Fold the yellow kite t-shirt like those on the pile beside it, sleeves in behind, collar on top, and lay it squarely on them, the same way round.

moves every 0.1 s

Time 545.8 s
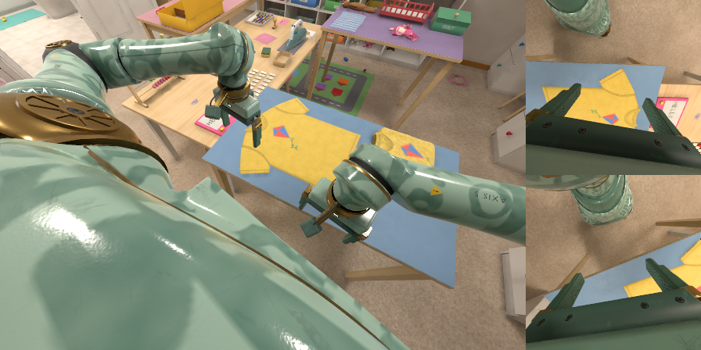C559 R536606283500600500425499566110e601544250 L484597344499600500424499565110e413548339 E541560

hold
R503500499500502500500 L502500500500502500500
R509501498500506500494 L505502499500506500494
R514502497500509500500 L507503499500509500500
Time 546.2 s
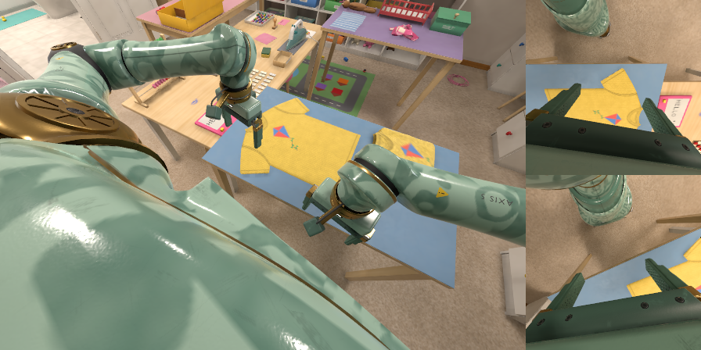C559 R539606283500600500429499570104e602545249 L485598344499600500428499570104e414549339 E541560

R516502496500511500491 L509504499500511500490
R518502495500512500500 L510504499500512500500
R519502495500513500496 L511505498500513500495
R521502495500514500500 L512505498501514500500
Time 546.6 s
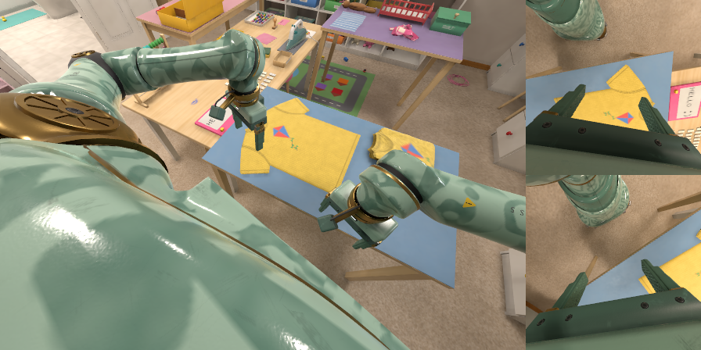C559 R547607281499600501443499582095e608546243 L490600344499600500443500582095e419553341 E541560

R523503495500515500495 L512505498501515500496
R524503494500516500500 L513505499500516500500
R524503494500517499495 L514506499500517499494
R525503494500517499500 L514506499500518499500
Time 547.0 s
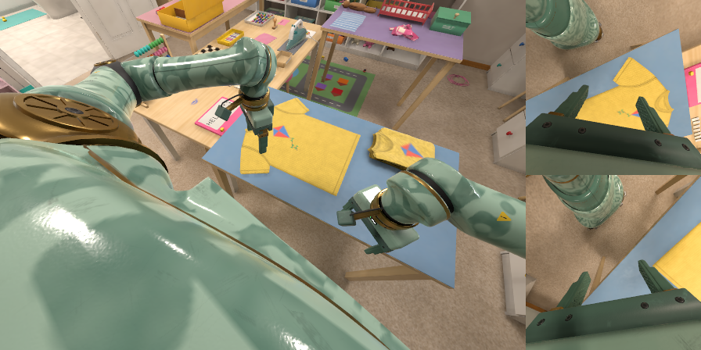C559 R557609279500600501465499594085e613547234 L495603343500600500465500593085e424557342 E541560

R526503494500517500494 L514506498500518500495
R527503494500518500500e510506476 L515506498500518500500
R528503494500518500495e509506476 L515507498501518500495
R528503494500518500500e508504477 L515507498501518500500
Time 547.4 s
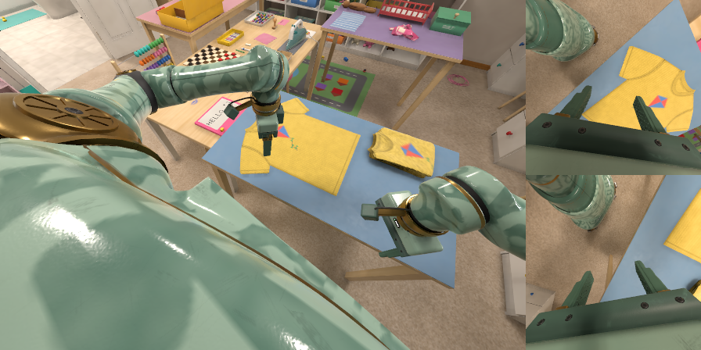C559 R569610276499600501491499600074e618549223 L502606343499600500491500600075e431562343 E541560

R527504494499518500495 L515507499500518500494
R527504494499519499500 L515506499500518499500e516514497
R527503494500518499495 L514506498500518499496e515514496
R526503494500518500500 L514506498501518500500e515513497
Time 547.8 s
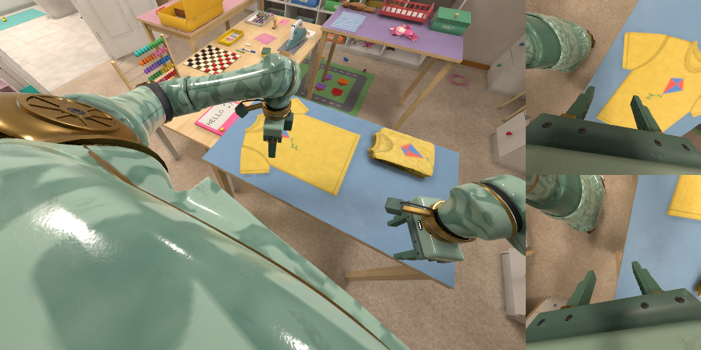C559 R581612274500600500519500598064e620550214 L508609342500600500519500598065e438568342 E541560

R525503494500517500495 L514506498501517500495
R525503495500517499500 L514506499500517500500
R524503495500516499496 L513506499500516500496
R522503495500515500500 L512505499500515499500
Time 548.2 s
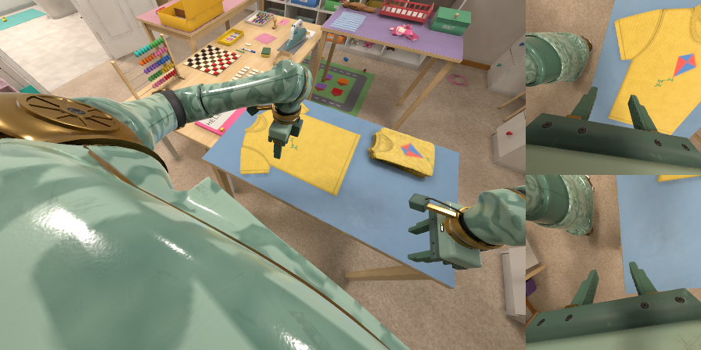C559 R592613272500600500542500591055e622551207 L514612342500600500543500591056e444573341 E541560

R521502495500514500497 L512505498500514499497
R520502495500513500500 L511505498501513500500
R519502496500512499500 L510504499501513500497
R516502496500511499500 L509503500500511500500
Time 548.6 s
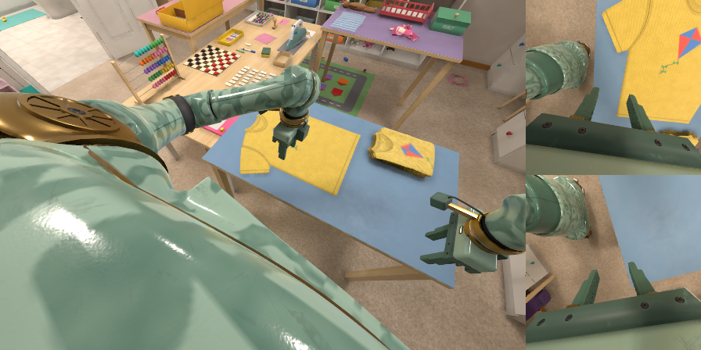C559 R600614270500600500559500581052e622551201 L519614342500600500560500580050e449576340 E541560

R514502497500510500500 L507503499500510500500
R510501498500507500500 L505502499500507499500e505507496
R504500499500503500497 Le502506496
L500500499500500500500
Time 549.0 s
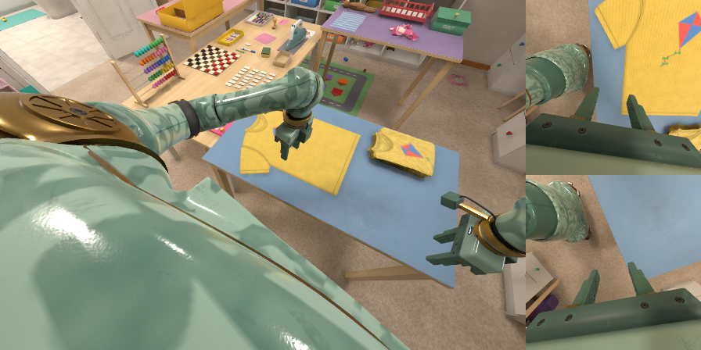C559 R604615269499600500566501575049e622551199 L521615341500600500566500575050e452578338 E541560

hold
hold
R500499499
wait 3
R500500500 E490497
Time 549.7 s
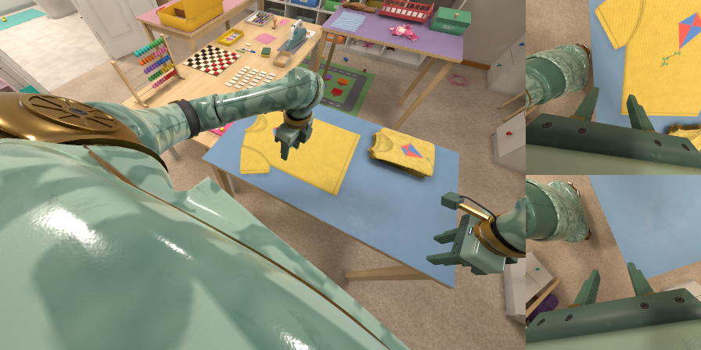C559 R604615269499600500566500575049e622551199 L521615341500600500566500575050e452578338 E541560

E465490
E432481
E402472
E384467
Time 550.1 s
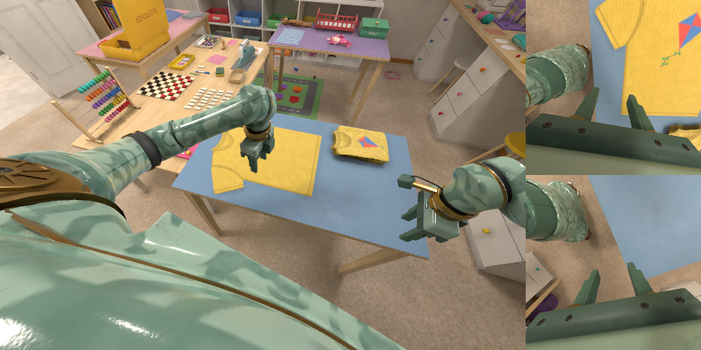C554 R589616296500600500541500591049e627552235 L489616341500600500541500591050e424579318 E524555

E384467
E402473
E436482
hold
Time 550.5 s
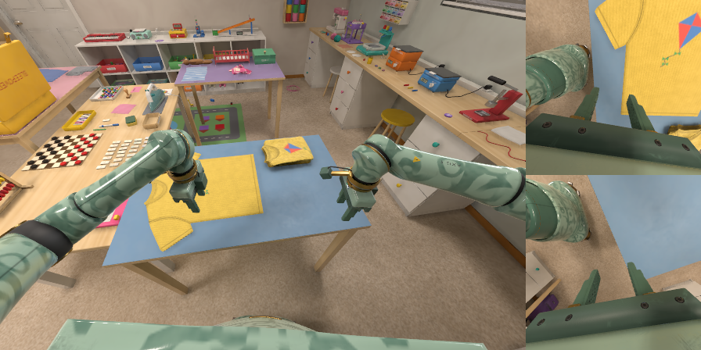C548 R558618323500600500503500600049e617554281 L449618326500600500503500600050e397581281 E502548

hold
hold
hold
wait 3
B501501501
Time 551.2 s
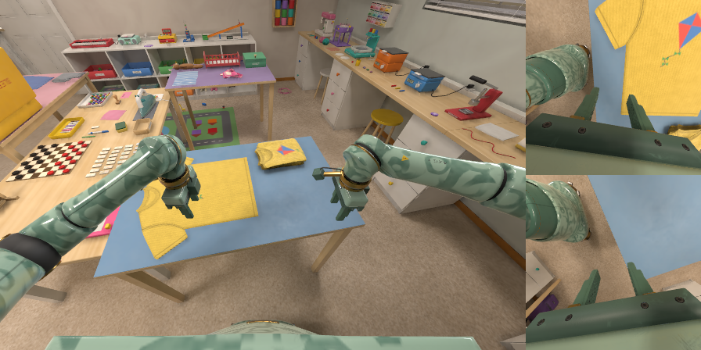C547 R556618325500600500500500600049e616554284 L446618325500600500500500600050e396581278 E500548

B504504502
L499500500 B508507504
B511510506
B514513508
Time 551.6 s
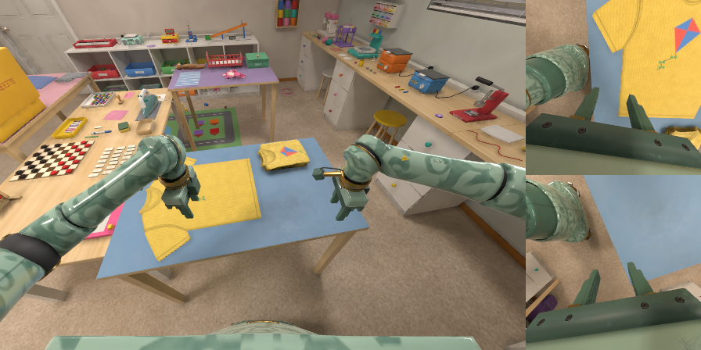C547 R556618325500600500500500600049e616554284 L446618325500600500500500600050e396581278 E500548

B517516510
B519518512
B522520513
B524522514
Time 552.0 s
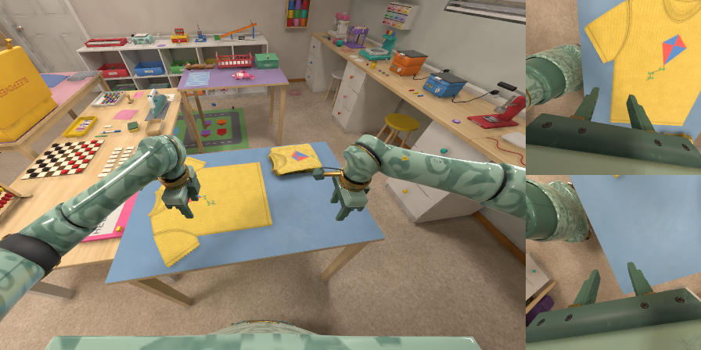C547 R556618325500600500500500600049e616554284 L446618325500600500500500600050e396581278 E500548

B525524515
B527526515
B528527516
B528527517
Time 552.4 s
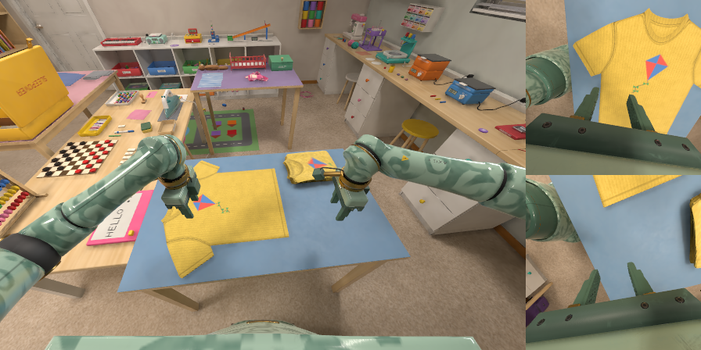C547 R556618325500600500500500600049e616554284 L446618325500600500500500600050e396581278 E500548

B528526517
B528526516
B527526515
B526524515
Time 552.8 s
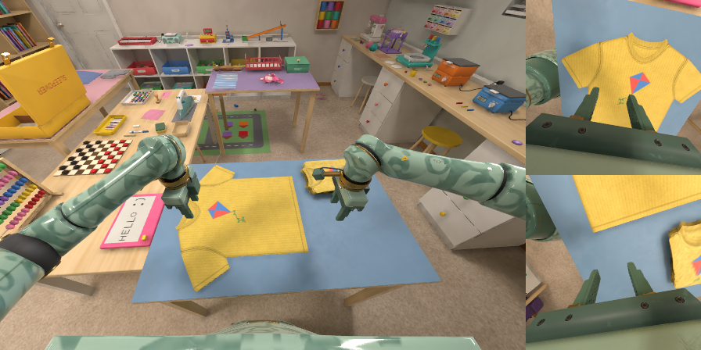C547 R556618325500600500500500600049e614554286 L446618325500600500500500600050e394581279 E500548

B524522514
B522521513
B520519511
B517516510
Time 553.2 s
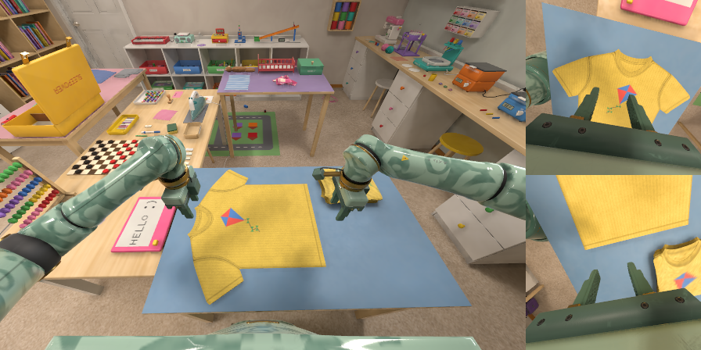C547 R556618325500600499500501600049e616554284 L446618325500600500500500600050e396581278 E500548

B514513509
R501499499501500500500 B511510507
B508507504
B505504502
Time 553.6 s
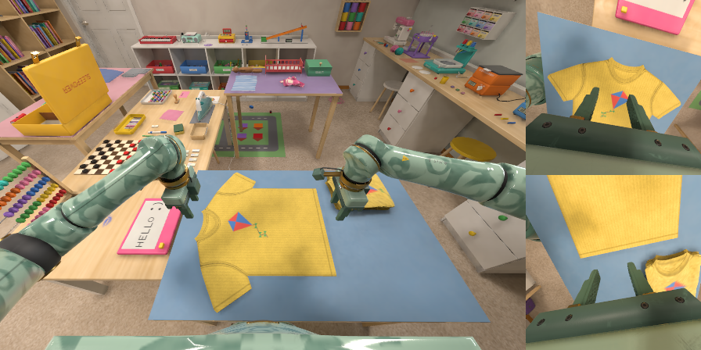C547 R556618325500600500500500600049e616554284 L446618325500600500500500600050e396581277 E500548

hold
hold
hold
R500500499
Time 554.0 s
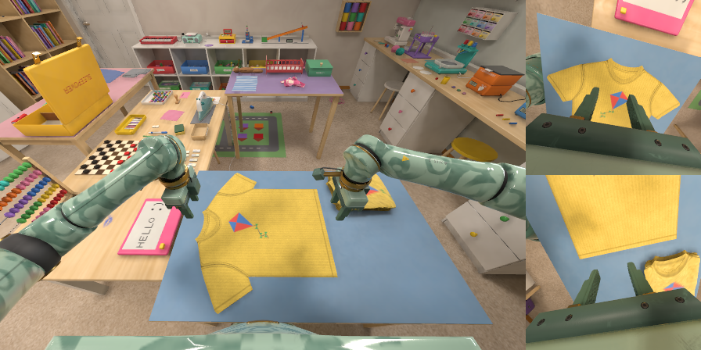C547 R556618325500600500500500600049e616554284 L446618325500600500500500600050e396581278 E500548

hold
hold
hold
R500501499 L500501499e497497502
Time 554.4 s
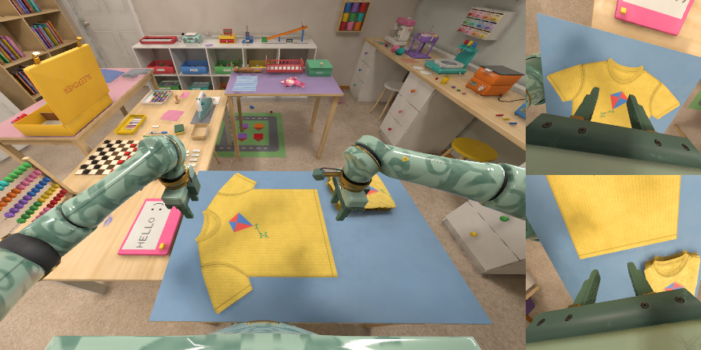C547 R556618325500600500500500600049e616554284 L446618325500600500500500600050e396581278 E500548

R500507500e500504502 L500507500e490491506
R500515500e501511504 L500515500e486491510
R500522500e501517504 L500522500e486498510
R500527500e501521504 L500527500e489505508
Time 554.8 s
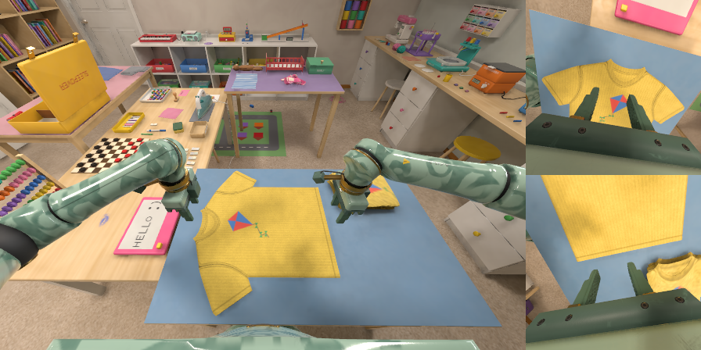C547 R556620323500600500500500600049e616552283 L446619323500600500500500600050e391572279 E500548

R500525500e501521504 L500525500e492508507
R500521499e502520504 L499521499e494510507
R500521499e502520504 L499521499e495512507
R500521499499500500500e502521504 L500521500e495512507
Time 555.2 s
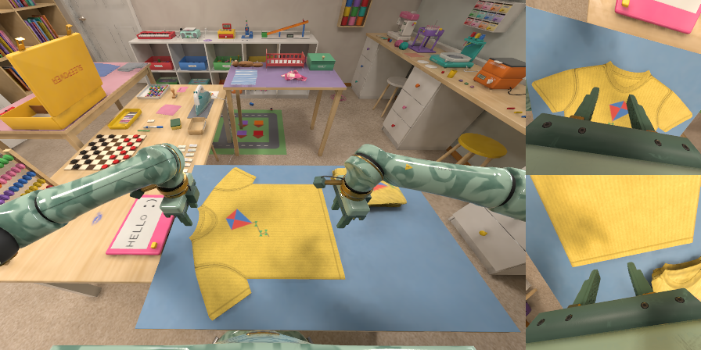C547 R556620319500600500500500600049e617552282 L446620320500600500500500600050e388567279 E500548

R500519500e502520504 L500519500e496512508
R500518500500500500500e503519504 L500517500e495511508
R500514499e504518504 L500514499e495509509
Le496502507
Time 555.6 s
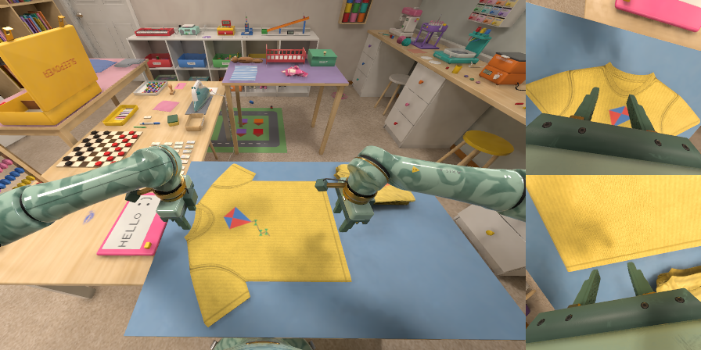C547 R556619316500600500500500600049e618552280 L446618316501600500500500600050e386564279 E500548

hold
R500499499501500500500
R500501499
hold
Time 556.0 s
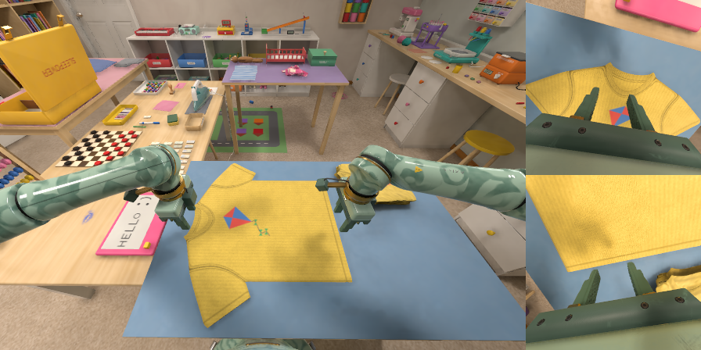C547 R556618316500600501500499600049e619552280 L446617316501600500500500600050e385562279 E500548

hold
R500503509 L500503510
R501507523 L501507524
R502511532 L503510533500501501500
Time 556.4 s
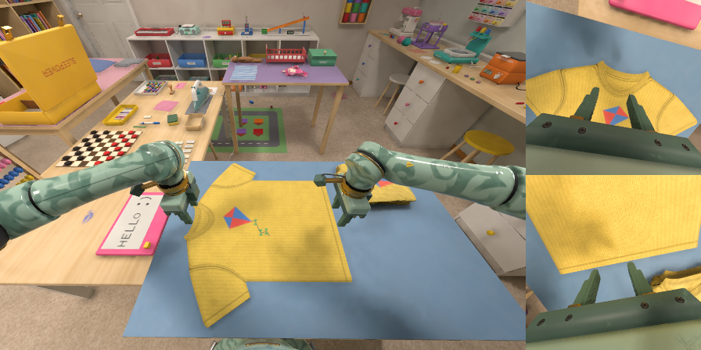C547 R556620322500600500500500600049e617552282 L446620323501600499500501600050e387563281 E500548

R502511534 L503510535
R502510533500501500500 L503509535
R502509533 L502509534
R502510534 L502510534
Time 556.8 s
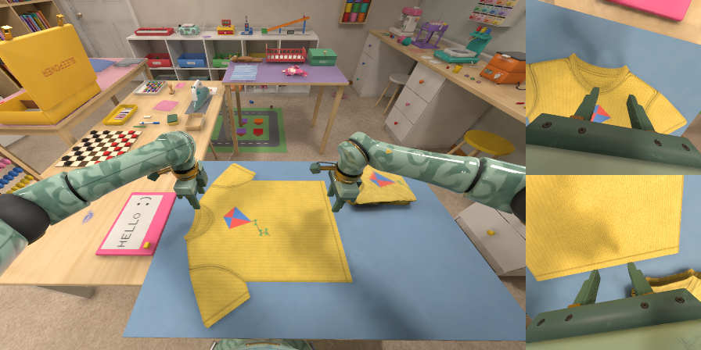C547 R557624337500600499501501600049e610554288 L447624338500600499501501600050e396566287 E500548

R502511534 L503510535
R501516531 L503515532
R500522527 L501522528
R500522518 L500522518
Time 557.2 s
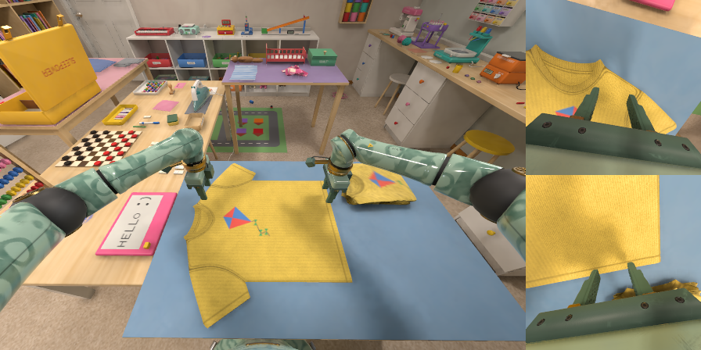C547 R557632349500600499501501600049e601557293 L448632351500600499501501600050e407569292 E500548

R500515508 L500515508
R500510501 L500510501
R500508499 L500509499
R500506499500500500500 L500507500
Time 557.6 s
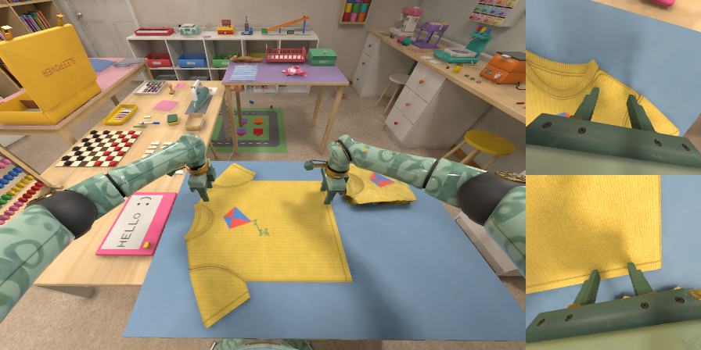C547 R558637350500600500501500600049e598560294 L448637352500600500501500600050e410571293 E500548

R500503500
hold
hold
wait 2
R501502499 L500502499
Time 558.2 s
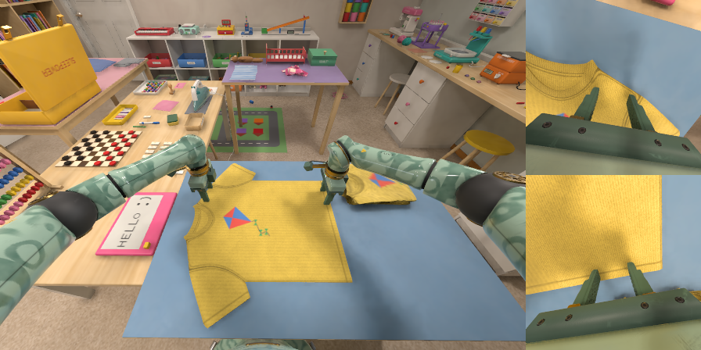C547 R557637350500600500501501600049e598561294 L448637352500600500501500600050e410572293 E500548

R501504499 L500504498
R501505499 L500505498
R500504499501500500500 L500505499
hold
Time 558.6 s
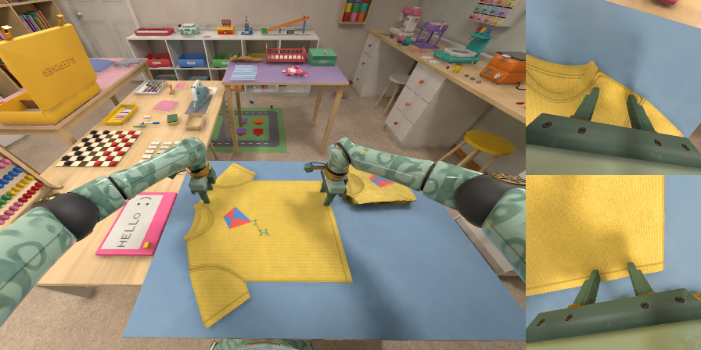C547 R558639350500600500501500600049e598562294 L448639351500600500501500600050e410573292 E500548

L500501500
hold
hold
L500500500
L500502500
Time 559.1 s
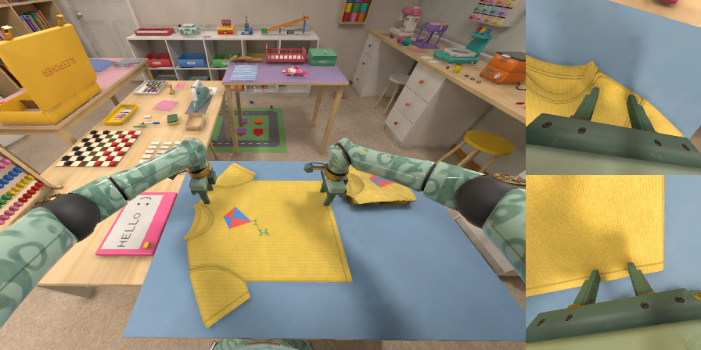C547 R558639350500600500501500600049e598562294 L448640351500600500501500600050e410573292 E500548

L500503500
L500502500
hold
L500502500
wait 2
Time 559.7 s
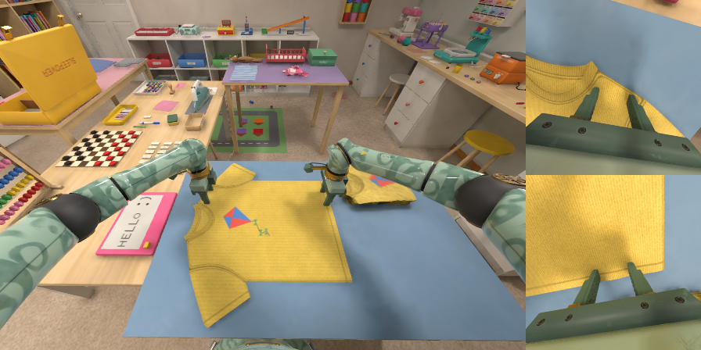C547 R558639351500600501501499600049e598562294 L448640352500600500501500600050e411573292 E500548

R500502499499500500496 L500502500501500500495
hold
R500502500500500500497
hold
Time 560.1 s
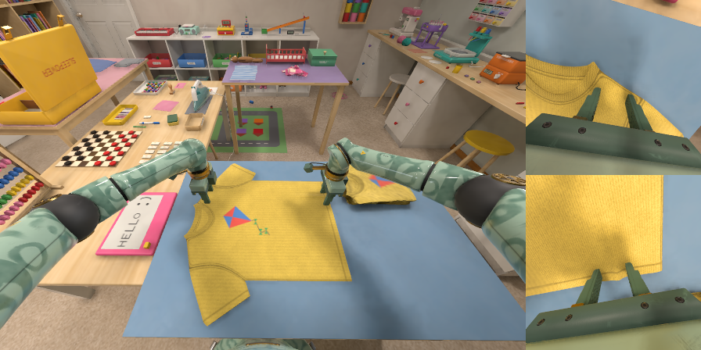C547 R558639350500600500501500600043e598562294 L448640352500600500501500600045e410573292 E500548

R500502500500500500497 L500502500500500500495
hold
hold
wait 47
R500502499500500500495 L500502499500500500495
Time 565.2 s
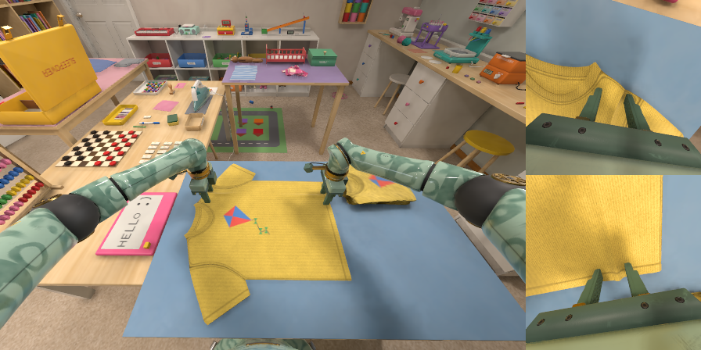C547 R558639350500600500501500600040e598562294 L448640352500600500501500600039e411573292 E500548

hold
L500502500500500500497
hold
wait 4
L500502500500500501503
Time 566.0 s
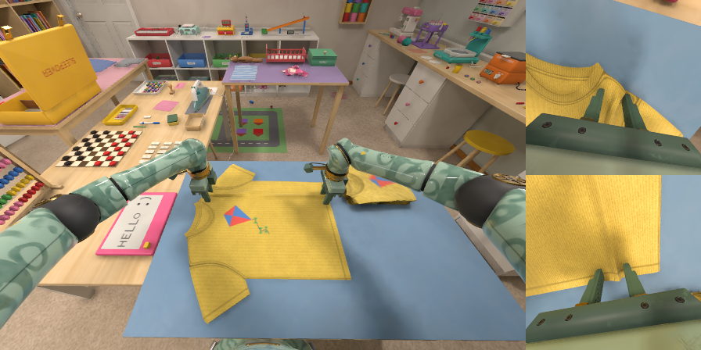C547 R558639350500600500502500600035e598562294 L448640352500600500501500600033e411573292 E500548

hold
hold
L500502499500500500497
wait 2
L500502499500500500496
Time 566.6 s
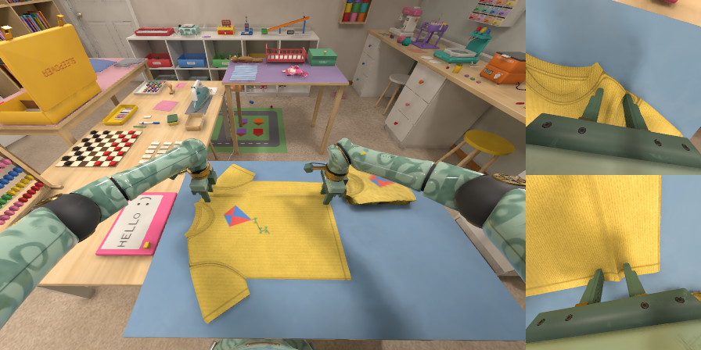C547 R558639350500600500502500600035e598562294 L448640352500600500501500600036e411573292 E500548

L500502499500500500509
hold
hold
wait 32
R500502500500499500495 L499502500500500500496
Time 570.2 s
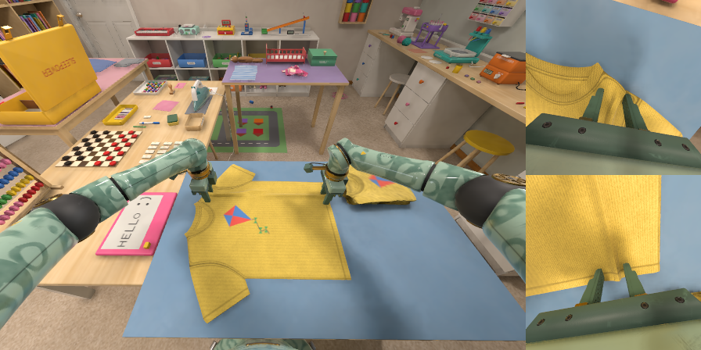C547 R558639350500600500502500600035e598562294 L448640352500600500501500600035e411573292 E500548

hold
L500502499500500500497
R501502500500500500497
hold
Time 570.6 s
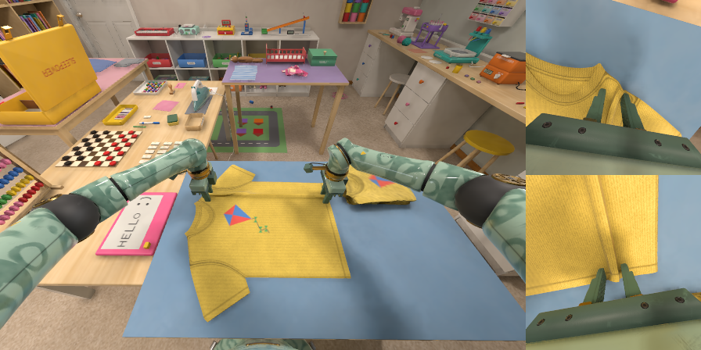C547 R558639350500600500501500600028e598562294 L448640352500600500501500600028e411573292 E500548

hold
R500502500500500500497 L500502500500500500497
hold
hold
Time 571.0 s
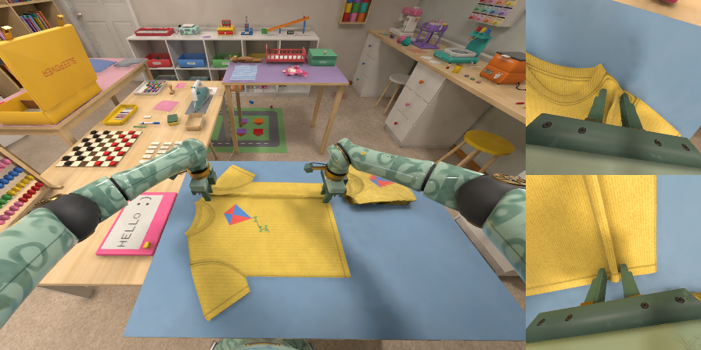C547 R558639350500600501501499600025e598562294 L448640352500600500501500600025e411573292 E500548

R500502500500500499495 L500502499500500500495
hold
hold
R501502499500500500495 L500502500500500500495
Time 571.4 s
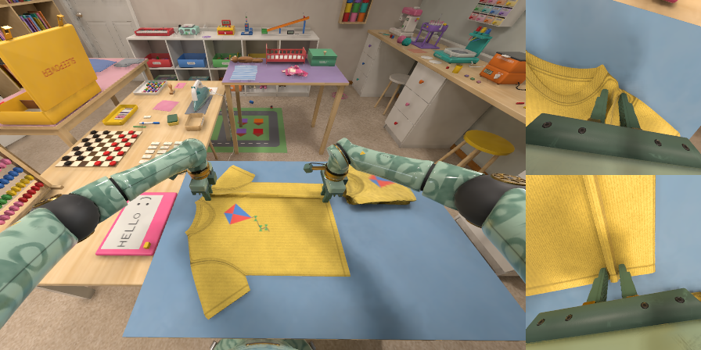C547 R558639350500600501501499600020e598562294 L448640352500600500501500600020e411573292 E500548

hold
R500502500499500500497
R500502500499500500495 L499502499500500500495
R500502500500500500500
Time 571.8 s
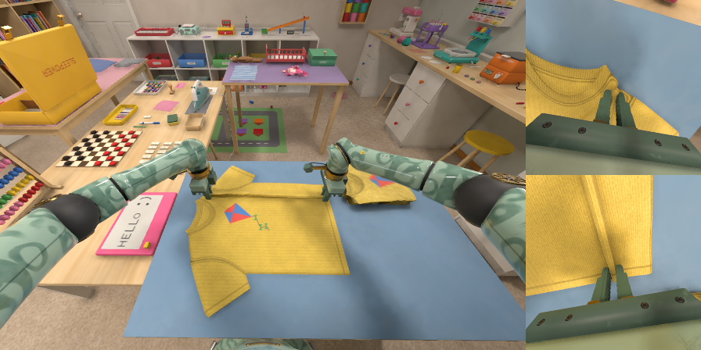C547 R558639351500600500501500600011e597562294 L448640352500600500501500600011e410573292 E500548

R501502499500500500497 L500502499500500501497
hold
L500502500500500500504
hold
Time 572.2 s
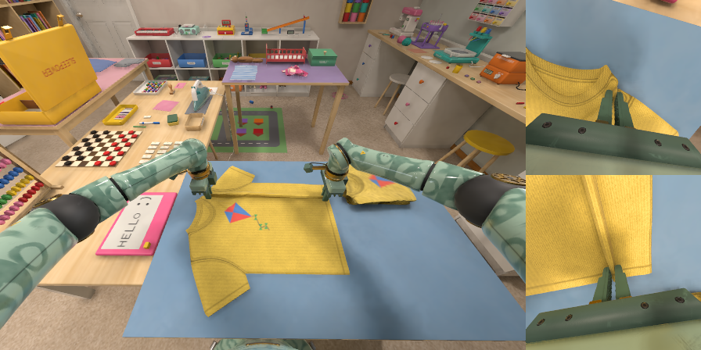C547 R558639350500600500501500600008e598562294 L448640352500600501501499600010e411573292 E500548

L499502499499500500495
L499502499499500500495
hold
hold
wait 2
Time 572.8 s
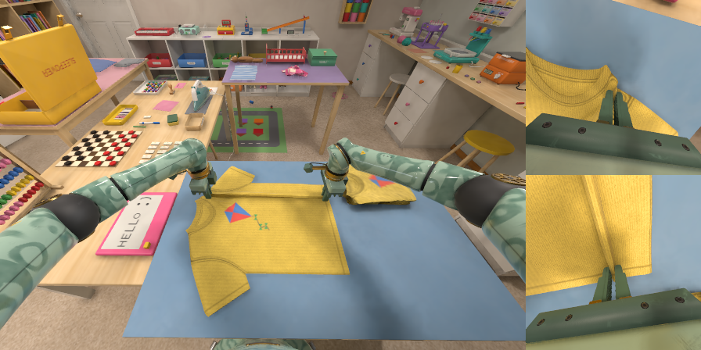C547 R558639350500600500501500600008e598562294 L448640352500600500501500600004e411573292 E500548

L500502499500500501490
hold
L500502499500500500500
hold
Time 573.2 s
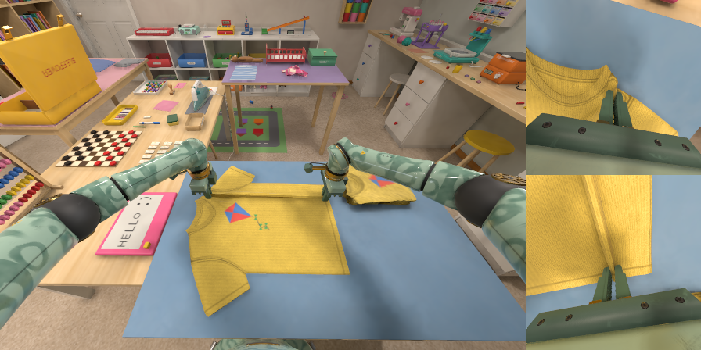C547 R558639350500600500501500600008e598562294 L448640352499600500501500600004e411573292 E500548

hold
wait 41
R500497498 L500497498
R501491496 L500491496
R501487495500500500495 L499487494
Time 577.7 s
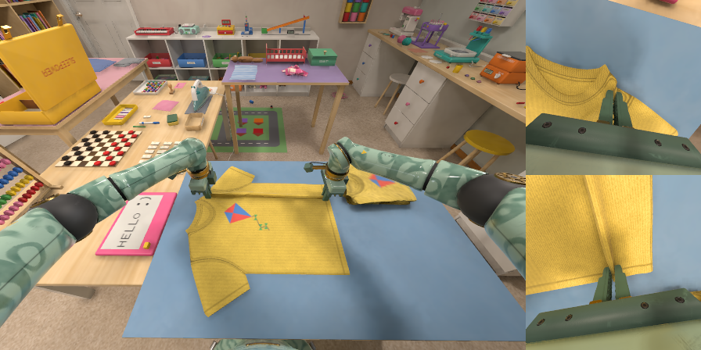C547 R558637349500600500501500600007e599561293 L448638351500600500501500600004e409572292 E500548

R500485493 L499485493
R500483492 L499484492
R501482492 L499482492
R500481491 L500481490
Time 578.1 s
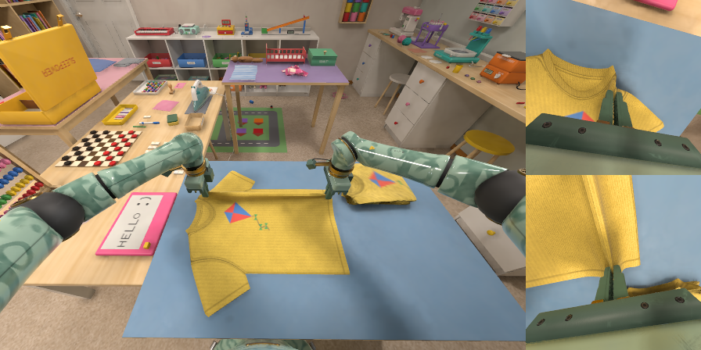C547 R558630346500600500501500600003e603557292 L448632348500600500501500600004e405570291 E500548

R500480489 L499480489
R500480488 L499480488
R501480487 L499480487
R501479486 L499480486
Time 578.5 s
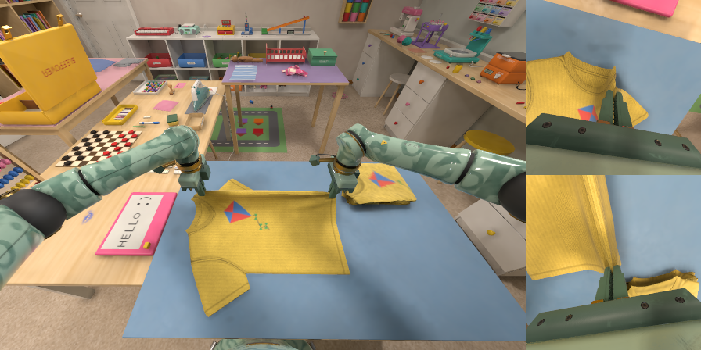C547 R558623342500600500501500600003e608552290 L448624343500600500501500600004e400566290 E500548

R500479485 L499479485
R500479484 L499480483
R500480483 L499480483
R500481482 L499481482
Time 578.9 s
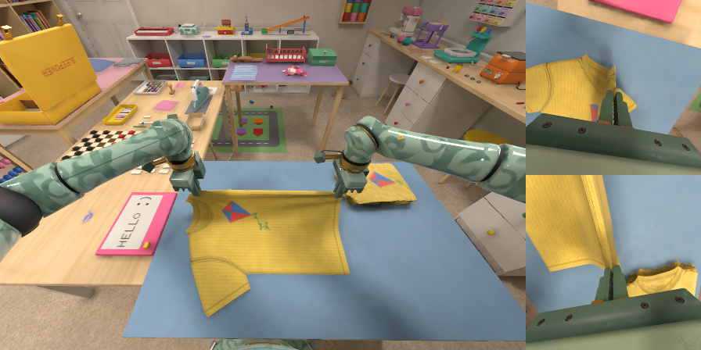C547 R558614336500600501501499600003e612548287 L448615337500600500501500600004e395561288 E500548

R500481481 L499481481
R500482480 L499482480
R500483480 L499483480
R500484480 L499484481
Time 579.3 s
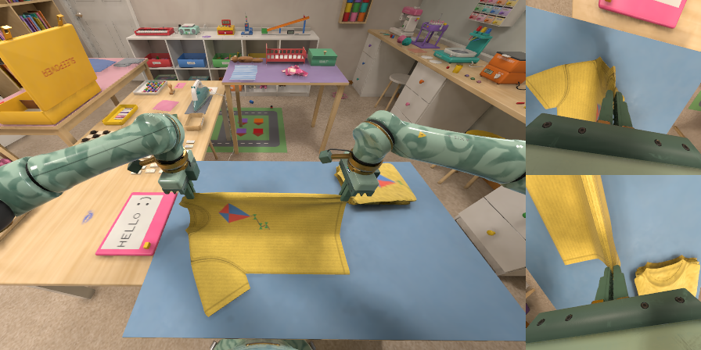C547 R558605327500600501501499600003e617544284 L447607328500600500501500600004e390556286 E500548

R500485480 L499485481
R500486481 L499486480
R500487481 L500488480
R500489481 L499489481
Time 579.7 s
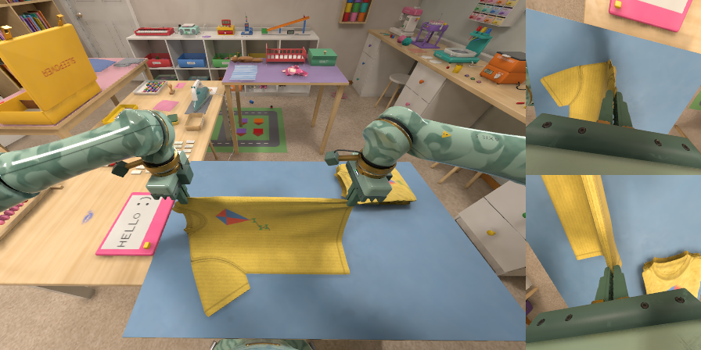C547 R558599318500600500501500600003e620541280 L447601319500600500501500600004e386552284 E500548

R500490482 L499490482
R500491484 L499491484
R500492485 L500492485
R500494487 L500493487
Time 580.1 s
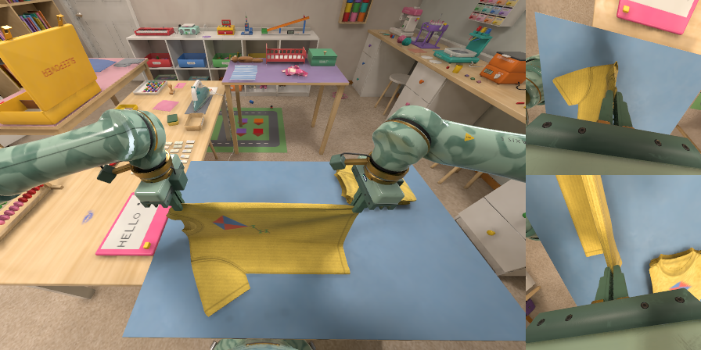C547 R558595311500600500501500600003e623540278 L447597312500600500501500600004e383549282 E500548

R501495489 L500495489
R500497493 L500497494
hold
hold
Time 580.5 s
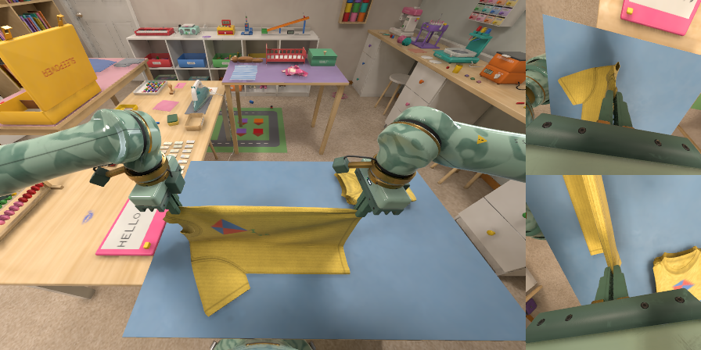C547 R558594308500600500501500600003e623539277 L447595310500600500501500600004e382548281 E500548

hold
hold
hold
hold
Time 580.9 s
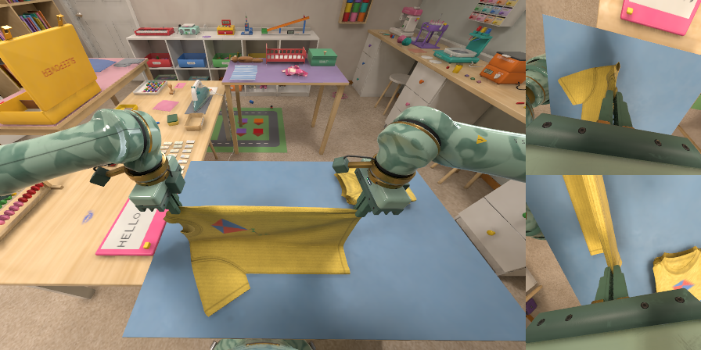C547 R558594308500600500501500600003e623539277 L447595310500600500501500600004e382548281 E500548

L499500499
hold
hold
hold
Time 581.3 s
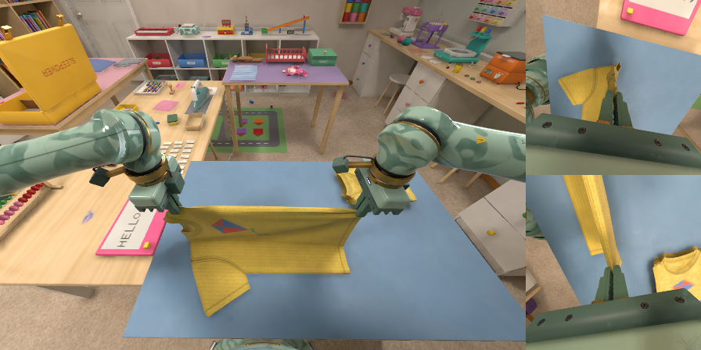C547 R558594308500600500501500600003e623539277 L447595310500600500501500600004e382548281 E500548

hold
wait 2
R500500504499500500500 L500500504
R500501508 L499501508499499501500
R501503511498501500500 L499503511
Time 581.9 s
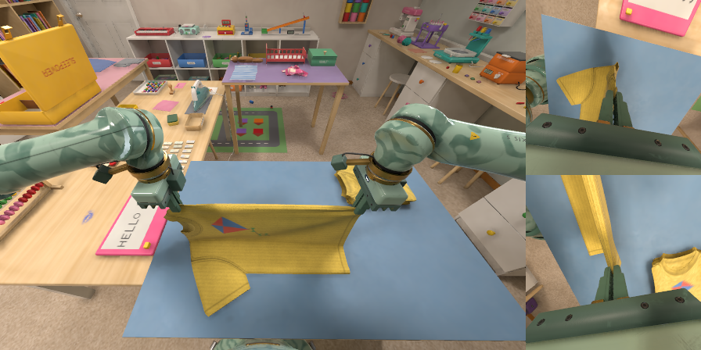C547 R558595311500600499501501600003e623539278 L447596312499600499500501600004e383548282 E500548

R501506512 L500506512499500500500
R500509513498500500500 L500508513498500500500
R500510514497500500500 L500510515497500500500
R501511516497500500500 L500511516497500500500
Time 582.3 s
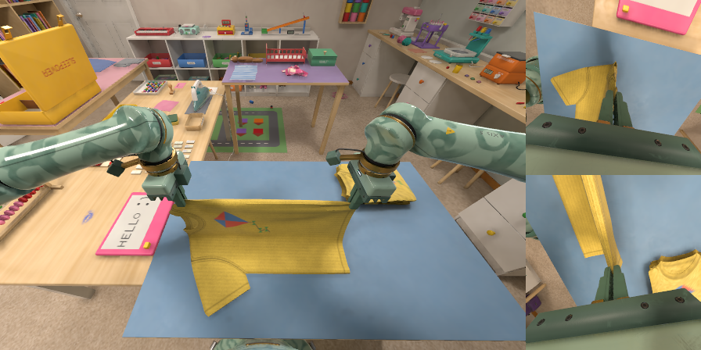C547 R558599317500600494502506600003e620541281 L447600318500600494501506600004e386550284 E500548

R501513517497500500500 L500512517498500500500
R501514517497500500500 L500514518497500500500
R500516518497500500500 L500516518497500500500
R500517518497500500500 L500517518497500500500
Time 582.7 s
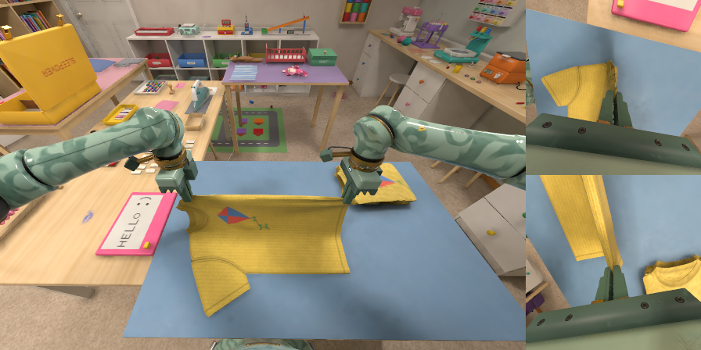C547 R558605325499599489502511599003e616543285 L447607326500599490501510599004e390554287 E500548

R501517518497500500500 L500517518497500500500
R501518518497500500500 L500518518496500500500e517514508
R500519518496500500500 L501519519496500501500
R500520518496500500500 L500520519497500501500
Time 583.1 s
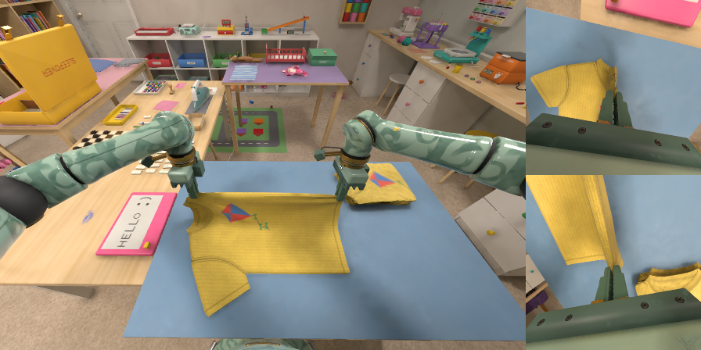C547 R558614333499598483501517598003e609547290 L447615334499599483501517599004e398559291 E500548

R501520518497500500500 L500519518497500500500
R501519517497500500500 L500519517497500500500
R501518516497500499500 L500519517498500500500
R501518516498500499500 L500518516498500500500
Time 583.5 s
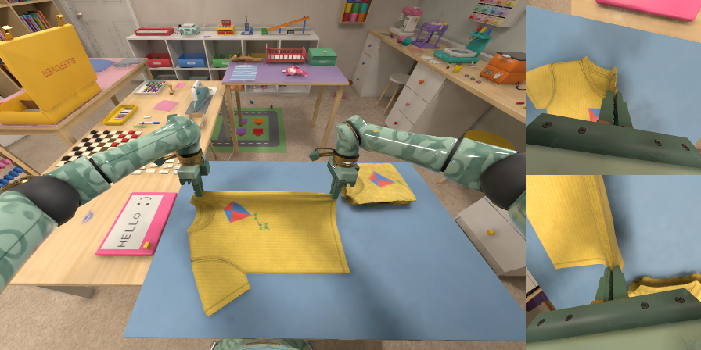C547 R558622340499597477502523597003e601551295 L447624342500598478501522598004e406563295 E500548

R500517515498500500500 L500517515498500500500
R500516514498500500500 L500515514498500501500
R500515513498500500500 L500514513498500501500
R501513512 L500513512
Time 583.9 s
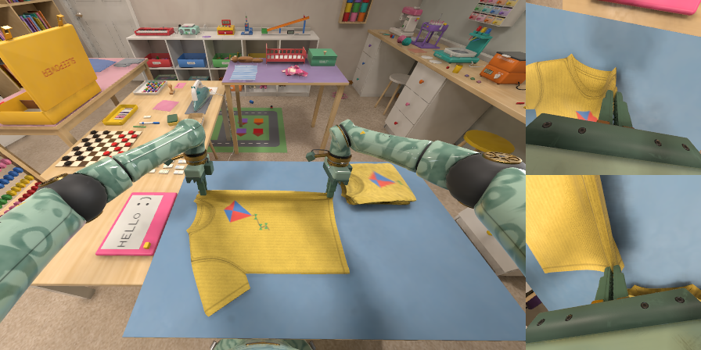C547 R558629346499596474502526596003e592555299 L447630348500597474501526597004e416566298 E500548

R501511511499499499500 L500512511499500500500
R500510510 L500510511
R500509510500500500500 L500508510
R501507509 L500507508500500501500
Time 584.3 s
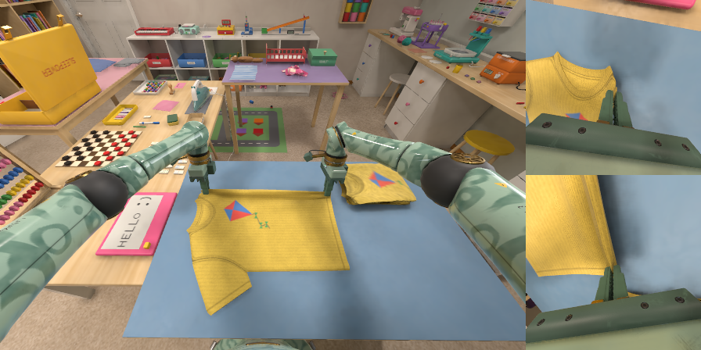C547 R558634351499596473501527596003e584557301 L447635352500596473501527596004e425566300 E500548

R501506507500500500500 L500506507
R500505505 L500504506500500500500
R500503504 L500503504
R500501503
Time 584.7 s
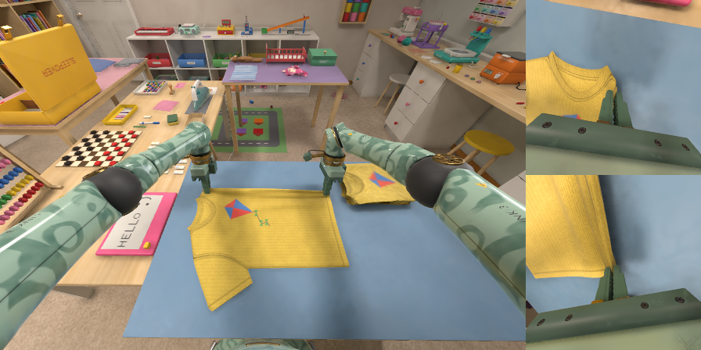C547 R559636353499596472501528596003e578559302 L447637355500596473501527596004e431565302 E500548

hold
hold
L500500500
hold
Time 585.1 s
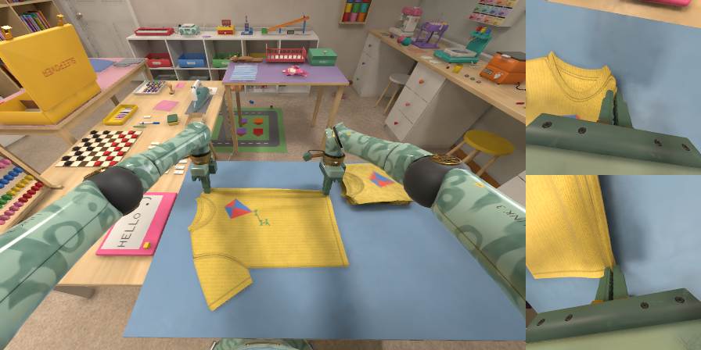C547 R558636354499596473501527596003e577559302 L447637355500596473501527596004e432565302 E500548

hold
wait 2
L499499499
L499498499
hold
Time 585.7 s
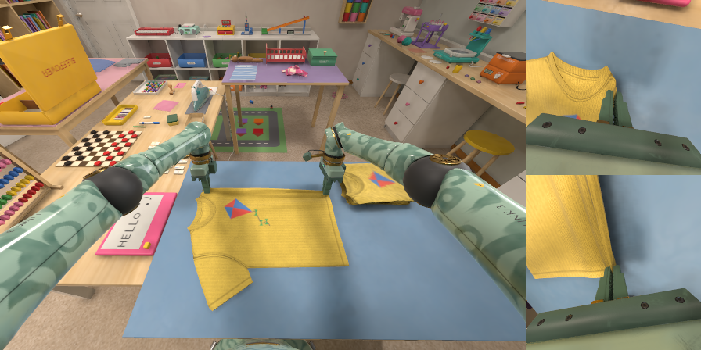C547 R558636354499596473501527596003e577559302 L447637355500596473500527596004e431565302 E500548

hold
hold
R500499502501500499512 L501500502500501500512
R501498506502500499527 L502500506501501500526
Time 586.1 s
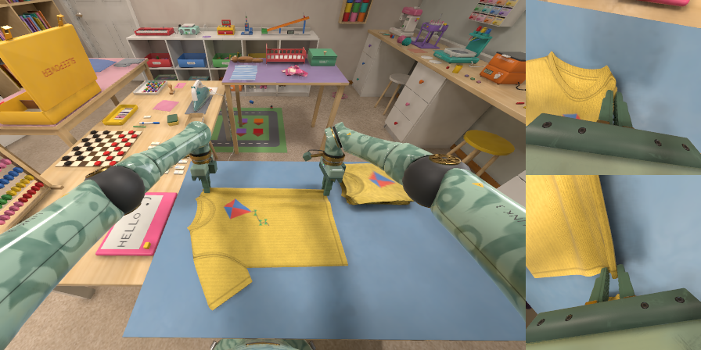C547 R559636354500596474501526596029e577559303 L447637356500596473501527596018e433565302 E500548

R500497509503500499500 L502498508503500500500
R499497510504500500510 L501496510505500500510
R499494512506500500500 L500494512506500500500
R500490514507499500510 L500490514507500500510
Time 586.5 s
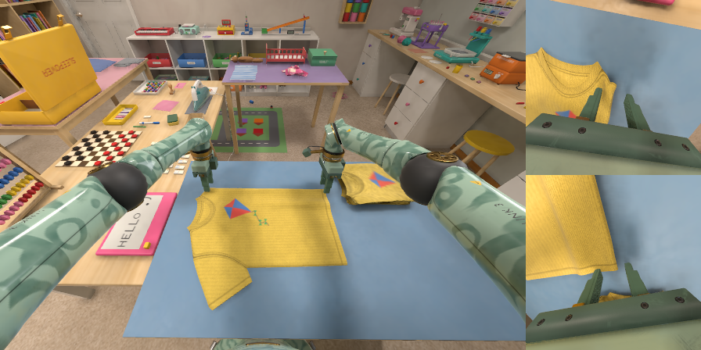C547 R558634359500598480501520598050e575558303 L448635360500598480501520598050e434563303 E500548

R501482514508500500500 L500483514508500500500
R500476510509500500500 L500476511509500500500
R500473499508500500500 L500473500508500500500
R500475488507500500500 L500475489507500499500
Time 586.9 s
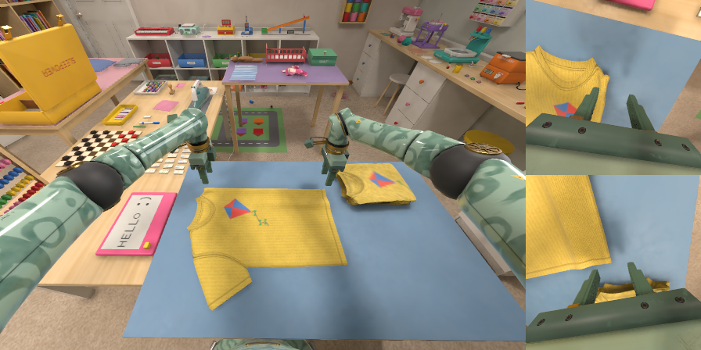C547 R559624362501600492501508600050e585552302 L448625363499600492501508600050e424562302 E500548

R500484489 L500484488504500499500
hold
R500500500
R500500500500500500500
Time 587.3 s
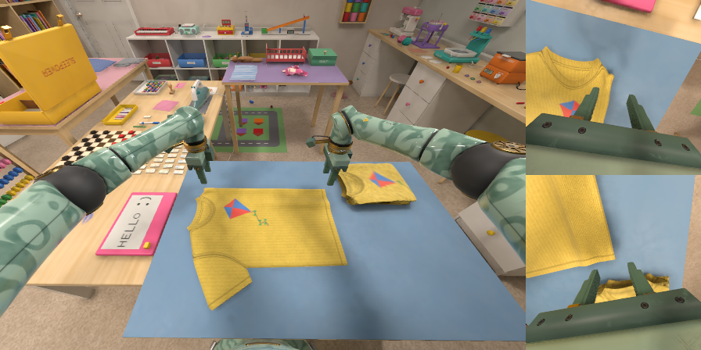C547 R558622360500600494501506600050e591550300 L448623361500600494501506600050e416562299 E500548

hold
hold
hold
hold
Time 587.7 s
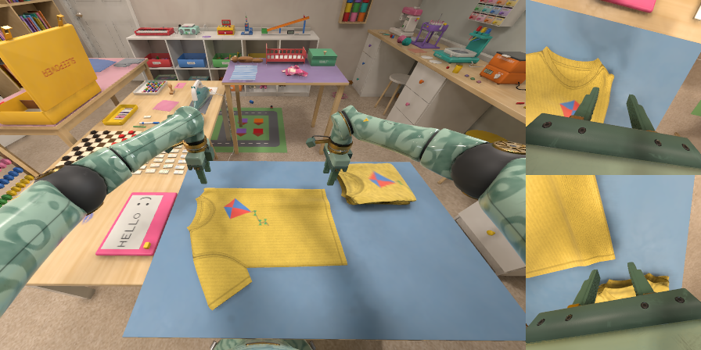C547 R559621360500600495501505600050e592550300 L448623361500600494501506600050e417562300 E500548

R500495483503500501500e522502489 L499495484503500500500
R499491465505500501500e540501479 L498491466506500500500
R500492455504500500500 L498492454505500500500
R499497452501500500500 L499498453
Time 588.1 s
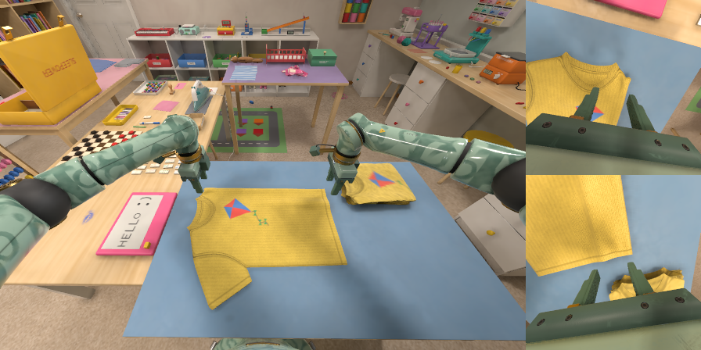C547 R558619346500600500501500600050e604550294 L447620347500600501501499600050e403563294 E500548

R499503453 L499504454
R500506453 L499507453
R499508454 L499508454
R499510457 L500510457
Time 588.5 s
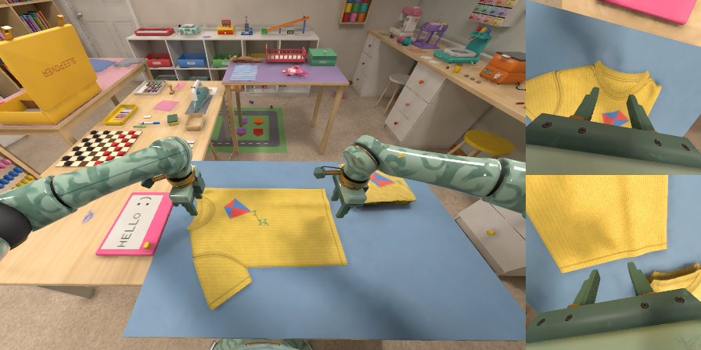C547 R558622327500600501501499600050e614551285 L447623328500600501501499600050e392564285 E500548

R500511463 L500512463
R500512468 L499513469
R500513474 L499513475
R500513480 L500513481
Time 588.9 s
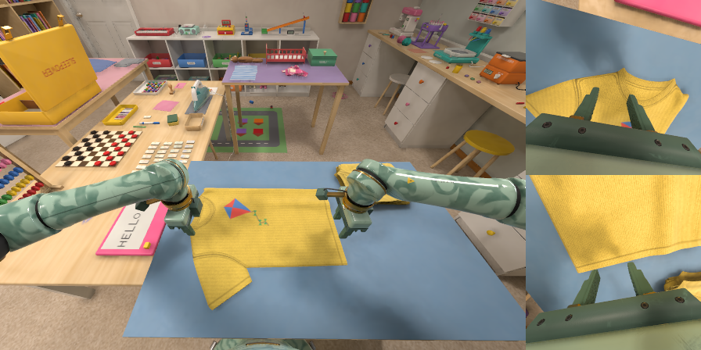C547 R558627314500600500501500600050e619554279 L447628315499600501501499600050e387567278 E500548

R500508489 L500508489
hold
hold
hold
R498506497 L502506496
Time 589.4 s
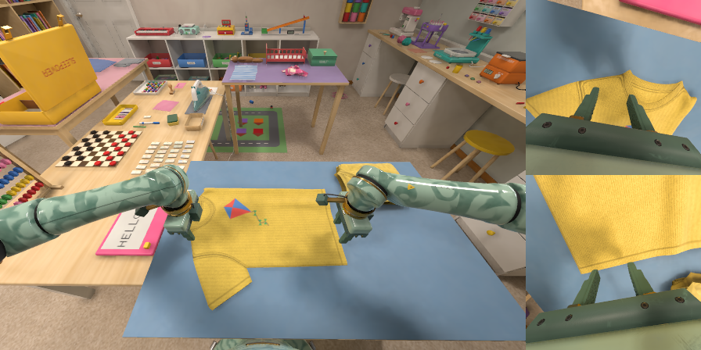C547 R558629312500600500501500600050e619555278 L447630313500600500501500600050e386568277 E500548

R497512494 L503513492
R497515492 L503515490500499499500
R498514493 L503514490
R499511495 L501511494
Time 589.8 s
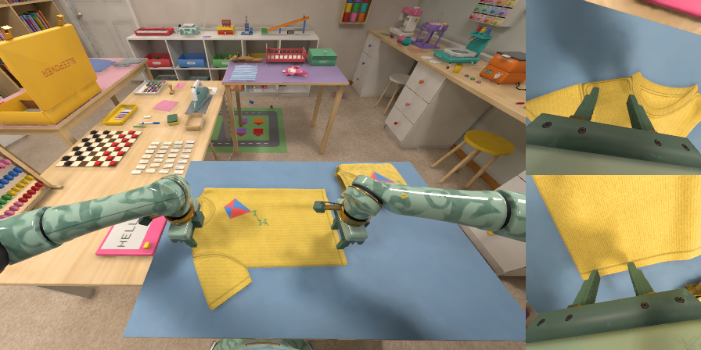C547 R557634310500600499501501600050e619558278 L448636310500600500501500600050e387571275 E500548

R500508498 L501508497
R500507500 L500506499
R500507500 L500506500
R500506499 L500507500
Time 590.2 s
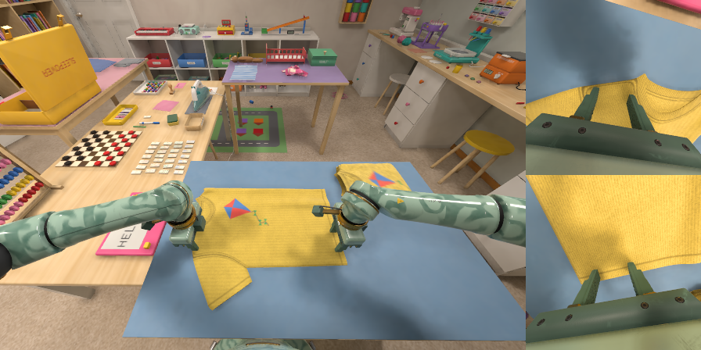C547 R557638309500600499501501600050e618560278 L448639309500600500501500600050e387572274 E500548

R500505499 L500506499
R500503500 L500503499
hold
hold
R500501501500500501495 L500502501500500500495
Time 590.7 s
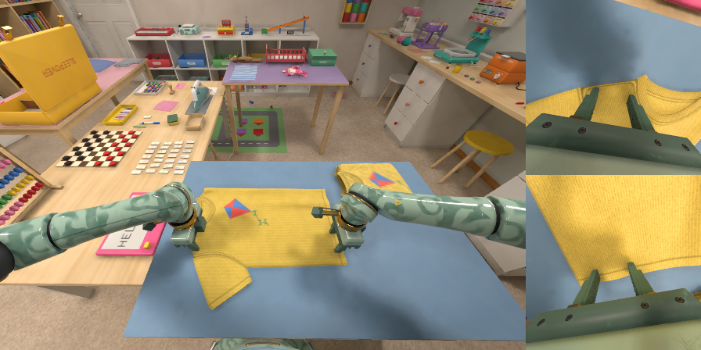C547 R557639309500600500501500600050e618561278 L448640310500600500501500600050e387573274 E500548

R500501502500500501490 L500502502500500500490
R500501503500500500500 L499502503
R500501503500500500495 L499502503500500500495
R500501503 L499502503
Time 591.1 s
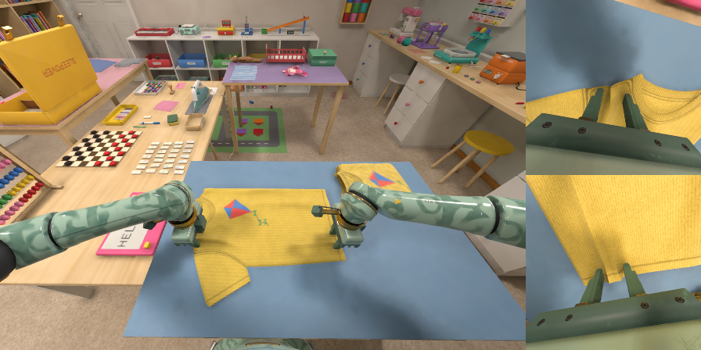C547 R557639310499600500501500600035e618561278 L448640311501600500501500600035e388573275 E500548

R500501503500500500495 L500502503500500501495
R500501504 L500502504
R500501504500500500495 L500502504500500500495
R501501503 L499502503
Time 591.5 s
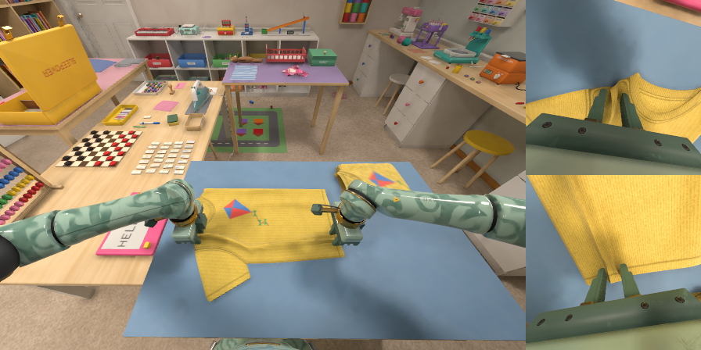C547 R557639312499600500501500600025e617561278 L448640312500600500501500600025e388573275 E500548

R501501503500500500495 L499502503500500500495
R501501504 L500502503
R500501504500500500495 L500502503500500500495
R500501503 L500502504
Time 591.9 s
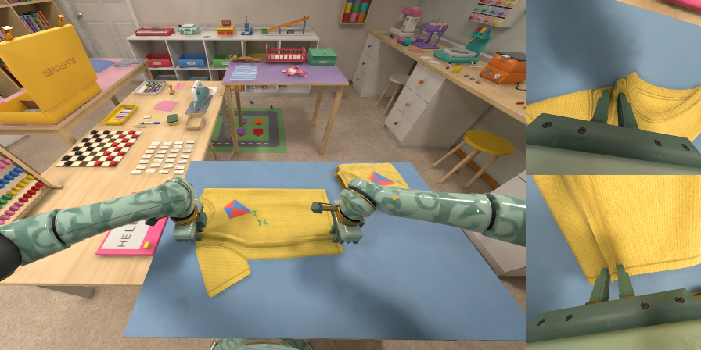C547 R557639313499600500501500600015e617560279 L448640313500600500501500600015e389573276 E500548

R500501503500500500495 L499502504500500500495
R500501504 L499502503
R500501504500500500497 L499502503500500501497
R500501504 L499502504
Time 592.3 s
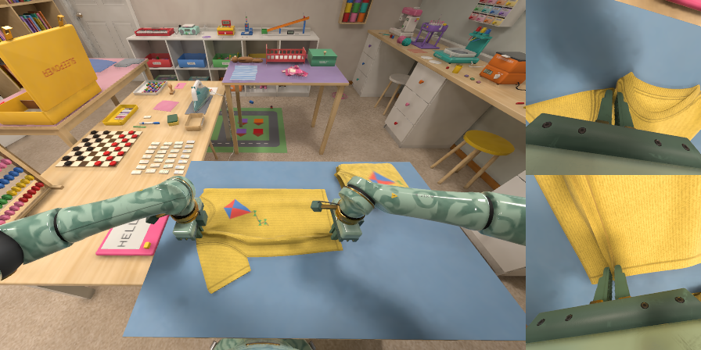C547 R557639314499600500501500600006e616560279 L448640314500600500501500600006e389573276 E500548

R500501503 L499502503
hold
hold
L500502501500500500495
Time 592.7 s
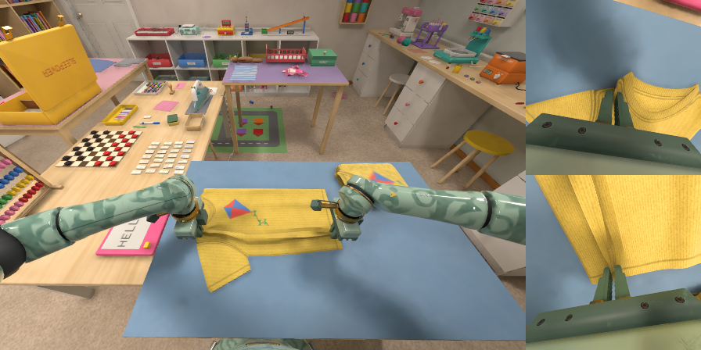C547 R557639315499600499501501600006e616560280 L448640315500600500501500600006e389573277 E500548

hold
R500502501 L499502501
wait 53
R501496502501499499500 L499496502501500500500
R502490503 L499491503
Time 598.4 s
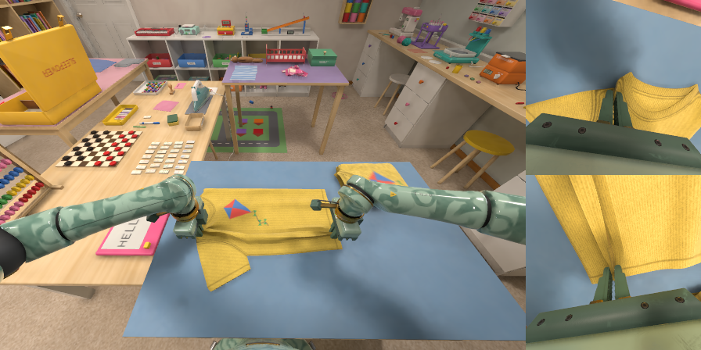C547 R557639315500600500501500600006e616560280 L448639315500600500501500600004e389573277 E500548

R501486503 L499486503
R501484503 L499484503500500501500
R501483504 L499483504
R500482505 L500482506
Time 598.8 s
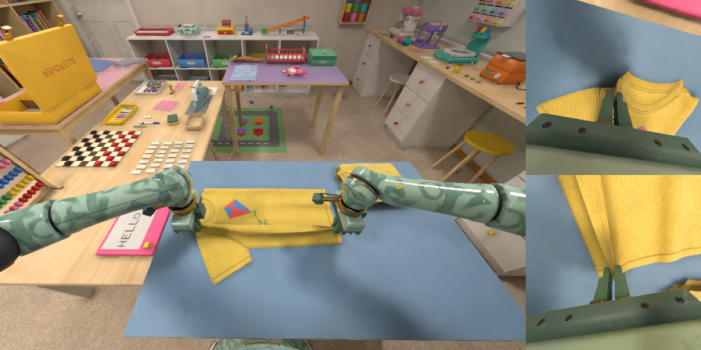C547 R557632317500600501501499600006e617557280 L448633317500600500501500600004e389569278 E500548

R500481507 L500481507
R501480508 L499480508
R501479509 L499479509
R501479510 L500479509
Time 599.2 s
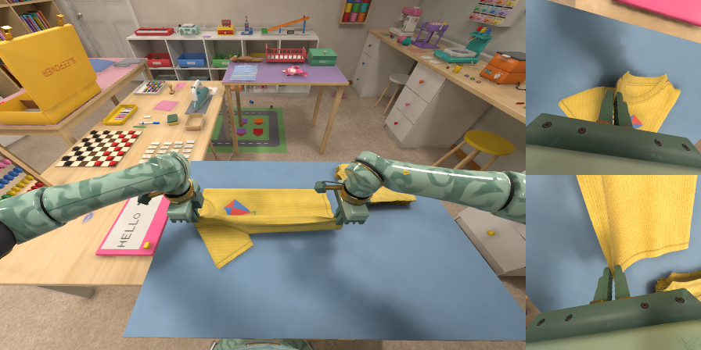C547 R558623320500600501501499600006e617552281 L448625320500600500501500600004e388565281 E500548

R500480512 L500479511
R500480513 L499480513
R500480514 L499480514
R500481515 L500480515
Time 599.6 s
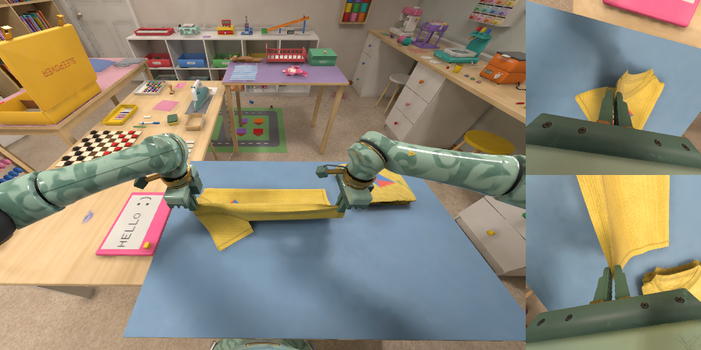C547 R558615325500600500501500600006e616548284 L447616326500600500501500600004e390560284 E500548

R501481516 L500481516
R501482517 L500482517
R500483518 L500483518
R500484519 L500484518
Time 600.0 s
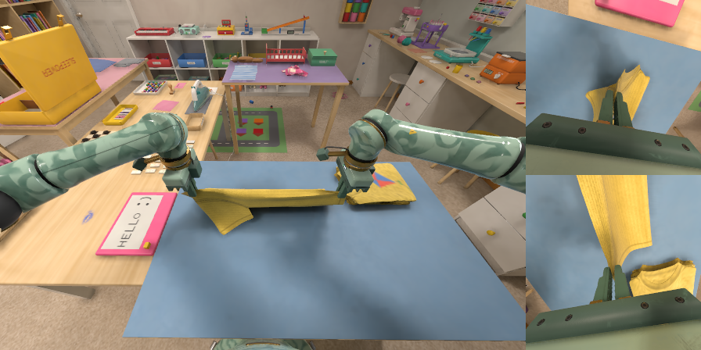C547 R558608332500600500500500600006e614544287 L448609332500600500501500600004e392556288 E500548

R501486520 L500485519
R501487519 L500486519
R501488519 L500488519
R500488519 L500488519
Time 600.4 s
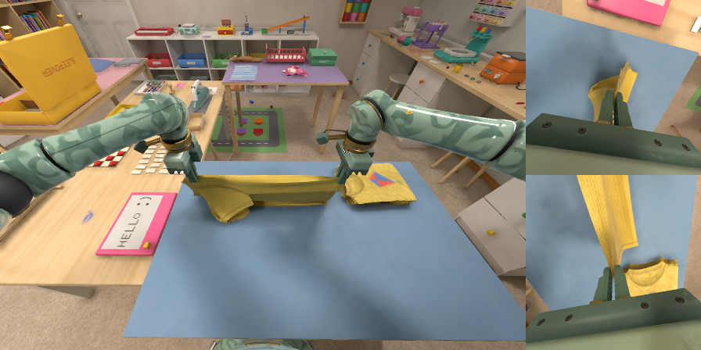C547 R558601342500600500500500600006e610541290 L448602342500600500501500600004e396553292 E500548

R500490519 L500490518
R500491518 L500491518
R501493516 L500492517
R501494515 L500493515
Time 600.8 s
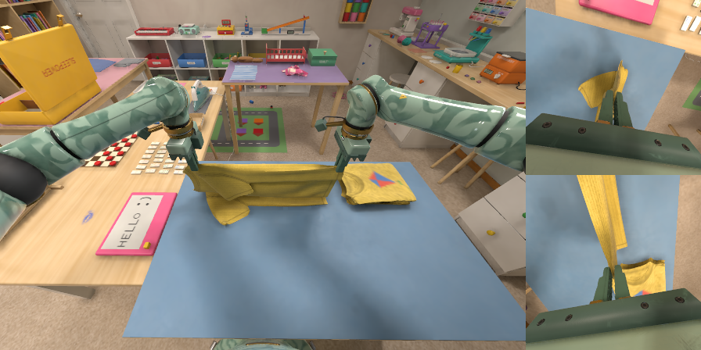C547 R558598349500600500500500600006e605538294 L448599350500600500501500600004e401550296 E500548

R500494513 L500494512
R500495511 L500495510
R500497506 L500497506
hold
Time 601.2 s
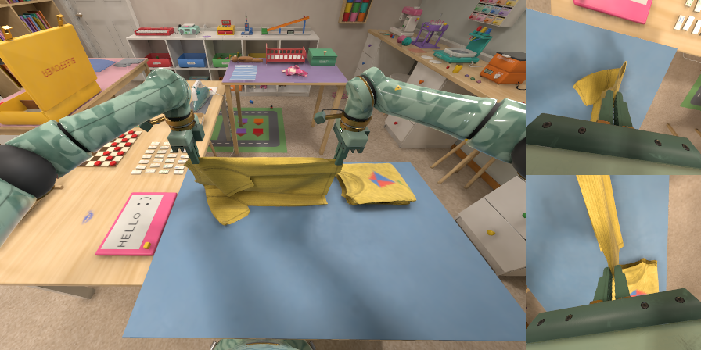C547 R558596354500600500500500600006e602537296 L448597354500600500501500600004e404549298 E500548

hold
hold
hold
hold
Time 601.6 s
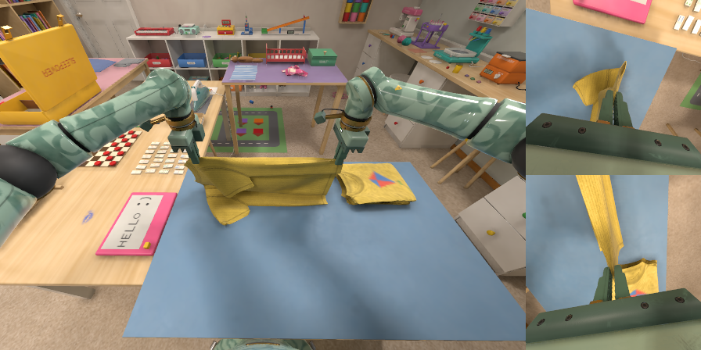C547 R558596354500600500500500600006e602537296 L448597354500600500501500600004e404549298 E500548

hold
hold
hold
hold
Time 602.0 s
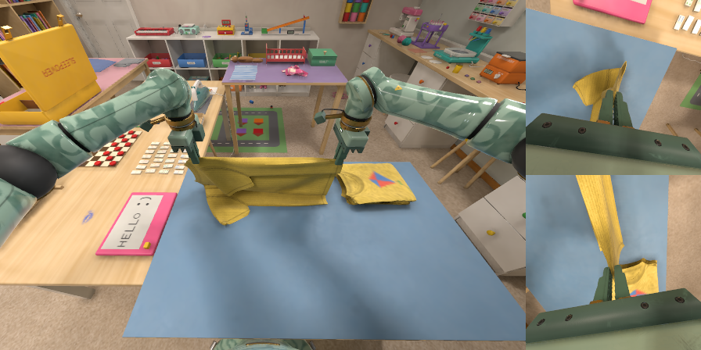C547 R558596354500600500500500600006e602537296 L448597354500600500501500600004e404549298 E500548

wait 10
R501499499500501500500 L500495502
L500491504
L500490504
L499492502
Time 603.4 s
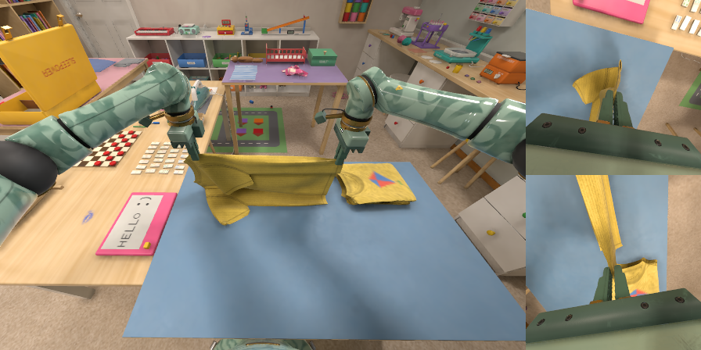C547 R558596354500600500501500600006e602537296 L448594356500600500501500600004e405548299 E500548

R500499499500500499500 L499495501
R500500498
R500501496 L500501497
R500503494501500500500 L500504494501500500500
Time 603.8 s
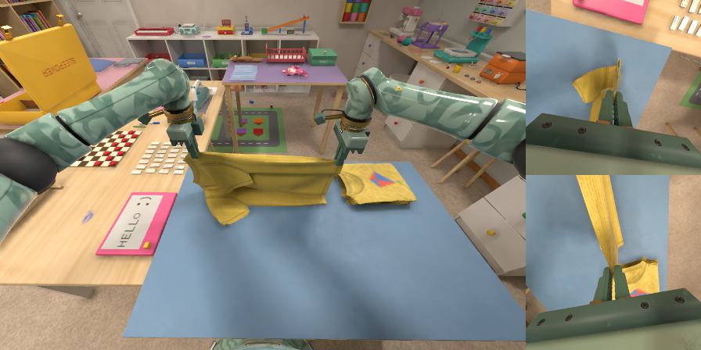C547 R558596353501600500501500600006e603537296 L448593356500600500501500600004e405547299 E500548

R500504492502500500500 L499506492
R500506491502500500500 L499507491502501500500
R500507490502500500500 L500508490502501500500
R500508489502500500500 L500509489502500500500
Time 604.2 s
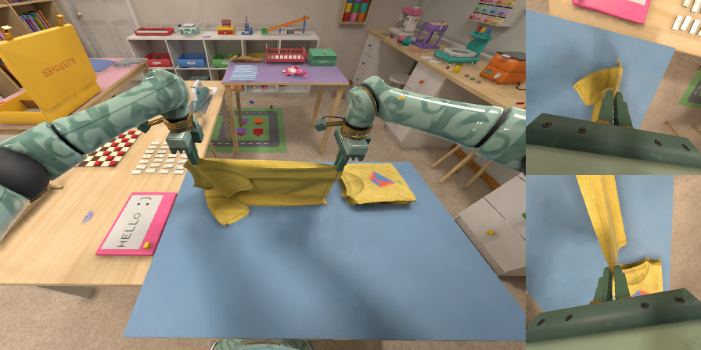C547 R558599350501600503501497600006e606539293 L448597352500600503502497600004e402550297 E500548

R500509488503500500500 L500511487503500500500
R500510487503500500500 L499512487503500500500
R500511486503500500500 L500513486503500500500
R500512485503500500500 L500514485503500500500
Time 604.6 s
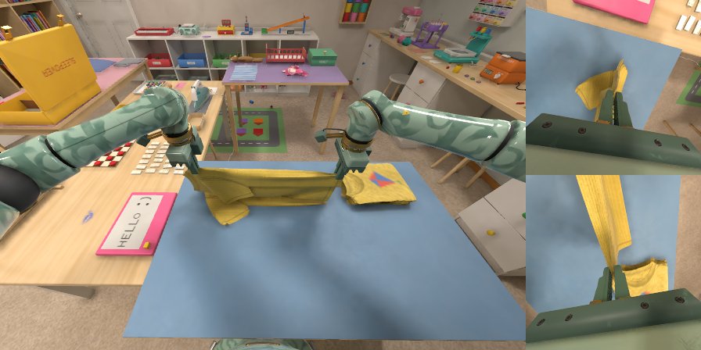C547 R558603345501600508502492600006e610542290 L448602347500600507501493600004e397553293 E500548

R500513485503500500500 L500515484503500500500
R500514484503500500500 L499516484504500500500
R500515484504500500500 L499517484504500500500
R500516484504500500500 L500517484504500499500
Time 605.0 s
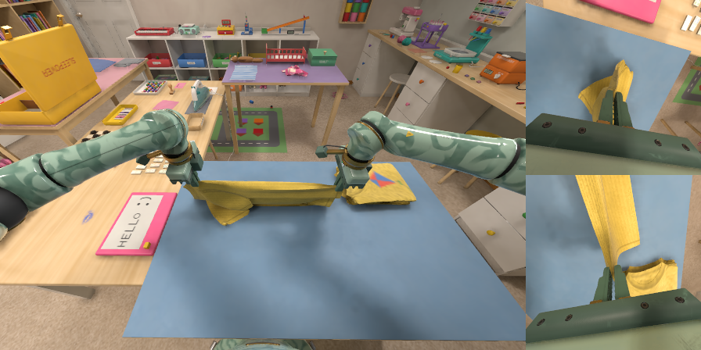C547 R558610338501599513502487599006e614546286 L447609340500599513501487599004e393558288 E500548

R500516484504500500500 L500518483504500500500
R500517484504499500500 L500518483504500500500
R500516484503500500500 L499518483503500500500
R499516484503500500500 L500518483503500500500
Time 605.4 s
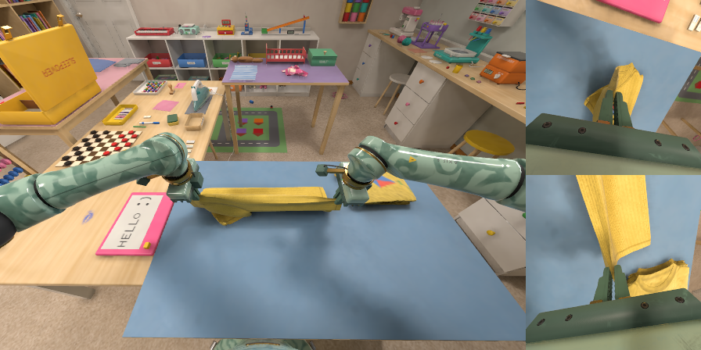C547 R558617332501598518501482598006e617550282 L447617333500598518501482598004e389562283 E500548

R500516484503500500500 L499518484504500500500
R500516485504500500500 L500517484504500500500
R500515485503500500500 L500516484503500499500
R500515486503500500500 L500516485502500500500
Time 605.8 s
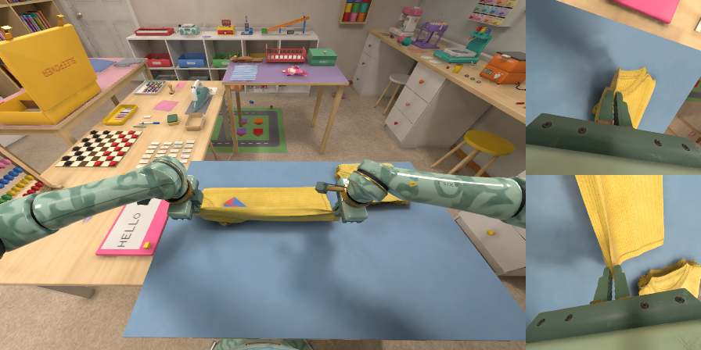C547 R558624325501597523501477597006e619553278 L447625326500597523501477597004e386567277 E500548

R500514487 L499515487502500500500
R500513487502500500500 L499514487502500500500
R500511488 L499513487502500500500
R500510489502500500500 L500511488502500500500
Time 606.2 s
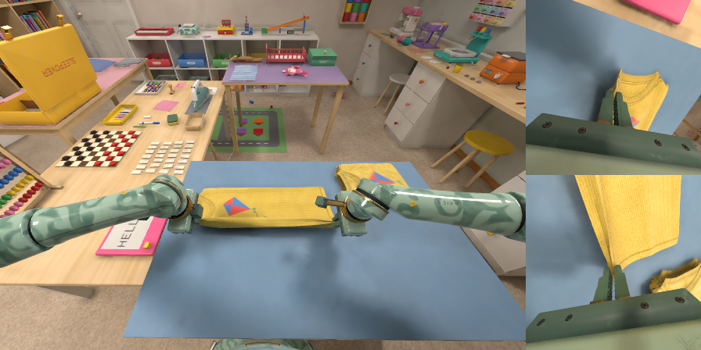C547 R558630320501597526501474597006e621556276 L447631321500597526501474597004e384570273 E500548

R500510490 L500510489
R500509490 L500509490501500500500
R500508491 L500508491
R500506492 L500507492
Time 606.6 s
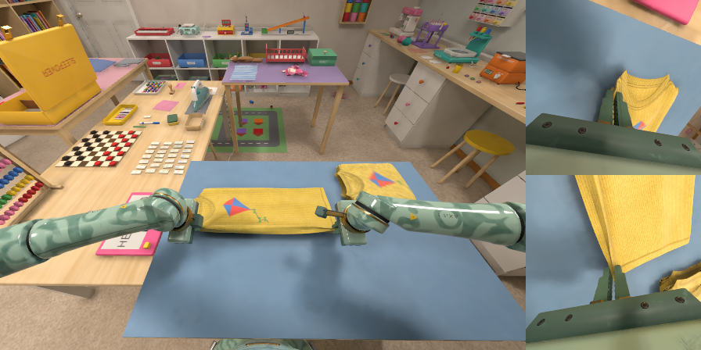C547 R558634316501596527501473596006e621559274 L447635316500596527501473596004e384572270 E500548

R501505494 L500505494
R501504495 L500504495
R500502497
hold
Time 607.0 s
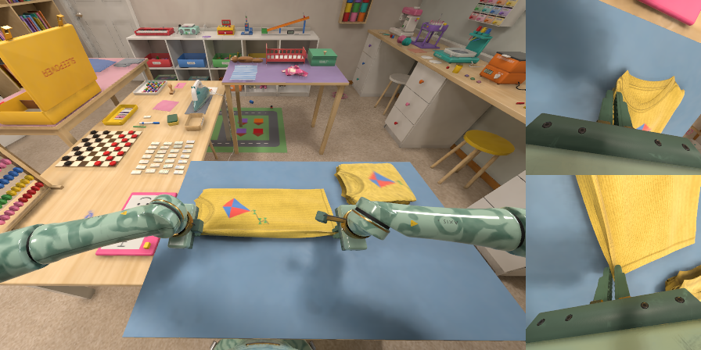C547 R558636314501596527501473596006e621560273 L447637314500596527501473596004e383573269 E500548

L499500499
hold
L500499500501500500500
L500499500
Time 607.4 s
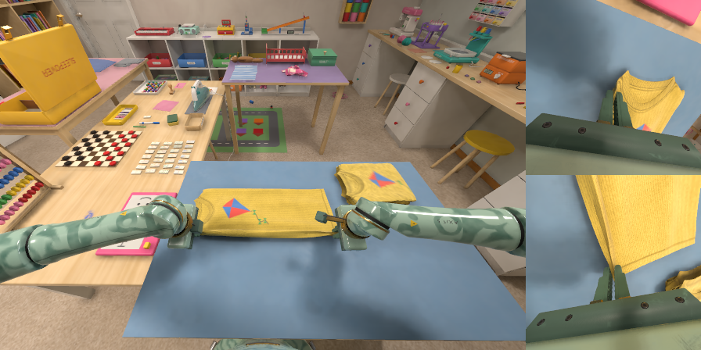C547 R558636314501596527501473596006e621560273 L447637314500596528501472596004e383572269 E500548

hold
R500500499500500500509 L500500498499500500512
R500499496499500500500 L500499495498500500500
R500498492497499500514 L500498493497500500513
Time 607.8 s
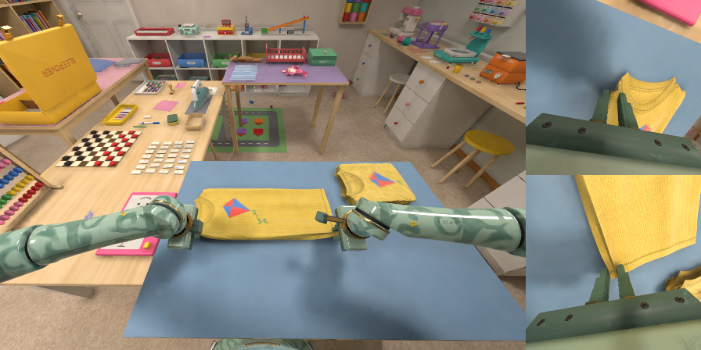C547 R558636314501596527501473596015e622560273 L447637314500596527501473596016e383572269 E500548

R500498490495499500500 L500498491496500500500
R500497488495500500510 L500497489495500500510
R500493486494500500500 L500494486494500500500
R500488485493500500510 L500489485493500500510
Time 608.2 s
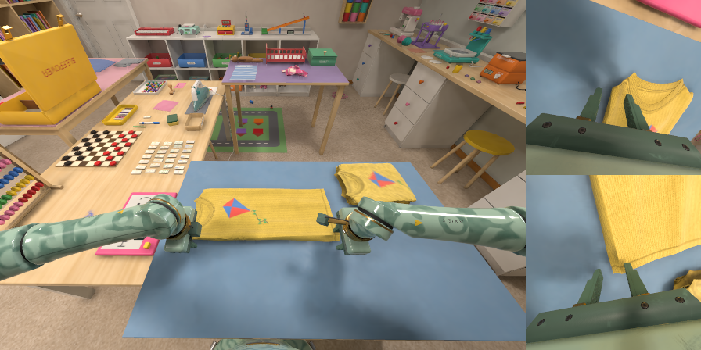C547 R558634308500598519501481598039e622558273 L447636309500598519501481598040e382571269 E500548

R500482486492500500500 L500482486492500500500
R500476489491501500510 L499475489491500500510
R499470494491500500500 L499469494491500500500
R499467499493500500500 L500466499492500501500
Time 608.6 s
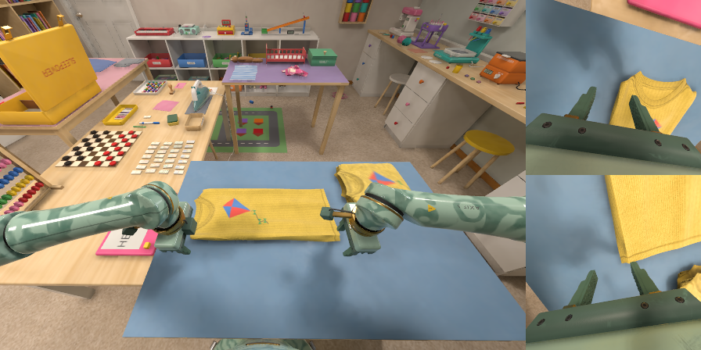C547 R558624304500600507501493600059e623553274 L447625304501600507501493600060e381565272 E500548

R500465503494500500500 L500465502494500501500
R501470504495500500500 L500469504495500500500
R500482503 L500482503
hold
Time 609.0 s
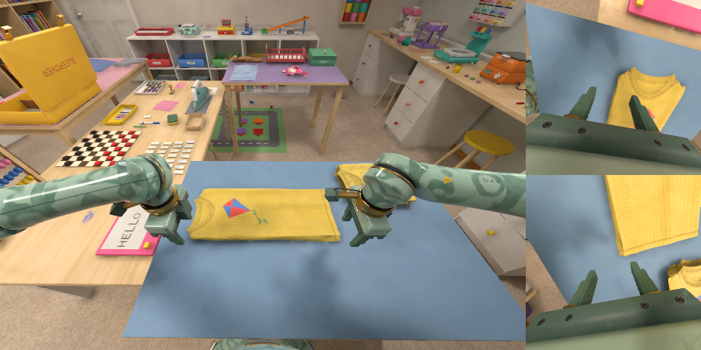C547 R558613305500600501501499600059e624547275 L447614305501600501501499600060e381559276 E500548

hold
hold
hold
R499500500501493499500 L501499501501507501500
R498499501502486497500 L502499503502515502500
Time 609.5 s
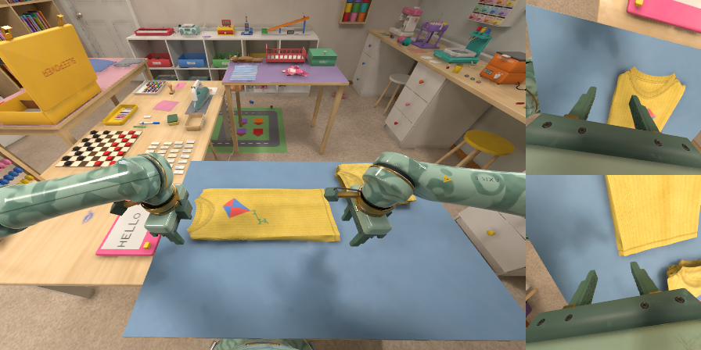C547 R558613305501600501497499600059e623547276 L447614306500600501505499600060e382559277 E500548

R496498502503483496500 L504499507502518502500
R494498504504483497500 L506498510501517502500
R492498504503483497500 L508497513501517502500
R489497505503483497500 L510497516502517502500
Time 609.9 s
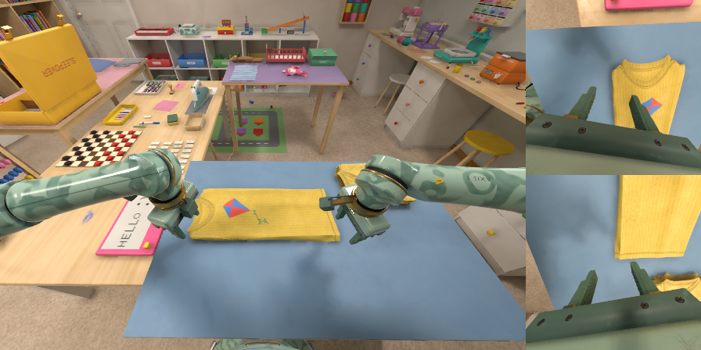C547 R555612307505600507472495596059e620546280 L450613310498600503531498595060e385559280 E500548

R487497505503483497500 L512497518502517501500
R485497506504482497500 L514496520502517501500
R484496506503483496500 L515496522502517502500e519506514
R483495507503483496500 L516496523502517502500
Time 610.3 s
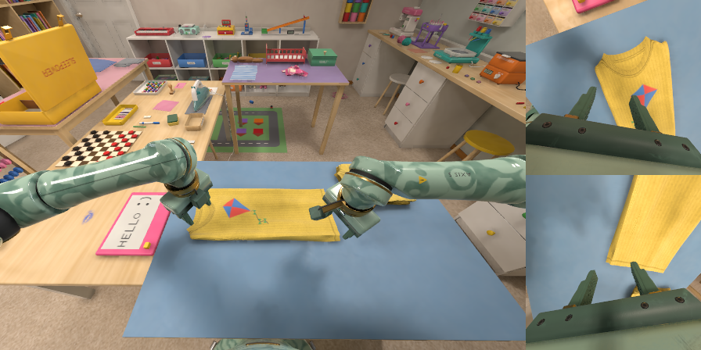C547 R550611309507599513450493586059e615544286 L455612317497600506551497586060e392561286 E500548

R481496507503483497500 L518495523502517502500
R479496507503483497500 L519495524502517501500
R479495507503483497500 L520495524502518501500
R478494507504483497500 L520494524502518501500
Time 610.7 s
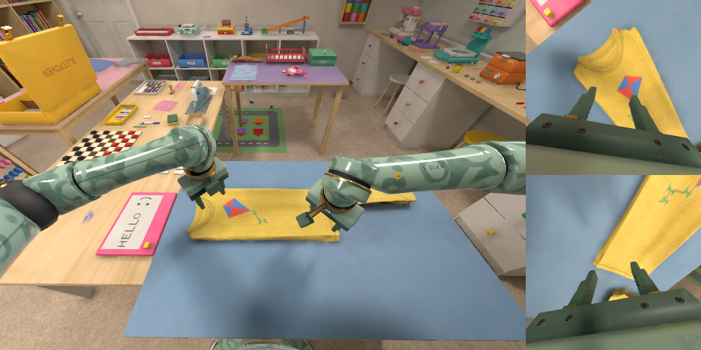C547 R540609313508598520427492568059e606541293 L463610329496600509574497567060e402563293 E500548

R477494507504483497500 L521494524503517502500
R476495507503483497500 L521494523503517502500
R476495507503483497500 L522494522502517501500
R476495506503483497500 L522494521502517501500
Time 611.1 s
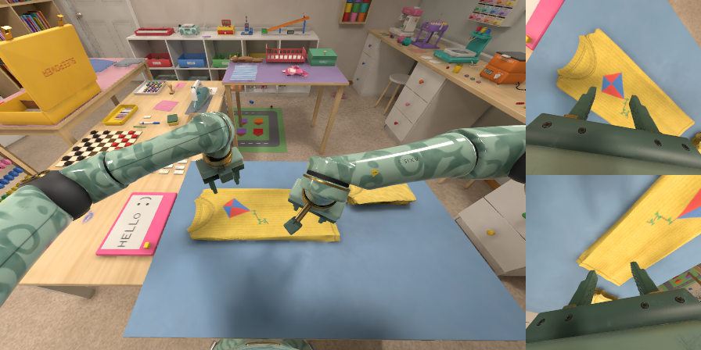C547 R530607316507596527412494547059e597538299 L472608340497599512589498545060e413563298 E500548

R476494505503483497500 L522494518502517501500
R477494505504483497500 L521494516502517502500
R477494505504483497500 L521495514503517502500
R477495504503483497500 L521495511503517501500
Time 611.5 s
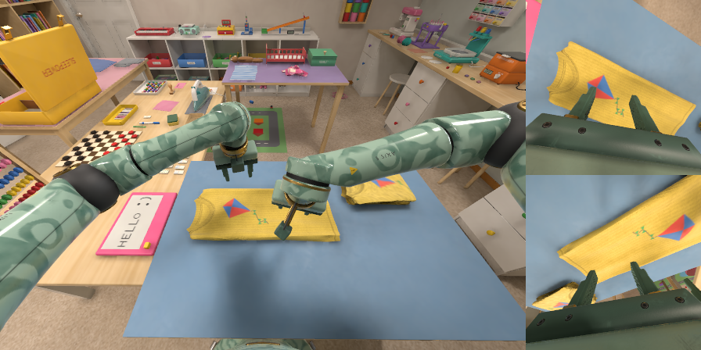C547 R520605318504594533403496523059e588534303 L481606347497599515598499521060e423562301 E500548

R477495502503483497500e482497506 L520495507502517501500e519504503
R478495501503484497500 L519494504502516501500
R480495501502490498500 L518495502502510501500
R481495501 L517495500
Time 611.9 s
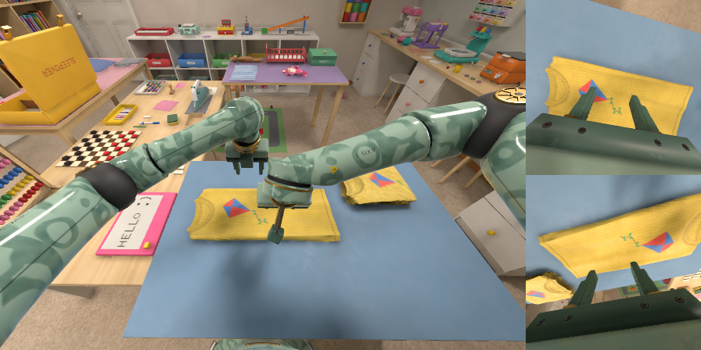C547 R510603319501593537400500502059e580532305 L490604350499598517600501499060e431563303 E500548

R483496500 L516496499
R484497500 L514496499
R486497499 L512497499
R488497499 L511497499
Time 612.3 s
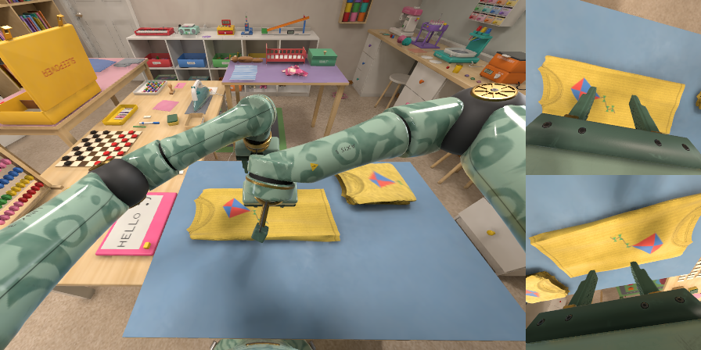C547 R503601319501593537400501501059e573532307 L496602349499598518600501499060e436561304 E500548

R490497500 L509497500
R492498500 L508498499
R494498499 L505499499
L503499500
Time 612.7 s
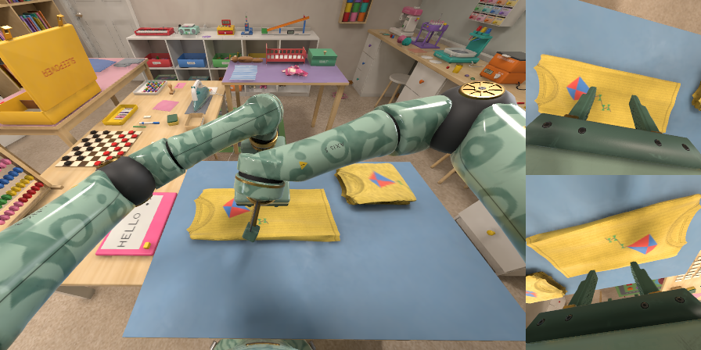C547 R500601319501593537400500501059e569531307 L499602349499598518600501499060e439561304 E500548

R498499500
hold
L500499499
hold
L500500499
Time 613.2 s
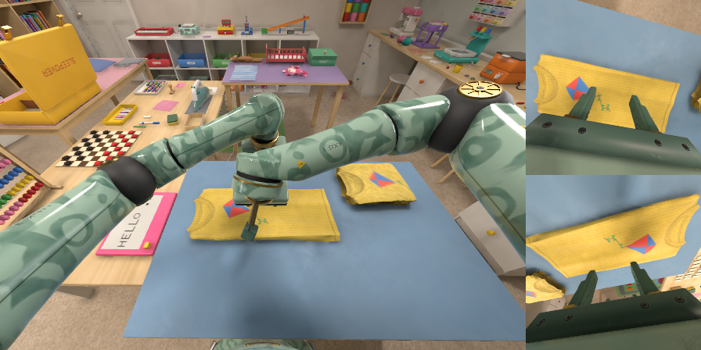C547 R499600319501593537400500501059e569531307 L500602349499598518600501499060e440560304 E500548

R501504500e499499501 L500504500e499503502
R501512500e497499503 L500512500499500500500e497508505
R500519500e495503505 L500520500e495514508
R499524500499500500500e494507506 L499525500e494519508
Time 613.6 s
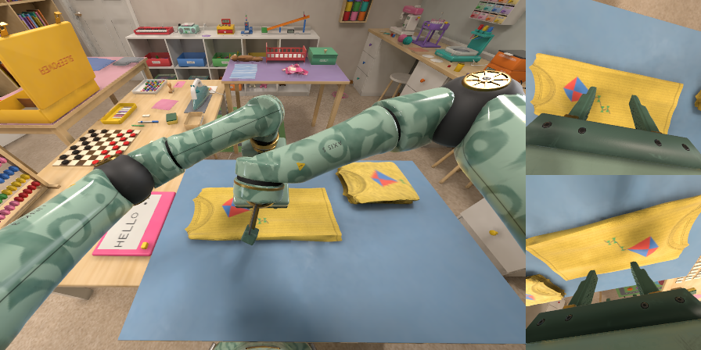C547 R499601317501593537400500501059e567527307 L500602348499599517600501499060e439559304 E500548

R500527500e493510507 L499527500e494520508
R500525499e494512507 L500525500e495519508
R500521499e496513507 L500522500e495518508
R500520500e496513507 L500520500e495517508
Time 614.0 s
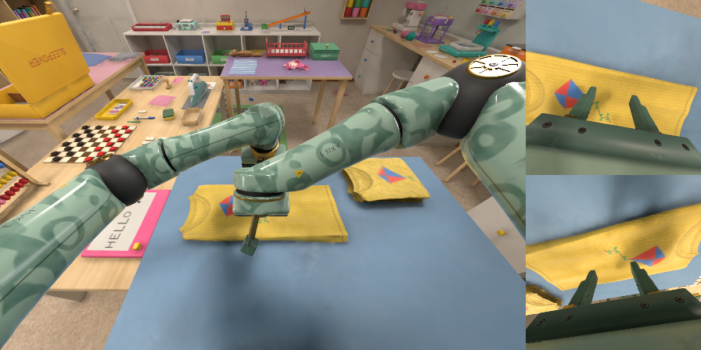C547 R499603314501593537400500501059e565524306 L500604344499599517600501499060e436560304 E500548

R500518500e496512507 L500518499e495517509
R500519499e495512507 L500519499e495517510
R500520499e494512507 L500520499e495516510
R500517499e494509506 L500516500e495512511
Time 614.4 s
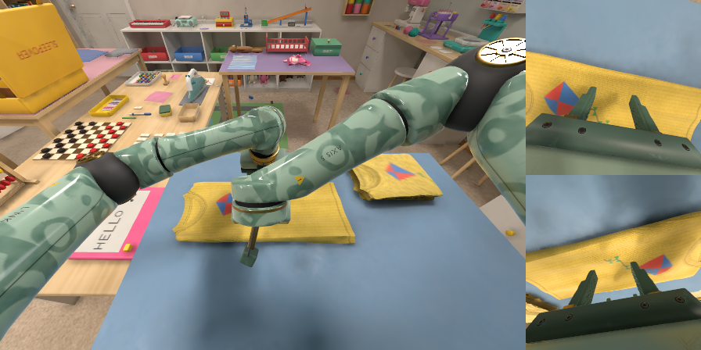C547 R499602308501593536400500501059e563519303 L500604338500599517600501499060e434556302 E500548

R500509499501500500500e495503504 L500509499e495506511
Re496497501 L500502499e496499506
hold
L500498499501500500500
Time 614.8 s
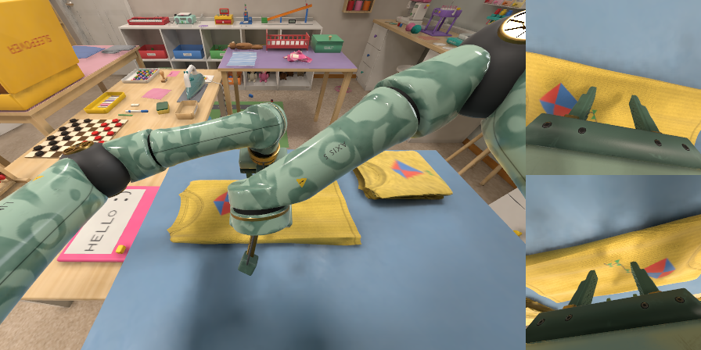C547 R499599306501593537400500501059e561514301 L500600336500599517600500499060e433552303 E500548

hold
hold
R500506500 L500507500499501500500
R500511499 L500512499499501499500
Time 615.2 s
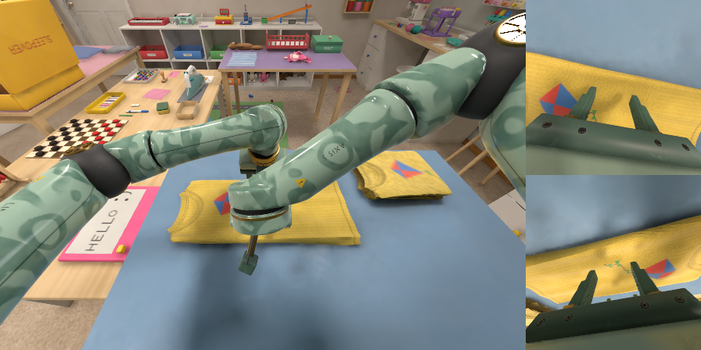C547 R499600306501593537400500501059e561515302 L500602336500598517600501499060e433553303 E500548

R500514500 L500514499
R500513500 L500513500
R500511499 L501512500
R500510499 L501511499
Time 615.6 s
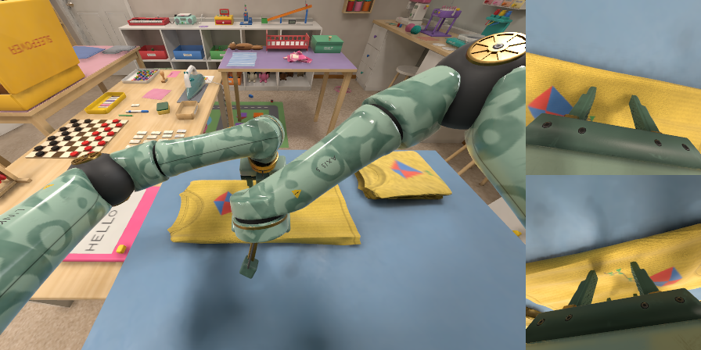C547 R499606306501593537400500501059e559518303 L500608336501599517600500498060e433557302 E500548

R500508499 L500508499
R500505500 L499505500
R500503500 L500503500
R500502499 L500502499
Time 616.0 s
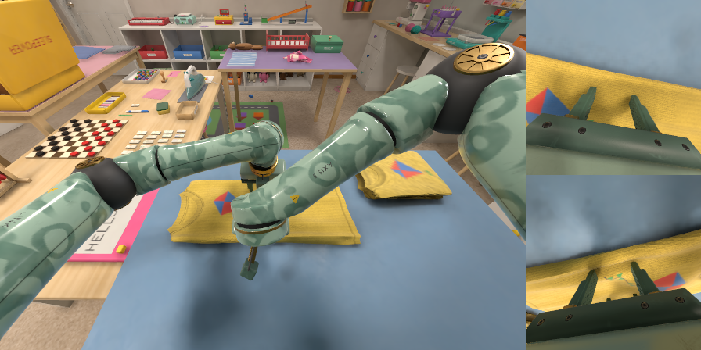C547 R499609306501593537400500501059e559520303 L500610336501599517600500498060e433559301 E500548

R500501499 L500501499
hold
hold
R500501500 L500501500
R500502500 L500502500
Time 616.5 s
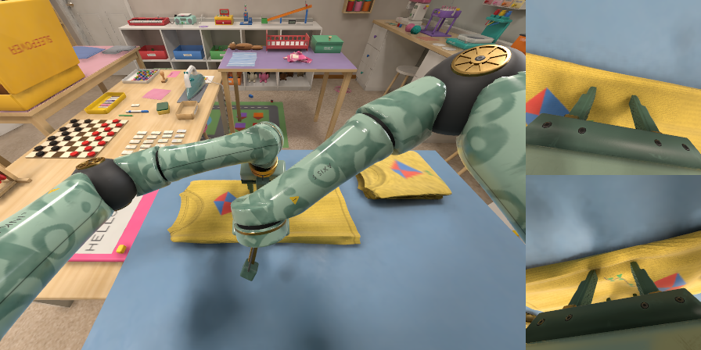C547 R499609306501593537400500501059e559521303 L500611336501599517600500498060e433559301 E500548

R500503499 L500502500
L500502499
R500503500
R500503500500500500500 L500502500
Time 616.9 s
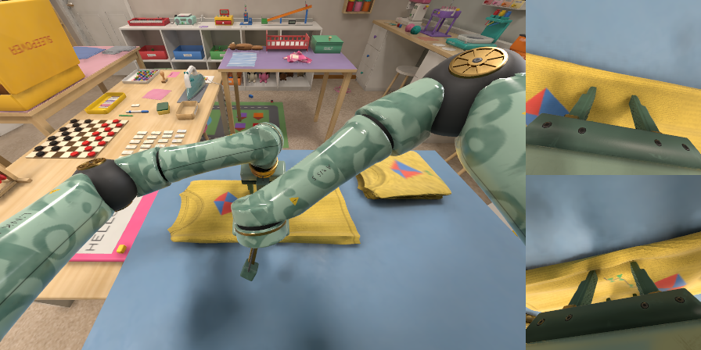C547 R499610306501593537400500501059e558521303 L500611336501599517600500498060e433559301 E500548

hold
hold
R500502500500500500496 L500502500500500500496
hold
L500502499500500500497
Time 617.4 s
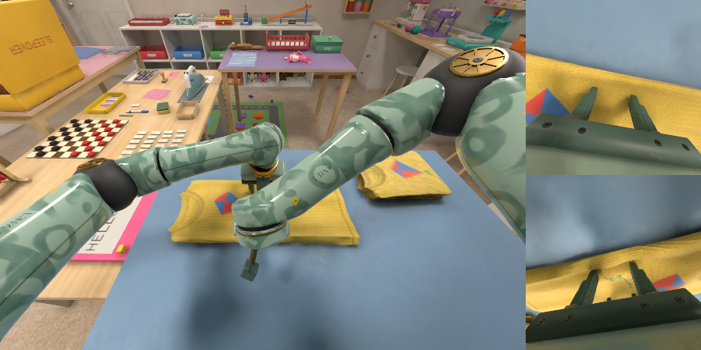C547 R499610306500593538400500501056e559521303 L500611336500599517600500498056e433559301 E500548

R500502500500500500497
hold
hold
R501502500499500500497 L500502500499500500497
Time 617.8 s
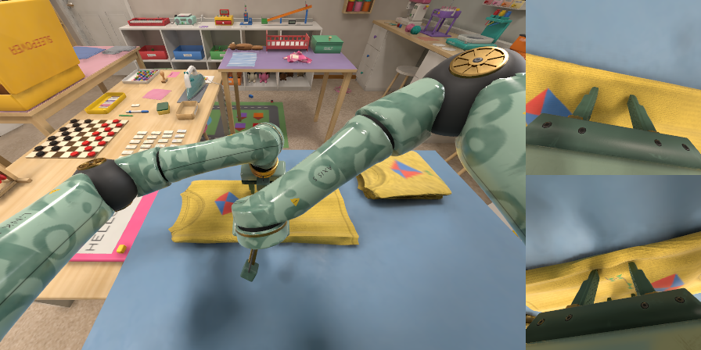C547 R499610306500592538400500501053e559521303 L500611336500598517600500498053e433559301 E500548

hold
hold
hold
R500502500500500499495 L499502500500500500495
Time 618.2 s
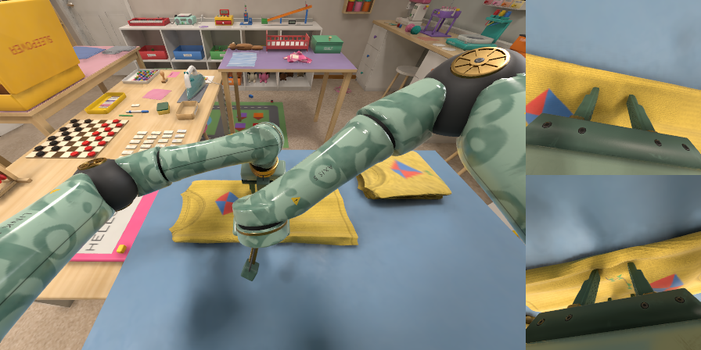C547 R499610306500593537400499501050e559521303 L500611336500599517600500498050e433559301 E500548

hold
R500502500500500500497 L500502500500500500497
hold
R501503500500500500497 L500502499500500500497
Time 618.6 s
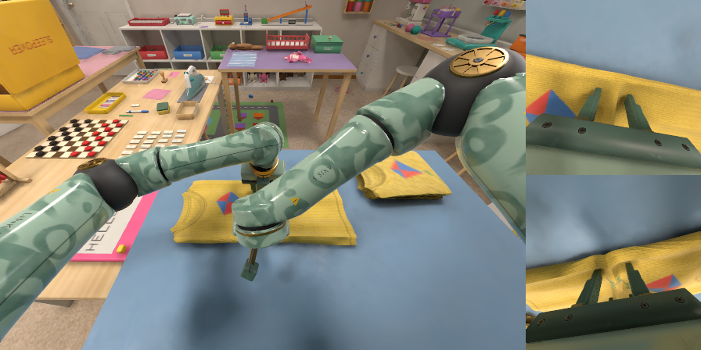C547 R499610306500593538400500501043e559521303 L500611336501599517600500498043e433559301 E500548

hold
hold
hold
R501502500500500500495 L499503500500500500495
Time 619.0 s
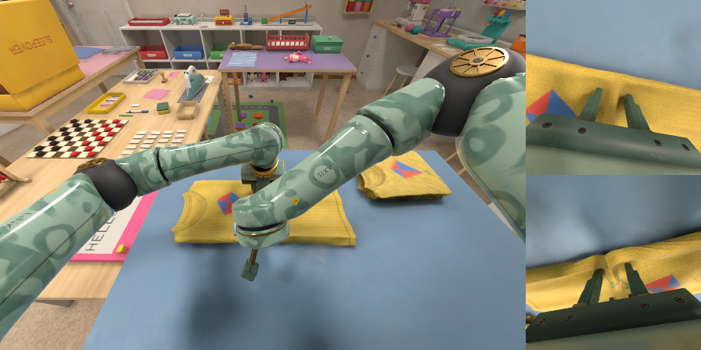C547 R499610306500593538400500501035e559521303 L500611336501599517600500498035e433559301 E500548

hold
R500503500500500500497
hold
R500502500499500499497 L500503500500500500495
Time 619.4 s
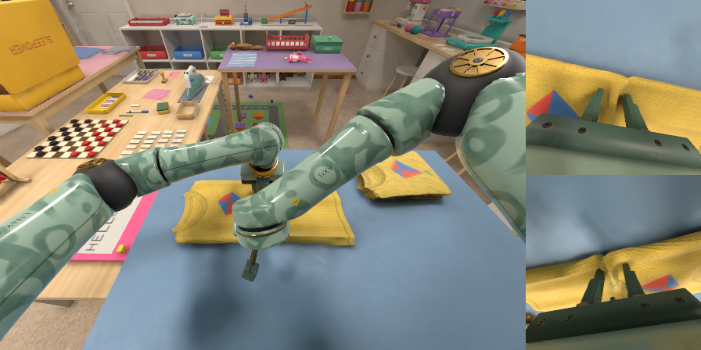C547 R499610306500592538400499501033e559521303 L500611336501599517600500498035e433559301 E500548

hold
L500503500500500500497
hold
R501503500500500500495 L499503499500500500497
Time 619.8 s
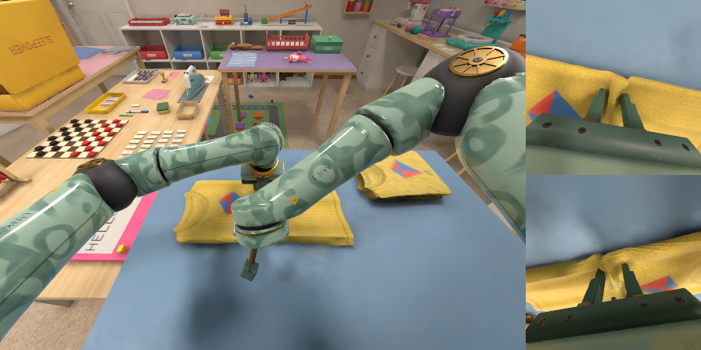C547 R499610306500593538400500501026e558521303 L500611336501599517600499498026e433559301 E500548

hold
R501502500500500500497 L500503500499500500497
hold
R501503500500501500496 L500503500500500501497
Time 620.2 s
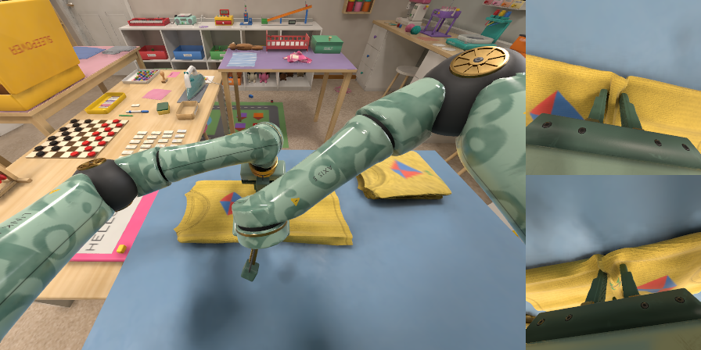C547 R499610306500593538400500501020e559521303 L500611336501599517600499498021e433559301 E500548

hold
L500503500500500500497
hold
R500502500499500500495 L499503499500500500496
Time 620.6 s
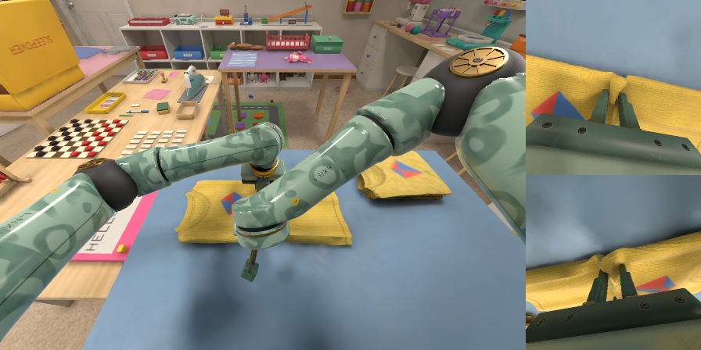C547 R499610306500592538400500501016e559521303 L500611336501599517600500498016e433559301 E500548

hold
R500503500500500500497
hold
R501502500500500499496 L500503500499500500494
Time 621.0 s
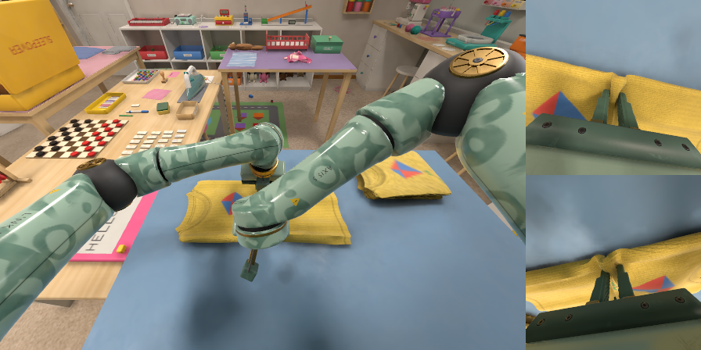C547 R499610306500592538400499501011e559521303 L500611336501599517600500498012e433559301 E500548

hold
hold
hold
R500503500499500500494 L499503500500500500494
R500503500499500500494 L499503500500500500494
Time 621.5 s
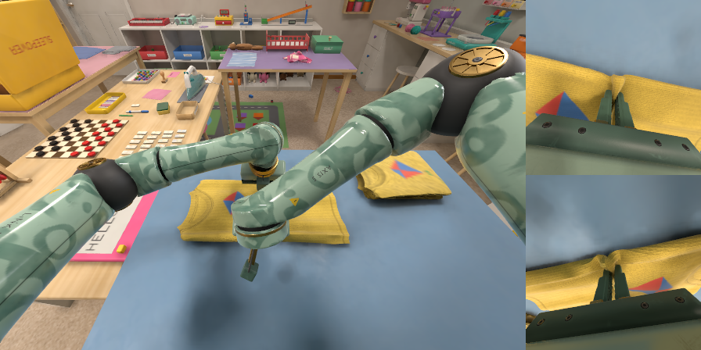C547 R499610306500593538400500501006e558521303 L500611336501599517600500498008e433559301 E500548

hold
R500502500500500500500
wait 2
R500498500 L499499500501499501500
R500494500 L499494499
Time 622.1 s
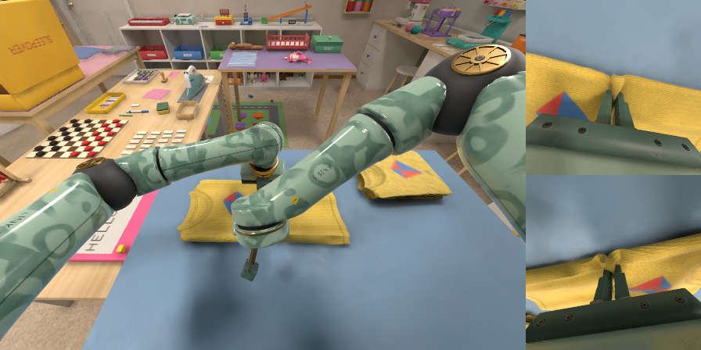C547 R499609306500593538400500501006e559521303 L500611336500598517600500499008e433559301 E500548

R500488499500500501500 L499488499
R500483499500500503500 L499483500
R500480500500500503500 L500480499
R500479500500500503500 L501478499
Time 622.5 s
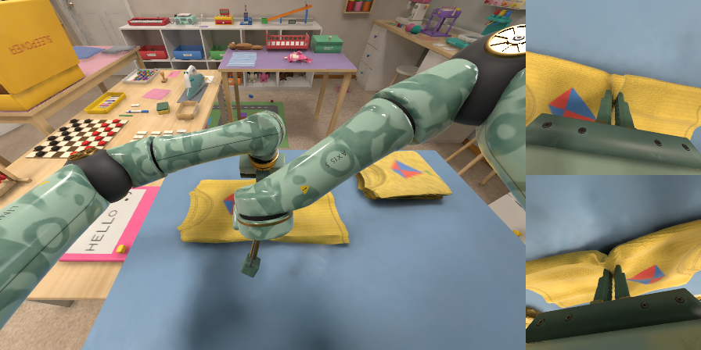C547 R499603306498593537400497501006e562517302 L499604336500598518600500499008e433555302 E500548

R500477499500500503500 L500477500
R500476499500500503500 L500476500
R500475500500500503500 L500475499
R500475500500500503500 L500474499
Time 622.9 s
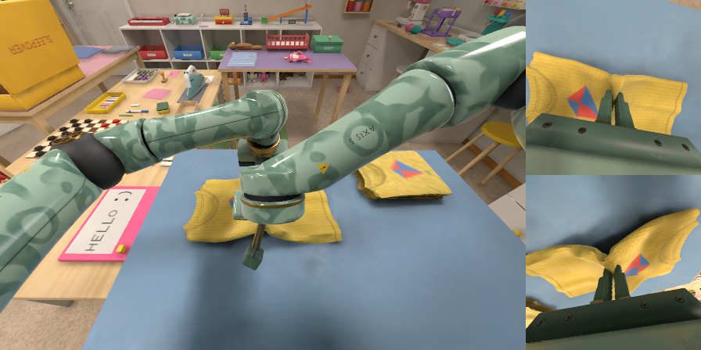C547 R499591306493592538400492501006e567511300 L499593336500598518600500499008e432548304 E500548

R500475500500500503500 L500474499
R500475500500500503500 L500475500
R500475499500500502500 L500475500
R500474499500500502500 L500475499
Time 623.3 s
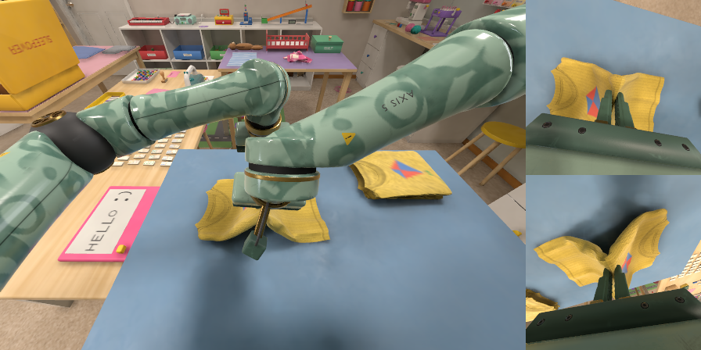C547 R499580306489592538401488501006e572505298 L499582336500598518600500499008e433540304 E500548

R500474499500500503500 L500474499
R500475500500501503500 L500474499
R500476500500500503500 L500475499
R499475500500500503500 L500476500
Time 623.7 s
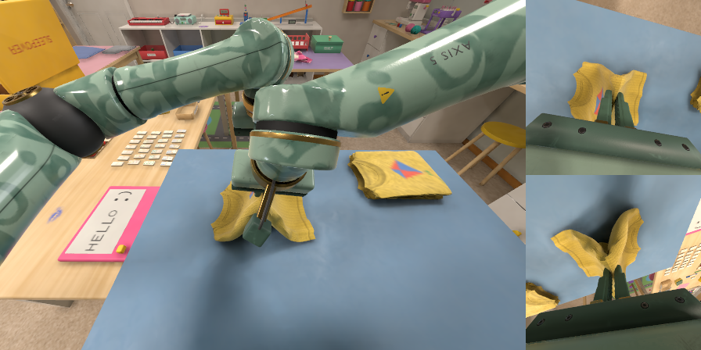C547 R499571306486592538401484501006e577500294 L500572336500598518600500499008e433532304 E500548

R500476500500500503500 L500476500
R500477500500500503500 L500476499500500501500
R500478499500500503500 L500478499
R500479500500500503500 L500479499
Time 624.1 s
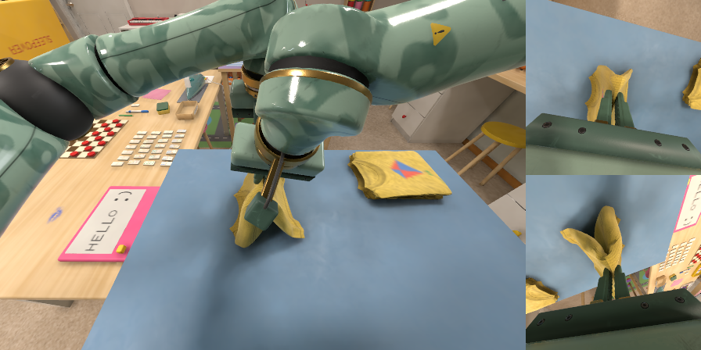C547 R499561306481591537402480501006e581497292 L500562336500598517600501499008e434524304 E500548

R500480500500500503500 L500480499
R500482500500500503500 L500482500
R500484502500500503500 L500484503
R500486506500500503500 L500486506
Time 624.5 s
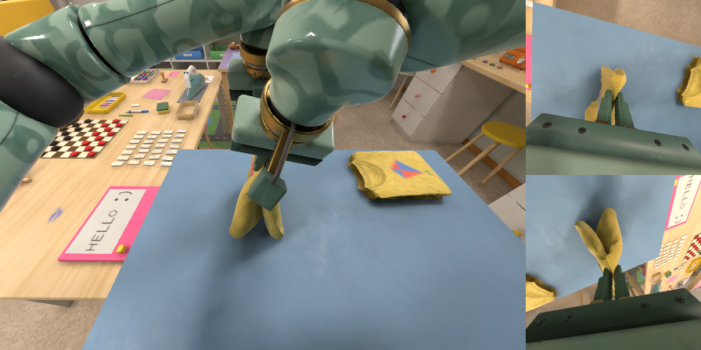C547 R499552306477590537403475501006e584495289 L500554337500598517600501499008e435518303 E500548

R500489510500500503500 L500489509
R500492513 L501492511
R500495514500500502500 L500494514
R500496516501501503500 L500496516
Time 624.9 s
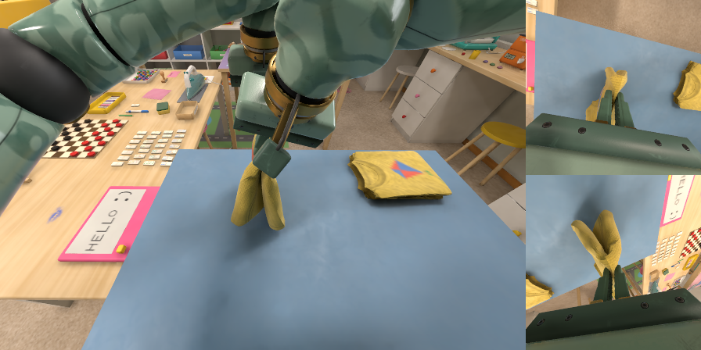C547 R500549312474589537404471501006e586496289 L500551342500599517600500499008e438517303 E500548

R500498517501501503500 L500498517
R500499517500500502500 L500499518
R500500517500500502500 L500499517
R501500516500500503500 L501499515
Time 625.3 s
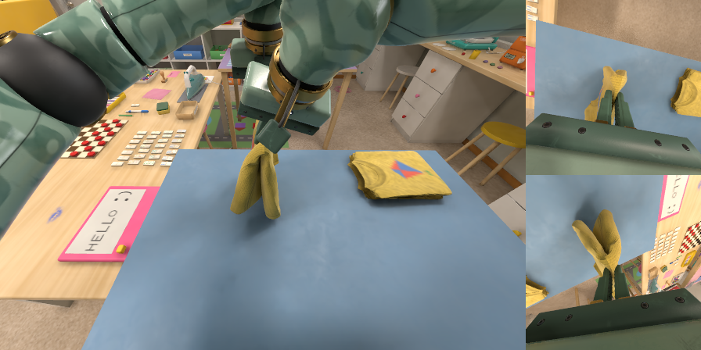C547 R500549320471588537405468502006e587499290 L500550350500599517600500499008e443518303 E500548

R501499514501500503500 L501499514
R500499512501500502500 L500499512
R499499509 L500499509
R499499506500500501500 L500499507
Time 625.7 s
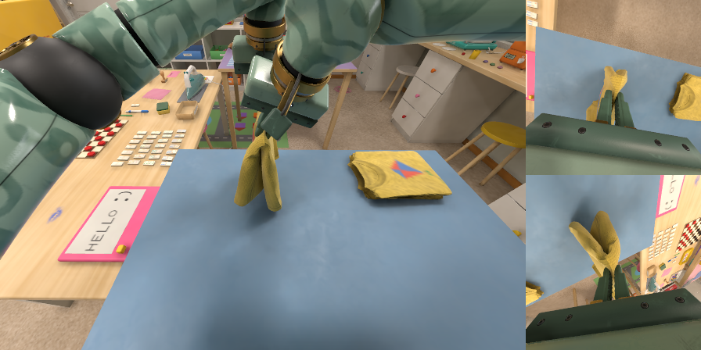C547 R500549325469587538406466501006e588501291 L500550355500599517600500499008e447519303 E500548

R500499503
hold
hold
hold
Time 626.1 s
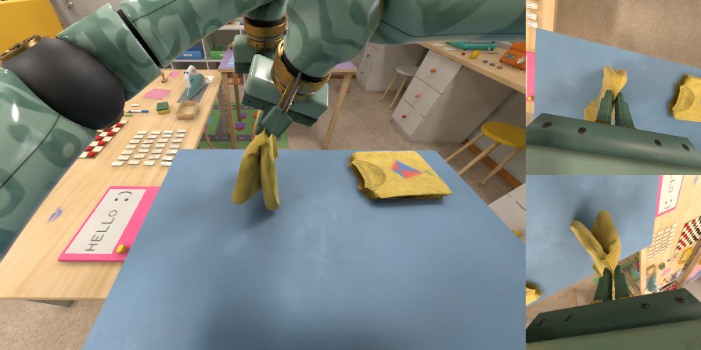C547 R500549326469587538406465501006e588501291 L500550356500598517600500499008e448519303 E500548

hold
hold
R500499499
hold
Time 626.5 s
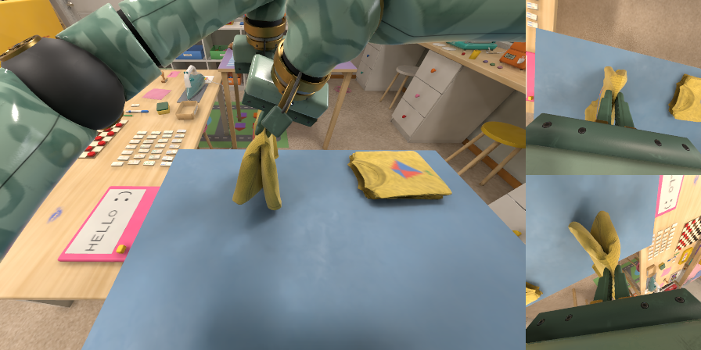C547 R500549326469587538406465501006e588501291 L500550356500598517600500499008e448519303 E500548

hold
R500499499
hold
hold
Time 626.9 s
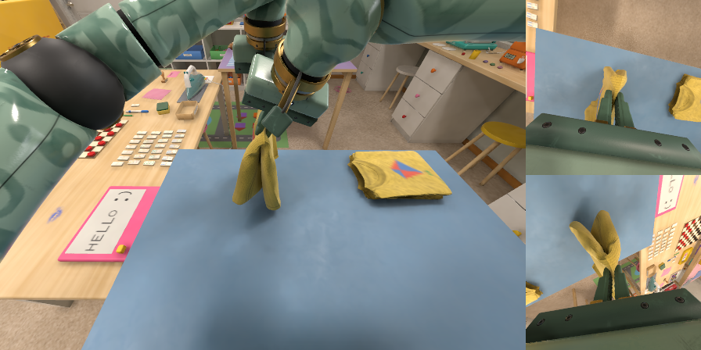C547 R500549326469587538406465501006e588501291 L500550356500598517600500499008e448519303 E500548

hold
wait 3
R499499499 L499499500
R497499499500499500500 L497499500 B500500498
R495499500 L494499500500499500500 B500499496
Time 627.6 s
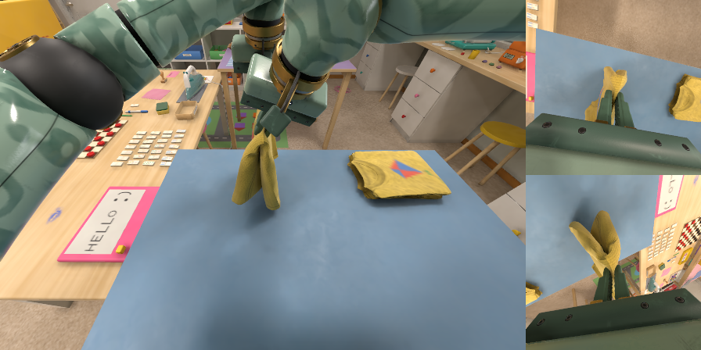C547 R499549326468587538406466501006e588501291 L499550356500598517600500499008e447519303 E500548

R493499500500499500500 L492500500 B499498494
R491499500500498500500 L489500500500498500500 B498498492
R488499500500498500500 L486499500 B498498489
R486500501500497500500 L483498501500498500500 B498497487
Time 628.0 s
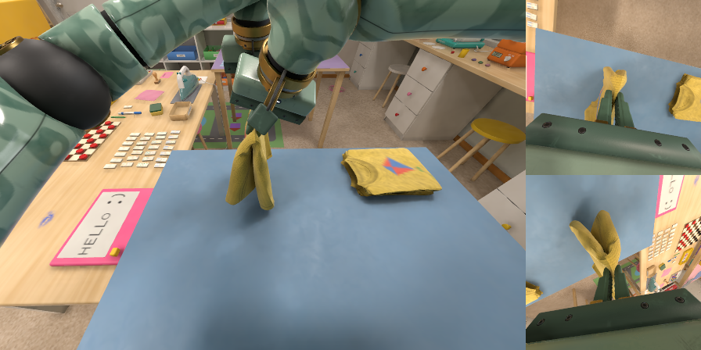C547 R494549326468587536406466498006e584501293 L494550356499598517600500502008e443519303 E500548

R485500501500497501500 L481499502500497500500 B498497486
R483499501501497501500 L480499501500497500500 B498497484
R480498501501497500500 L477499500500497500500 B498496483
R479499500500496500500 L475499500500496500500 B497495481
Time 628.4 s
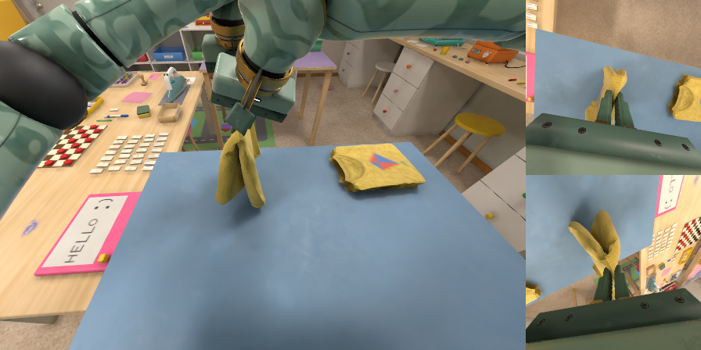C547 R487549327466587535406466494006e577501295 L484550357499598518600500507008e435519303 E500548

R478499500500496500500 L474500500500496500500 B497495480
R477499500500496500500 L473499499500496500500 B497495479
R475499499500496501500 L470499499499496500500 B497495478
R475500499500496501500 L469499499499495500500 B496495477
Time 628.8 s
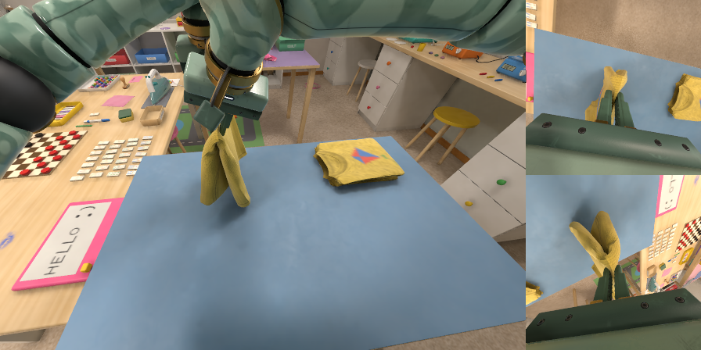C547 R476549327464587533407466488006e568502297 L472550357498599517599500513008e424520301 E500548

R475499499501495500500 L470499498500495500500 B496495476
R474499498501495500500 L469499498500495501500 B496494476
R473499498500495501500 L468499497500496501500 B497494476
R474499497500496501500 L469499497500496500500 B497495476
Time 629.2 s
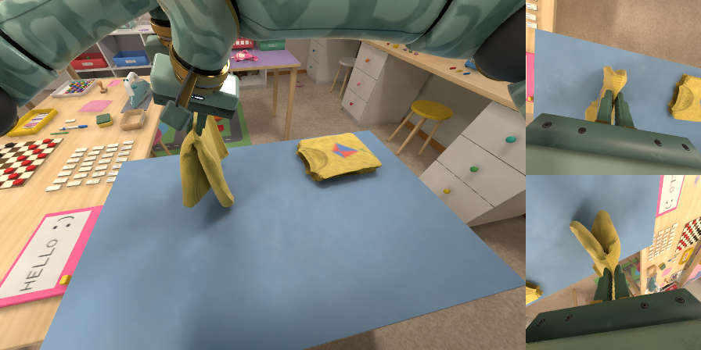C547 R465549326461587530408466481006e558503298 L459550356496598517598501520008e414520299 E500548

R474499497500496500500 L469499496500495500500 B496495476
R474499496501495500500 L470499495500495500500 B496495476
R476499495501495501500 L471498495500496500500 B497495477
R477499496500496501500 L472499495500496500500 B497495478
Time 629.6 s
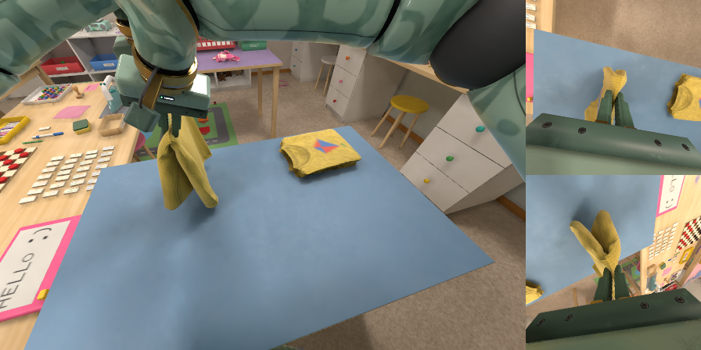C547 R455549325460587528409466476006e549504297 L447550355495598517597500526008e405521295 E500548

R477499496500496500500 L473500495500496500500 B497495479
R478499495500496500500 L475499494500496500500 B497495480
R481499495500497501500 L477499494499497500500 B497495481
R483499496500497501500 L479499495499497500500 B497496483
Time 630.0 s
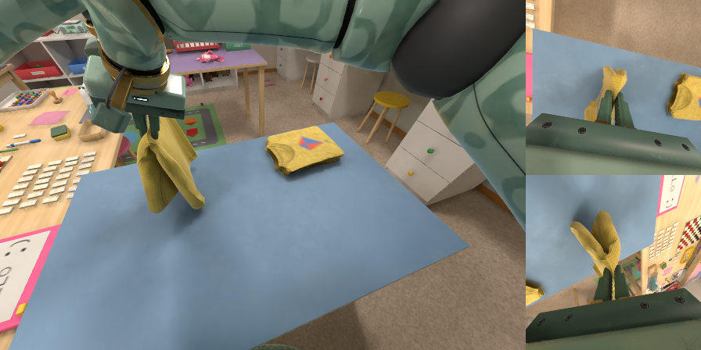C547 R445549323458587525411466471006e539505296 L435551352494599516595500532008e397521290 E500548

R484499496501497500500 L481499495500497500500 B498497485
R485499496501497500500 L482499495500497500500 B498497486
R487499496 L485500496 B498497488
R491499497500499501500 L489499496500499501500 B498498490
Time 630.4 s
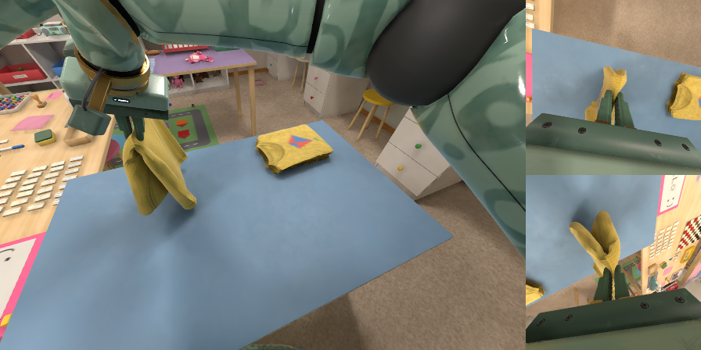C547 R439549322457587524412466467006e533506294 L428551350494599516594500535008e393522287 E500548

R492499497500498501500 L491499497500499501500 B499498492
R494499498 L493499498500499500500 B499499495
R497499499 L496500499500499500500 B500499497
R498499499
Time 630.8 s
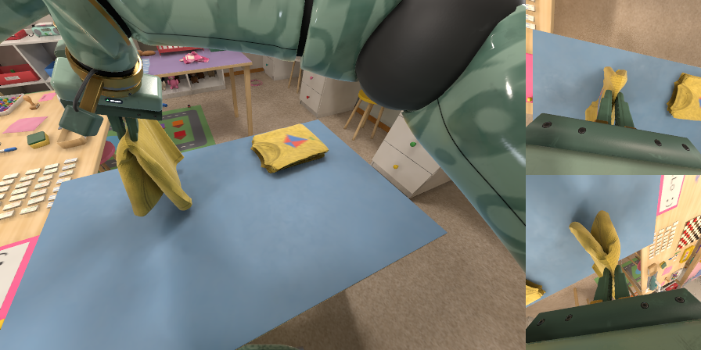C547 R437549321456587523413465466006e532507293 L426550350493598516593501537008e392522286 E500548

R500499499500500500500 L500499499
hold
R500499499
hold
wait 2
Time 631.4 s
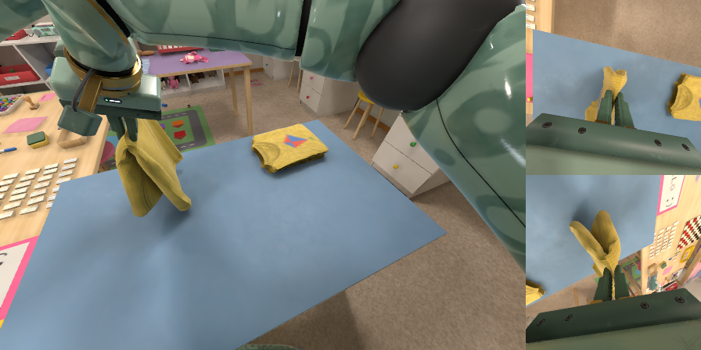C547 R437549321457587523413465466006e532507293 L426550350493598516593501537008e391522286 E500548

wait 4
R502502501 L502502501
R504505502 L504505502
R506507503500499500500 L506507503
R507508504 L507507504
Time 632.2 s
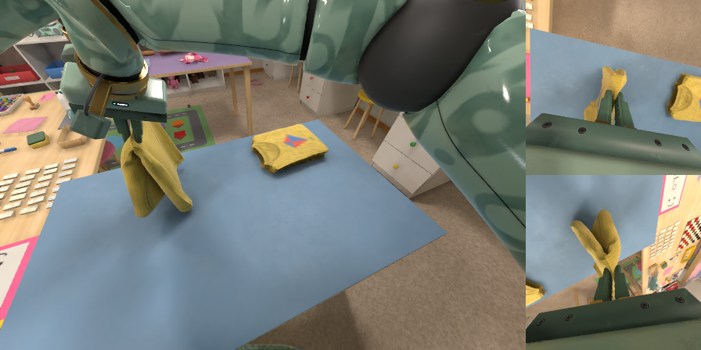C547 R438551322457587523413466465006e533508294 L427553351493599516593501537008e392523287 E500548

R507509504 L507508504
R507509505 L506508504501499499500
R506508504500499500500 L505507504
R505506502 L505505503
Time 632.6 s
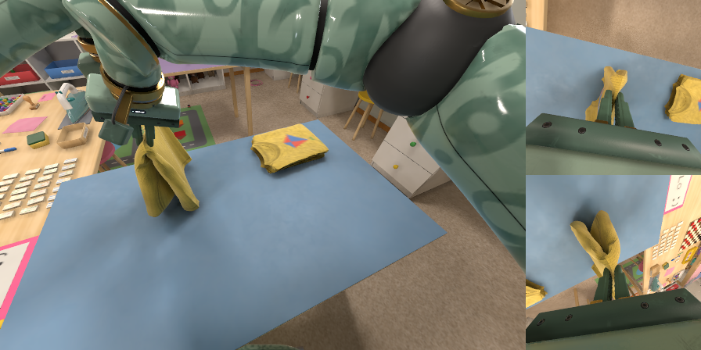C547 R441555325456587523413466464006e536510296 L429556353494598516593500538008e394525289 E500548

R503503501
L501500500
hold
hold
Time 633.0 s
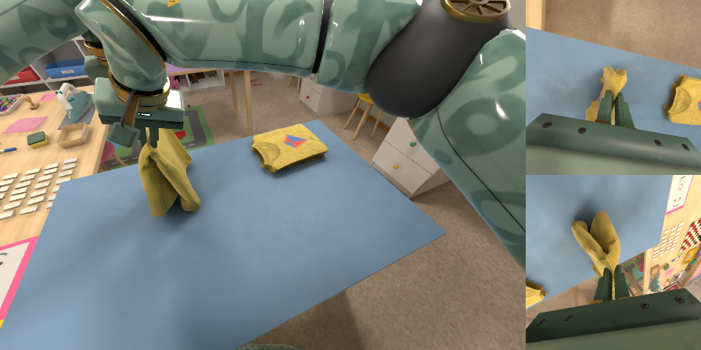C547 R442556325456587522413466464006e537511296 L430557353494598516593500538008e394526289 E500548

hold
hold
B501498500
B503495500
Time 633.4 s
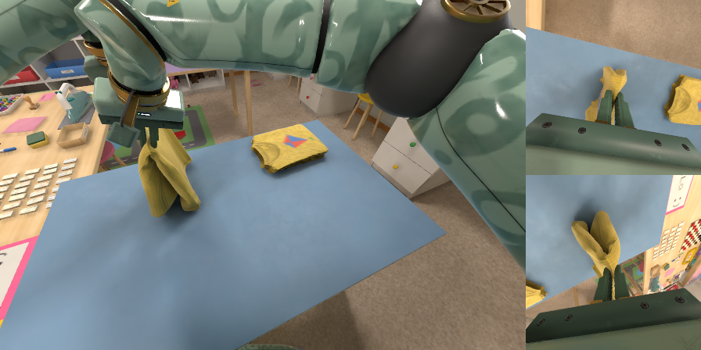C547 R442556325456587522413466464006e537511296 L430557353494598517593500538008e394526289 E500548

B505492500
B507488500
B509484500
B511480500
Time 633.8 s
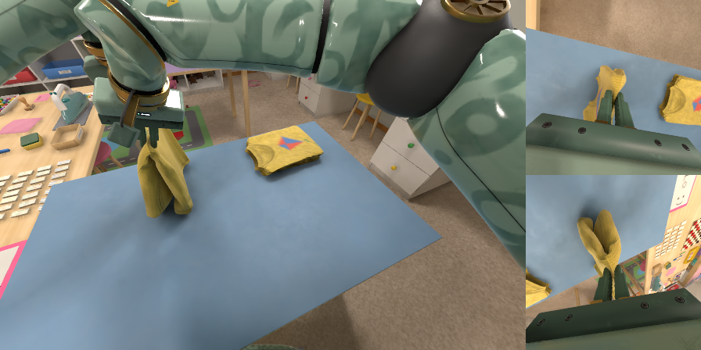C547 R442556325456587522413466464006e536511296 L430557353494598516593500538008e393526289 E500548

B513477500
B515475500
B516472500
B517470501
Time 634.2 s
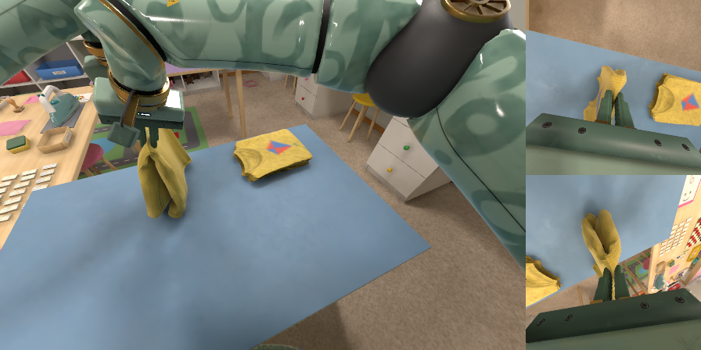C547 R442556325456587522413466464006e535510295 L430557353494598516593500538008e393526288 E500548

B518468501
B519466500
B520465500
B521464500
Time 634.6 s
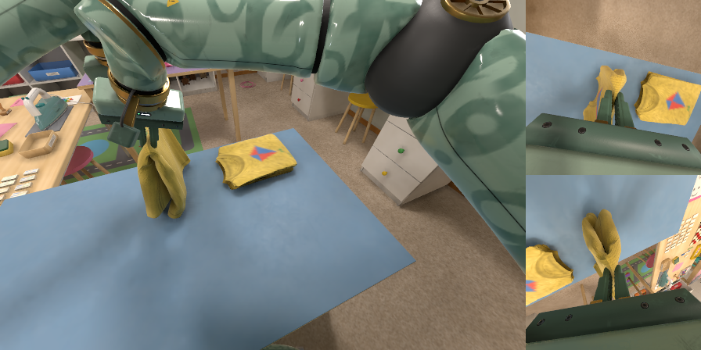C547 R442556325456587522413466464006e535510295 L430557353494598516593500538008e392526288 E500548

B521464500
B521464500
B520464500
B520465500
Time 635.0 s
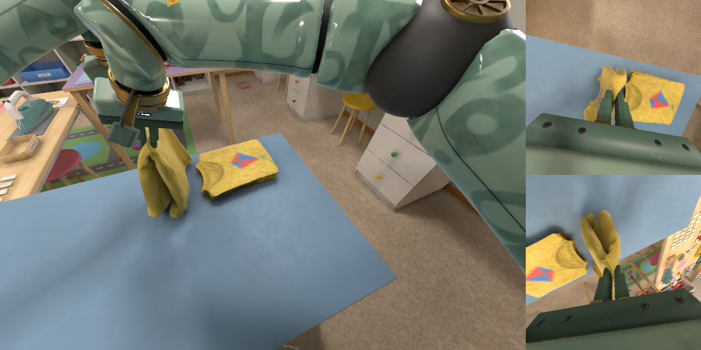C547 R442556325456587522413466464006e535510295 L430557353494598516593500538008e392526288 E500548

B519467500
B518469500
B517471500
B516473501
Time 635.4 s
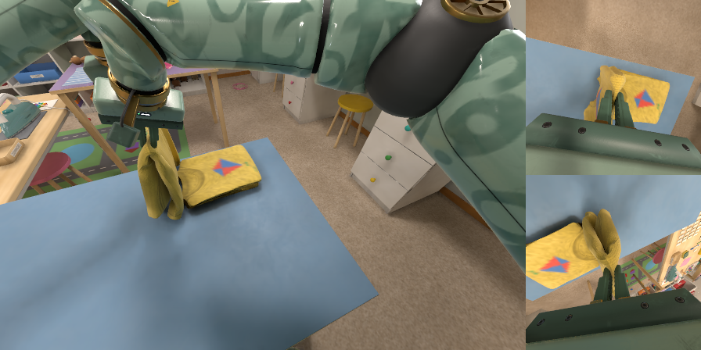C547 R442556325456587522413466464006e537510296 L430557353494598516593500538008e394526289 E500548

B514476500
B512479500
B510482500
B508485500
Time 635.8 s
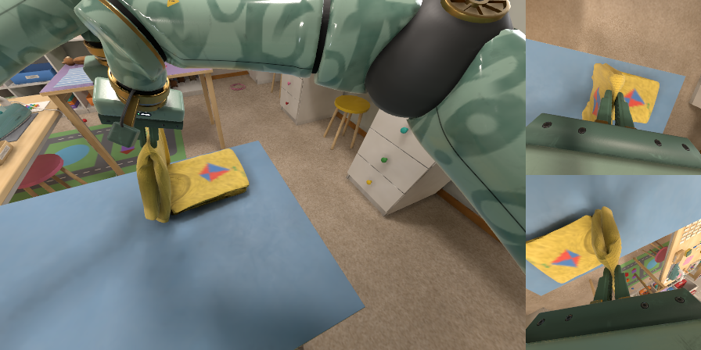C547 R442556325456587522413466464006e536510296 L430557353493598516593500538008e393526289 E500548

B506489500
B504493500
L500499499500500500500
L500499499
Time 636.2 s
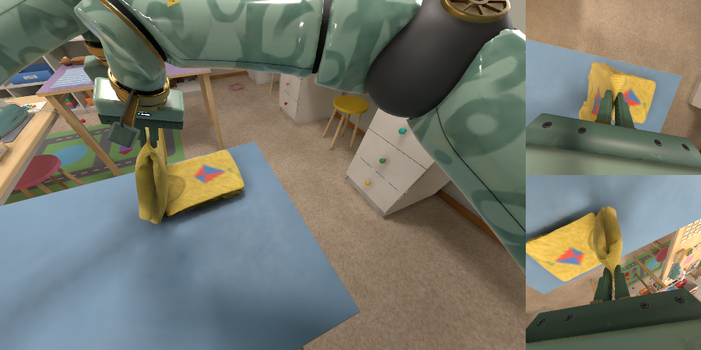C547 R442556325456587522413466464006e537511296 L430557353493598516593500538008e394526289 E500548

hold
hold
hold
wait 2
R503500500 L503500500
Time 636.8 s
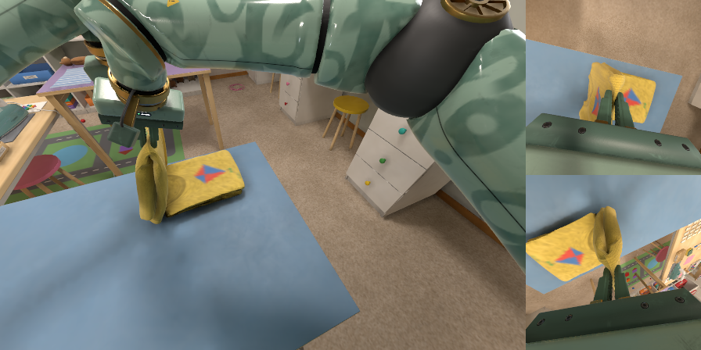C547 R442556325456587522413466464006e537511296 L430557353493598516593500538008e394526289 E500548

R507501502 L506501502500500501500
R510502503 L509502503499500502500
R511503503 L511502503
R511504504 L512504503500500501500
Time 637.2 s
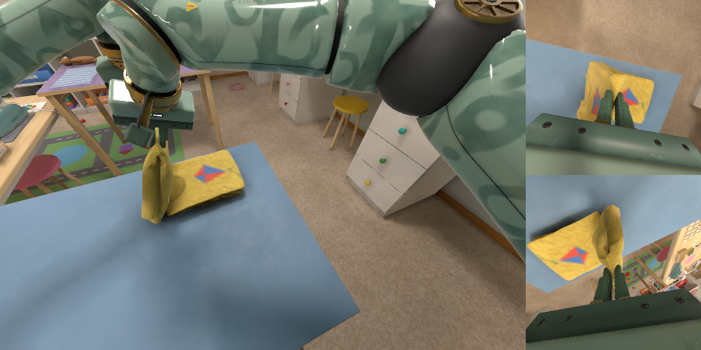C547 R446557327456587522413466464006e540511298 L434558355492598515592502538008e398525291 E500548

R512505504 L512505504500500502500
R513506504 L513506505
R514507504 L515506505499500502500
R515508505 L515507505499500502500
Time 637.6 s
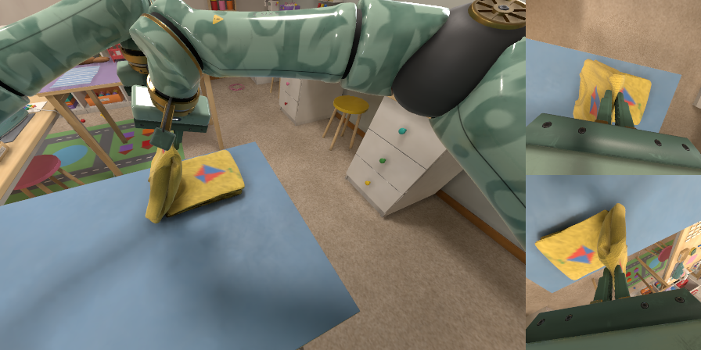C547 R451560329456587523413466464006e546512299 L440561357489598514592505538008e403526295 E500548

R516509506 L515509505500501502500
R515510505 L515511505500501502500
R515511505 L515511505499500502500
R515513505 L516511505499500502500
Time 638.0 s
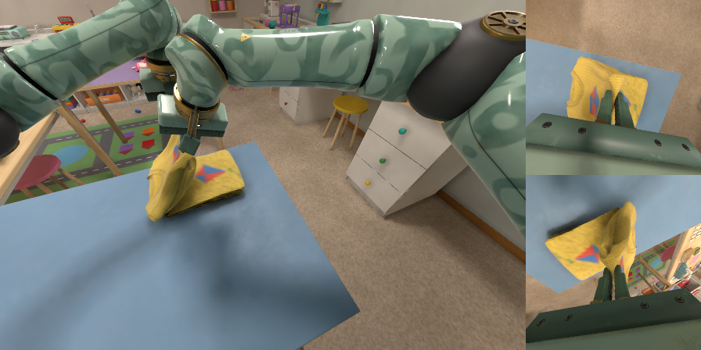C547 R458565332456587523413465464006e552515301 L446566360486598513592508538008e409528298 E500548

R515513505 L516512505500500502500
R515514505 L515514505500500503500
R514515504 L514515505499500503500
R514515504 L514515504499500502500
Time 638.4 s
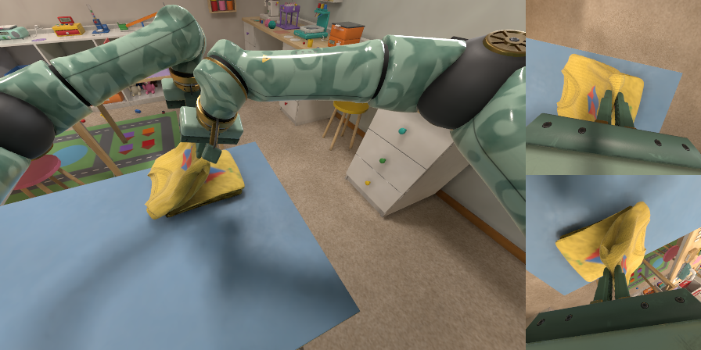C547 R464571334456587523413465464006e558518302 L453573362482598511592512538008e417530301 E500548

R513516504 L513516504500500502500
R512517504 L512517504500500503500
R512517504 L512516504499500503500
R511517503 L511517503
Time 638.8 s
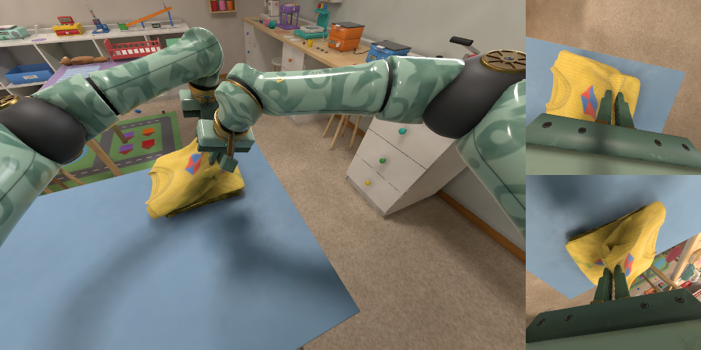C547 R469578336456587523413466464006e562522303 L457579364479597510591516538008e424534303 E500548

R510517503 L510517503500501502500
R509517503 L509516503500501502500
R509517502 L509516503499500502500
R508516502 L508516502499500502500
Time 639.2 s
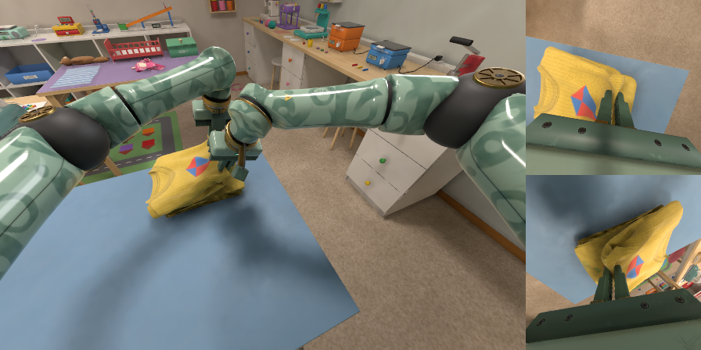C547 R473586337456587523413466464006e566526304 L461587366476597509591519537008e431538304 E500548

R507516502 L506516501500500502500
R505515501 L505515501500500502500
R505514500 L505514501
R505513501 L504513501500500502500
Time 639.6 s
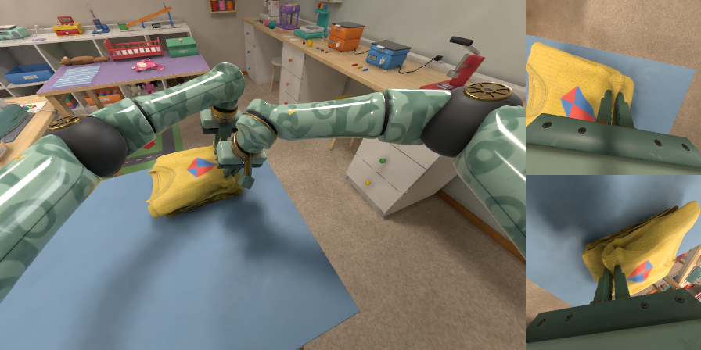C547 R476593338456587523413466464006e567530304 L464595366473596508590522537008e435542304 E500548

R504512501 L504511501
R503510501 L503510501500500501500
R502508500 L503508500499500501500
L502504500
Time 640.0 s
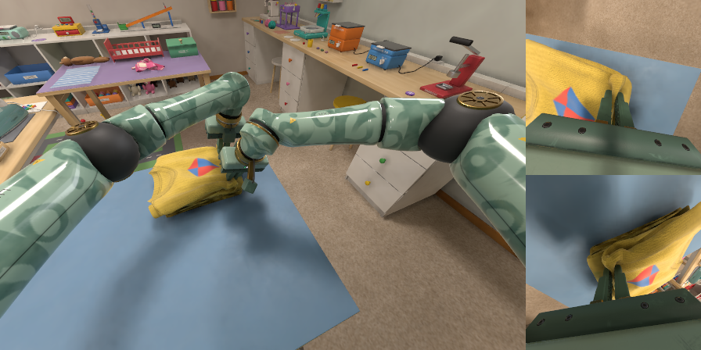C547 R477597339456587523413465464006e568533304 L465599367471596507590524537008e439544304 E500548

R501502499
hold
hold
R502501500499500499500 L502500500
R504500500 L504499500
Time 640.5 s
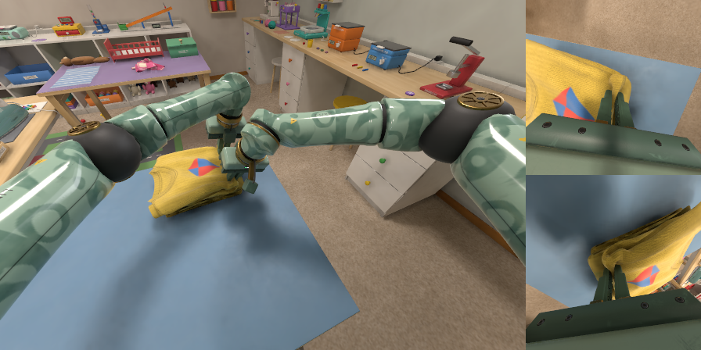C547 R477597339456587523413466464006e569533304 L466599367471596507590524537008e440544305 E500548

R505500500 L505499501
R505500501 L506499501501501500500
R504500501 L505499500
R503500500 L503500499500500500500
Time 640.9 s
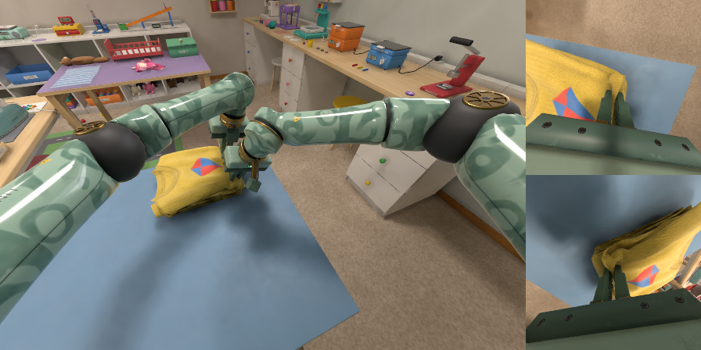C547 R479597340456587522413465465006e570533304 L468599367471595508590524536008e442544305 E500548

hold
hold
hold
hold
R504499501500500499511 L503498501500500500510
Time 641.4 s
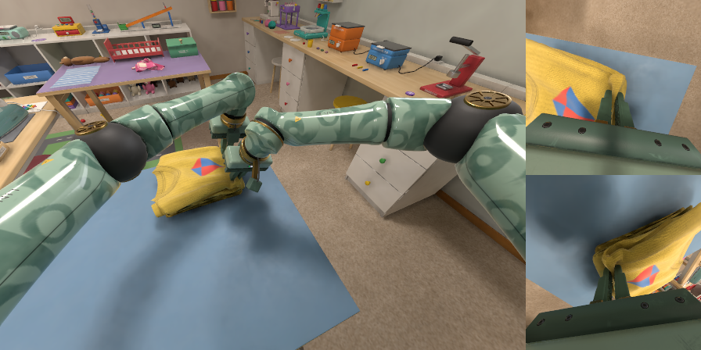C547 R479597339456587522413465465006e570533304 L468599367471595507590524536008e443544304 E500548

R507498502501500499525 L506497502500500500524
R508496503501500499500 L508496502500500499500
R508495503501500498508 L507495502501500498508
R508492503501500497500 L507492503501500497500
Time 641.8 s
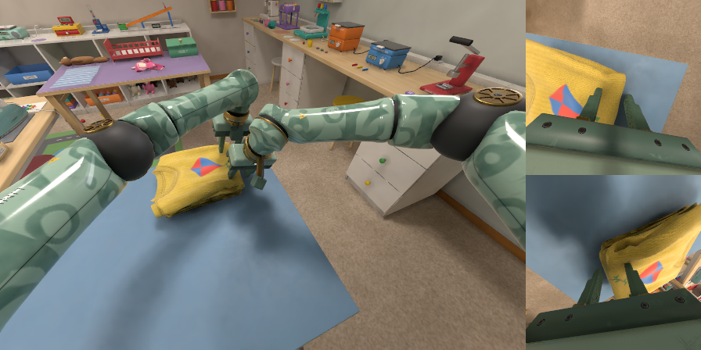C547 R482596341458588523412467464039e572532304 L471598368473596508590523537040e446543304 E500548

R509489502502500496505 L509489503502500496505
R511483500502500495500 L511483502503500495500
R512478498503500493505 L511477501503500494505
R511472497503500493500 L509473500502500493500
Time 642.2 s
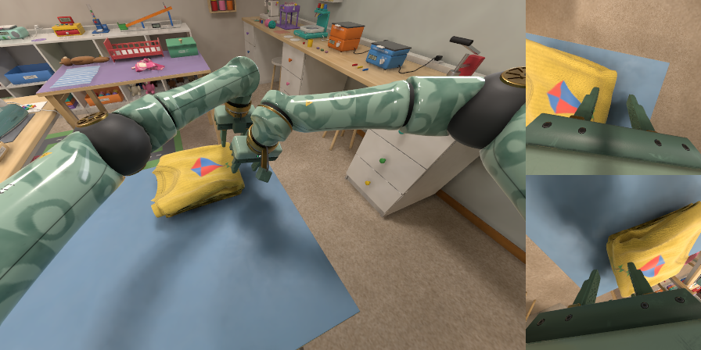C547 R487589341465590526410475463049e573524303 L475591370479597511592515537050e446540305 E500548

R509469496502500493500 L508470498502500493500
R506467495502500494500 L505467497503500494500
R503466493503500494500 L502466496503500494500
R500465492502500494500 L499465495502500494500e484481500
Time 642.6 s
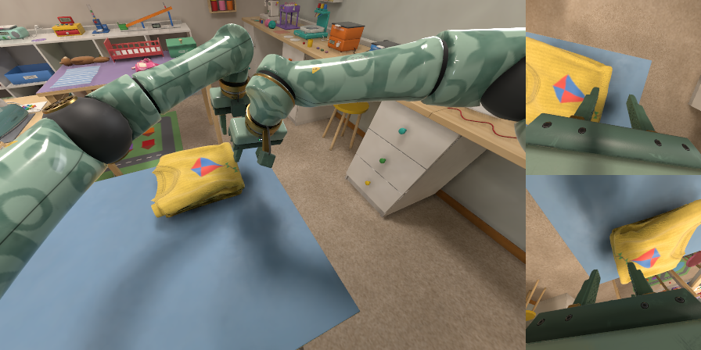C547 R490576339473592530409485462049e573513300 L477577369489598515593505538050e440534305 E500548

R498465492501500495500 L497466495501500495500
R497468492501500497500 L496469494
R497474491 L496474494
R498485494 L497484496
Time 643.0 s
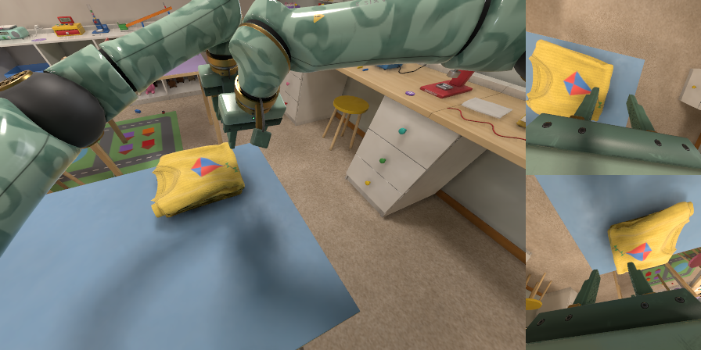C547 R489562336477592531408490462049e570504297 L476564367493598516593500538050e435526304 E500548

hold
R500500500
hold
hold
hold
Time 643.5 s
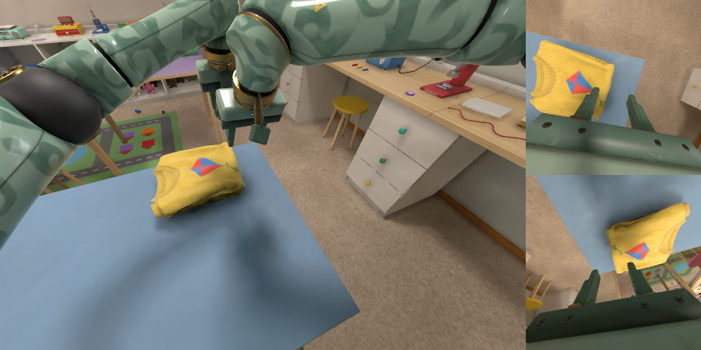C547 R489561335477592531408490462049e570503297 L476563366493599516593500538050e435526304 E500548

R504499495500500500505 L496499492500500500504
R508499489500500499511 L492499484500500500511
R511498484501500499500 L488498478
R513498483501500499507 L486498474500500500507
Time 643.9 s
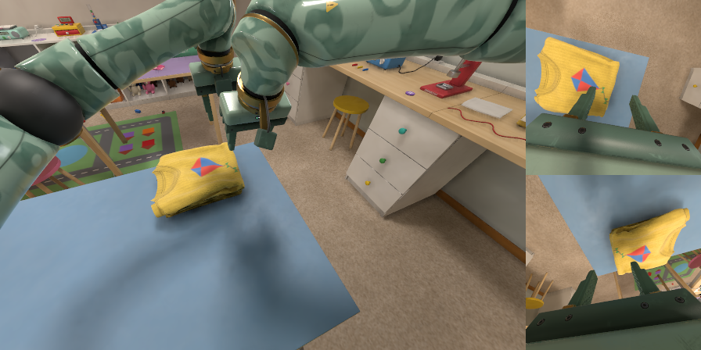C547 R492561331478592532408491462060e574502296 L473562361493598516593500538061e427526303 E500548

R515499481 L485498471
R516499480500500498508 L484498469499500500508
R517498478 L483498467
R517498477501500498509 L482497465499500500508
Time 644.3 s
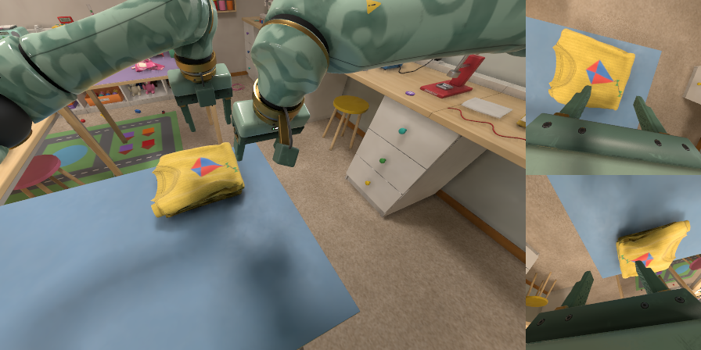C547 R498560323480592532408493462075e581499293 L466562348493598517593500538076e413524299 E500548

R518498477501500498500 L482497464
R519498477500501498508 L482498464499500500508
R518499477500500498500 L482498464
R518498477500500498507 L482498465499499500508
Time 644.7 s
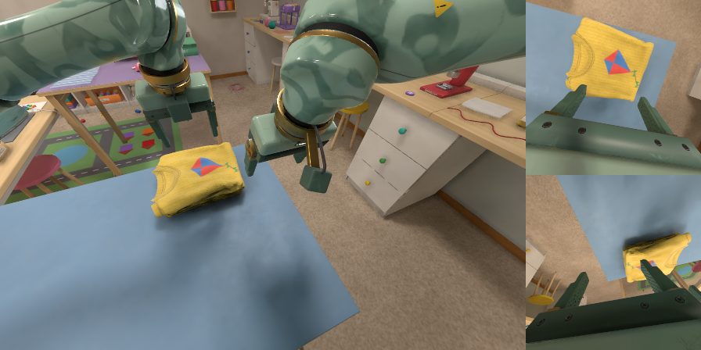C547 R506560313482592534408496462092e588496289 L459561333494598517593499538092e400522293 E500548

R517498478500500498500 L482497466
R516498479500500498506 L483497467499500500506
R515499480500500498500 L485498470
R514499482500500498504 L486499472499500501504
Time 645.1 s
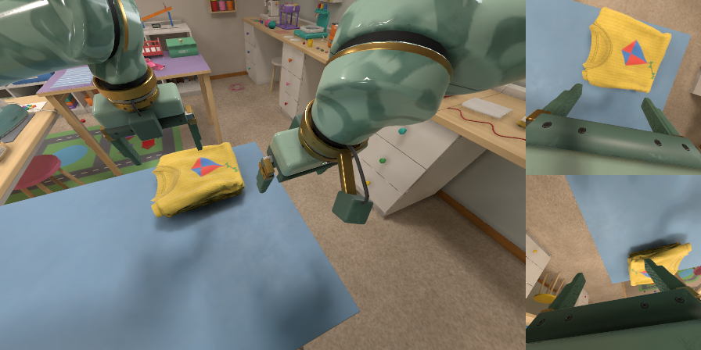C547 R513559304484593534407498462105e593495285 L452560320494598517592499538106e390520285 E500548

R512499485 L488499476
R510499488500500499500 L490498480
R506499493 L494499488
hold
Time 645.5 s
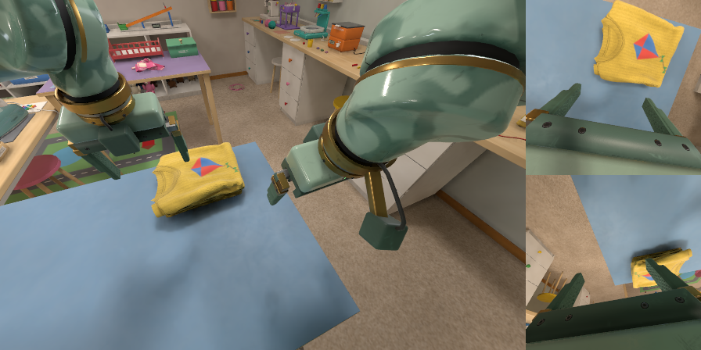C547 R518559300486593535407500462109e597494282 L448559312493598517593500538110e385519280 E500548

R500500499
hold
hold
hold
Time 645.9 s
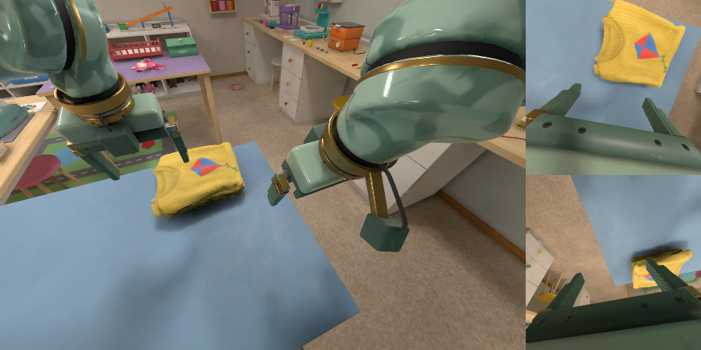C547 R518559299486593535407500462109e597494282 L448559311493598516593500538110e385518280 E500548

hold
hold
hold
hold
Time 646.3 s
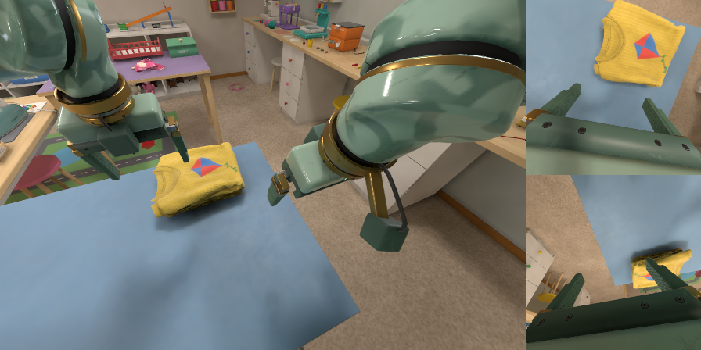C547 R518559299486593535407500462109e597494282 L448559311493598516593500538110e385518280 E500548

hold
hold
hold
hold
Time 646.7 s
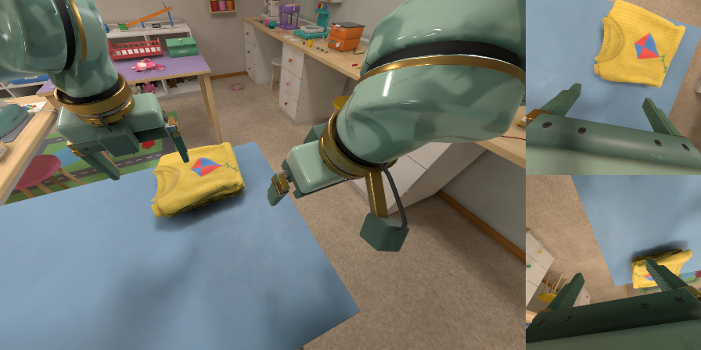C547 R518559299486593535407500462109e597494282 L448559311493598516593500538110e385518280 E500548

done
